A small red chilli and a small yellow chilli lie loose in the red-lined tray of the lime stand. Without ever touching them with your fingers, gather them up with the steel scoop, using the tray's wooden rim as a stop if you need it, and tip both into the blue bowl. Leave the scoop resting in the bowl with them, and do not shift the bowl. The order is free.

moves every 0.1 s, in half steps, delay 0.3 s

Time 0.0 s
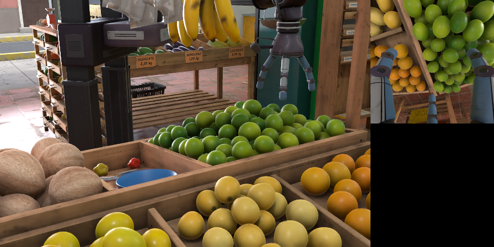C517 R566569535500600500526500597142t500418647i571541647m429541647e553508557

hold
R489500517t500506500i495497500m505497500
R473500542500502500500t500512500i490494500m510494500
R449500579500504500500t500511500i490494500m510494500
R427500613500506500500t500509499i491495499m509495499
R410500636500510498500t500506500i491495500m509495500
R401500646500518498500t500505500i490495500m510495500
R395500647500530496500t500506500i490494500m510494500
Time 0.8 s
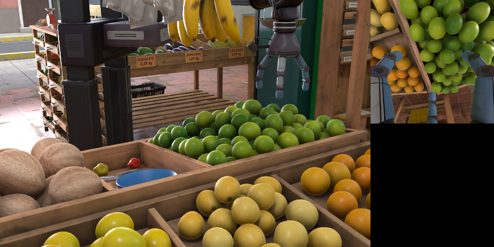C517 R562569542500600500527500596123t500430647i560535647m440535647e548508565

R391500641500546496500t500507500i490494500m510494500
R390500629500566494500t500508500i490494500m510494500
R389500615501584492500t500508500i490494500m510494500
R394498597501600488500t500508500i490494500m510494500
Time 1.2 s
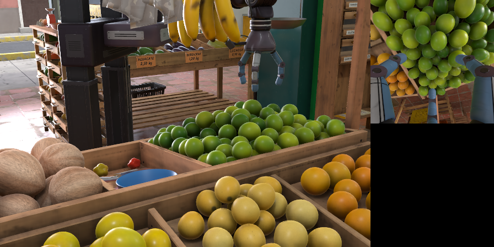C517 R548569563501600499536500593099t500438647i548528647m452528647e532508587

R401498578503608488500t500508500i490494500m510494500
R409498556503612486500t500508500i489494500m511494500
R412498534505612488500t500511500i491495500m509495500
R413498513505612486500t500512500i495497500m505497500
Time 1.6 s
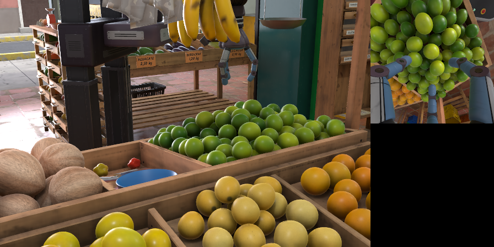C517 R533569580506600498571498571074t500448647i536521647m464521647e515508605

R412498499507614486500t500512500i497498500m503498500
R411498488507614486500t500503499i498499499m502499499
R412496477507614486500t500507498i488493496m512493496
R410496466509612485500t500503500i499500500m501500500
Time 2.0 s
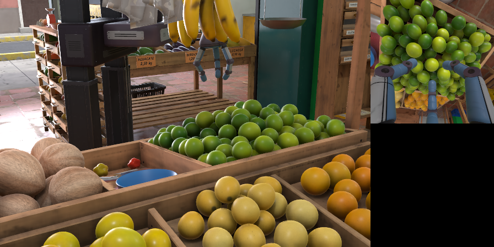C517 R520569586511599495597490521051t500462647i527516647m473516647e501508612

R409496454509612483500t500503501
R406496444509612483500t500500501i503502501m497502501
R406496438509612481500t500502500i503501500m497501500
R404496434509612481500i502501500m498501500
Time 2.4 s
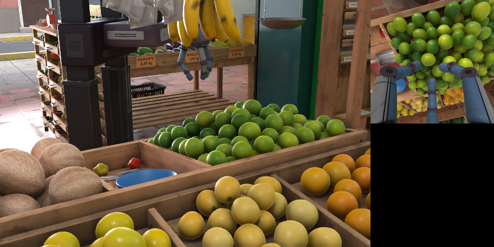C517 R507568582515599492592483464038t500468646i522513646m478513646e488508611

R403496430511612481500
R401494426511612479500
R399494420511612477500
R397494416511612477500
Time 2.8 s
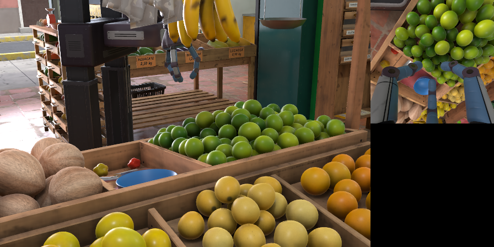C517 R493567573518597486556478420043t500470646i525515646m475515646e475508605

R394494414510612475500
R394494414510612475500
R392494413510612473500
R390494413510610473500
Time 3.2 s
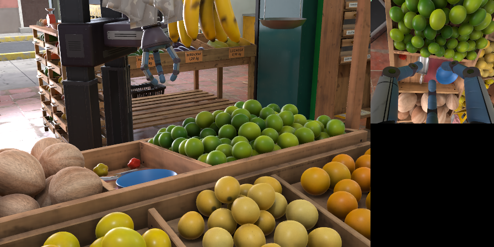C517 R478567562520596481501480402043t500470646i526515646m474515646e462508597

R388492411510610471500
R399494418510600471500
R414494431508584475500
R439496452507560482500
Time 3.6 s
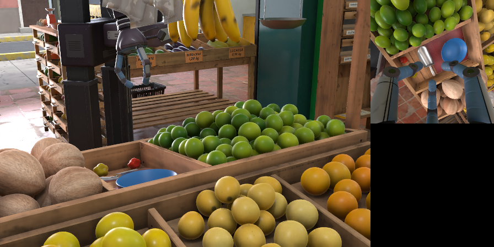C517 R462566549521595475446489417043t500470646i526515646m474515646e449508589

R462498472503536490500
R483498487
hold
hold
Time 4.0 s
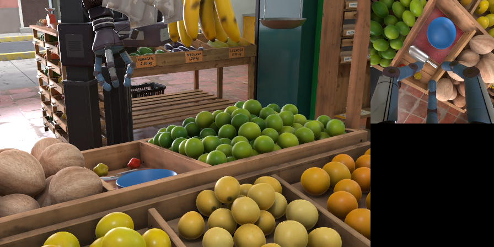C517 R449565539521593470416501446043t500470646i526515646m474515646e439508582

hold
hold
R500502500
R500510500e500510500
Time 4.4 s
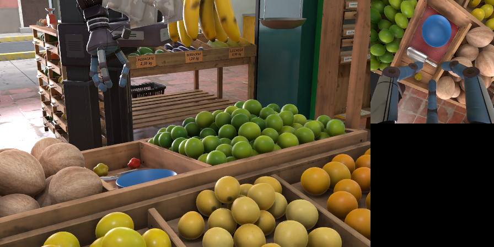C517 R448565538520593469413502450043t500470646i526515646m474515646e439508582

R500520500e500522500
R500534500e500536500
R500548500e500546500
R500562500e502556498
R500574500e504562494
R500580500e504566494
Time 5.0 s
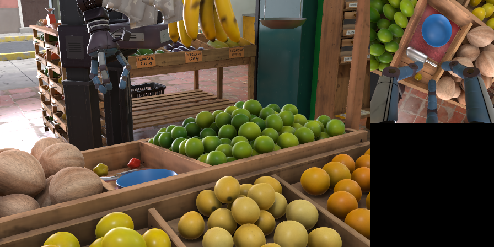C517 R448568538520593469413502450043t500470646i526515646m474515646e439511582

R500578500e502566496
R500578500e502566498
R500576500e500566500
R500576500e500566500
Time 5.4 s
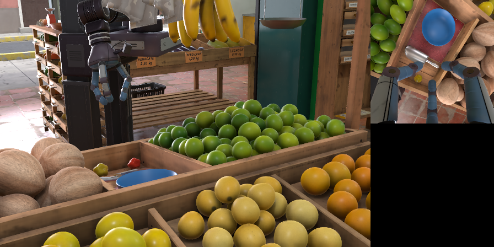C517 R448576538520593470413502450043t500470646i526515646m474515646e439518582

R500578500e502566498
R500578500e500566500
R500578500e500566500
R500576500e500566500
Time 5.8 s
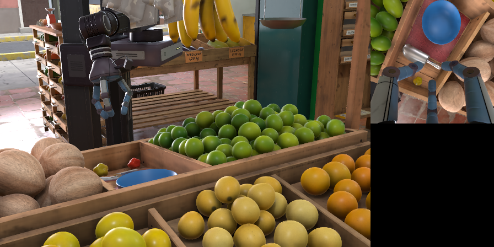C517 R448587538519594470413502450043t500470646i526515646m474515646e439531581

R500576500e500566500
R500576500e500566500
R500578500e500566500
R500576500e500566500
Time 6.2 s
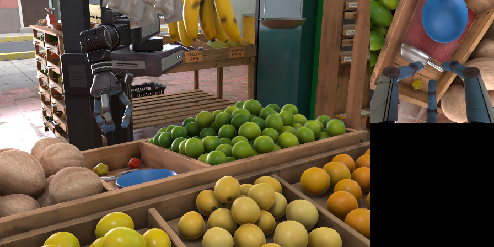C517 R448597538519594470413502450043t500470646i526515646m474515646e439541581

R500576500e500566500
R500576500e500566500
R500576500e500566500
R500572500e500566502
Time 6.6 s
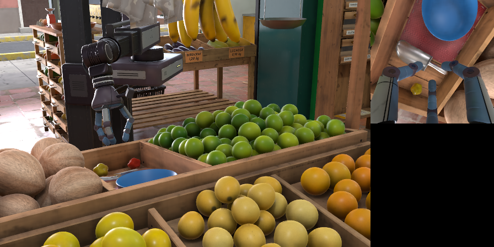C517 R448607538519594470413502450043t500470646i526515646m474515646e439551581

R500566500e498566504
R500554500e496558506
R500540500e498542504
hold
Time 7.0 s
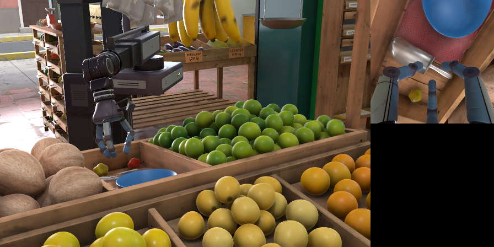C517 R448617538519593470413502450043t500470646i526515646m474515646e439561581

hold
hold
hold
R500502494500498500500
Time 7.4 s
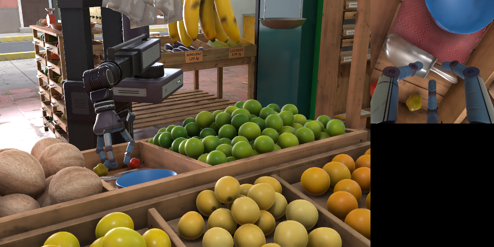C517 R448623538520593469413502450043t500470646i526515646m474515646e439566582

R497502488502496502500
R497502488
hold
hold
hold
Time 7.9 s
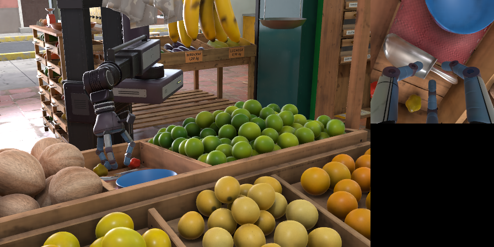C517 R447624537520593470414502449043t500470646i526515646m474515646e438566580

R500502500
R500510500e500512500
R500526500e500528500
R500544500e500542498
R500556500e500556498
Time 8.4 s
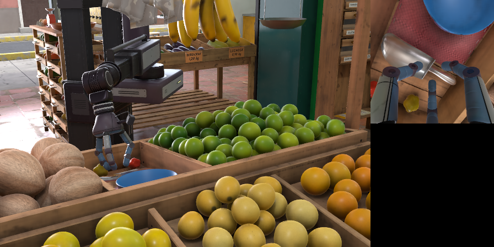C517 R447624537520593470414502449043t500470646i526515646m474515646e438566580

R500556500e500556500
R500542500e500544500
hold
R500510500
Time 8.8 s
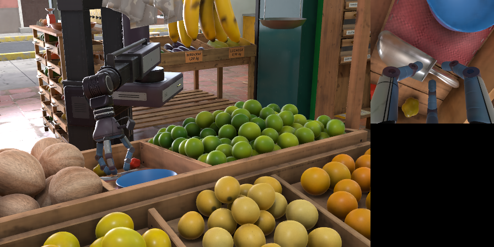C517 R447630537520593470414502449043t500470646i526515646m474515646e438573580

hold
hold
Rt500512500i493496500m507496500
Rt500511501
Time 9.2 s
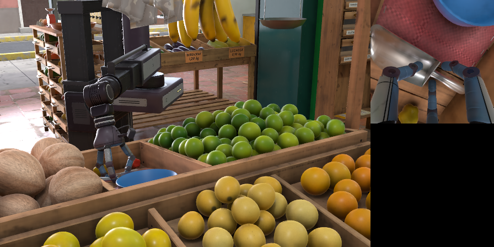C517 R447634537520593470414502449043t500470646i526515646m474515646e438576580

Rt500512500i494496500m506496500
Rt500515498
Rt500516496
Rt500513496
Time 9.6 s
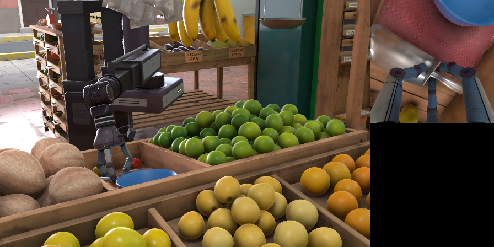C517 R447634537520593470414502449026t500481647i520511646m480511646e438576580

Rt500510496
Rt500510495m501499500
Rt500511494i499498500
Rt500511494m501496500
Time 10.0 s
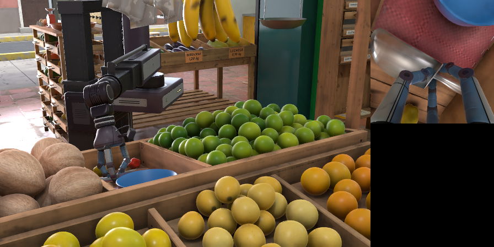C517 R447634537520593470414502449016t500496644i518511646m481511647e438576580

Ri498495500m502494500
Rt500509495i498492499m502491499
Rt500508496i498490499m502489498
hold
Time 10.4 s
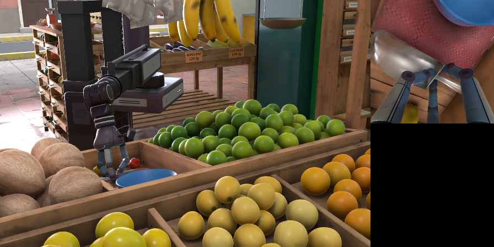C517 R447634537520593470414502449015t500499643i518513647m482513647e438576580

hold
R502492500e500492500
R502476500e500476500
R502454500e498458500
R500434500e496444504
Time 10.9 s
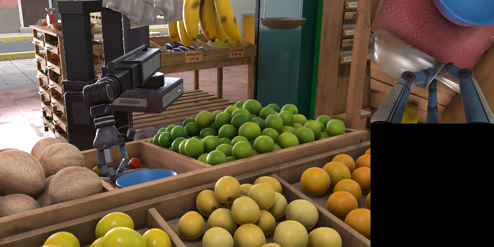C517 R447634536520593470414502449014t500497645i518511648m482511648e438576580

R500422500e494436506
R500420500e494434506
R500422500e496434504
R500432500e500434498
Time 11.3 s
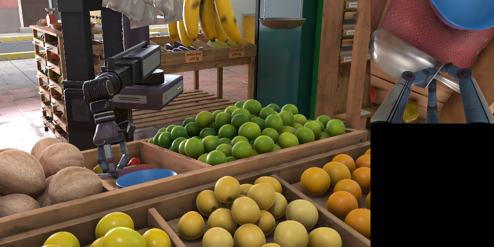C517 R447628536520593470414502449014t500497645i518511648m482511648e438569580

R500448500e502448494
Re502468494
hold
hold
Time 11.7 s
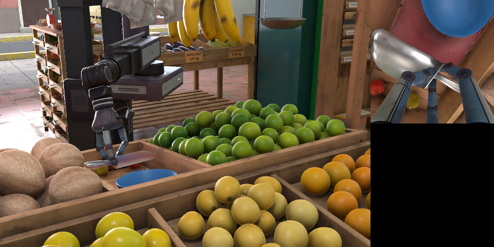C517 R447618536521593469414502449014t500497645i518511648m482511648e438559580

hold
R500500500500498500500
R504502496498490506500
R507502492495480514500
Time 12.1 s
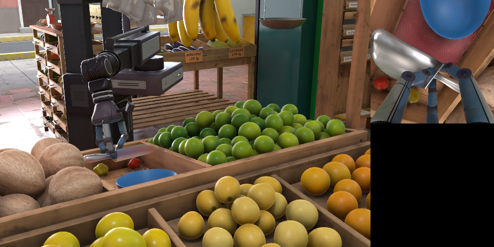C517 R447615536520593470414502449014t500497645i518511648m482511648e438558580

R517504487490466525500
R523502487486456531500
R529498490482450535500
R534494496478446537500
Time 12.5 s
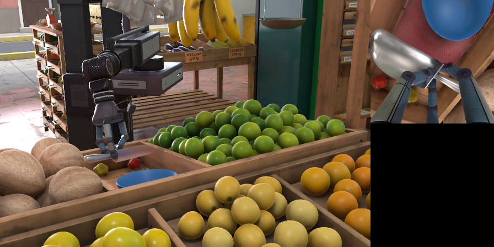C517 R448615536517594470418497443014t500497645i518511648m482511648e440558579

R536488502474444536500
R541484507472444534500
R539480516470442530500
R540476524468442526500
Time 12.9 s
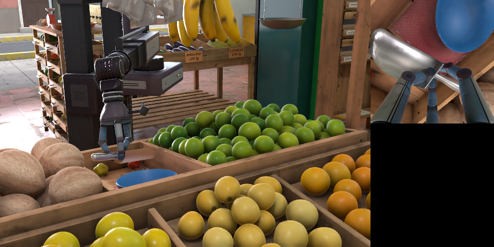C517 R452615534509593464438477425014t500497645i518511648m482511648e448558581

R538474530467440522500
R536472536467440518500
R533470542467438514500
R529468548467438510500
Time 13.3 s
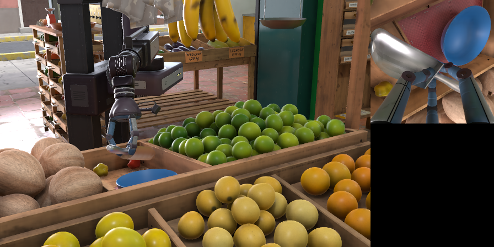C517 R458612536507588453467457416014t500497645i518511648m482511648e454558590

R523466555468436506500
R520466557468438504500
R513468551472446502500
R509474542478456501500
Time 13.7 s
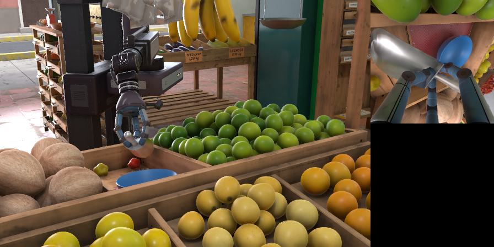C517 R463607542519580443497442418014t500497645i518511648m482510648e453558603

R504482528486470501500
R501490516
hold
hold
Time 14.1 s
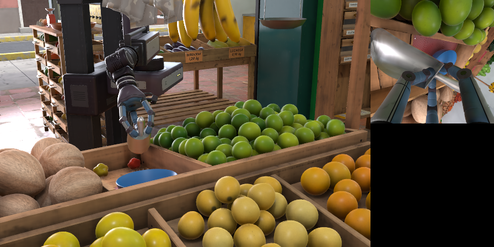C517 R465603549532573440517433428014t500497645i518511648m482510648e447558611

hold
hold
R501502490502500502500
R501506482502502506500
R501508482
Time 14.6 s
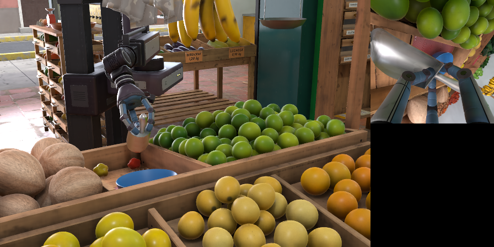C517 R465602550535572440520432430014t500497645i518511648m482510648e447558612

R501506488502502506500
hold
hold
R500500500
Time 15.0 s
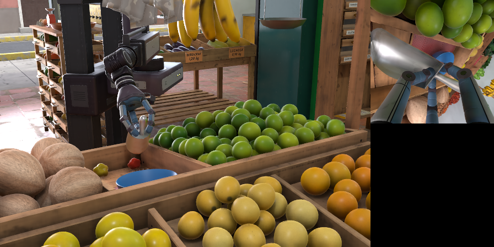C517 R465603548532573440521433429014t500497645i518511648m482510648e448558609

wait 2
R500510500e498510498
R500526500e498526498
R500546500e500544496
R500564500e500556496
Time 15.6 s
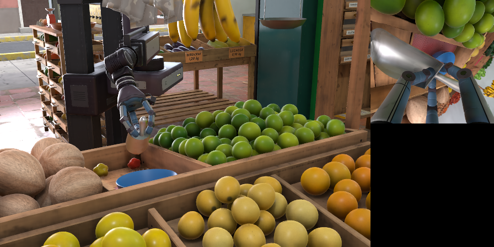C517 R465603548532574440521433429014t500497645i518511648m482510648e448558609

R500574500e502564494
R500572500e500566496
R500562500e498564502
R500544500e498548502
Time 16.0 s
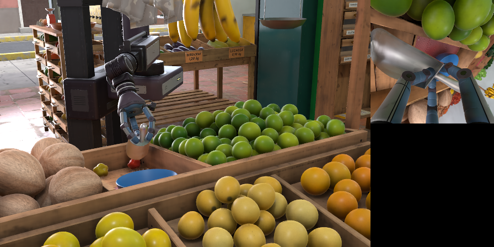C517 R465611548531574441521434428014t500497645i518511648m482510648e448565609

hold
hold
hold
hold
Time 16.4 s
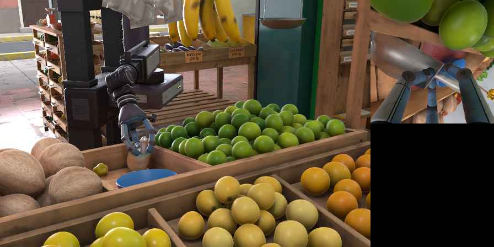C517 R465619548532574441521433428014t500497645i518511648m482510648e448573609

R493504510504500500500
R485508521508500501500
R480512531510500503500
R478514533510500505500
R484510531505506510500
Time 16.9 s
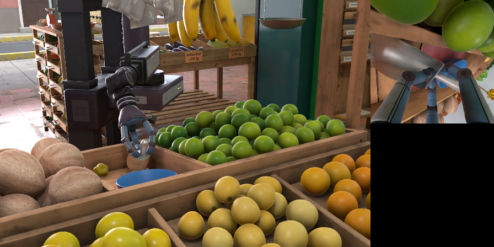C517 R465619549532575442521434428014t500497645i518511648m482510648e447573610

R492506525497512514500
R499502518491516521500
R503500514491518521500
R500502508497508510500
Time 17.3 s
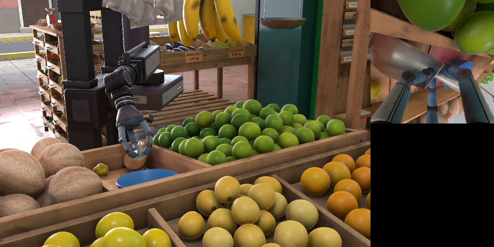C517 R462621553528578444522438425014t500497645i518511648m482510648e447573613

R494502504504496496500
R492506499511486485500
R490510495517482479500
R493516490523482483500i500499497m500500498
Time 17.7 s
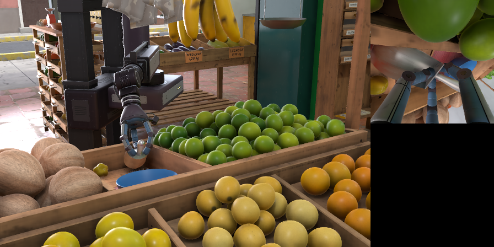C517 R462621555519578440522437425014t500497645i518511648m482510648e452573616

R495520486527486486500t500508495i503500498m501500497
R499522480529488490500i504499498m500500497
R499520480530490492500t500505496i503495497m501496497
R497512484527490488500t500504497i501491498m501492499
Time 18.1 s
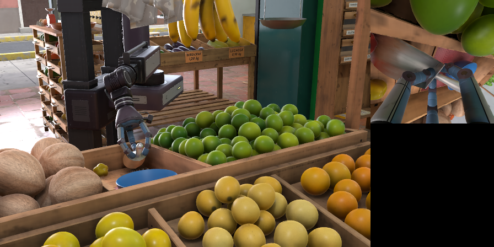C517 R461623554531581450523443422015t500499644i519514647m482513647e445573610

R495506490521490487500i500488499m501489500
R496500500508496494500
R499496510492502504500
R501488522475510514500
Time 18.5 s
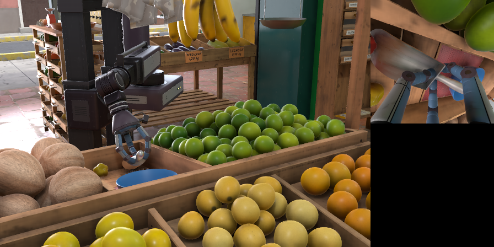C517 R461626552538585463524453415015t500498644i520511646m482512646e441573599

R500480528465514516500
R498480524471512512500
R499484516480508507500i497502500m500501499
Ri495503501
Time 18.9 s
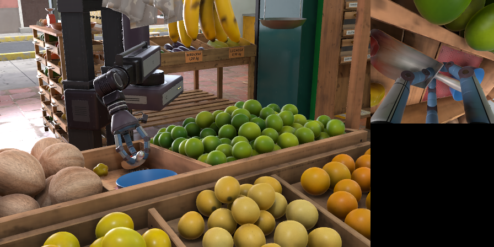C517 R461625553534583456524447418015t500496645i520509646m482510647e443573605

Rt500507496i494503500
Rt500504497i494499500m501497499
Ri497495499m502494499
R500500500i500491498m502492499
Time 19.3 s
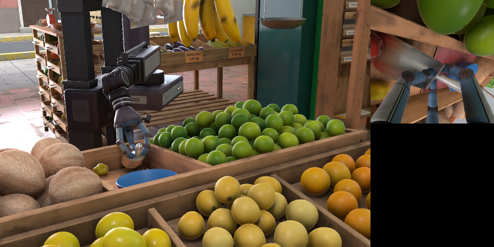C517 R460623555530580448523441422015t500498643i517514648m481513647e445573612

R496502504504500500500
R495506508506500502500
R491510513508500503500t500505497i505498499m500501500
R491510513510500503500t500504497i507498499
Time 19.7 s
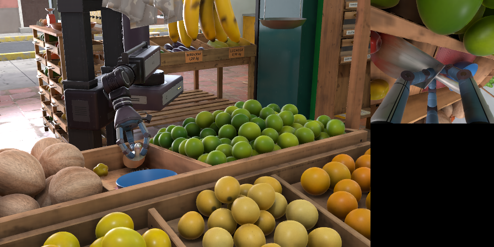C517 R460623555530580448523441422013t500496644i515511647m482510647e445573612

R493508510i509497499m500501499
Ri508495499
Rt500503498i504494500m500498499
Ri499494501m500496500
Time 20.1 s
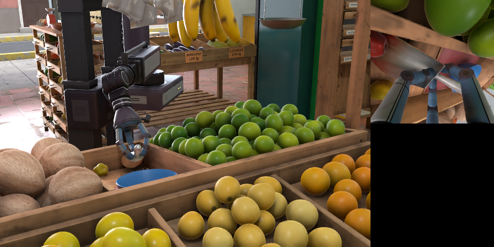C517 R459624557529583452524445420016t500497643i520512646m482512647e444573612

hold
hold
hold
R500492500e500494500
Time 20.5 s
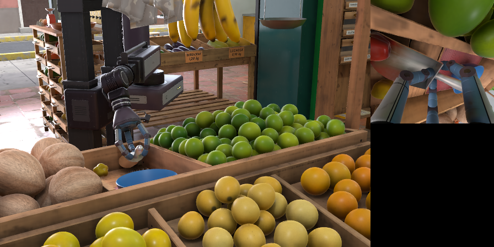C517 R459624557528583453524446419018t500496644i523509647m482512647e444573611

R500478500e500480500
R500458500e500462502
R500438500e498446504
R500424500e497438508
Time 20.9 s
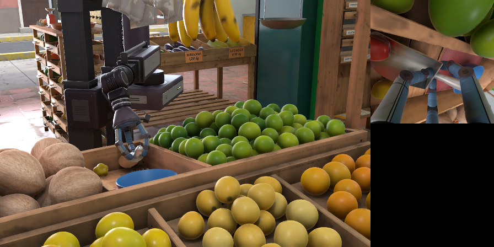C517 R459624557528583453524446419018t500495644i523508648m482511647e444572611

R500420500e497434508
R498422500e498434506
R498424500e498434504
R500426500e500434502
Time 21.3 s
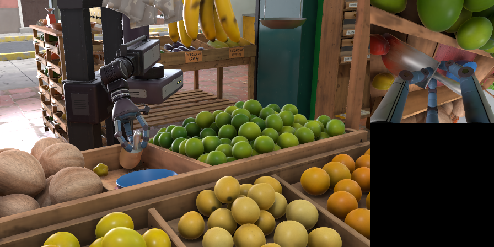C517 R459615557529583452524445420018t500494644i523508648m482511647e444564612

R500428500e500434500
R500436500e504434496
R500450500e504446496
hold
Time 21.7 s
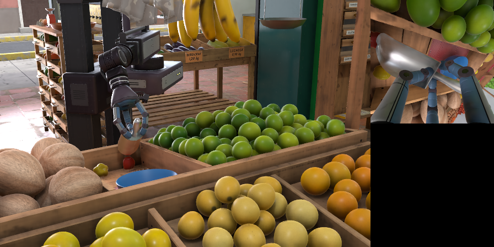C517 R459605557529582451523444420018t500494644i523508648m482511647e444554612

hold
hold
hold
R505494490496500498500
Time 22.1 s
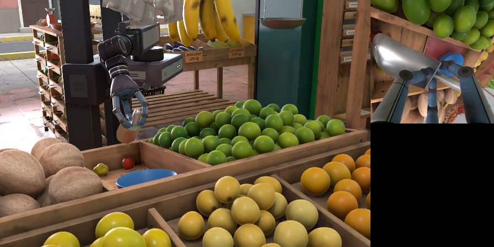C517 R459599557528583453524446419018t500494644i523508648m482511647e444547611

R511488477492500495500
R518480461487500491500
R521476451485500489500
R521476453485500489500
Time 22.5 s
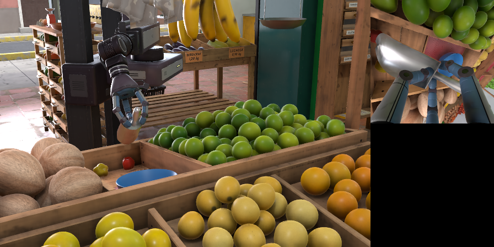C517 R459598556529582452523445420018t500494644i523508648m482511647e444547611

R517478459487500489500
R512484473490500493500
hold
hold
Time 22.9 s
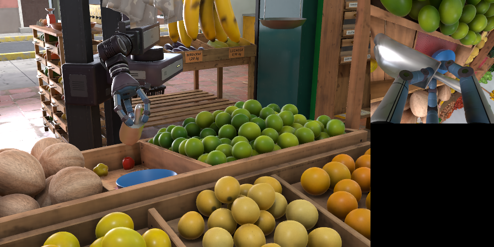C517 R462595549533577446520438424018t500494644i523508648m482511647e444547608

hold
hold
hold
R500508500e500508500
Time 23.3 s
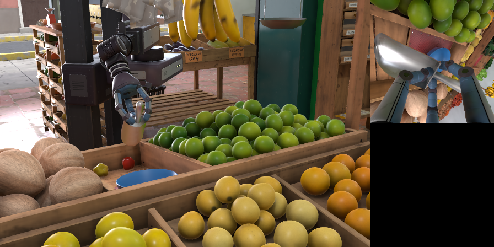C517 R463593547535575444519436426018t500494644i523508648m482511647e444547607

R500522500e500522500
R500542500e500540498
R500560500e502554496
R500576500e504562494
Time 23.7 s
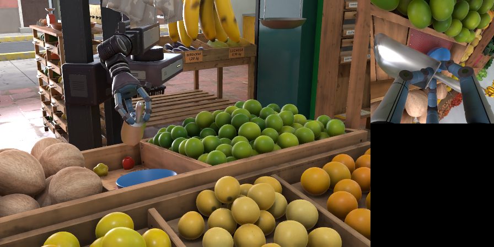C517 R463594547535575444519435426018t500494644i523508648m482511647e444548607

R500578500e504566494
R500578500e504566494
R500576500e502566496
R500574500498500498500e502566498
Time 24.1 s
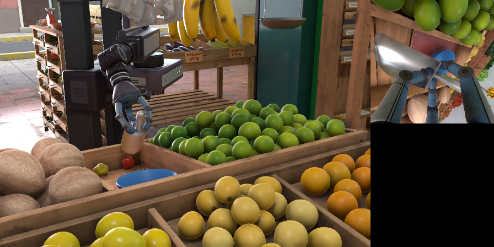C517 R463603547534576444520436425018t500494644i523508648m482511647e445557607

R500572500e500566500
R500564500e498566504
R500550502e496556506
Re498536506
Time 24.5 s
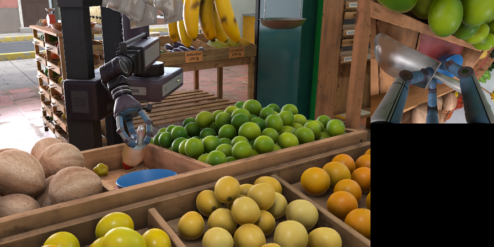C517 R463612547534576445520437425018t500494644i523508648m482511647e445564606

hold
R500504500
hold
hold
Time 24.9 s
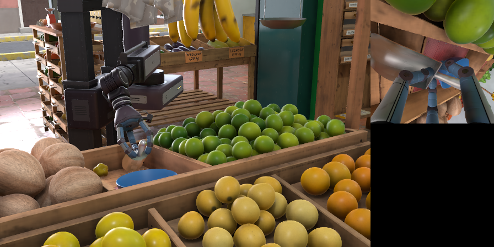C517 R463620547535575444519436426018t500495644i523508648m482511647e445573607

R496506504504500500500
R491510511508498501500
R487514517510498501500
R485514523510500503500
R489510523502504508500
R493504522495510514500
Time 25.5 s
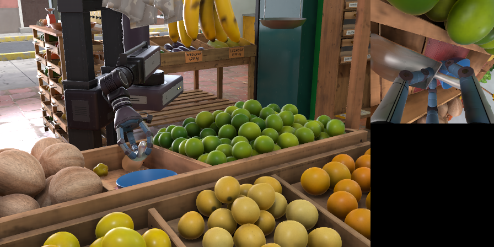C517 R463620548535576446519437425018t500495644i523508648m482511647e444573607

R499500518489516521500
R503498516489516523500
R501500510495508510500
R496502504504496496500
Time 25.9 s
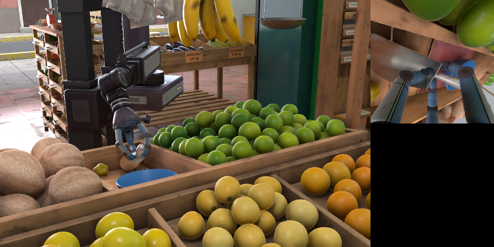C517 R461622551530578446520439423018t500495644i523508648m482511647e446574610

R492506497513488485500
R489510491521484481500
R493516486527484484500i492504498m500497500
R495520484529486488500t500503497i488505496m500496499
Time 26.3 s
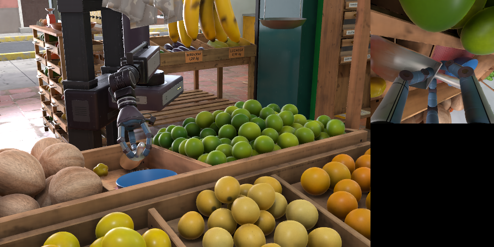C517 R461622553524579443521438424018t500495644i523508648m482512647e447574612

R499522482532488492500i485505495m501494499
R499520482532492492500i494501497m501492497
R497510488525492488500i503497501m503490497
R494500494517492485500t500502498i510493503m505489496
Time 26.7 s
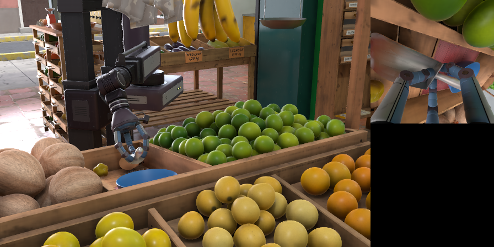C517 R460624551535583455522447418014t500497642i514513645m481513647e441574602

R496500502508496494500i507496503m502499500
R500504506498502506500i505498502m504498500
R503502512489506513500m504498499
R501496516481508513500t500502498i502498499m504495498
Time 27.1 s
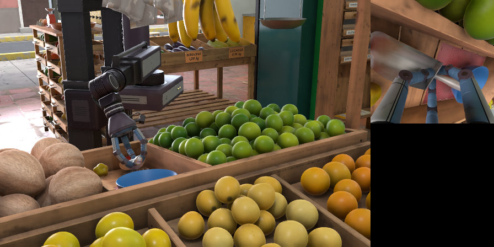C517 R460626549541585467523456413015t500496642i517510646m481511647e438574594

R499488522475510510500i500497498m503493497
R498482524472508506500t500501498i497495496m501490496
R497484520478506503500
R497490516486504503500
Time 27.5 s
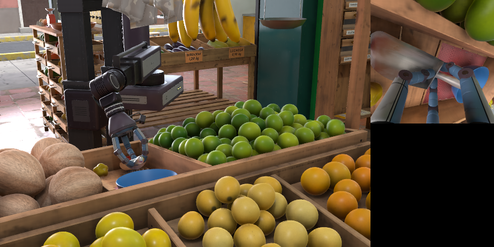C517 R460626550537585463523453415016t500498640i521512648m483514647e441574600

R497496510
hold
hold
hold
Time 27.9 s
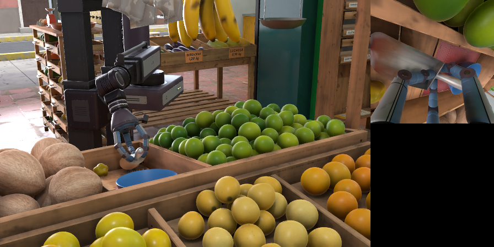C517 R460624552534582453522445419015t500498639i519512645m483514646e442574606

R497494510494500502500
R495490516486502505500
R497490518485506511500
R499494516485510515500
R499498510492504506500
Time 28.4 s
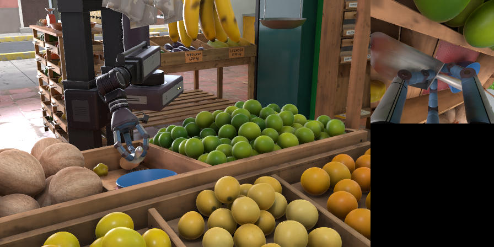C517 R460623552533581451522443421015t500498639i519512645m483513646e442574608

R496500504502496496500
R494502498513488485500t500501499i498496502m499494501
R494506492521484481500i495492501m499491501
R495510488525486482500t500501498i496491501m499488501
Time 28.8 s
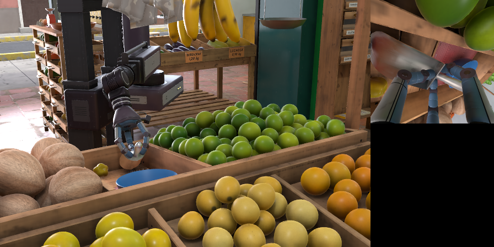C517 R459622554528579445522439424015t500498639i519513645m482514646e445574612

R497514484527488486500i496488500m500485499
R499518484529490490500i498487497m502484496
R499516486530490492500t500502498i500487496m503485495
R496506492523490489500
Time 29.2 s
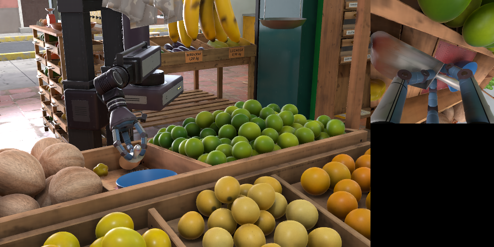C517 R459623552538580454522444420015t500498638i517512648m480512649e439574604

R494498496517490487500i502501498m502501498
R496500502508496496500i504504498m502502497
R502504504500502506500t500503497i506505498m502503497
R504504508489508513500i504502498m502500497
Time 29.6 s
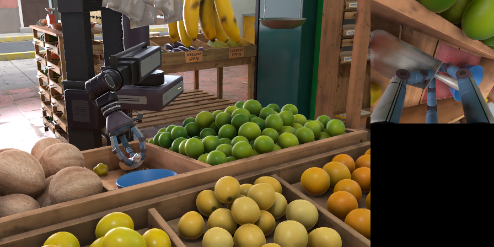C517 R459625550545583467523453415014t500496638i518509648m481509648e435574595

R503496512481508513500t500501498i501499499m503497498
R499488518475508510500t500501498i497495500m503494499
R497482520472508506500
R497486518478506503500i494494501m500494502
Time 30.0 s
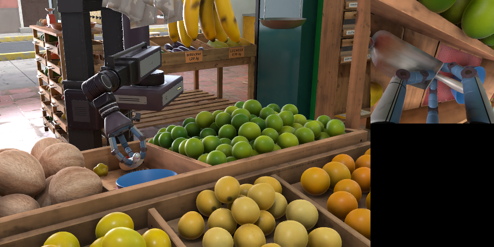C517 R459625551543584467524454415018t500498636i522514645m482514645e437574597

Rt500501498i494494501m500491501
Ri495493501m501489501
Ri493490498m503487498
Ri493488496m506485495
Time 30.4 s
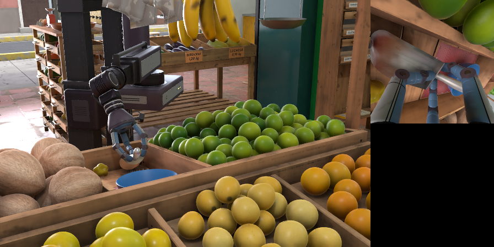C517 R459623553539580455522444420017t500498635i520513648m481513648e439574606

R498500504i495488495m505487495
R496500504502502502500
R492502500502508502500i501499497m503501497
R488504495504516502500t500501499i503501498m503503497
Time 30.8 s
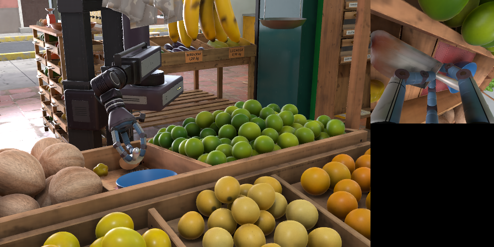C517 R459623552539579453522442421014t500499633i518511649m479510649e439574606

R481508485506526504500t500501498i503500498m503503497
R475510478508532503500i501497497m504499496
R472514470510536505500t500501498i498494497m504496497
R470518468514538507500t500500499i495493499m501496500
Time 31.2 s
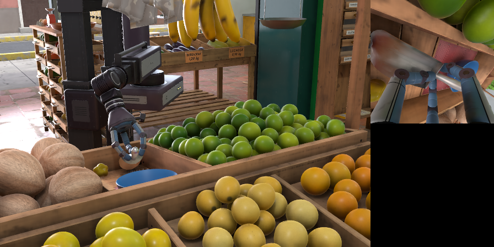C517 R457623552535580452518444419016t500499632i521513647m481514646e440574606

R472522464519536509500i494494500m498498502
R474526464523532509500i498500502
R476528463529526508500i500503502
R476530465531522508500i502504501
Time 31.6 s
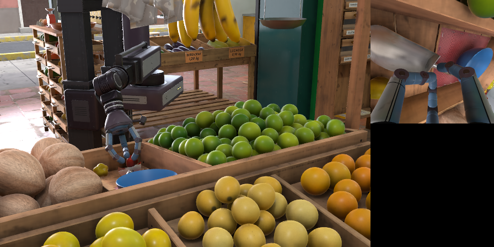C517 R453625548524584452504450414009t500500630i517506645m483510645e441574602

R478528465533518508500
R480526467533516508500
R482520473531514508500
R487516479524510506500i501501501
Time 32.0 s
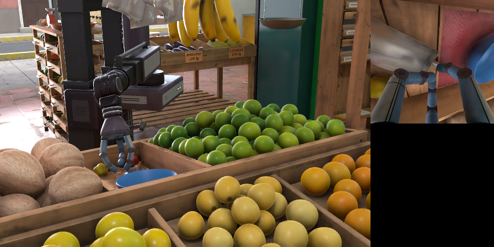C517 R449630543515591462494463407011t500500630i518510646m482510646e442574591

R489510487516508505500
R493510490510504503500i499501503
Ri496500503
Ri491500502
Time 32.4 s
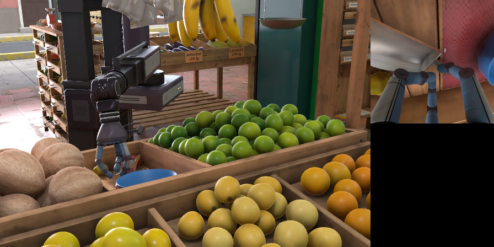C517 R447632540512596473489475404011t500500630i518509644m482510646e442573581

Ri490501501
Ri489502501
Ri490501501
Ri506501504
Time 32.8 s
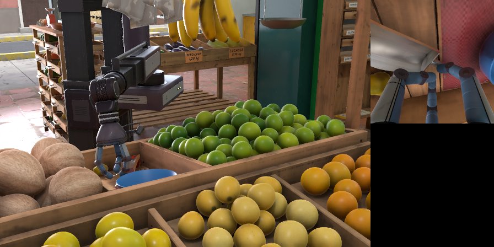C517 R447632540512596475488476404009t500500630i515509643m482510646e442574579

Ri510500503
R500500500i511500502
R500498500i509500501
Ri504501500
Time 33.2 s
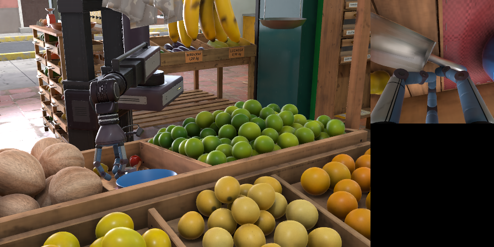C517 R446633539510597476488477403007t500500630i510510646m482510646e442574579

Ri502501500
Ri499501500
Ri499500500
R500492500e500492500
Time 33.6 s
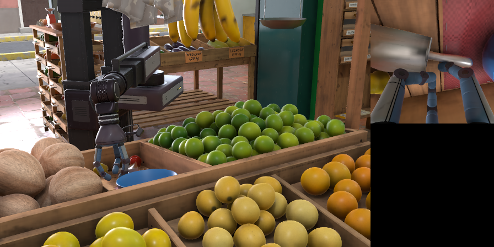C517 R446633539510597476489477403012t500500630i520511647m482510646e442574579

R500476500e500476500
R500456500e500458502
R500440500e500444502
R500436500e500436500
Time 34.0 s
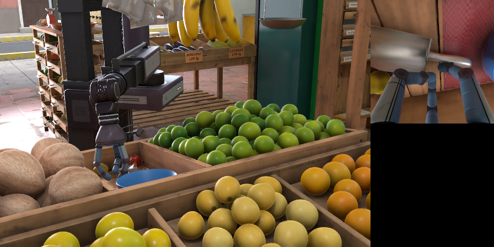C517 R446632539510597476489477403012t500500630i519511647m482510646e442573579

R500444500e500444500
hold
hold
hold
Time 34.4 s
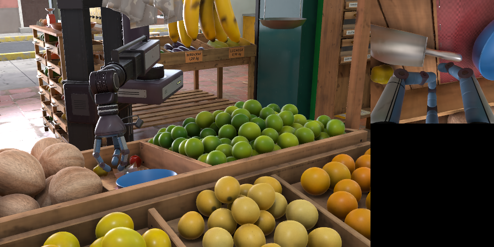C517 R446624539510597476489477403012t500500630i519511647m482510646e442564579

hold
hold
R504500504502494500500t500472516i506504500m493504501
R508500505506488498500t500471516i507504500m492505501
R514502507508480498500
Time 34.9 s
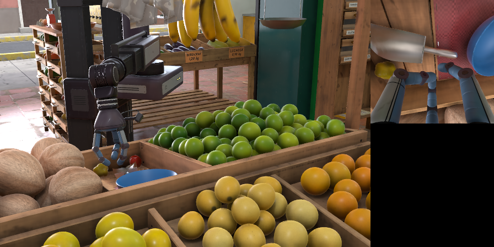C517 R446622539510597476489477403012t500500630i519511647m482510646e442562579

R521502509510472495500m497502500
R523502511512468493500
R525502512512466493500
R523500513511466491500
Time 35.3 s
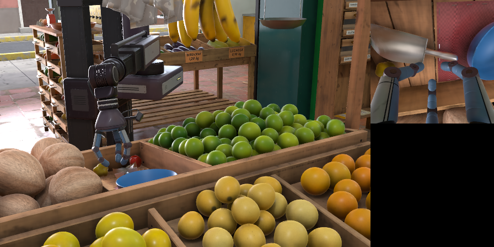C517 R448622540513597480496480402042t500471646i525515647m475515647e442562577

R523500511511466491500
R521498509509470491500
R514498507508476494500
R510498505
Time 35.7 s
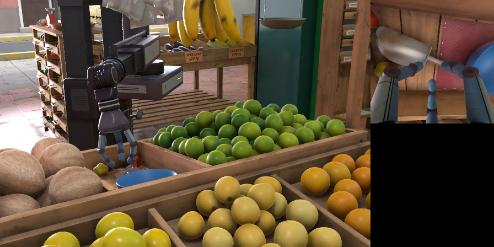C517 R451622542519597488512486402043t500471646i526515647m474515647e442562574

hold
hold
hold
hold
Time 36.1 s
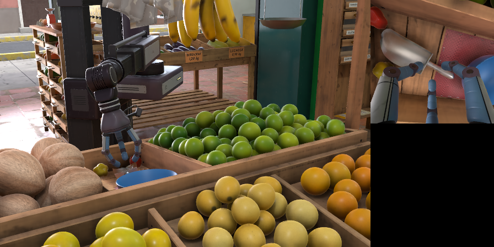C517 R453622543523597493522488403043t500471646i526515647m474515647e442562572

R500500500
R500510500e500510498
R500526500e500526498
R500548500e502544498
R500564500e502556498
R500570500e502564498
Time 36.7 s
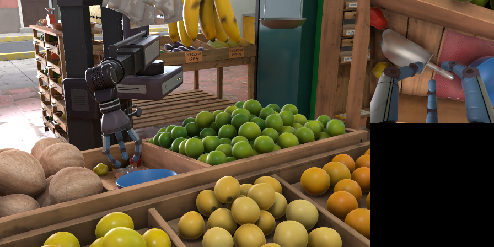C517 R454623543523597494522488403043t500471646i526515647m474515647e442563572

R500564500e498564498
R500550500e498550498
hold
hold
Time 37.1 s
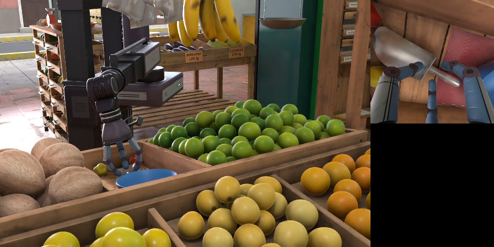C517 R454632543523597494522488403043t500471646i526515647m474515647e442572572

R500502500500498500500
hold
Rt500497502
hold
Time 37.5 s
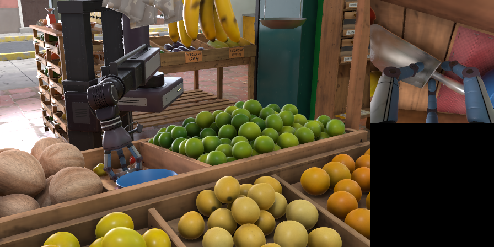C517 R454635544523597494522489403041t500473645i526515647m474515647e442576572

Rt500496502
Rt500504501i491495500m509495500
Rt500509503
hold
hold
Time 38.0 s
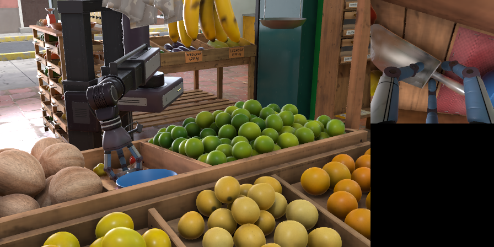C517 R454635544523597495523489403039t500473646i524514647m476514647e442576572

hold
Rm502499499
Ri498498499m502498499
Ri497497499m503497499
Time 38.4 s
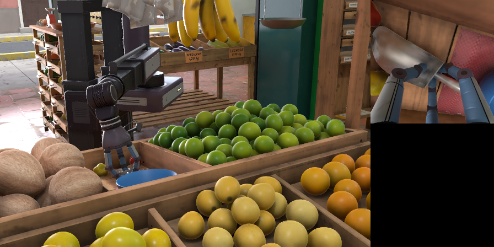C517 R453635545523597496523491403025t500479648i517510647m483510647e441575572

Ri497496498m503496498
Ri497496498
Ri497496498m502496499
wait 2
Rt500488499i509505500m493504499
Rt500492497i507504499
Rt500491496i508505499m493504498
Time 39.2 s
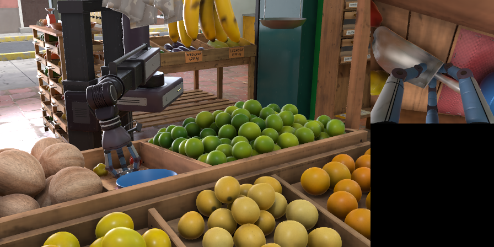C517 R453635545523597497523492403023t500479648i517510647m484510647e442576571

R502500496t500486499i503502500m494504500
Rt500483502i501501501m497502501
Rt500486504i499500501m499501501
Rt500498505
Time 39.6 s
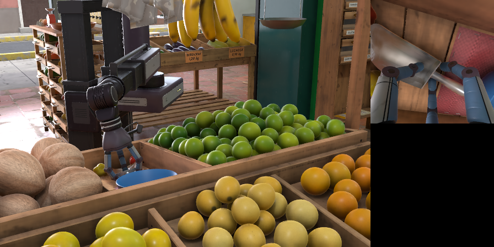C517 R454636543523597495523490403042t500468644i524514646m477514645e442576571

hold
Ri499499500
hold
hold
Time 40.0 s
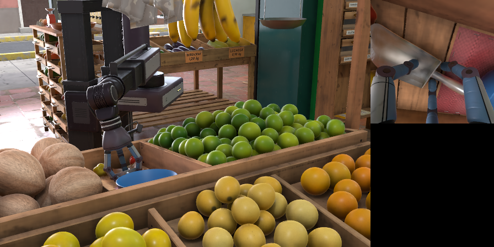C517 R453635544523597495523490403046t500462648i524514647m476515646e442575571

hold
R502500494
R502496494
R502494494
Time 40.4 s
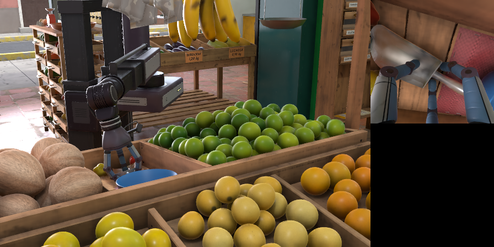C517 R453635544523597497523491403045t500463648i523513647m476515646e442575571

hold
R502496498
hold
hold
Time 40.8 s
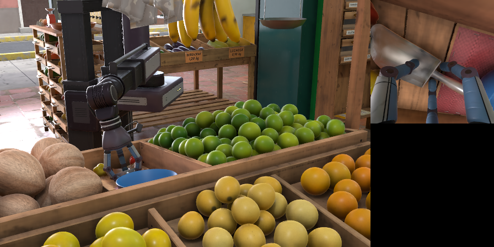C517 R453635543523597496523490403047t500460649i523513647m476515646e442575571

Rt500478499
Rt500477498
Rt500478497
Rt500500498i501501500
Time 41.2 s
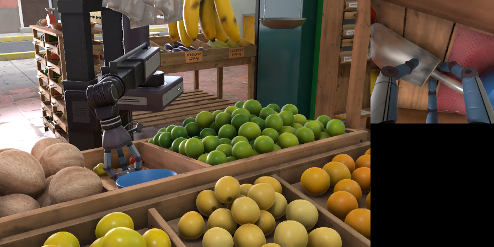C517 R454634543523597494523489403050t500455650i523513647m476515646e442575572

R500500500t500512499
Rt500516500m500500501
Rt500511500
Ri501500500
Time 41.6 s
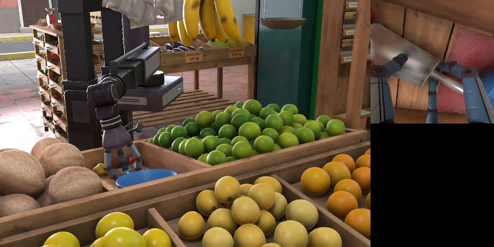C517 R454634543523597494523488403059t500443647i524514647m476515646e442575572

Rt500503499
hold
hold
Rt500515501i492496500m508495500
Rt500511503
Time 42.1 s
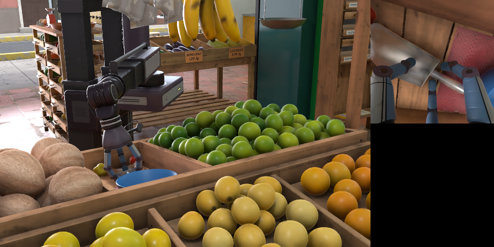C517 R454634543523597494523488403052t500455646i525514647m476515647e442575572

Rt500511503
Rt500514501i497498500
Rt500517499
Rt500518497
Rt500519495
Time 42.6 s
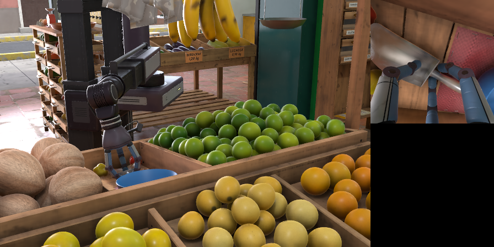C517 R454634543523597494523489403032t500467649i517510647m483510647e442575572

Rt500519494
Rt500519492
Rt500518491
Rt500519489i500498499m500497499
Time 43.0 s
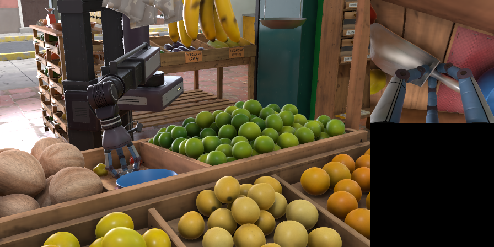C517 R454634543523597494523489403016t500491646i517510647m483510647e442575572

Ri500494499m500493499
Rt500513490i500489498m500488498
Rt500509491i500485497m500485497
Rt500508491i498484496m502484496
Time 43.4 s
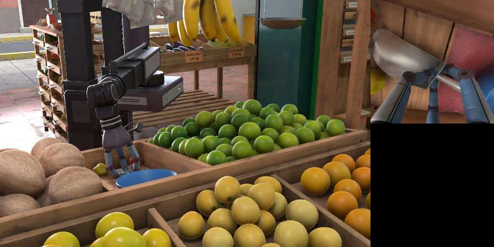C517 R454634543523597494523488403014t500501643i517514647m483515647e442575572

R498498502494504498500
R498496504486506495500
R497490508475508492500
R495484512467510490500
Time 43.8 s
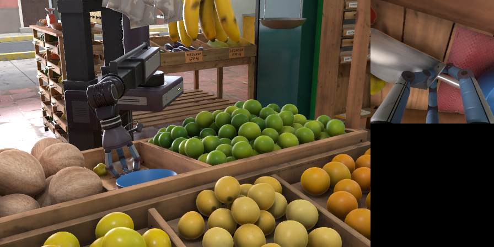C517 R454634543523597494523488403012t500497643i517510647m483510647e442575572

R497478514461512490500
R499474516459514491500
R501470518459514491500
R503466520459514491500
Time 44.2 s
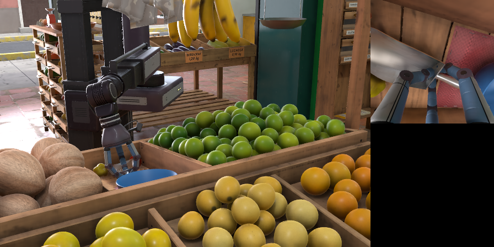C517 R453633544526595482519476405011t500496643i517509646m483509646e440575582

R507462524457514493500
R512458525457514493500
R514454527458514495500
R516452527460514495500
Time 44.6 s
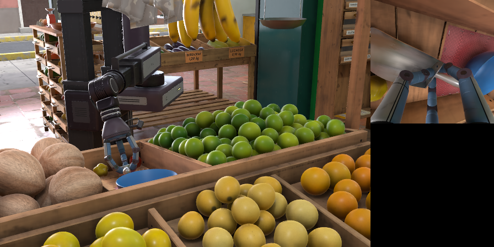C517 R453628546528588461510457411011t500496643i517509646m483509646e440575597

R514456525466512496500
R511462521472510496500
R507474514
R504484508490504499500
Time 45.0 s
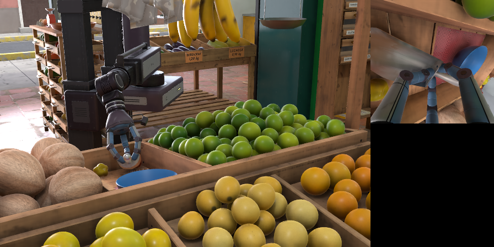C517 R455622549527577441503439421011t500496643i517509646m483509646e443575611

hold
hold
hold
R500500500
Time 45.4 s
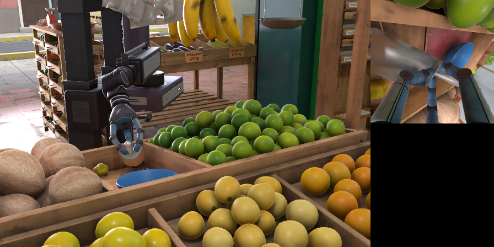C517 R457618551525570433500431428011t500497643i517509646m483509646e444575617

hold
R500508500e500510500
R500520500e500522500
R500530500e500532500
R500530500e500532500
hold
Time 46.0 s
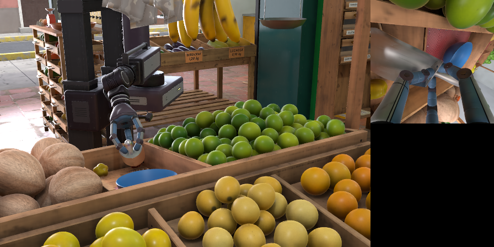C517 R457618551525570433500431428011t500497643i517509646m483509646e444575617

hold
hold
hold
R498498506
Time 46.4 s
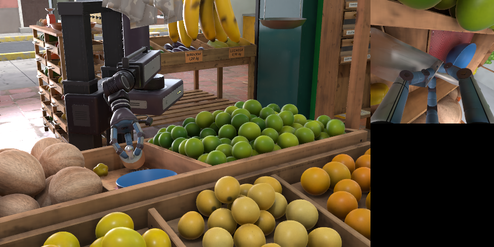C517 R457622551525570433500431428011t500497643i517509646m483509646e444579617

R499498512498500500500
R499498520498500502500
R501498522496504506500
R503498524495508512500
R505496520493510514500
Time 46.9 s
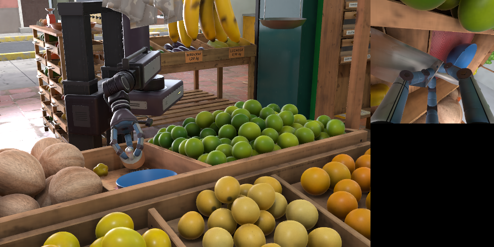C517 R457622552525570433500430428011t500497643i517509646m483509646e444579618

R503500514496504506500
R499504508504496496500
R494512500513490485500
R492518493521486481500i500499500m500499500
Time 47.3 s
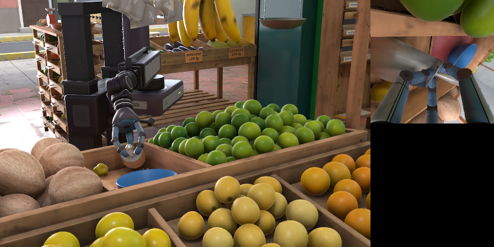C517 R457621554519569430501428430011t500497642i517510647m483510647e448579623

R491524489529484478500t500510492i500498500m500497500
R493524484531486480500i500495499m500494499
R496512494517492491500t500507493i499489498m500489498
R500496508498500502500t500507493i499485497m500486497
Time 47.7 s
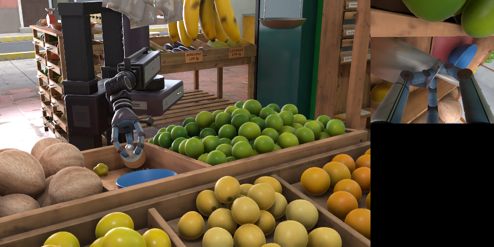C517 R456623554526571434499432427013t500500640i517513647m483513647e443579618

R503486522485506513500i497484496m501484497
R506482528479510517500
R505488524483508513500
R505492518491506509500
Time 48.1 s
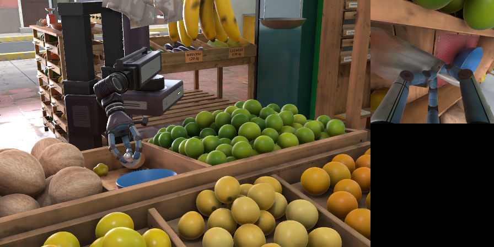C517 R456625553532574441499438422012t500500639i517513647m483512647e441579615

R503498512t500508493i500495499m501496498
Rt500508492i500492498m501494497
Ri500489497m502491496
Rt500506493i499485496m502486495
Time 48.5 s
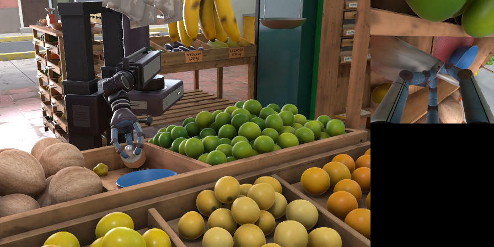C517 R456622555525570433500431428012t500501638i517513647m483512648e445579621

R498502504t500505494i498484496m503484495
R498508498506498498500i496483495m505483494
R496512492512496493500
R493520484521494489500
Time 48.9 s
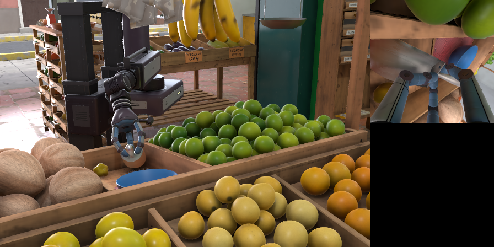C517 R457622555524570433500431427015t500504633i517514647m483514647e445579621

R493526480527492486500
R495532476533492486500
R496536474537492490500
R498538474542494493500
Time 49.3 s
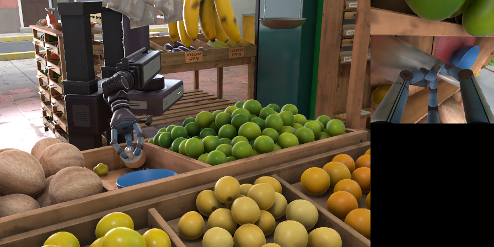C517 R456624554528573438498435424013t500502634i517513647m483513647e442579616

R501538476542496499500i500495499m501497500
R503532480538498502500i500493499m501495500
R503524484530498502500i500490498m502493500
R501514488520498503500i499486497m502491499
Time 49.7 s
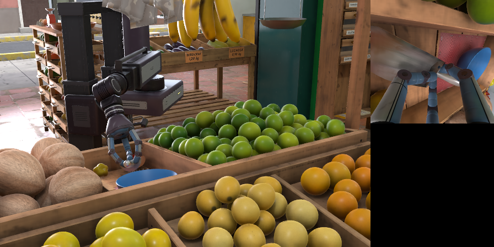C517 R456629550534581453498450413012t500502633i517512647m483511646e439579602

Ri498484496m502489497
Ri497484495m503487495
hold
hold
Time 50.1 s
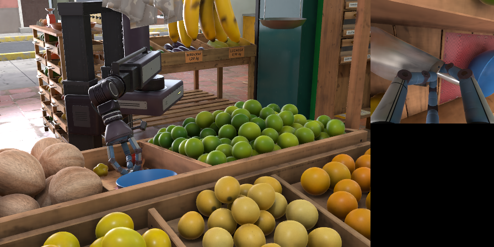C517 R456633548534588466499464407012t500501634i517512647m483512648e439579594

Ri499497499m500498499
R500500500t500489509i507503500m491504500
Rt500476513i508503499m492503498
Rt500472514i508501498m492502498
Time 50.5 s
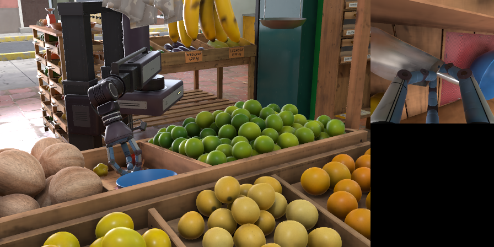C517 R456633548534588467499465406012t500501634i517512647m483512648e439579593

Rt500476507i507502499m494503499
Rt500493502i503501501m497502501
Rt500502499i500501501m500501501
Rt500505499i498500501
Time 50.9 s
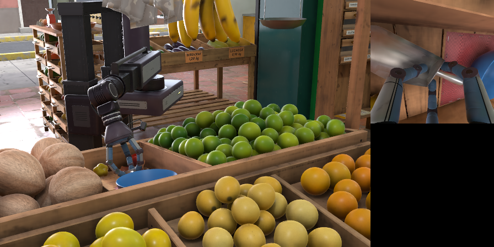C517 R456633548534588467499465406040t500475648i525514646m474515646e439579593

hold
hold
Ri500500499m500499500
hold
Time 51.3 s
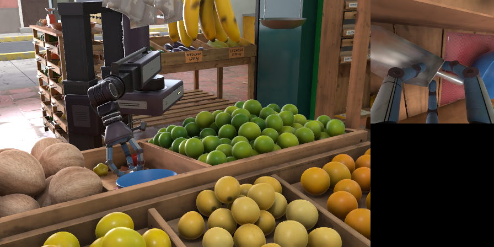C517 R456633548534588467500465406038t500478647i525515647m474516647e439579593

Ri501500500
Ri501500500
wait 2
R500496500
R500482500e500482500
R500462500e498464500
R500444500e498448502
R500434500e498438502
R500434500e500436500
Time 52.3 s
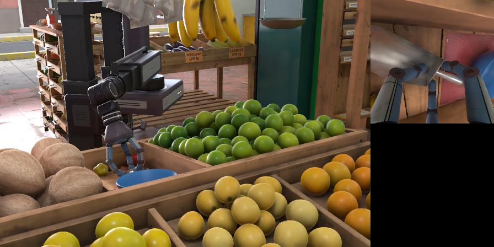C517 R456632548534588467499465406038t500478647i526515647m474515647e439577593

R500446500e500448500
hold
hold
hold
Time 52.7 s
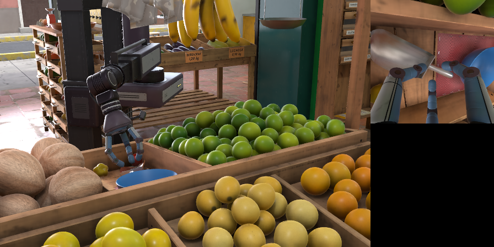C517 R456622548534588467499465406038t500478647i526515647m474515647e439568593

hold
R504506498504498502500t500497500i497498500m503498500
R506512496510498505500t500492500i500499500m501500500
R507518492519496511500
R507522490525494514500
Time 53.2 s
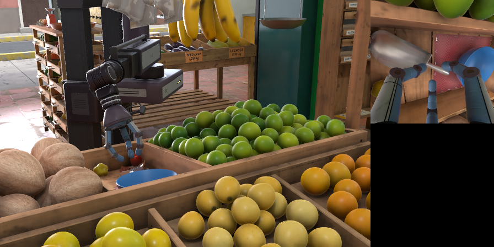C517 R456620548534588467500465406038t500478647i526515647m474515647e439566593

R505522488529494518500i500501500m499500500
R503522488529494520500
R501518488525496518500
R499514490521496515500
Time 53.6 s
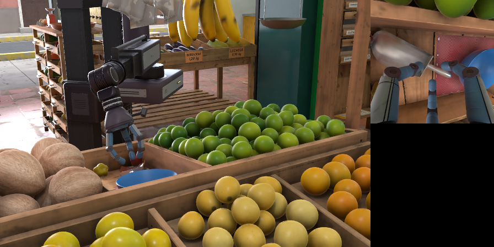C517 R457623547530592476503474404042t500471647i526514647m475515647e442566586

hold
R500504496508498505500
hold
hold
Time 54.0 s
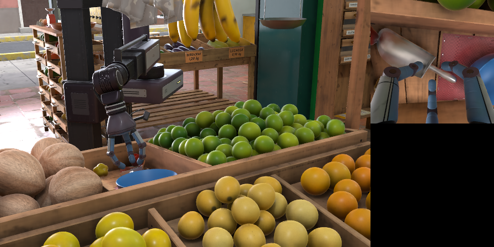C517 R457626546522597489507487401043t500470647i525515647m474515647e445566577

hold
R500500500
R500510500e500510500
R500526500e500526502
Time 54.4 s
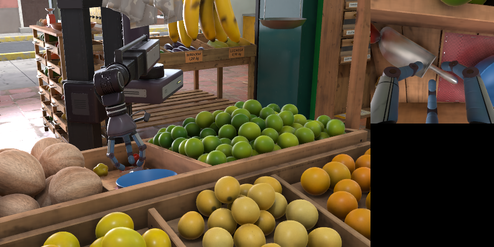C517 R457626546521597491508489401043t500470647i525515647m474515647e446566576

R500542500e500542502
R500550500e500550502
R500544500e500544502
hold
hold
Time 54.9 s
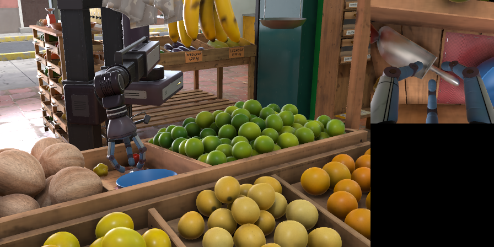C517 R457630546521597491508489401043t500470647i525515647m474515647e446571576

hold
hold
Rt500507500i495497500m504498500
Rt500512501i493496500m507496500
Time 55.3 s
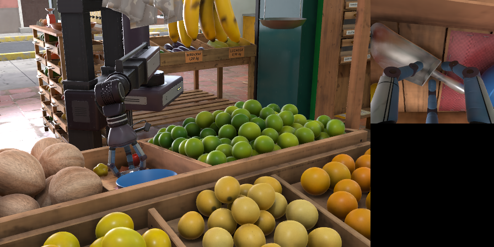C517 R457634546521597491508489401043t500470647i525515647m474515647e446574576

Rt500513500i494496500
Rt500515498
Rt500517495
Rt500514496
Rt500513495
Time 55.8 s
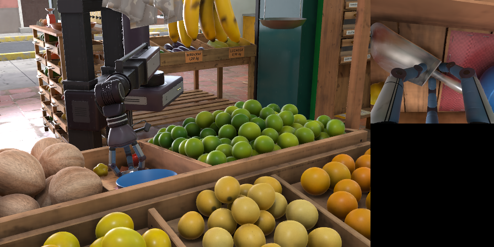C517 R457634546521597491508489401025t500483647i519511647m480511647e446574576

Rt500513494m501499500
Rt500513493i499498500m501497499
Ri499495499m501494498
Ri499492499m502491498
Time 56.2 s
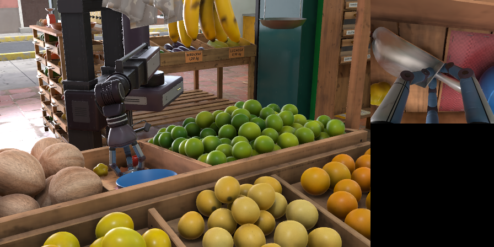C517 R457634546521597491508489401015t500497644i518512647m481513647e446574576

Rt500507494i499489498m502488497
Rt500506494i498487497m502486497
hold
hold
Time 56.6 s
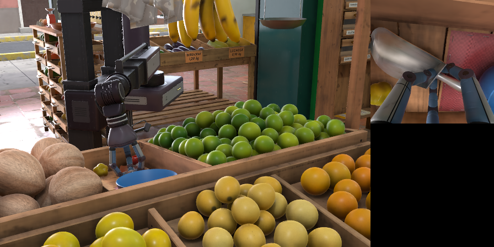C517 R457634546521597491508489401014t500499644i518513647m482513647e446574576

R500490500e500490500
R500474500e500474500
R500452500e500456502
R500436500e498444502
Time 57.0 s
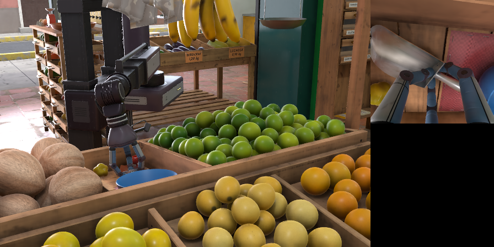C517 R457634546521597491508489401014t500495644i518509647m481508646e446574576

R500428500e498436502
R500430500e500434502
R500444500e502444500
hold
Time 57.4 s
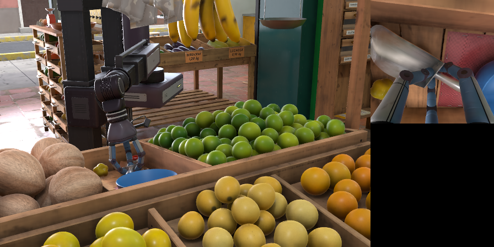C517 R457628545521597491508489401014t500495644i518509647m481508646e446567576

R502482500
hold
hold
hold
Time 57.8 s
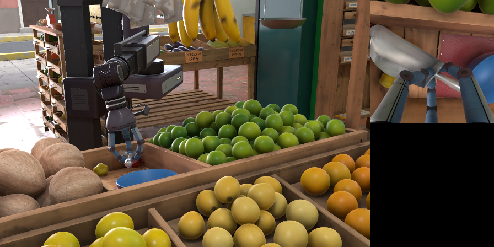C517 R457620545521597491508489401014t500495644i518509647m481508646e446560576

R498498506494502500500
R497496510486502501500
R495494516476502503500
R495490522468502504500
R496486526464502506500
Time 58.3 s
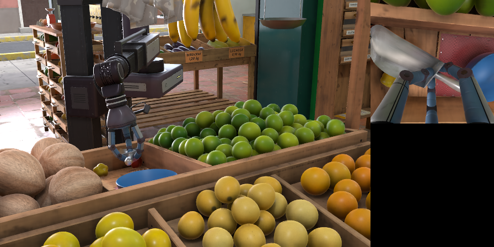C517 R457620546521597490508488401014t500495644i518509647m481508646e446560578

R496482528462502506500
R494478530462504506500
R494474532462504504500
R494470534462504504500
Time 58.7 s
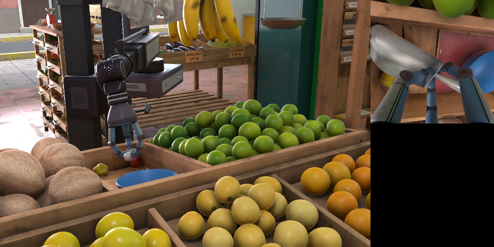C517 R456619548518595475507474404014t500495644i518509647m481508646e447560590

R494468534462504504500
R496470532468504504500
R496474526474504504500
R497482518482502503500
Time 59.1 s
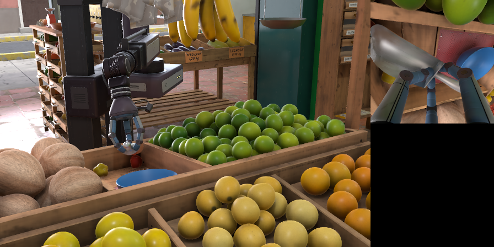C517 R455615552515589457506456410014t500495644i518509647m481508646e448560606

hold
hold
hold
hold
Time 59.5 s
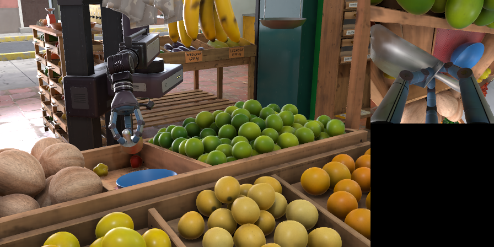C517 R455611556512583446506445417014t500495644i518509647m481508646e449560615

hold
R500510500e500510500
R500524500e500524500
R500538500e500538500
R500540500e500540500
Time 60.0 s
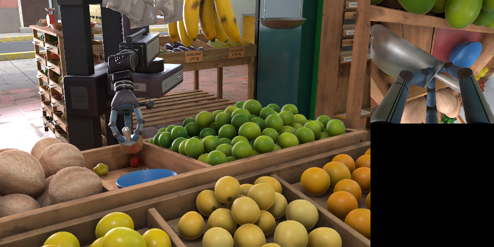C517 R455611556512582444506444418014t500495644i518509647m481508646e449560615

R500530500e500530500
hold
hold
hold
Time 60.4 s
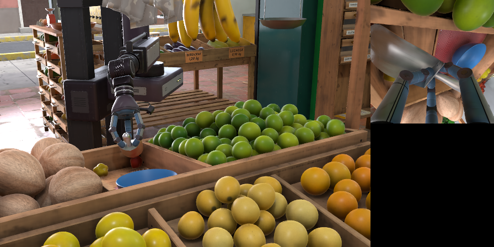C517 R455616556512582444506444418014t500495644i518509647m481508646e449565615

hold
R502500494
R503502488502500500500
R505502480504500500500
R504504474
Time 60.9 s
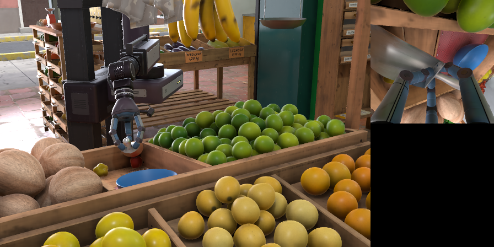C517 R455617556512582444506444418014t500495644i518509647m481508646e449566615

R504504470504500500500
R504506468504500500500
R504506466504498500500
R504504466506498500500
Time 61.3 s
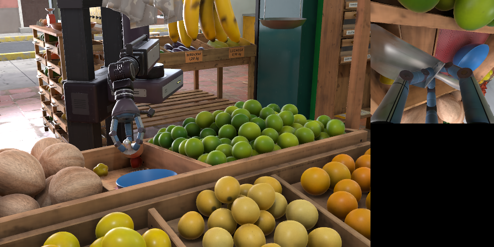C517 R455617553512583446506445417014t500495644i518509647m481508646e449566611

R504504466
R506504468506500500500
R506506468
R506506468504500502500
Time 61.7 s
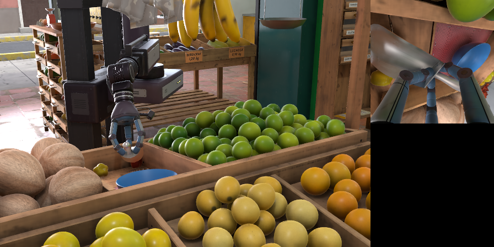C517 R456618548513585448506447415014t500495644i518509647m481508646e449566605

R504504466504498502500
R504504468504498502500
R504504472504498500500
R505504478504500500500
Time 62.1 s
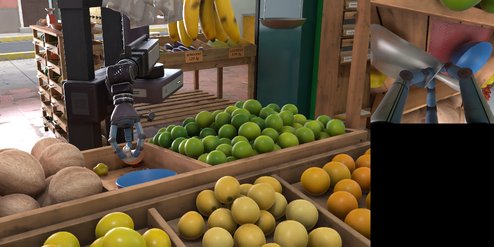C517 R456619543512586450507449414014t500495644i518509647m481508646e450566599

R503502486
hold
R500500496
hold
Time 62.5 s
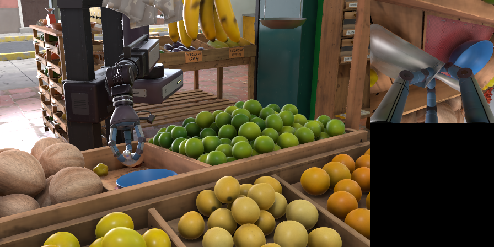C517 R457619539513587452507451413014t500495644i518509647m481508646e450566594

hold
R496496496496492500500
R490490493490486503500
R481484489482476503500
R473476488476470503500
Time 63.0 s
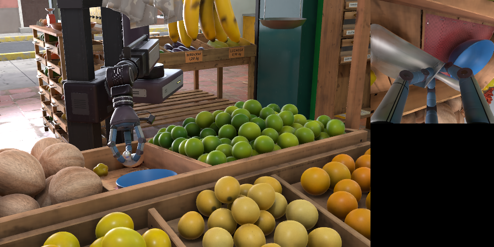C517 R457619538513587452507451413014t500495644i518509647m481508646e450566593

R467472488474464504500
R463468486472462502500
R459466489472462500500
R457464489472462498500
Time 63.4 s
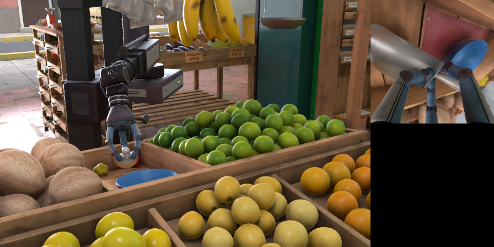C517 R454616537518582446520443420014t500495644i518509647m481508646e445566595

R459468493474468498500
R466472494480474497500
R476480498486482497500
R486488499492490499500
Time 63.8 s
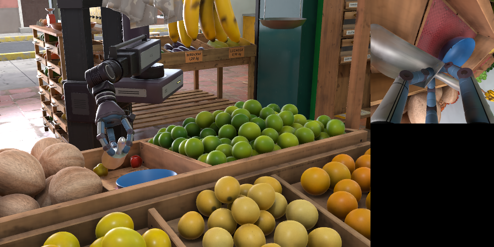C517 R448611535530574439534433434014t500495644i518509647m481508646e435566597

hold
hold
hold
hold
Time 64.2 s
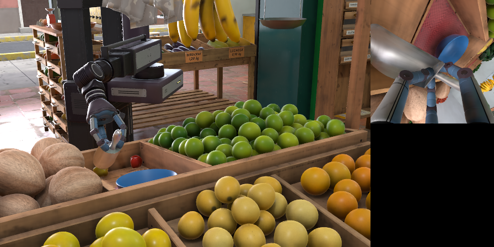C517 R445609535535570438538428441014t500495644i518509647m481508646e429566597

R500504500
R500518500e500518500
R500536500e500536500
R500550500e500550500
R500554500e500554500
R500542500e500542500
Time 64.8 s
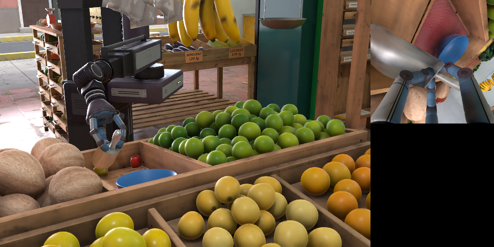C517 R445611535535570437538428441014t500495644i518509647m481508646e429568597

hold
hold
hold
hold
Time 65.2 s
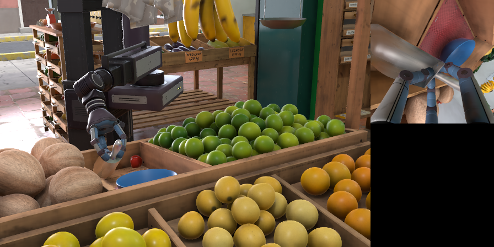C517 R445618534535570437538428441014t500495644i518509647m481508646e429575597

R497506510504500502500
R491512519508498503500
R488518525512498507500
R486522527515500509500
R491520523509506515500
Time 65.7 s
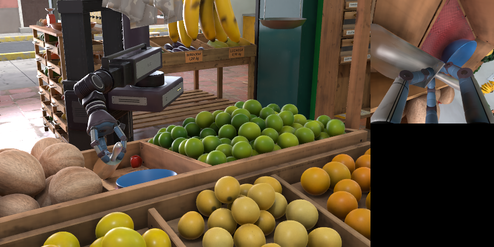C517 R445618535535571438538429441014t500495644i518509647m481508646e429575598

R501516514503514522500
R510518505500518532500
R514516499500520534500
R506510502501510518500
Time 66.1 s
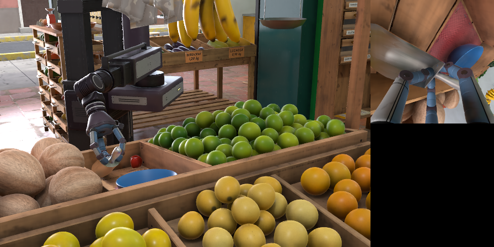C517 R443621539529576442541435436014t500495644i518509647m481508646e431575599

R492498506500498494500
R483492509502486476500
R480492507508480467500
R484498501514476467500
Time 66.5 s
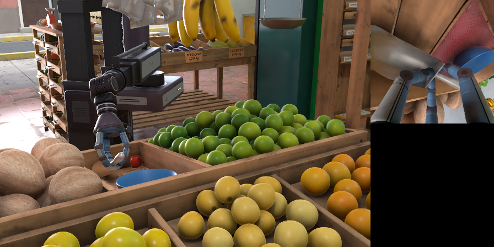C517 R444623539516579441544440433014t500496643i518509647m481509647e438575600

R490504493520476471500
R495514484529478478500
R499518482533482486500
R498508494516492495500
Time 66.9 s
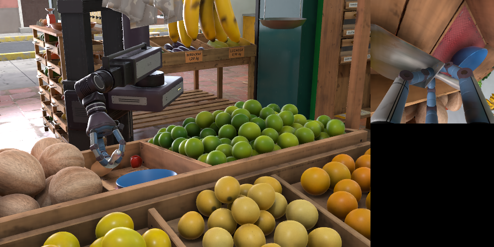C517 R442623540534578447541437434014t500495644i518509647m481508647e427575597

R497494510492504502500
R497486522477512511500
R501486524473518518500
R503492514479514515500
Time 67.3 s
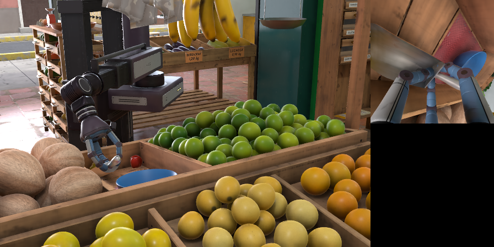C517 R442624538542580458542442431014t500495644i518509647m481508647e423575589

hold
hold
hold
hold
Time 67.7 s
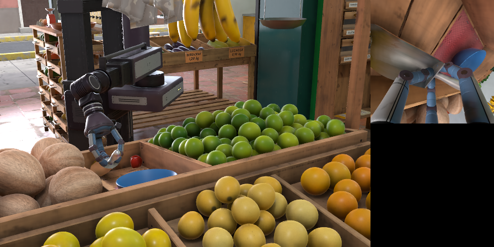C517 R442623541532578446542437435014t500495644i518509647m481508647e428575599

hold
R502502502497508510500
R506506504495514520500
R512512501498518530500
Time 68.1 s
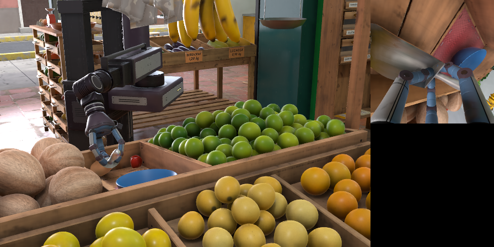C517 R442623541532577445542437435014t500495644i518509647m481508647e428575599

R514514499502516532500
R504508502503506514500
R492498506501496492500
R483492509504486476500
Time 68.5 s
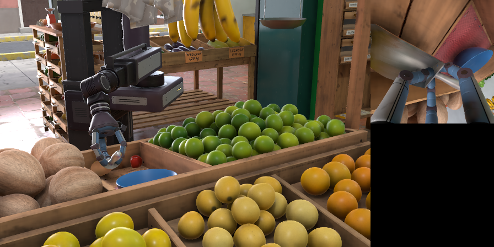C517 R443624541519580442544441433014t500495644i518509647m481508647e436575601

R480492505510480467500
R486498499516478469500
R490502495518480475500
R496502500509492489500
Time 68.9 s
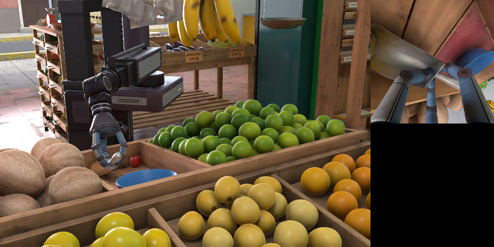C517 R442624542525579445543440433014t500495644i518509647m481508647e431575600

R498498506496502504500
R501496510491508509500
hold
hold
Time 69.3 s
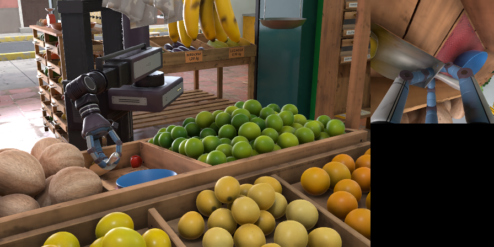C517 R441624542536580452542440432014t500495644i518509647m481508647e425575596

hold
hold
hold
R498504504502500502500
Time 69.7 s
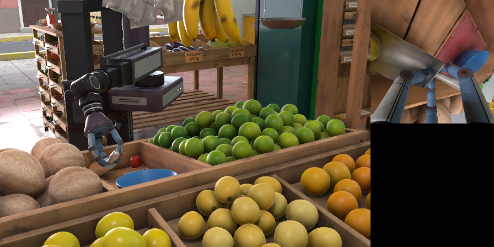C517 R441624543532579448542439433014t500495644i518509647m481508647e427575599

R497508508506500506500
R496514506511500509500
R498518502513500511500
R502522496517500511500
R504524494519500511500
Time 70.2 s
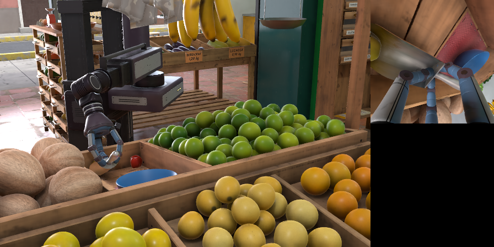C517 R440624543531580449543440432014t500495644i518509647m481508647e428575599

R507524490519500511500
R507524488521500513500
R509524483521500513500
R511522481521500513500
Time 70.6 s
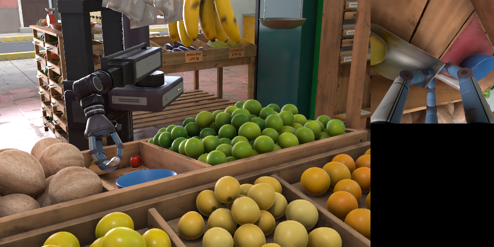C517 R440627543526586456546448428014t500495644i518509647m481508647e430575594

R513518479517500511500
R511512481515500509500
R509506485
hold
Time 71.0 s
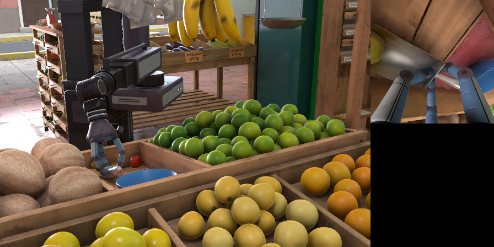C517 R441631541521591465549459423014t500495644i518509647m481508647e434575586

hold
hold
R500500500
hold
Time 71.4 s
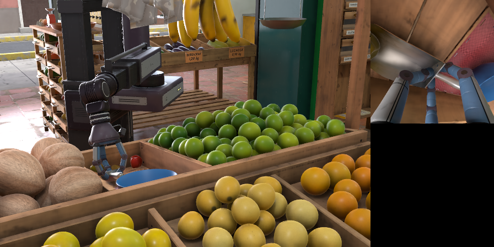C517 R443632539518593469550465421014t500495644i518509647m481508647e435575582

hold
R498500502
R496500504
R495500508
R493500510
R493500510
R493500508
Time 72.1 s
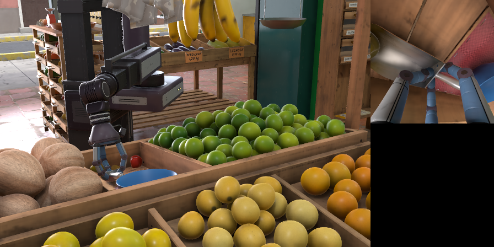C517 R443632539518594470550465421014t500495644i518509647m481508647e435575583

hold
hold
hold
hold
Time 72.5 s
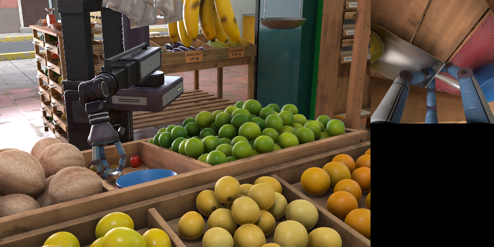C517 R441632541518594470550465421014t500495644i518509647m481508647e434575584

R500496502
R500484502e500486502
R500470502e500472502
R500462500e500464502
R500468500e500470500
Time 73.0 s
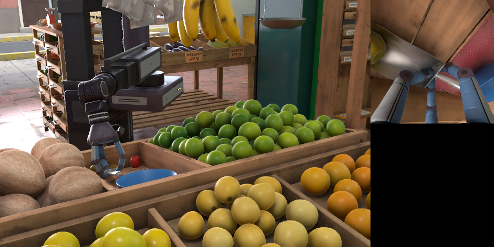C517 R441632541518594470550465421014t500495644i518509647m481508647e434574584

hold
hold
hold
hold
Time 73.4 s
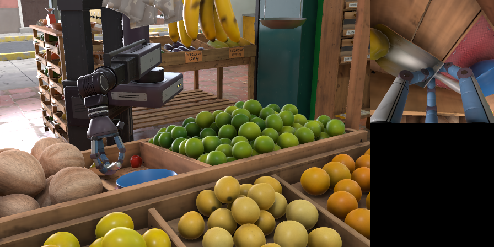C517 R441627541518593469550465421014t500495644i518509647m481508647e434570584

R500504498504500502500
R502506496508500505500
R502512494517500509500
R502514494521500513500
R504514494525500514500
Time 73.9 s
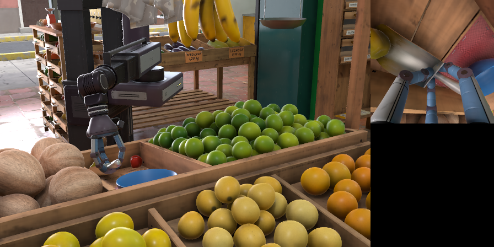C517 R441627541518594471550466421014t500495644i518509647m481508647e434569584

R503514492525500514500
R505512492525500514500
R505510490525500514500
R503506492523502513500
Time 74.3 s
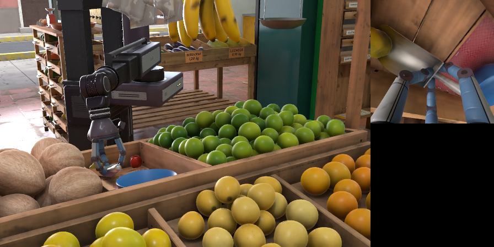C517 R441629540512598481552478417014t500495644i518509647m481508647e438569577

R504504494519500511500
hold
hold
hold
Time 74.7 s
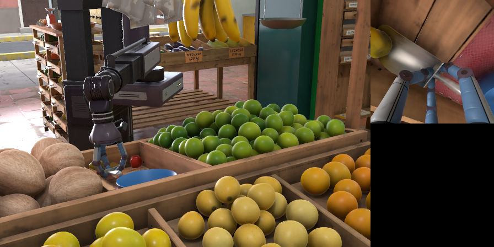C517 R442631539505600493553491415014t500495644i518509647m481508647e441569569

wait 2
R500492500e502492498
R500478500e502478498
R500458500e502460498
R500438500e502446500
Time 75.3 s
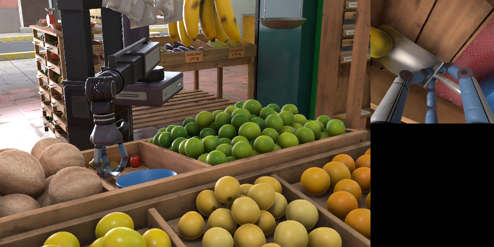C517 R442631539504600496553494415014t500495644i518509647m481508646e442569567

R500422500e500438500
R500420500e500434500
R500420500e500434500
R500420500e502434500
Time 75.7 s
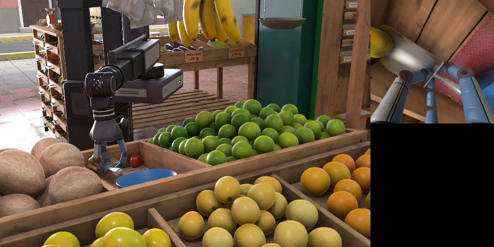C517 R442625539504600496553494415014t500495644i518509647m481508647e442563567

R500420500e502434500
R500422500e502434498
R500430500e502434498
R500446500e502446498
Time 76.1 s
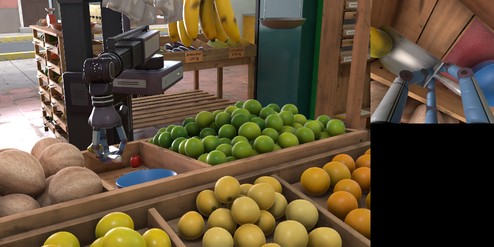C517 R442615539504600495553494415014t500495644i518509647m481508646e442553567

hold
R500484500
hold
hold
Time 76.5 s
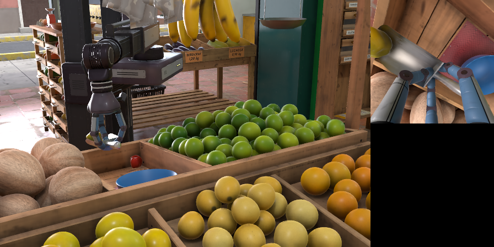C517 R442606539504600495553494415014t500495644i518509647m481508646e442544567

R511498483
R524498464
R542498437
R555500416498502502500
R566500402
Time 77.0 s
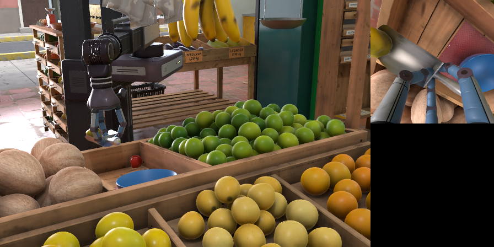C517 R442605538504600496553494415014t500495644i518509647m481508646e443543565

R572500395496502500500
R573500391
R575500389496500498500
R575498389494500498500
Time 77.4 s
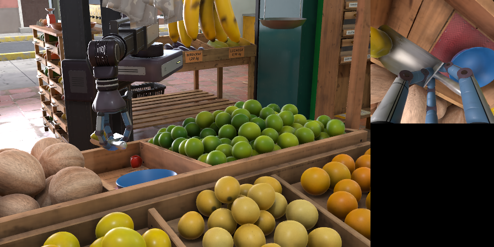C517 R450605526503600495553494415014t500495644i518509647m481508646e450543553

R575498389492500497500
R573498391490500495500
R572496393488500493500
R568494400483500489500
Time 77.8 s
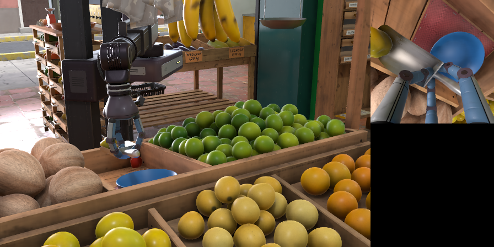C517 R460604510503600493552492415014t500495644i518509647m481508646e459543538

R561492410479500487500
R550488427475500486500
R539484443473500484500
R526482460471500484500
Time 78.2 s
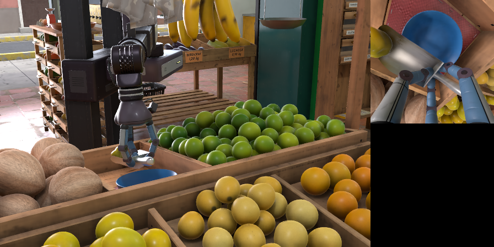C517 R471604494507599486552485416014t500495644i518509647m481508646e466543526

R518478471471500484500
R511480479475500486500
R507482486479500487500
R505488492
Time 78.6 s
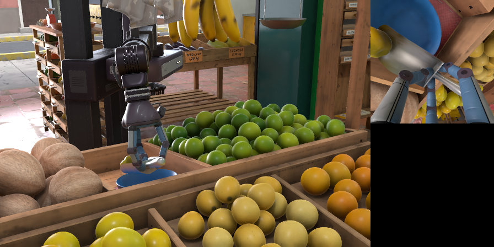C517 R477602485514595473550470419014t500495644i518509647m481508646e466543527

hold
hold
hold
hold
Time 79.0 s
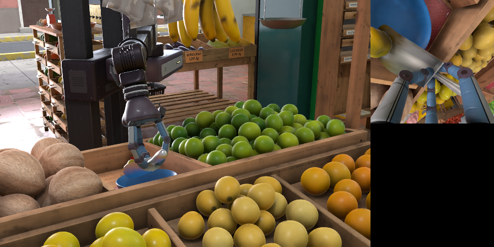C517 R478599482520591464548459423014t500495644i518509647m481508646e465543530

R500504500e500506502
R500518500e500518502
R500534500e500534502
R500544500e500546502
R500542500e500544502
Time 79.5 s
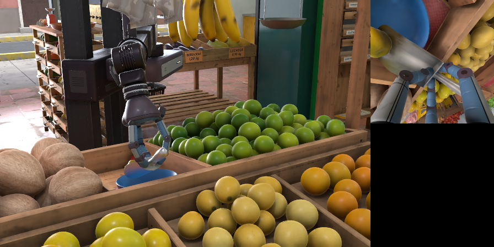C517 R478599482520591463548458423014t500495644i518509647m481508646e465544530

Re500530502
hold
hold
hold
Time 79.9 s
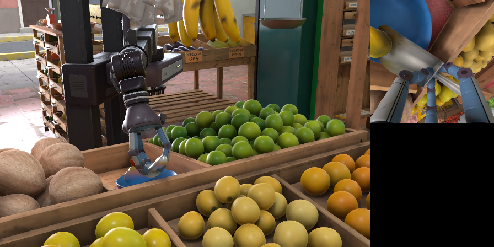C517 R478604482520591463548458423014t500495644i518509647m481508646e465548530

R498496504496500498500
R496490506492500495500
R495484510485500491500
R493478512481500489500
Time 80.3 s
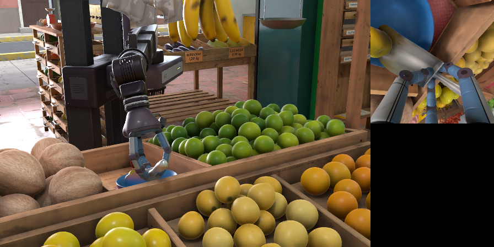C517 R478606482520591463548458423014t500495644i518509647m481508646e465550530

R493474514477500487500
R491470515475500488500
R491468517475500486500
R489466517475500486500
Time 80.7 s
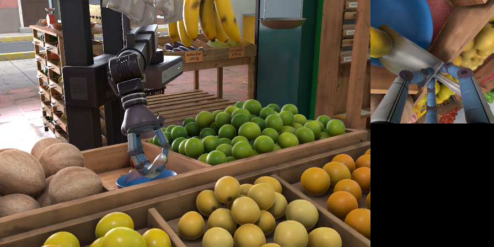C517 R478603483525586456546449427014t500495644i518509647m481508646e462550536

R489464517475500486500
R489464519475500486500
R489462519477500485500
R489460519477500485500
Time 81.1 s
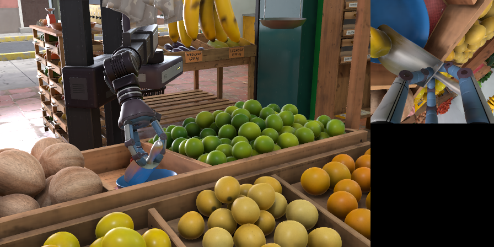C517 R476598485530578445542437434014t500495644i518509647m481508646e458550544

R487458519477500485500
R489458519477500485500
R489462519479500487500
R493468514483500491500
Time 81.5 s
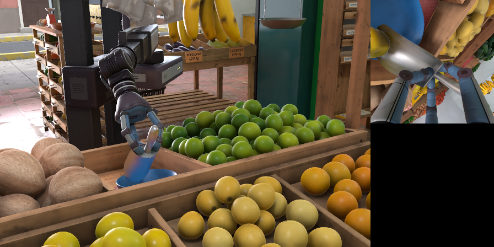C517 R475592488536568436537427442014t500495644i518509647m481508646e453550552

R495478510488500495500
hold
hold
hold
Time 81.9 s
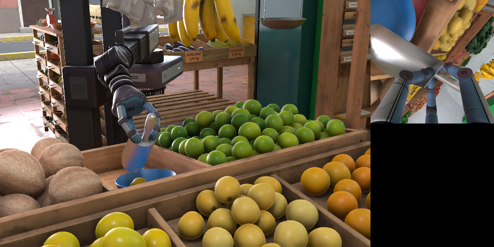C517 R474587490539560430533420450014t500495644i518509647m481508646e451550558

hold
R491502523500504500500
R481504549502508500500
R467506584504514500500
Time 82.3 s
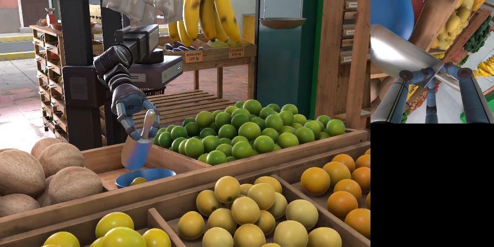C517 R474586490539559429532419451014t500495644i518509647m481508646e450550559

R459506611504518502500
R456510627506520502500
R456516635508522503500
R458522635512524503500
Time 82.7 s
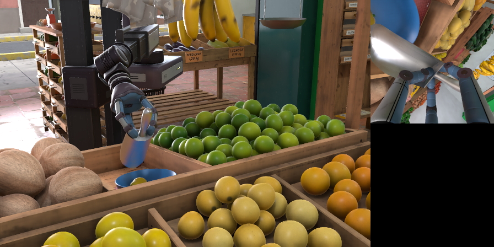C517 R470587499536560428530420448014t500495644i518509647m481508646e449550568

R462528631516526503500
R466532626520526505500
R470534622524526504500
R471536618526526502500
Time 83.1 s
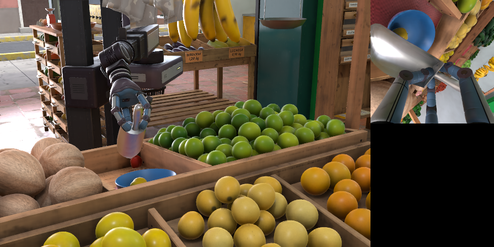C517 R464590519526564428524423441014t500495644i518509647m481508646e449550589

R473536616526526502500
R473534612526526500500
R473532606524524501500
R476526590522520501500
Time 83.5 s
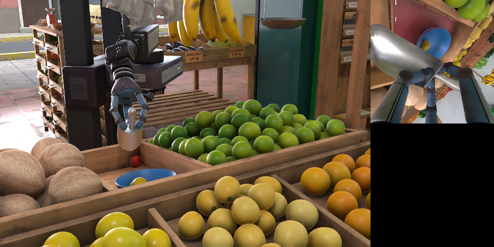C517 R459595537516573433517431429014t500495644i518509647m481508646e451550603

R480520571518516501500
R487514545
R494508524
hold
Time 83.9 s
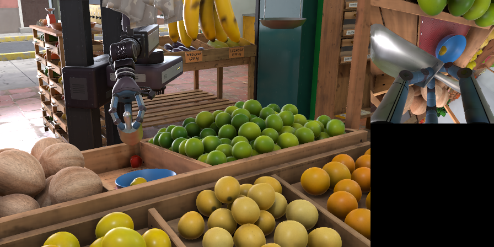C517 R456599552509580440508440421014t500495644i518509647m481508646e451550613

hold
R500500502
hold
hold
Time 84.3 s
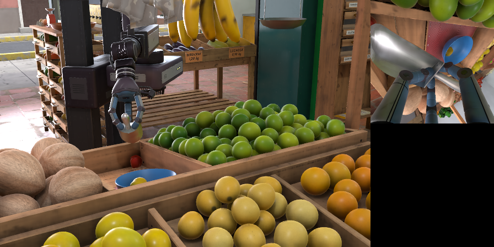C517 R455600555508581442507442419014t500495644i518509647m481508646e451550615

hold
R500504500
R500518500e500518500
R500536500e500536500
R500552500e500550498
R500560500e500560500
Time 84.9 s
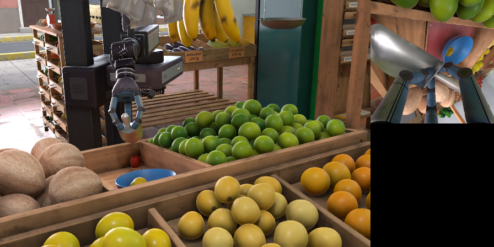C517 R455601555508581442507442419014t500495644i518509647m481508646e451551615

R500552500e500554500
R500536500e500536500
hold
hold
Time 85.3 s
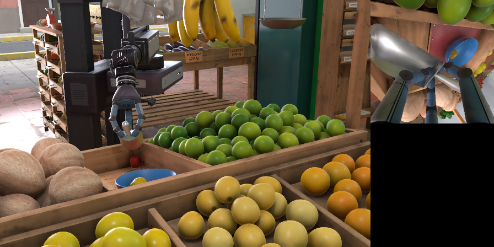C517 R455608555508581442507442419014t500495644i518509647m481508646e451558615

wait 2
R500500506
R500500508
R501500510
hold
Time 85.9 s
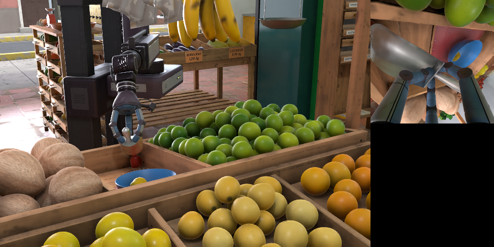C517 R455611555508581442507442419014t500495644i518509647m481508646e451561615

hold
hold
hold
R500504500
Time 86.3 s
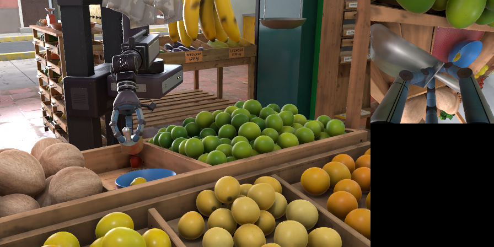C517 R455611556508581442507442419014t500495644i518509647m481508646e451561616

R500516500e498518500
R500534500e498534500
R500546500e498548500
R500548500e498550500
R500536500e500536500
hold
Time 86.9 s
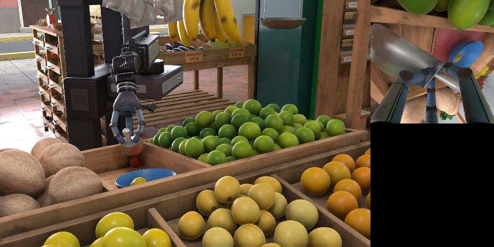C517 R455613556508581442507442419014t500495644i518509647m481508646e451564616

hold
hold
hold
R502500494
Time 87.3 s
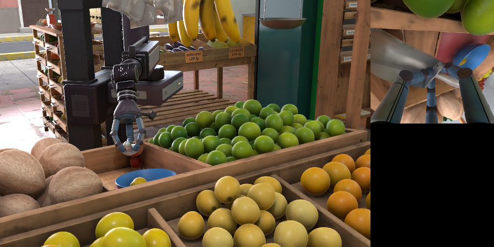C517 R455619556508581442507442419014t500495644i518509647m481508647e451569616

R503500484
R504500474
R504500468
R504500470
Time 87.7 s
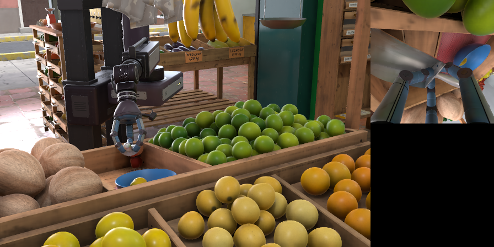C517 R455619555508581442507442419014t500495644i518509647m481508647e451569616

R502500474
R503500482
hold
hold
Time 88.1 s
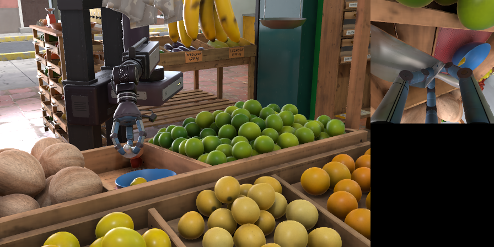C517 R456619551508581442507442419014t500495644i518509647m481508647e452569611

hold
hold
R500496500
R500486500e498488502
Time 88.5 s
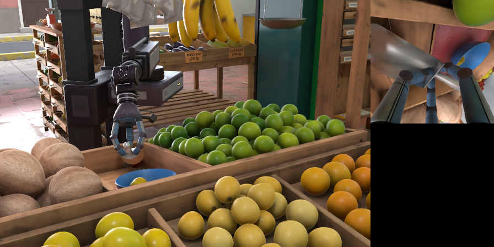C517 R456619549508581442507442419014t500495644i518509647m481508647e452569610

R500476500e498478502
R500474500e498474500
hold
hold
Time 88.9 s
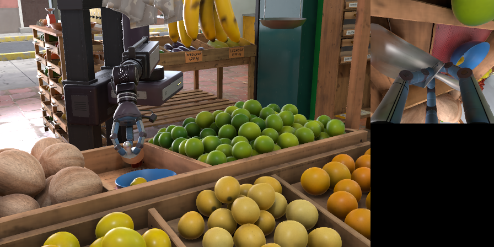C517 R456617549508581442507442419014t500495644i518509647m481508647e452567610

hold
hold
R502494506496494496500
R505488510492488495500
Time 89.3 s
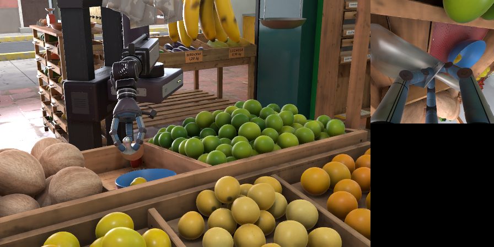C517 R456615549508581442507442419014t500495644i518509647m481508647e452565610

R507480516486480493500
R509472519481474491500
R510468525479470489500
R508466530479468487500
R506468538481468487500
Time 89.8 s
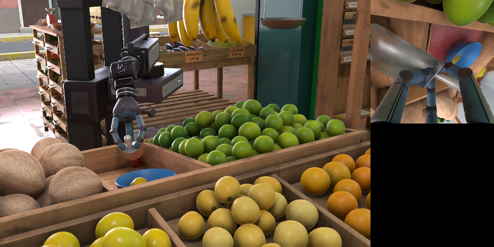C517 R457613551513579440510438422014t500495644i518509647m481508647e449565614

R503474542485470489500
R501482542490478493500
R498490534494486496500
R499496524
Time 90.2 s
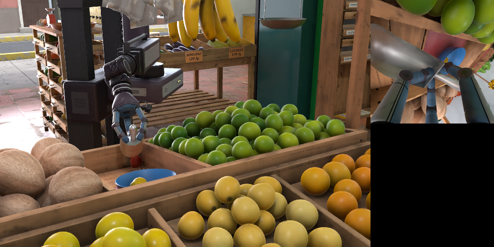C517 R458609555528571435518430431014t500495644i518509647m481508647e444565620

R499498512
R498500506500498500500
hold
R500500500
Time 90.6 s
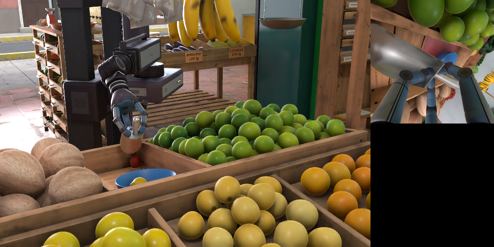C517 R458607560534568435522427435014t500495644i518509647m481508647e441565625

hold
hold
R500510500e500510500
R500524500e500524500
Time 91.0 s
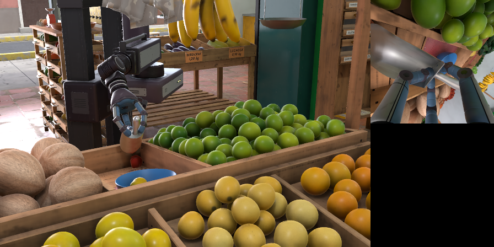C517 R458607560535568435522427435014t500495644i518509647m481508647e441565625

R500538500e500538500
R500540500e500540500
Re500530500
hold
hold
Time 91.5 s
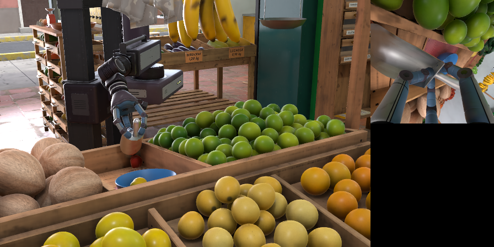C517 R458610560535568435522427435014t500495644i518509647m481508647e441569625

hold
hold
R507500492
R513500483
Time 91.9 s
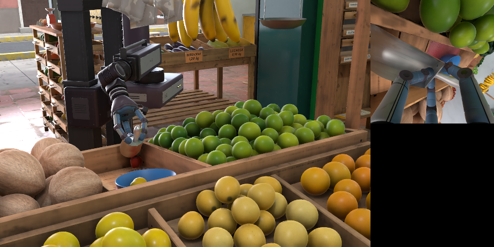C517 R458613560535568435522427435014t500495644i518509647m481508647e441571625

R513500481
hold
R504500494
hold
hold
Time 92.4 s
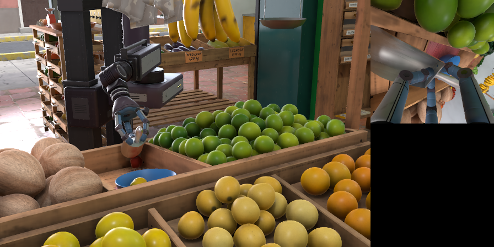C517 R460613558535568436522427435014t500495644i518509647m481508647e442571622

hold
R500504500
R500516500e500516500
R500530500e500530500
R500536500e500538500
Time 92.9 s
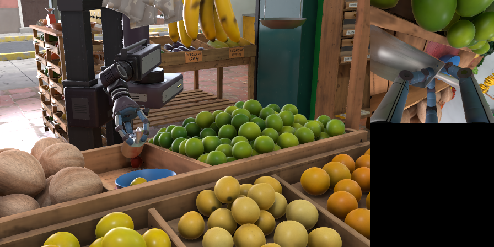C517 R460613558535568436522427435014t500495644i518509647m481508647e442571622

R500530500e500532500
hold
hold
hold
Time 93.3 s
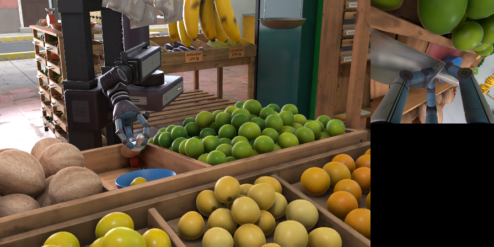C517 R460617558535568436522427435014t500495643i518509647m481508647e442576622

hold
R502500494
R503500486
R507500478
R508500469
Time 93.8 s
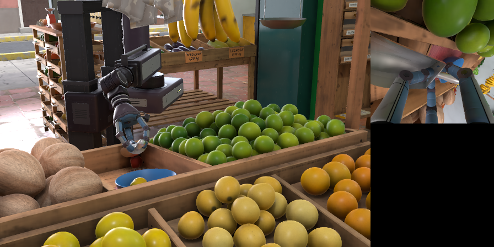C517 R460618558535568436522427435014t500496643i518509647m481508647e442576622

R510500465
R512500461
R511500459
R511500457
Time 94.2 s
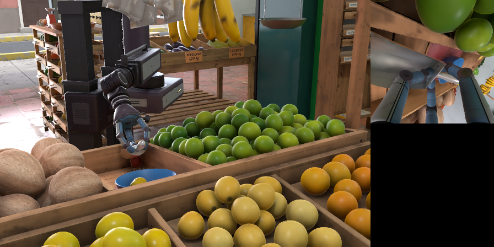C517 R461618554535568436522427435014t500495643i518509647m481508647e443576618

R509498459
R510500461
R508500471
hold
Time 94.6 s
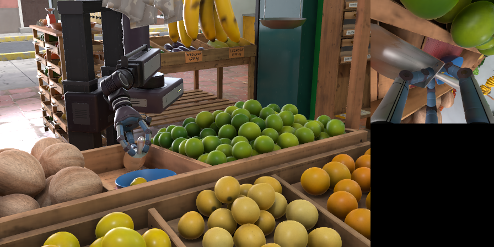C517 R463618548535568436522427435014t500495644i518509647m481508647e444576612

hold
hold
hold
R498492506496494496500
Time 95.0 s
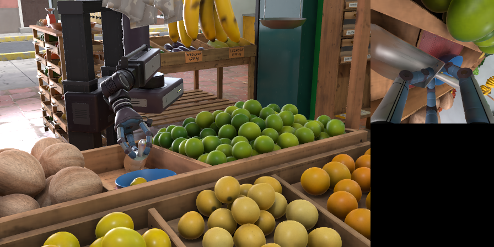C517 R463618544535568436522427435014t500495644i518509647m481508647e445576609

R497482514493488490500
R496472524489480483500
R496462530487474479500
R494456534484468475500
R494450534482466475500
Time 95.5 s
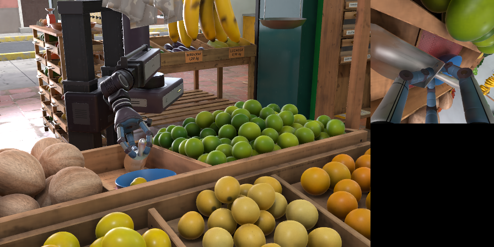C517 R463617545538566435522426437014t500495644i518509647m481508647e442576610

R494448534480464475500
R494446534480464475500
R492446535482464475500
R492446535482464475500
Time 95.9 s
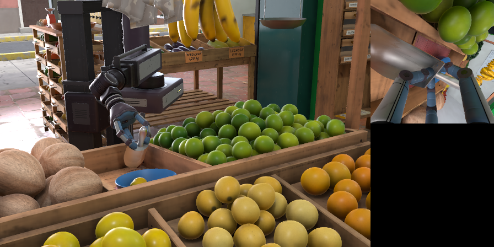C517 R463612549553557438522420445014t500495644i518509647m481508647e436576612

R492452531485470479500
R494460524489474483500
hold
R499486508496490494500
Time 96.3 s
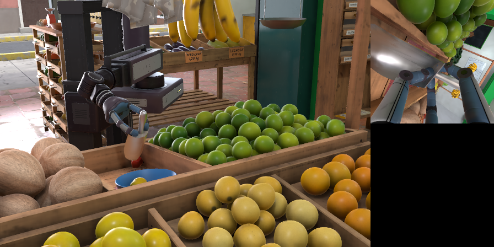C517 R463603555572543445521412458014t500495644i518509647m481508647e425576613

hold
hold
hold
hold
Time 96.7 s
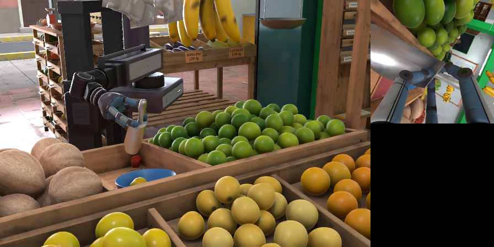C517 R462599558579536450519409464014t500495644i518509647m481508647e422576612

R500494504500500496500
R500490508500500494500
R501482514499500490500
R501478518497500488500
R501478518497498488500
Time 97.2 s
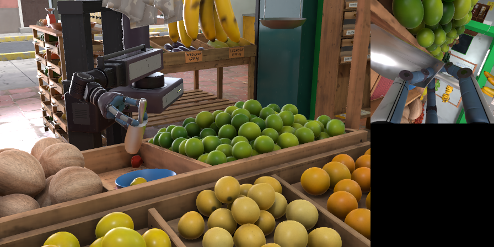C517 R463598558580535450518408464014t500495644i518509647m481508647e422576613

R501480516497498490500
hold
hold
hold
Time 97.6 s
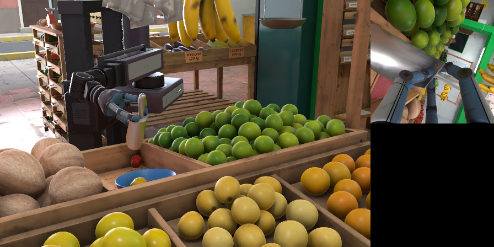C517 R463595561582530450513407465014t500495644i518509647m481508647e421576615

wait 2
R500504500
R500516500e500518502
R500536500e500534502
R500556500e500550502
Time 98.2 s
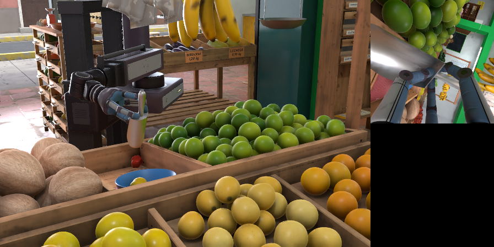C517 R463594561582528451512407466014t500495644i518509647m481508647e421576615

R500570500e502562500
R500578500e502566500
R500574500e502566502
R500564500e500566502
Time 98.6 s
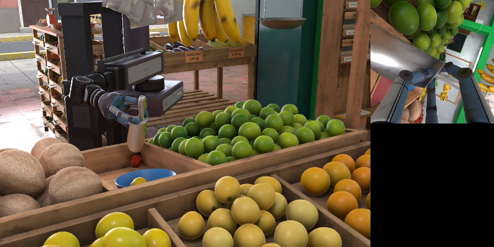C517 R463600561582529451512407466014t500495644i518509647m481508647e421582615

R500544500e498552502
hold
hold
hold
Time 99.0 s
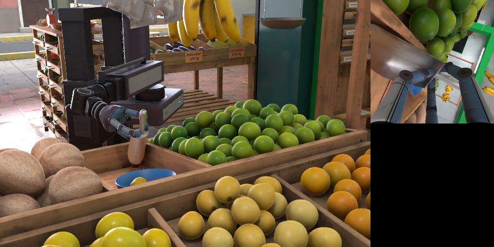C517 R463610561582529451512407466014t500495644i518509647m481508647e421592615

hold
R499502508
R497504514502500502500
R493506520
R491506521504500502500
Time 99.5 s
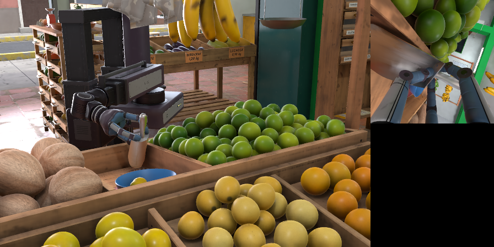C517 R463611561582528451512407466014t500495644i518509647m481508647e421594615

R493506514
hold
R498502504
hold
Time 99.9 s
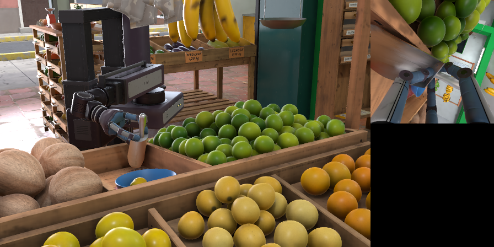C517 R462612564582530451512407465014t500495644i518508647m481508647e421594617

R500500502
hold
R500500500
R496502496
R492504493502500500500
R483504489
R479502485
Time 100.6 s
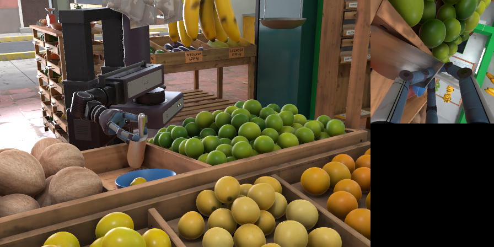C517 R462612565582530451513408464014t500495644i518508647m481508647e420594618

R475502484
R475500484
hold
hold
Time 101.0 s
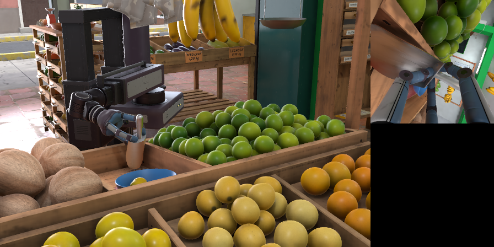C517 R459613563582531452513408463014t500495644i518508647m481508647e418594616

hold
hold
R492502497
R483502491
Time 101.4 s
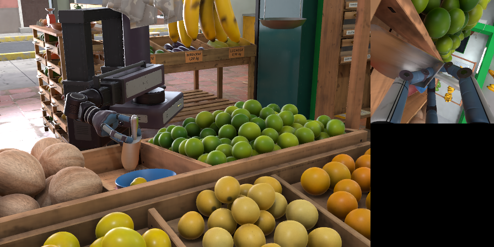C517 R457613562582531451513408463014t500495644i518508647m481508647e416594615

R473500486
R467500482
R463500480
R461500478
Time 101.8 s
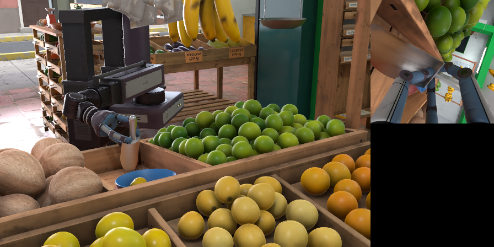C517 R455613561582531451513408463014t500495644i518508647m481508647e414594614

R458500477
R460500476
R463502478
R467502480
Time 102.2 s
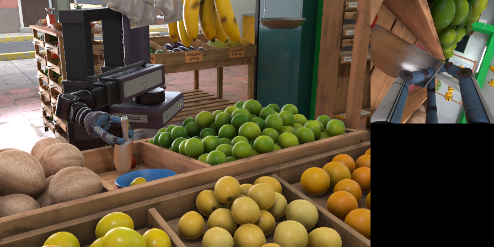C517 R449613558582531451513408463014t500495644i518508647m481508647e409594610

hold
R487500491
R496500496
hold
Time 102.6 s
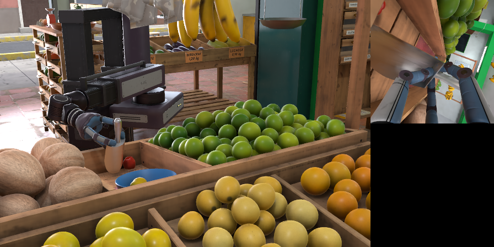C517 R444613555582531451513408463014t500495644i518508647m481508647e405594607

hold
hold
R510494497496498498500
R520488495492494497500
R540480496488486495500
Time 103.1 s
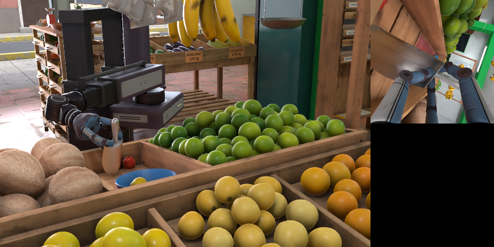C517 R444613554582531451513408463014t500495644i518508647m481508647e404594607

R554478499486478495500
R565482508486470495500
R569486516490464497500
R566492524492460499500
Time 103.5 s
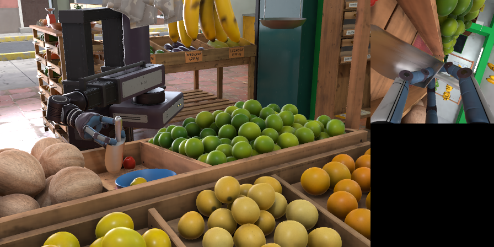C517 R447611554584528453513406467014t500495644i518508647m481508647e405594606

R562494526496460498500
R554498531498458500500
R548502531500460502500
R534506536500462504500
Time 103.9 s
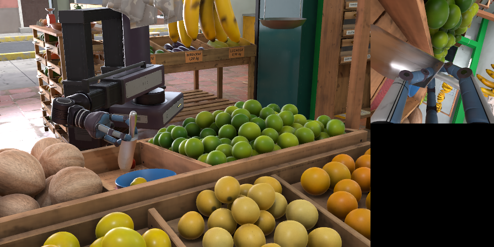C517 R458609557592524470517404476014t500495644i518508647m481508647e411594599

R521510541502468506500
R507512542502478508500
R496512540504486508500
R492510533
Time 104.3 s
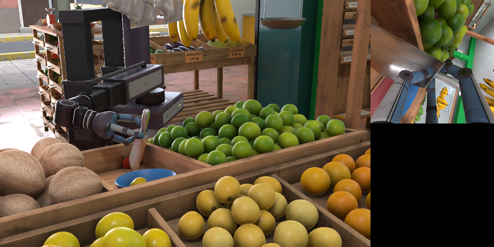C517 R464610562596525488522405480014t500495644i518508647m481508647e414594593

R491508523
R493506514
R496504506500500502500
hold
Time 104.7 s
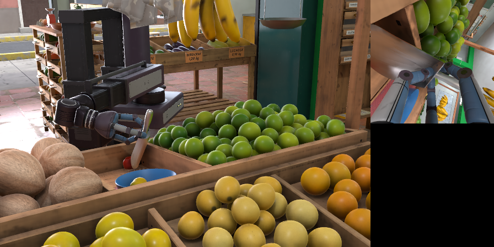C517 R464611568596528494527406479014t500495644i518508647m481508647e414594595

hold
hold
R492498499
R484498497
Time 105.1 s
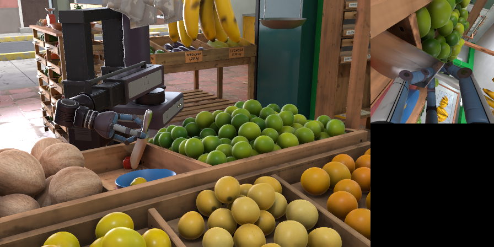C517 R463612568596529494527406479014t500495644i518508647m481508647e413594595

R474498494
R467500490
R465500484
R465500482
R473500486
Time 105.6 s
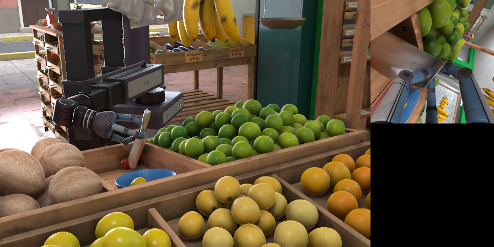C517 R461612568596529494527406479014t500495644i518508647m481508647e411594595

R483500491
hold
hold
hold
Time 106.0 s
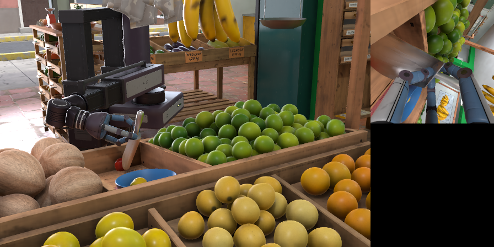C517 R456612566595529494527406479014t500495644i518508647m481508647e407594592

hold
R500490500e500492498
R500476500e500476498
R500454500e500460498
R500436500e498444498
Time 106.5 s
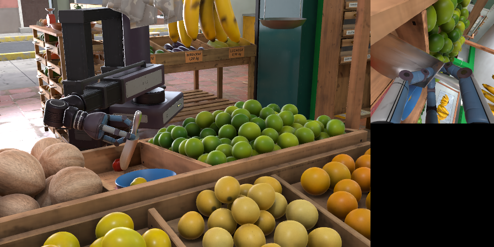C517 R456612565595529494527406479014t500495644i518508647m481508647e407594592

R500424500e498438498
R500422500e498434498
R500424500e498434498
R500432500e500434498
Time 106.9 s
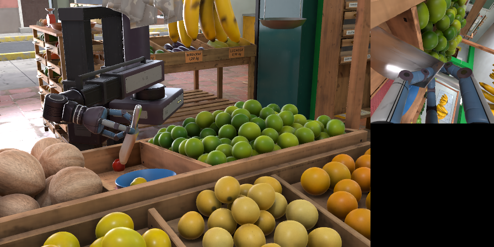C517 R456604565596528494527406479014t500495644i518508647m481508647e406587592

R500446500e502440498
hold
hold
hold
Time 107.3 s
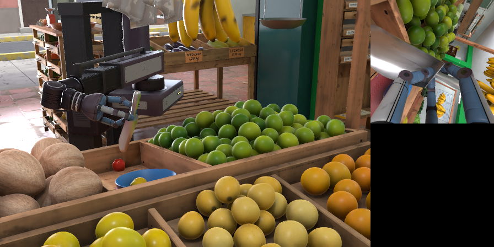C517 R456594565596528494526406479014t500495644i518508647m481508647e406577592

hold
R503510492502506506500
R507522484505512512500
R510540471509522519500
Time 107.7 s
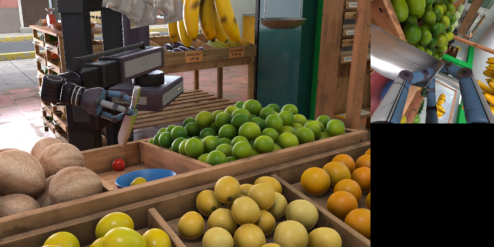C517 R456592565595529494527406479014t500495644i518508647m481508647e406574592

R514552463512528525500
R513560455514534529500
R513564453514536533500
R513564451514536533500
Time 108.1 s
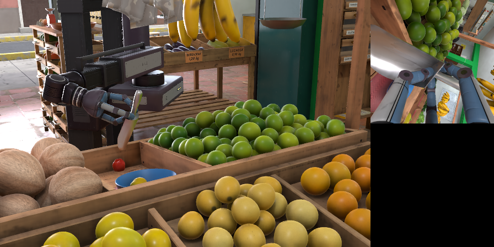C517 R457597562592536488532409473014t500495644i518508647m481508647e409574593

R511566453516534535500
R509564455518534533500
R507564457520532533500
R505560460522532533500
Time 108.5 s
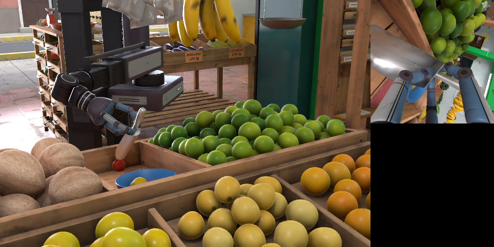C517 R458606554582552476541418460014t500495644i518508647m481508647e416574593

R504558462524530531500
R502548468522526527500
R500536474517520521500
R499522484
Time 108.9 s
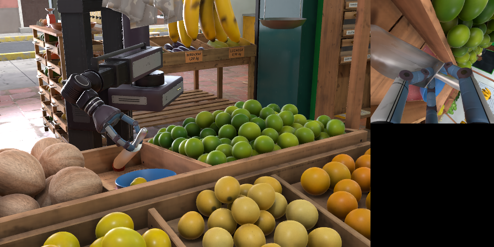C517 R459616548568568470545430445014t500495644i518508647m481508647e424574590

hold
hold
hold
hold
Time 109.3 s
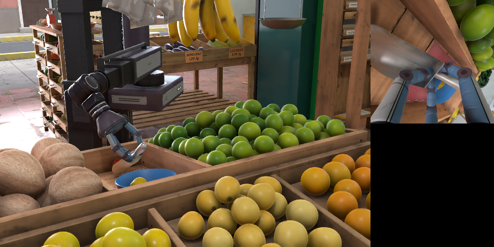C517 R459620545559575470546439436014t500495644i518508647m481508647e428574587

R500502500
R500508500
R500514500e500516500
R500518500e500518500
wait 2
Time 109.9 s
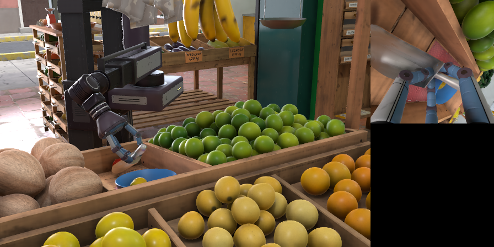C517 R458621545558576470546439436014t500495644i518508647m481508647e428575587

hold
hold
R495492510496506496500
R489488521492510495500
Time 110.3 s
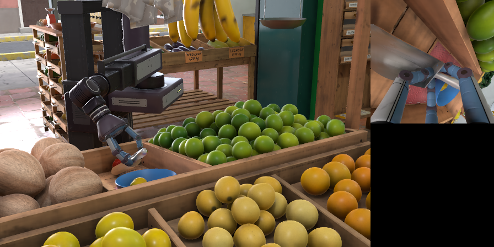C517 R458623545558576470546439436014t500495644i518508647m481508647e428577587

R488488527492510497500
R488492527492508500500
R490494527484510505500
R492490529476516507500
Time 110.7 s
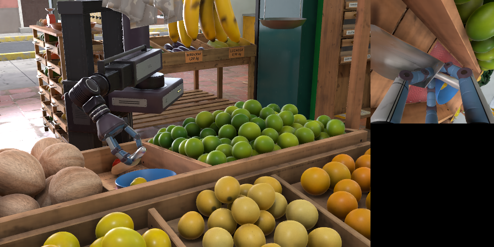C517 R457622547559574466543436436014t500495644i518508647m481508647e427577592

R494488530469522512500
R496488530467526518500
R500494528469528524500
R503498524474530530500
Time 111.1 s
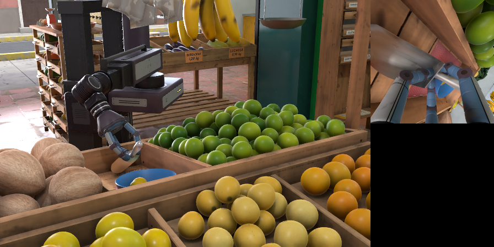C517 R456620550554572456541432439014t500496644i518509647m481509647e429576601

R509504517480532533500t500509495i500501500m501502500
R511506511486528533500t500507496m501503500
R504502508493514516500i500500499m501503499
R494498504502496496500t500505497i500496498m501500499
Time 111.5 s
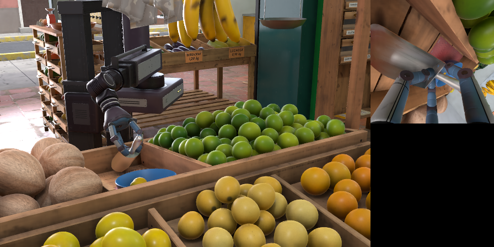C517 R456620553537570439541429443014t500497643i518511647m481510647e438577615

R486496501511482479500t500504498i500494498m501497499
R484498497516474471500i499491498m501493499
R488502493522470473500
R491508489528470474500
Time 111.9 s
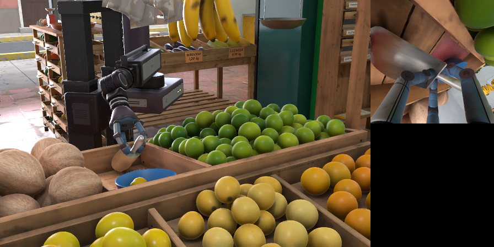C517 R456620554532571437542430442015t500499642i519514646m482514646e440577617

R495514484535470480500i499496500m500497500
R499516480537474486500i499494500m500495500
R501514484529482490500i498492500m500493500
R501508490520490495500i498489499m500491499
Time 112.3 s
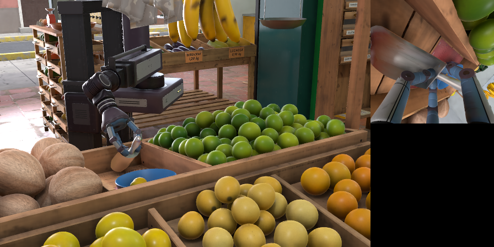C517 R455621552549572451541431440015t500499643i519513647m482513647e430577607

Ri498489498m501491499
Ri498489497m501492498
hold
hold
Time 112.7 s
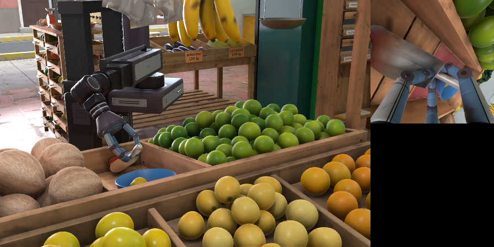C517 R455623551556575465543437435014t500496644i518510648m481509647e427577597

R498502506493504508500
R497506514485510517500
R499510520480512525500
R501512522482512531500
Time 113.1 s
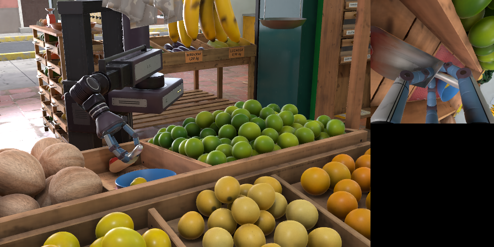C517 R455623551556575465543438435014t500495644i518509648m481509647e427577597

R509520513490506533500
R512528507502502534500
R518536499514498533500
R519540491522496531500
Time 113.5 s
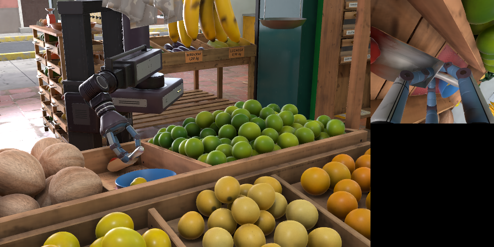C517 R455625553543578455548438437014t500495644i518508648m481509647e434577605

R519540487528496528500
R517536485528498526500
R511526487521498519500
hold
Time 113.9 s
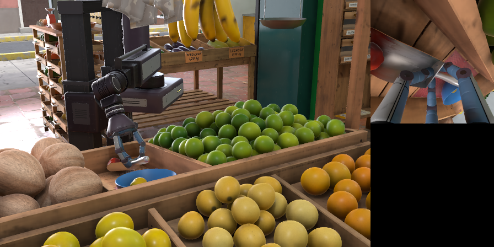C517 R457630553530588463558452434014t500495644i518508648m481509647e442576601

hold
R502502500502500502500
hold
hold
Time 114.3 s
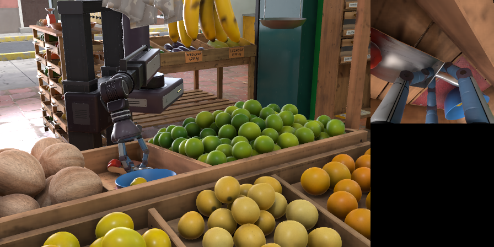C517 R458634552523593472561463430014t500495644i518508648m481509647e446577594

R500498500
R500490500e500490500
R500476500e498476500
R500464500e500464500
R500460500e500462500
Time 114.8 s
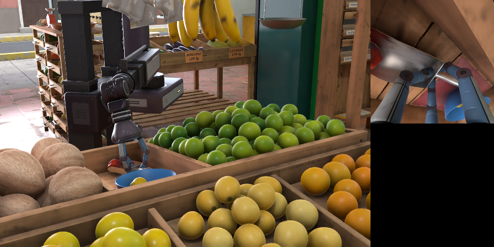C517 R458634552523593472561464430014t500495644i518508648m481509647e446576594

R500470500
hold
hold
hold
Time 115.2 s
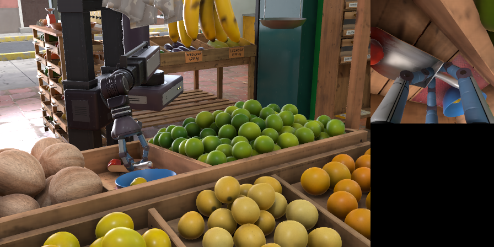C517 R458629552523593472561464430014t500495644i518508648m481509647e446571594

hold
R504506496506500508500
R505512492513502515500
R509518489519502523500
R511518487522502527500
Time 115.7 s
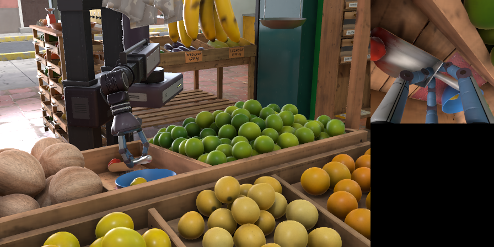C517 R458628552523593472561464430014t500495645i518508647m481509647e447571594

R511516489524500527500
R509512489522500525500
R506508494517500517500
hold
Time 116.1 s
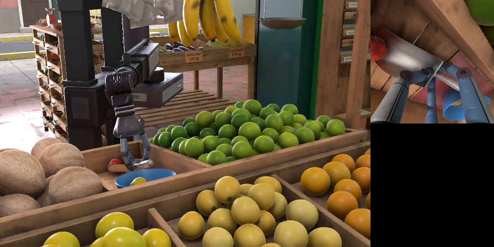C517 R459630550513597480564477427015t500494645i518508647m481509647e453571587

hold
hold
hold
R498502498508502503500
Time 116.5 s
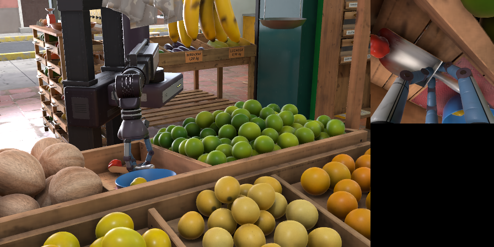C517 R460632550504599489565489425015t500494645i518508647m482509647e457571582

R494502494516504507500
R493502490523506509500
R495502490525506508500
R498500492518504507500
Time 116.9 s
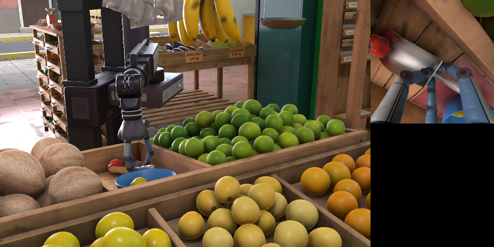C517 R460632550503599491565491425015t500494645i518508647m482509647e458571580

R498500496512502505500
hold
hold
R500500500
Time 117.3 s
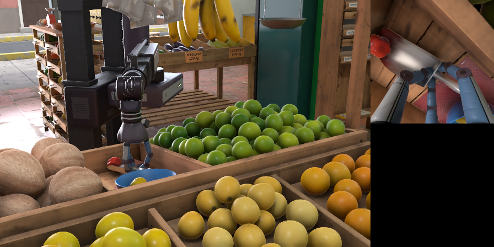C517 R459632549500600502563502423015t500494645i518508647m481509647e459571572

hold
R500498500
R500492500
R500478500e500478500
R500458500e500462500
R500440500e500446500
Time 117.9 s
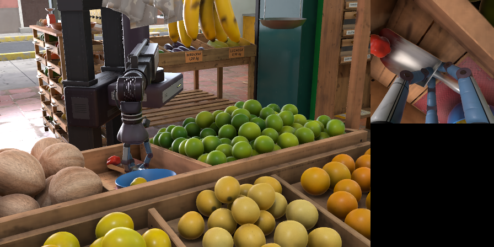C517 R459632549499600503563504423015t500494645i518508647m481509647e459570572

R500424500e500438500
R500420500e500434500
R500420500e500434500
R500418500e500434500
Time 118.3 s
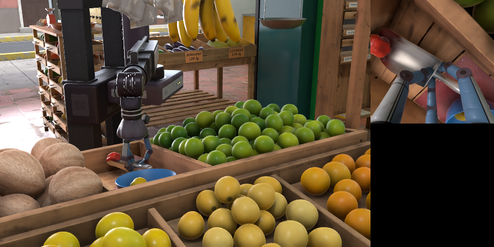C517 R459628549499600503563504423015t500494645i518508647m481509647e459566572

R500420500e500434500
R500420500e500434500
R500426500e500434500
R500436500e500438502
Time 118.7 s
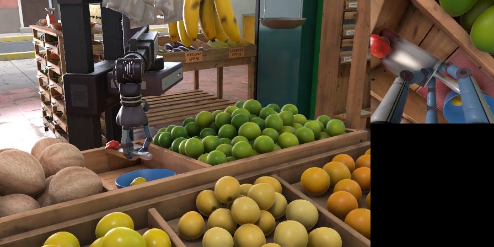C517 R459617549499600504563504423015t500494645i518508647m481509647e459554572

R500454500
hold
hold
hold
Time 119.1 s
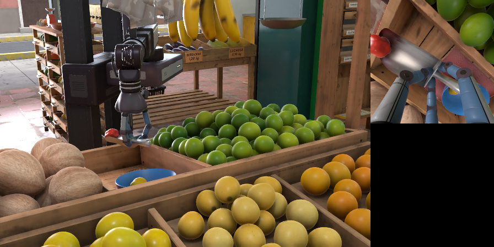C517 R459607549499600504563504423015t500494645i518508647m481509647e459544572

hold
R509500483500502500500
R520500463498504500500
R532500436498506500500
R541500415498506500500
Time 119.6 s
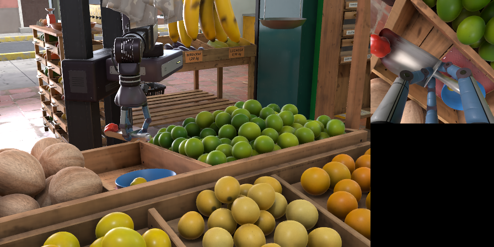C517 R459605549499600503563503423015t500494645i518508647m481509647e459543572

R548500403498508500500
R552500395496508498500
R555500390496508498500
R555500388494508498500
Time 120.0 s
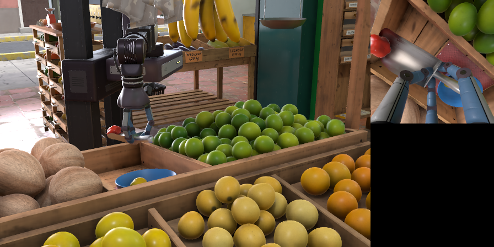C517 R463605540499600503561503421015t500494645i518508647m481509647e463543562

R557500386494510496500
R557500386492510497500
R557500386492510495500
R555500390490510493500
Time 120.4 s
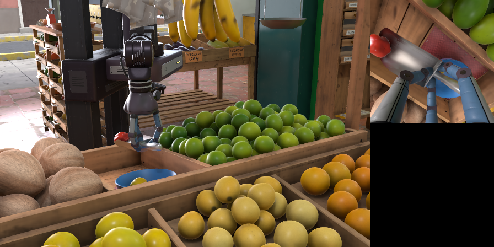C517 R470605524499600500558501418015t500494645i518508647m481509647e470543547

R552498395487510491500
R548498401483508489500
R541494415481508487500
R534492430479506487500
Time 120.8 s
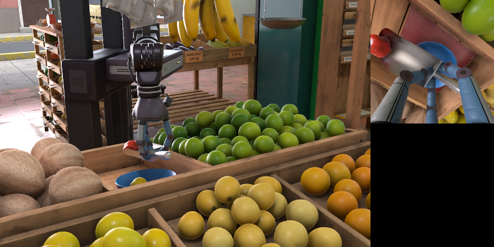C517 R479605507502600496553496416015t500494645i518508647m481509647e475543533

R525490446477506485500
R519488459477504485500
R514488467477504485500
R510486473477504485500
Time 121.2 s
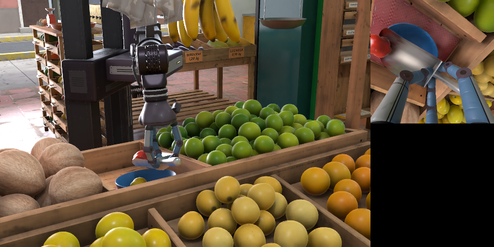C517 R485604494507599487549485414015t500494645i518508647m481509647e477543527

R509486479479504487500
R505488486483504491500
R503492492488502495500
hold
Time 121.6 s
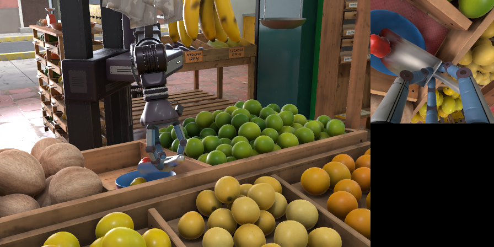C517 R487602488514596475546471416015t500494645i518508647m482509647e475543529

hold
R500498500
hold
hold
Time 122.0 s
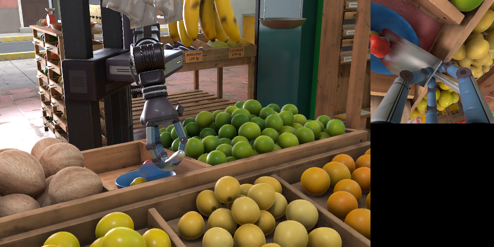C517 R488601486517594469544465417015t500494645i518508647m482509647e475543531

R500504500
R500514500e498516498
R500528500e500528498
R500534500e500534498
R500528500e500528498
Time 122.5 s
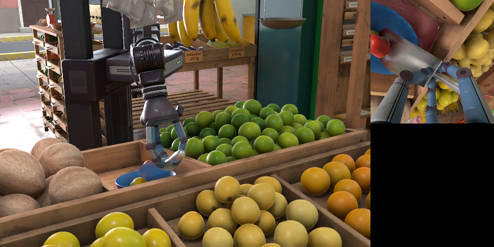C517 R488601486517593469544464418015t500494645i518508647m482509647e475544531

hold
hold
hold
hold
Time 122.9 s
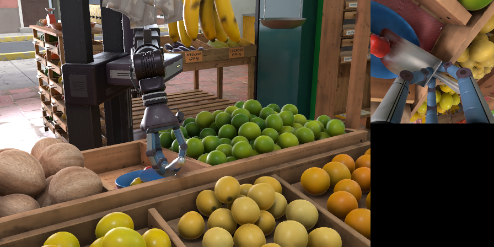C517 R488606486517593469544464418015t500494645i518508647m482509647e475548531

R500498502498500498500
R500494504496500496500
R500492506492500493500
R500488508489500491500
R501486510487500491500
R499486510485500491500
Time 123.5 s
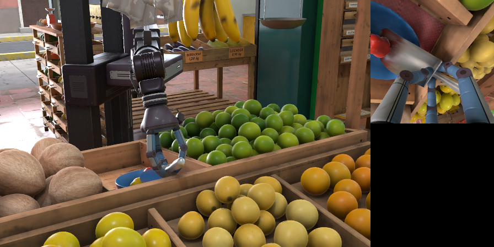C517 R488605487517593467544463418015t500494645i518508647m482509647e474548532

R499486510488500493500
R499488508490500493500
hold
hold
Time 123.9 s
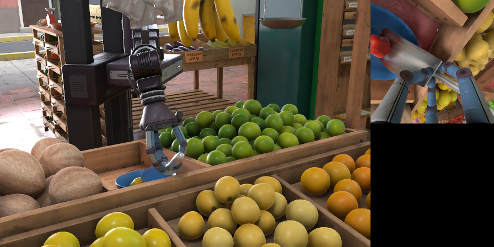C517 R488603488522590462542456421015t500494645i518508647m482509647e472548537

hold
hold
hold
R500508502e500508502
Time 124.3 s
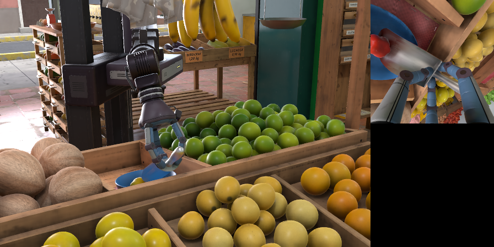C517 R488602488524588458541452422015t500494645i518508647m482509647e471548539

R500516502e500518502
R500522500e500524502
R500518500e502520500
hold
hold
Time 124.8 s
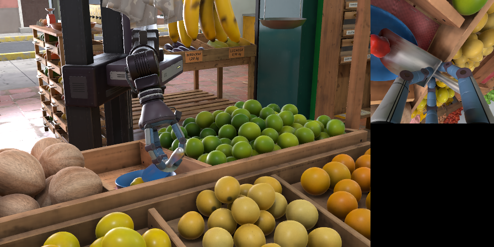C517 R488603488524588458541452422015t500494645i518508647m482509647e471549539

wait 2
R500498502498500498500
R498494502496500498500
R498490504492500495500
R496486506490500495500
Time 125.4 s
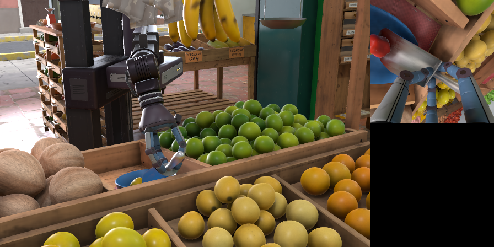C517 R488605488524588458541452422015t500494645i518508647m482509647e471551539

R497484508488500493500
R495482510485500491500
R495480508485500491500
R495480510485500491500
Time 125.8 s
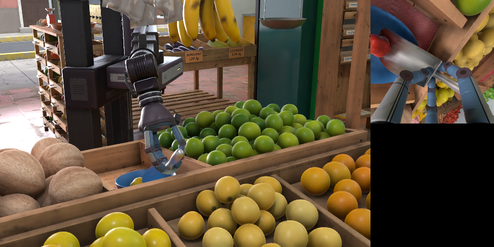C517 R488604489526585455540448424015t500494645i518508647m482509647e469551542

R495480508485500491500
R495480510486500493500
R495482508488500493500
R496486506490500495500
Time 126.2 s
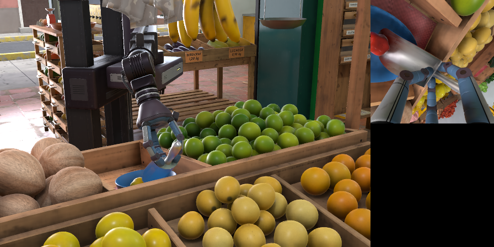C517 R487601490530581449537441428015t500494645i518508647m482509647e467551547

R498490504
hold
hold
hold
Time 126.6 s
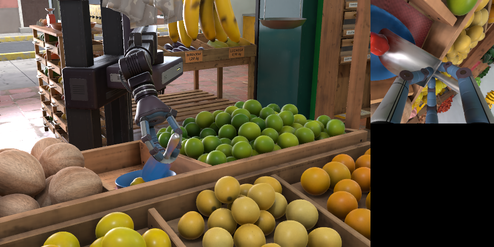C517 R486598491532576444535435432015t500494645i518508647m482509647e465551551

hold
R500504500
R500516500e498516500
R500528500e498530500
R500534500e498536500
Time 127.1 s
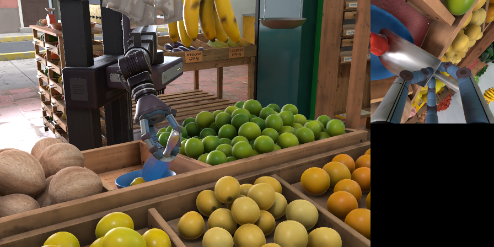C517 R486598491533576443535435433015t500494645i518508647m482509647e465551551

R500528500e498528500
hold
hold
hold
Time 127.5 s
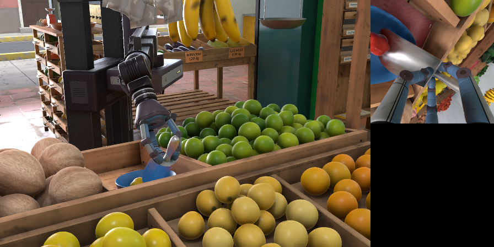C517 R486602491533576443535435433015t500494645i518508647m482509647e465555551

hold
R498496502498500498500
R496492504494500498500
R495486508492498495500
R495480510488498495500
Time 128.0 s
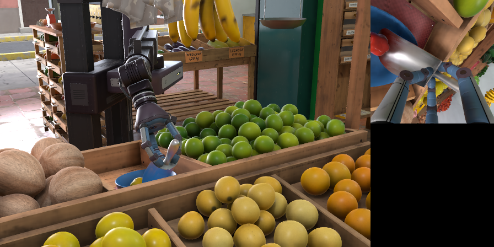C517 R486603491533576443535434433015t500494645i518508647m482509647e465556551

R495478510488498493500
R495476510486500493500
R493474510485500491500
R493474510485500491500
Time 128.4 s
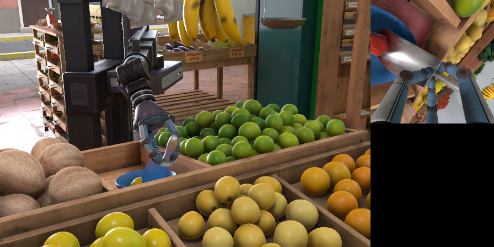C517 R486600492535572440533430437015t500494645i518507647m482509647e463556554

R493474510485500491500
R493474508485500491500
R495476508488500493500
R494480506490500495500
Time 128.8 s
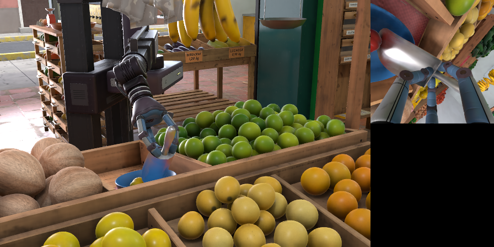C517 R485596494538565435530424442015t500494645i518507647m482509647e461556559

hold
R498492502496500498500
hold
hold
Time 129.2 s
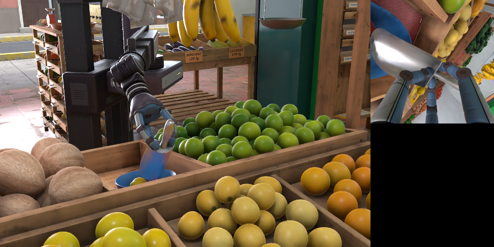C517 R484593494540560431528420447015t500494645i518507647m482509647e459556562

hold
hold
R498506492504500502500
R495512480506500504500
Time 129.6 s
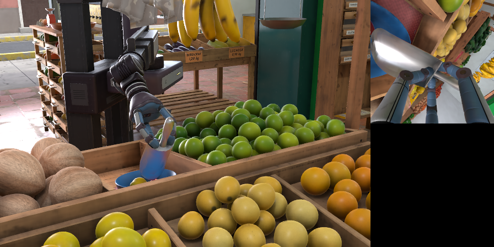C517 R484593495540559430528420447015t500494645i518507647m482509647e459556562

R490520467510500505500
R485524457514500505500
R479530453518500507500
R475534455521500509500
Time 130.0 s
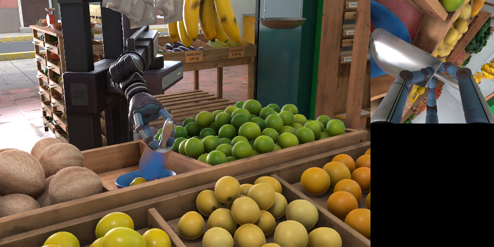C517 R483594493539562432529421446015t500494645i518507647m482509647e459556560

R470536466523500511500
R467536478523500513500
R467532490519500511500
R474524496515500509500
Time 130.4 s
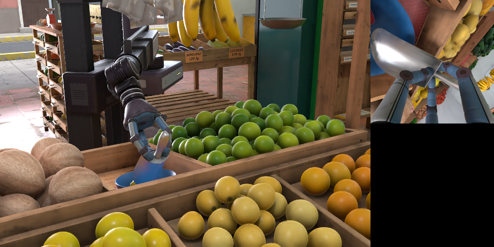C517 R480599486537569438531428438015t500494645i518507647m482509647e457556549

R484514499510500505500
R492508500506500504500
hold
hold
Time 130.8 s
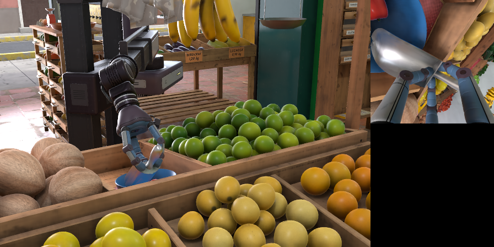C517 R476603485534576444535435432015t500494645i518507647m482509647e455556544

R500500500
hold
R500500500
R500506500e500508500
R500516500e500516500
R500520500e500522500
Re500518500
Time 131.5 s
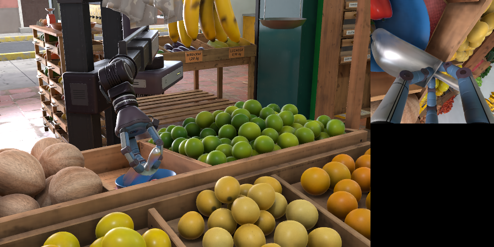C517 R475604485533577446535436431015t500494645i518507647m482509647e455556544

hold
hold
hold
Rt500492499i509505500m491505500
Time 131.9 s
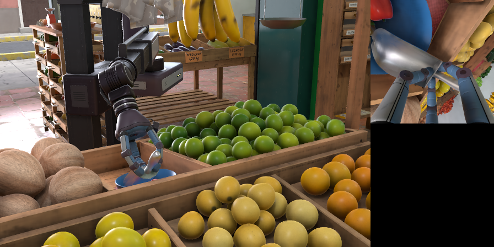C517 R475606485533577445535436431015t500494645i518507647m482509647e455559544

Ri507504499m493504499
Rt500491498i507504498m493504498
Rt500490501i506505500m495504500
Rt500490501i503503501m498502501
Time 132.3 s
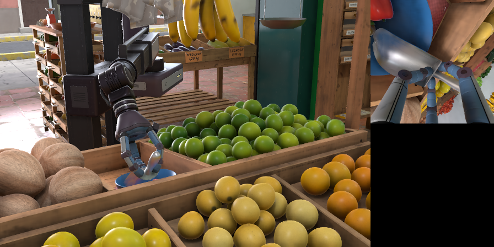C517 R475606485533577445535436431026t500489644i523510647m476511647e455559544

Rt500496502i501501501
Rt500501501i499501500
Rt500504501i498501500m501500500
hold
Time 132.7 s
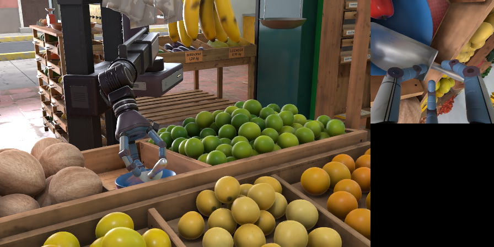C517 R475606485533577445535436431040t500478645i528513647m473514647e455559544

hold
hold
hold
R495492510494500496500i499500501
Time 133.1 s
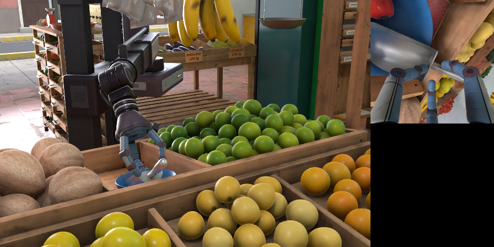C517 R475606485533577445535436431036t500481646i526514647m473514647e455559544

R487484521488500493500
R480472533481500489500t500501500
R473464546477500487500
R464464562479500487500t500500501i500500499
R451470579483500491500i500501499
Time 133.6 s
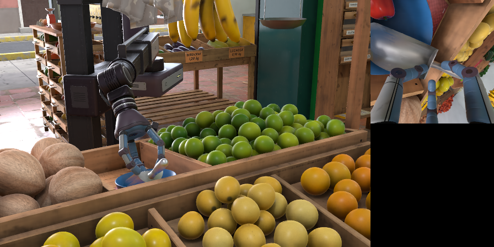C517 R474604487535574442534433434036t500482646i526514648m473514647e453559548

R440480596t500499500m500501500
R436488604
R440494600
R449498587
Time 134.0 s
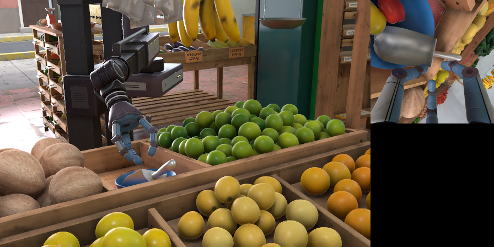C517 R468600497539566435530425441036t500481647i526515647m473515647e446559562

R464500560
hold
hold
hold
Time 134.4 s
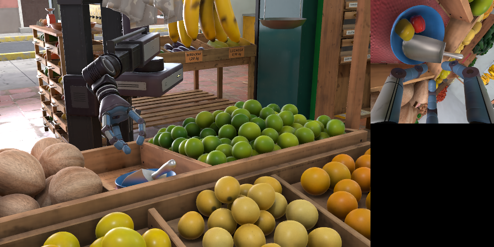C517 R460599511539565435530424442037t500481646i526515647m473515647e439559576

R500500502
hold
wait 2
R500496500
R500482500e498484500
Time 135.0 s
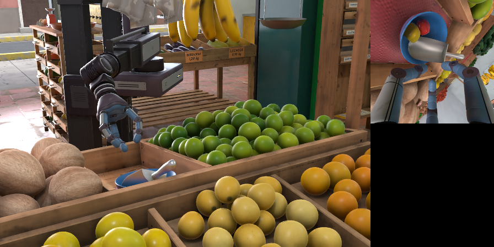C517 R459599513539565435530424442037t500481646i526515647m473515647e438559578

R500464500e498464500
R500442500e498450502
R500428500e496440504
R500422500e496436506
R500424500e496434504
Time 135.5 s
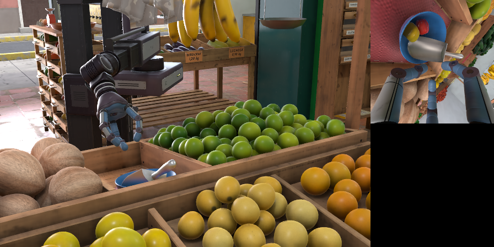C517 R459596513539565435530424442037t500481646i526515647m473515647e438555578

R500434500502500500500e500434498
R500454500e502450496
hold
hold
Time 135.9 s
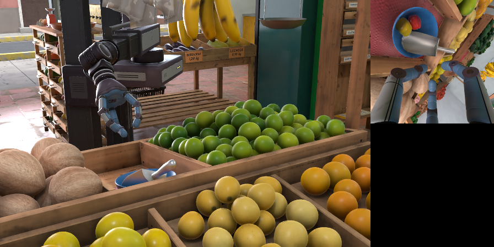C517 R459586513539564434529423443037t500481646i526515647m473515647e438545578

hold
hold
hold
hold
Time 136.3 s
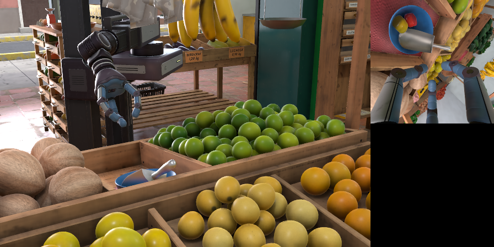C517 R459582513539565435529424442037t500481646i526515647m473515647e438542578

hold
hold
hold
hold
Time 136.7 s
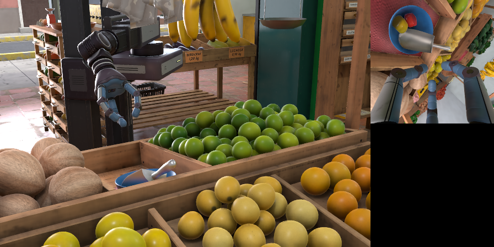C517 R459582513539565435529424442037t500481646i526515647m473515647e438542578

hold
hold
hold
hold
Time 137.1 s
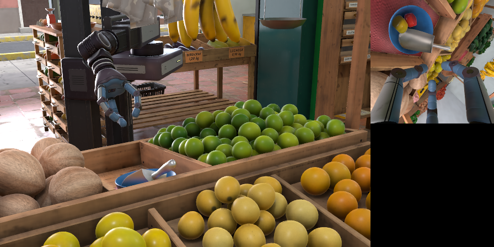C517 R459582513539565435529424442037t500481646i526515647m473515647e438542578

done
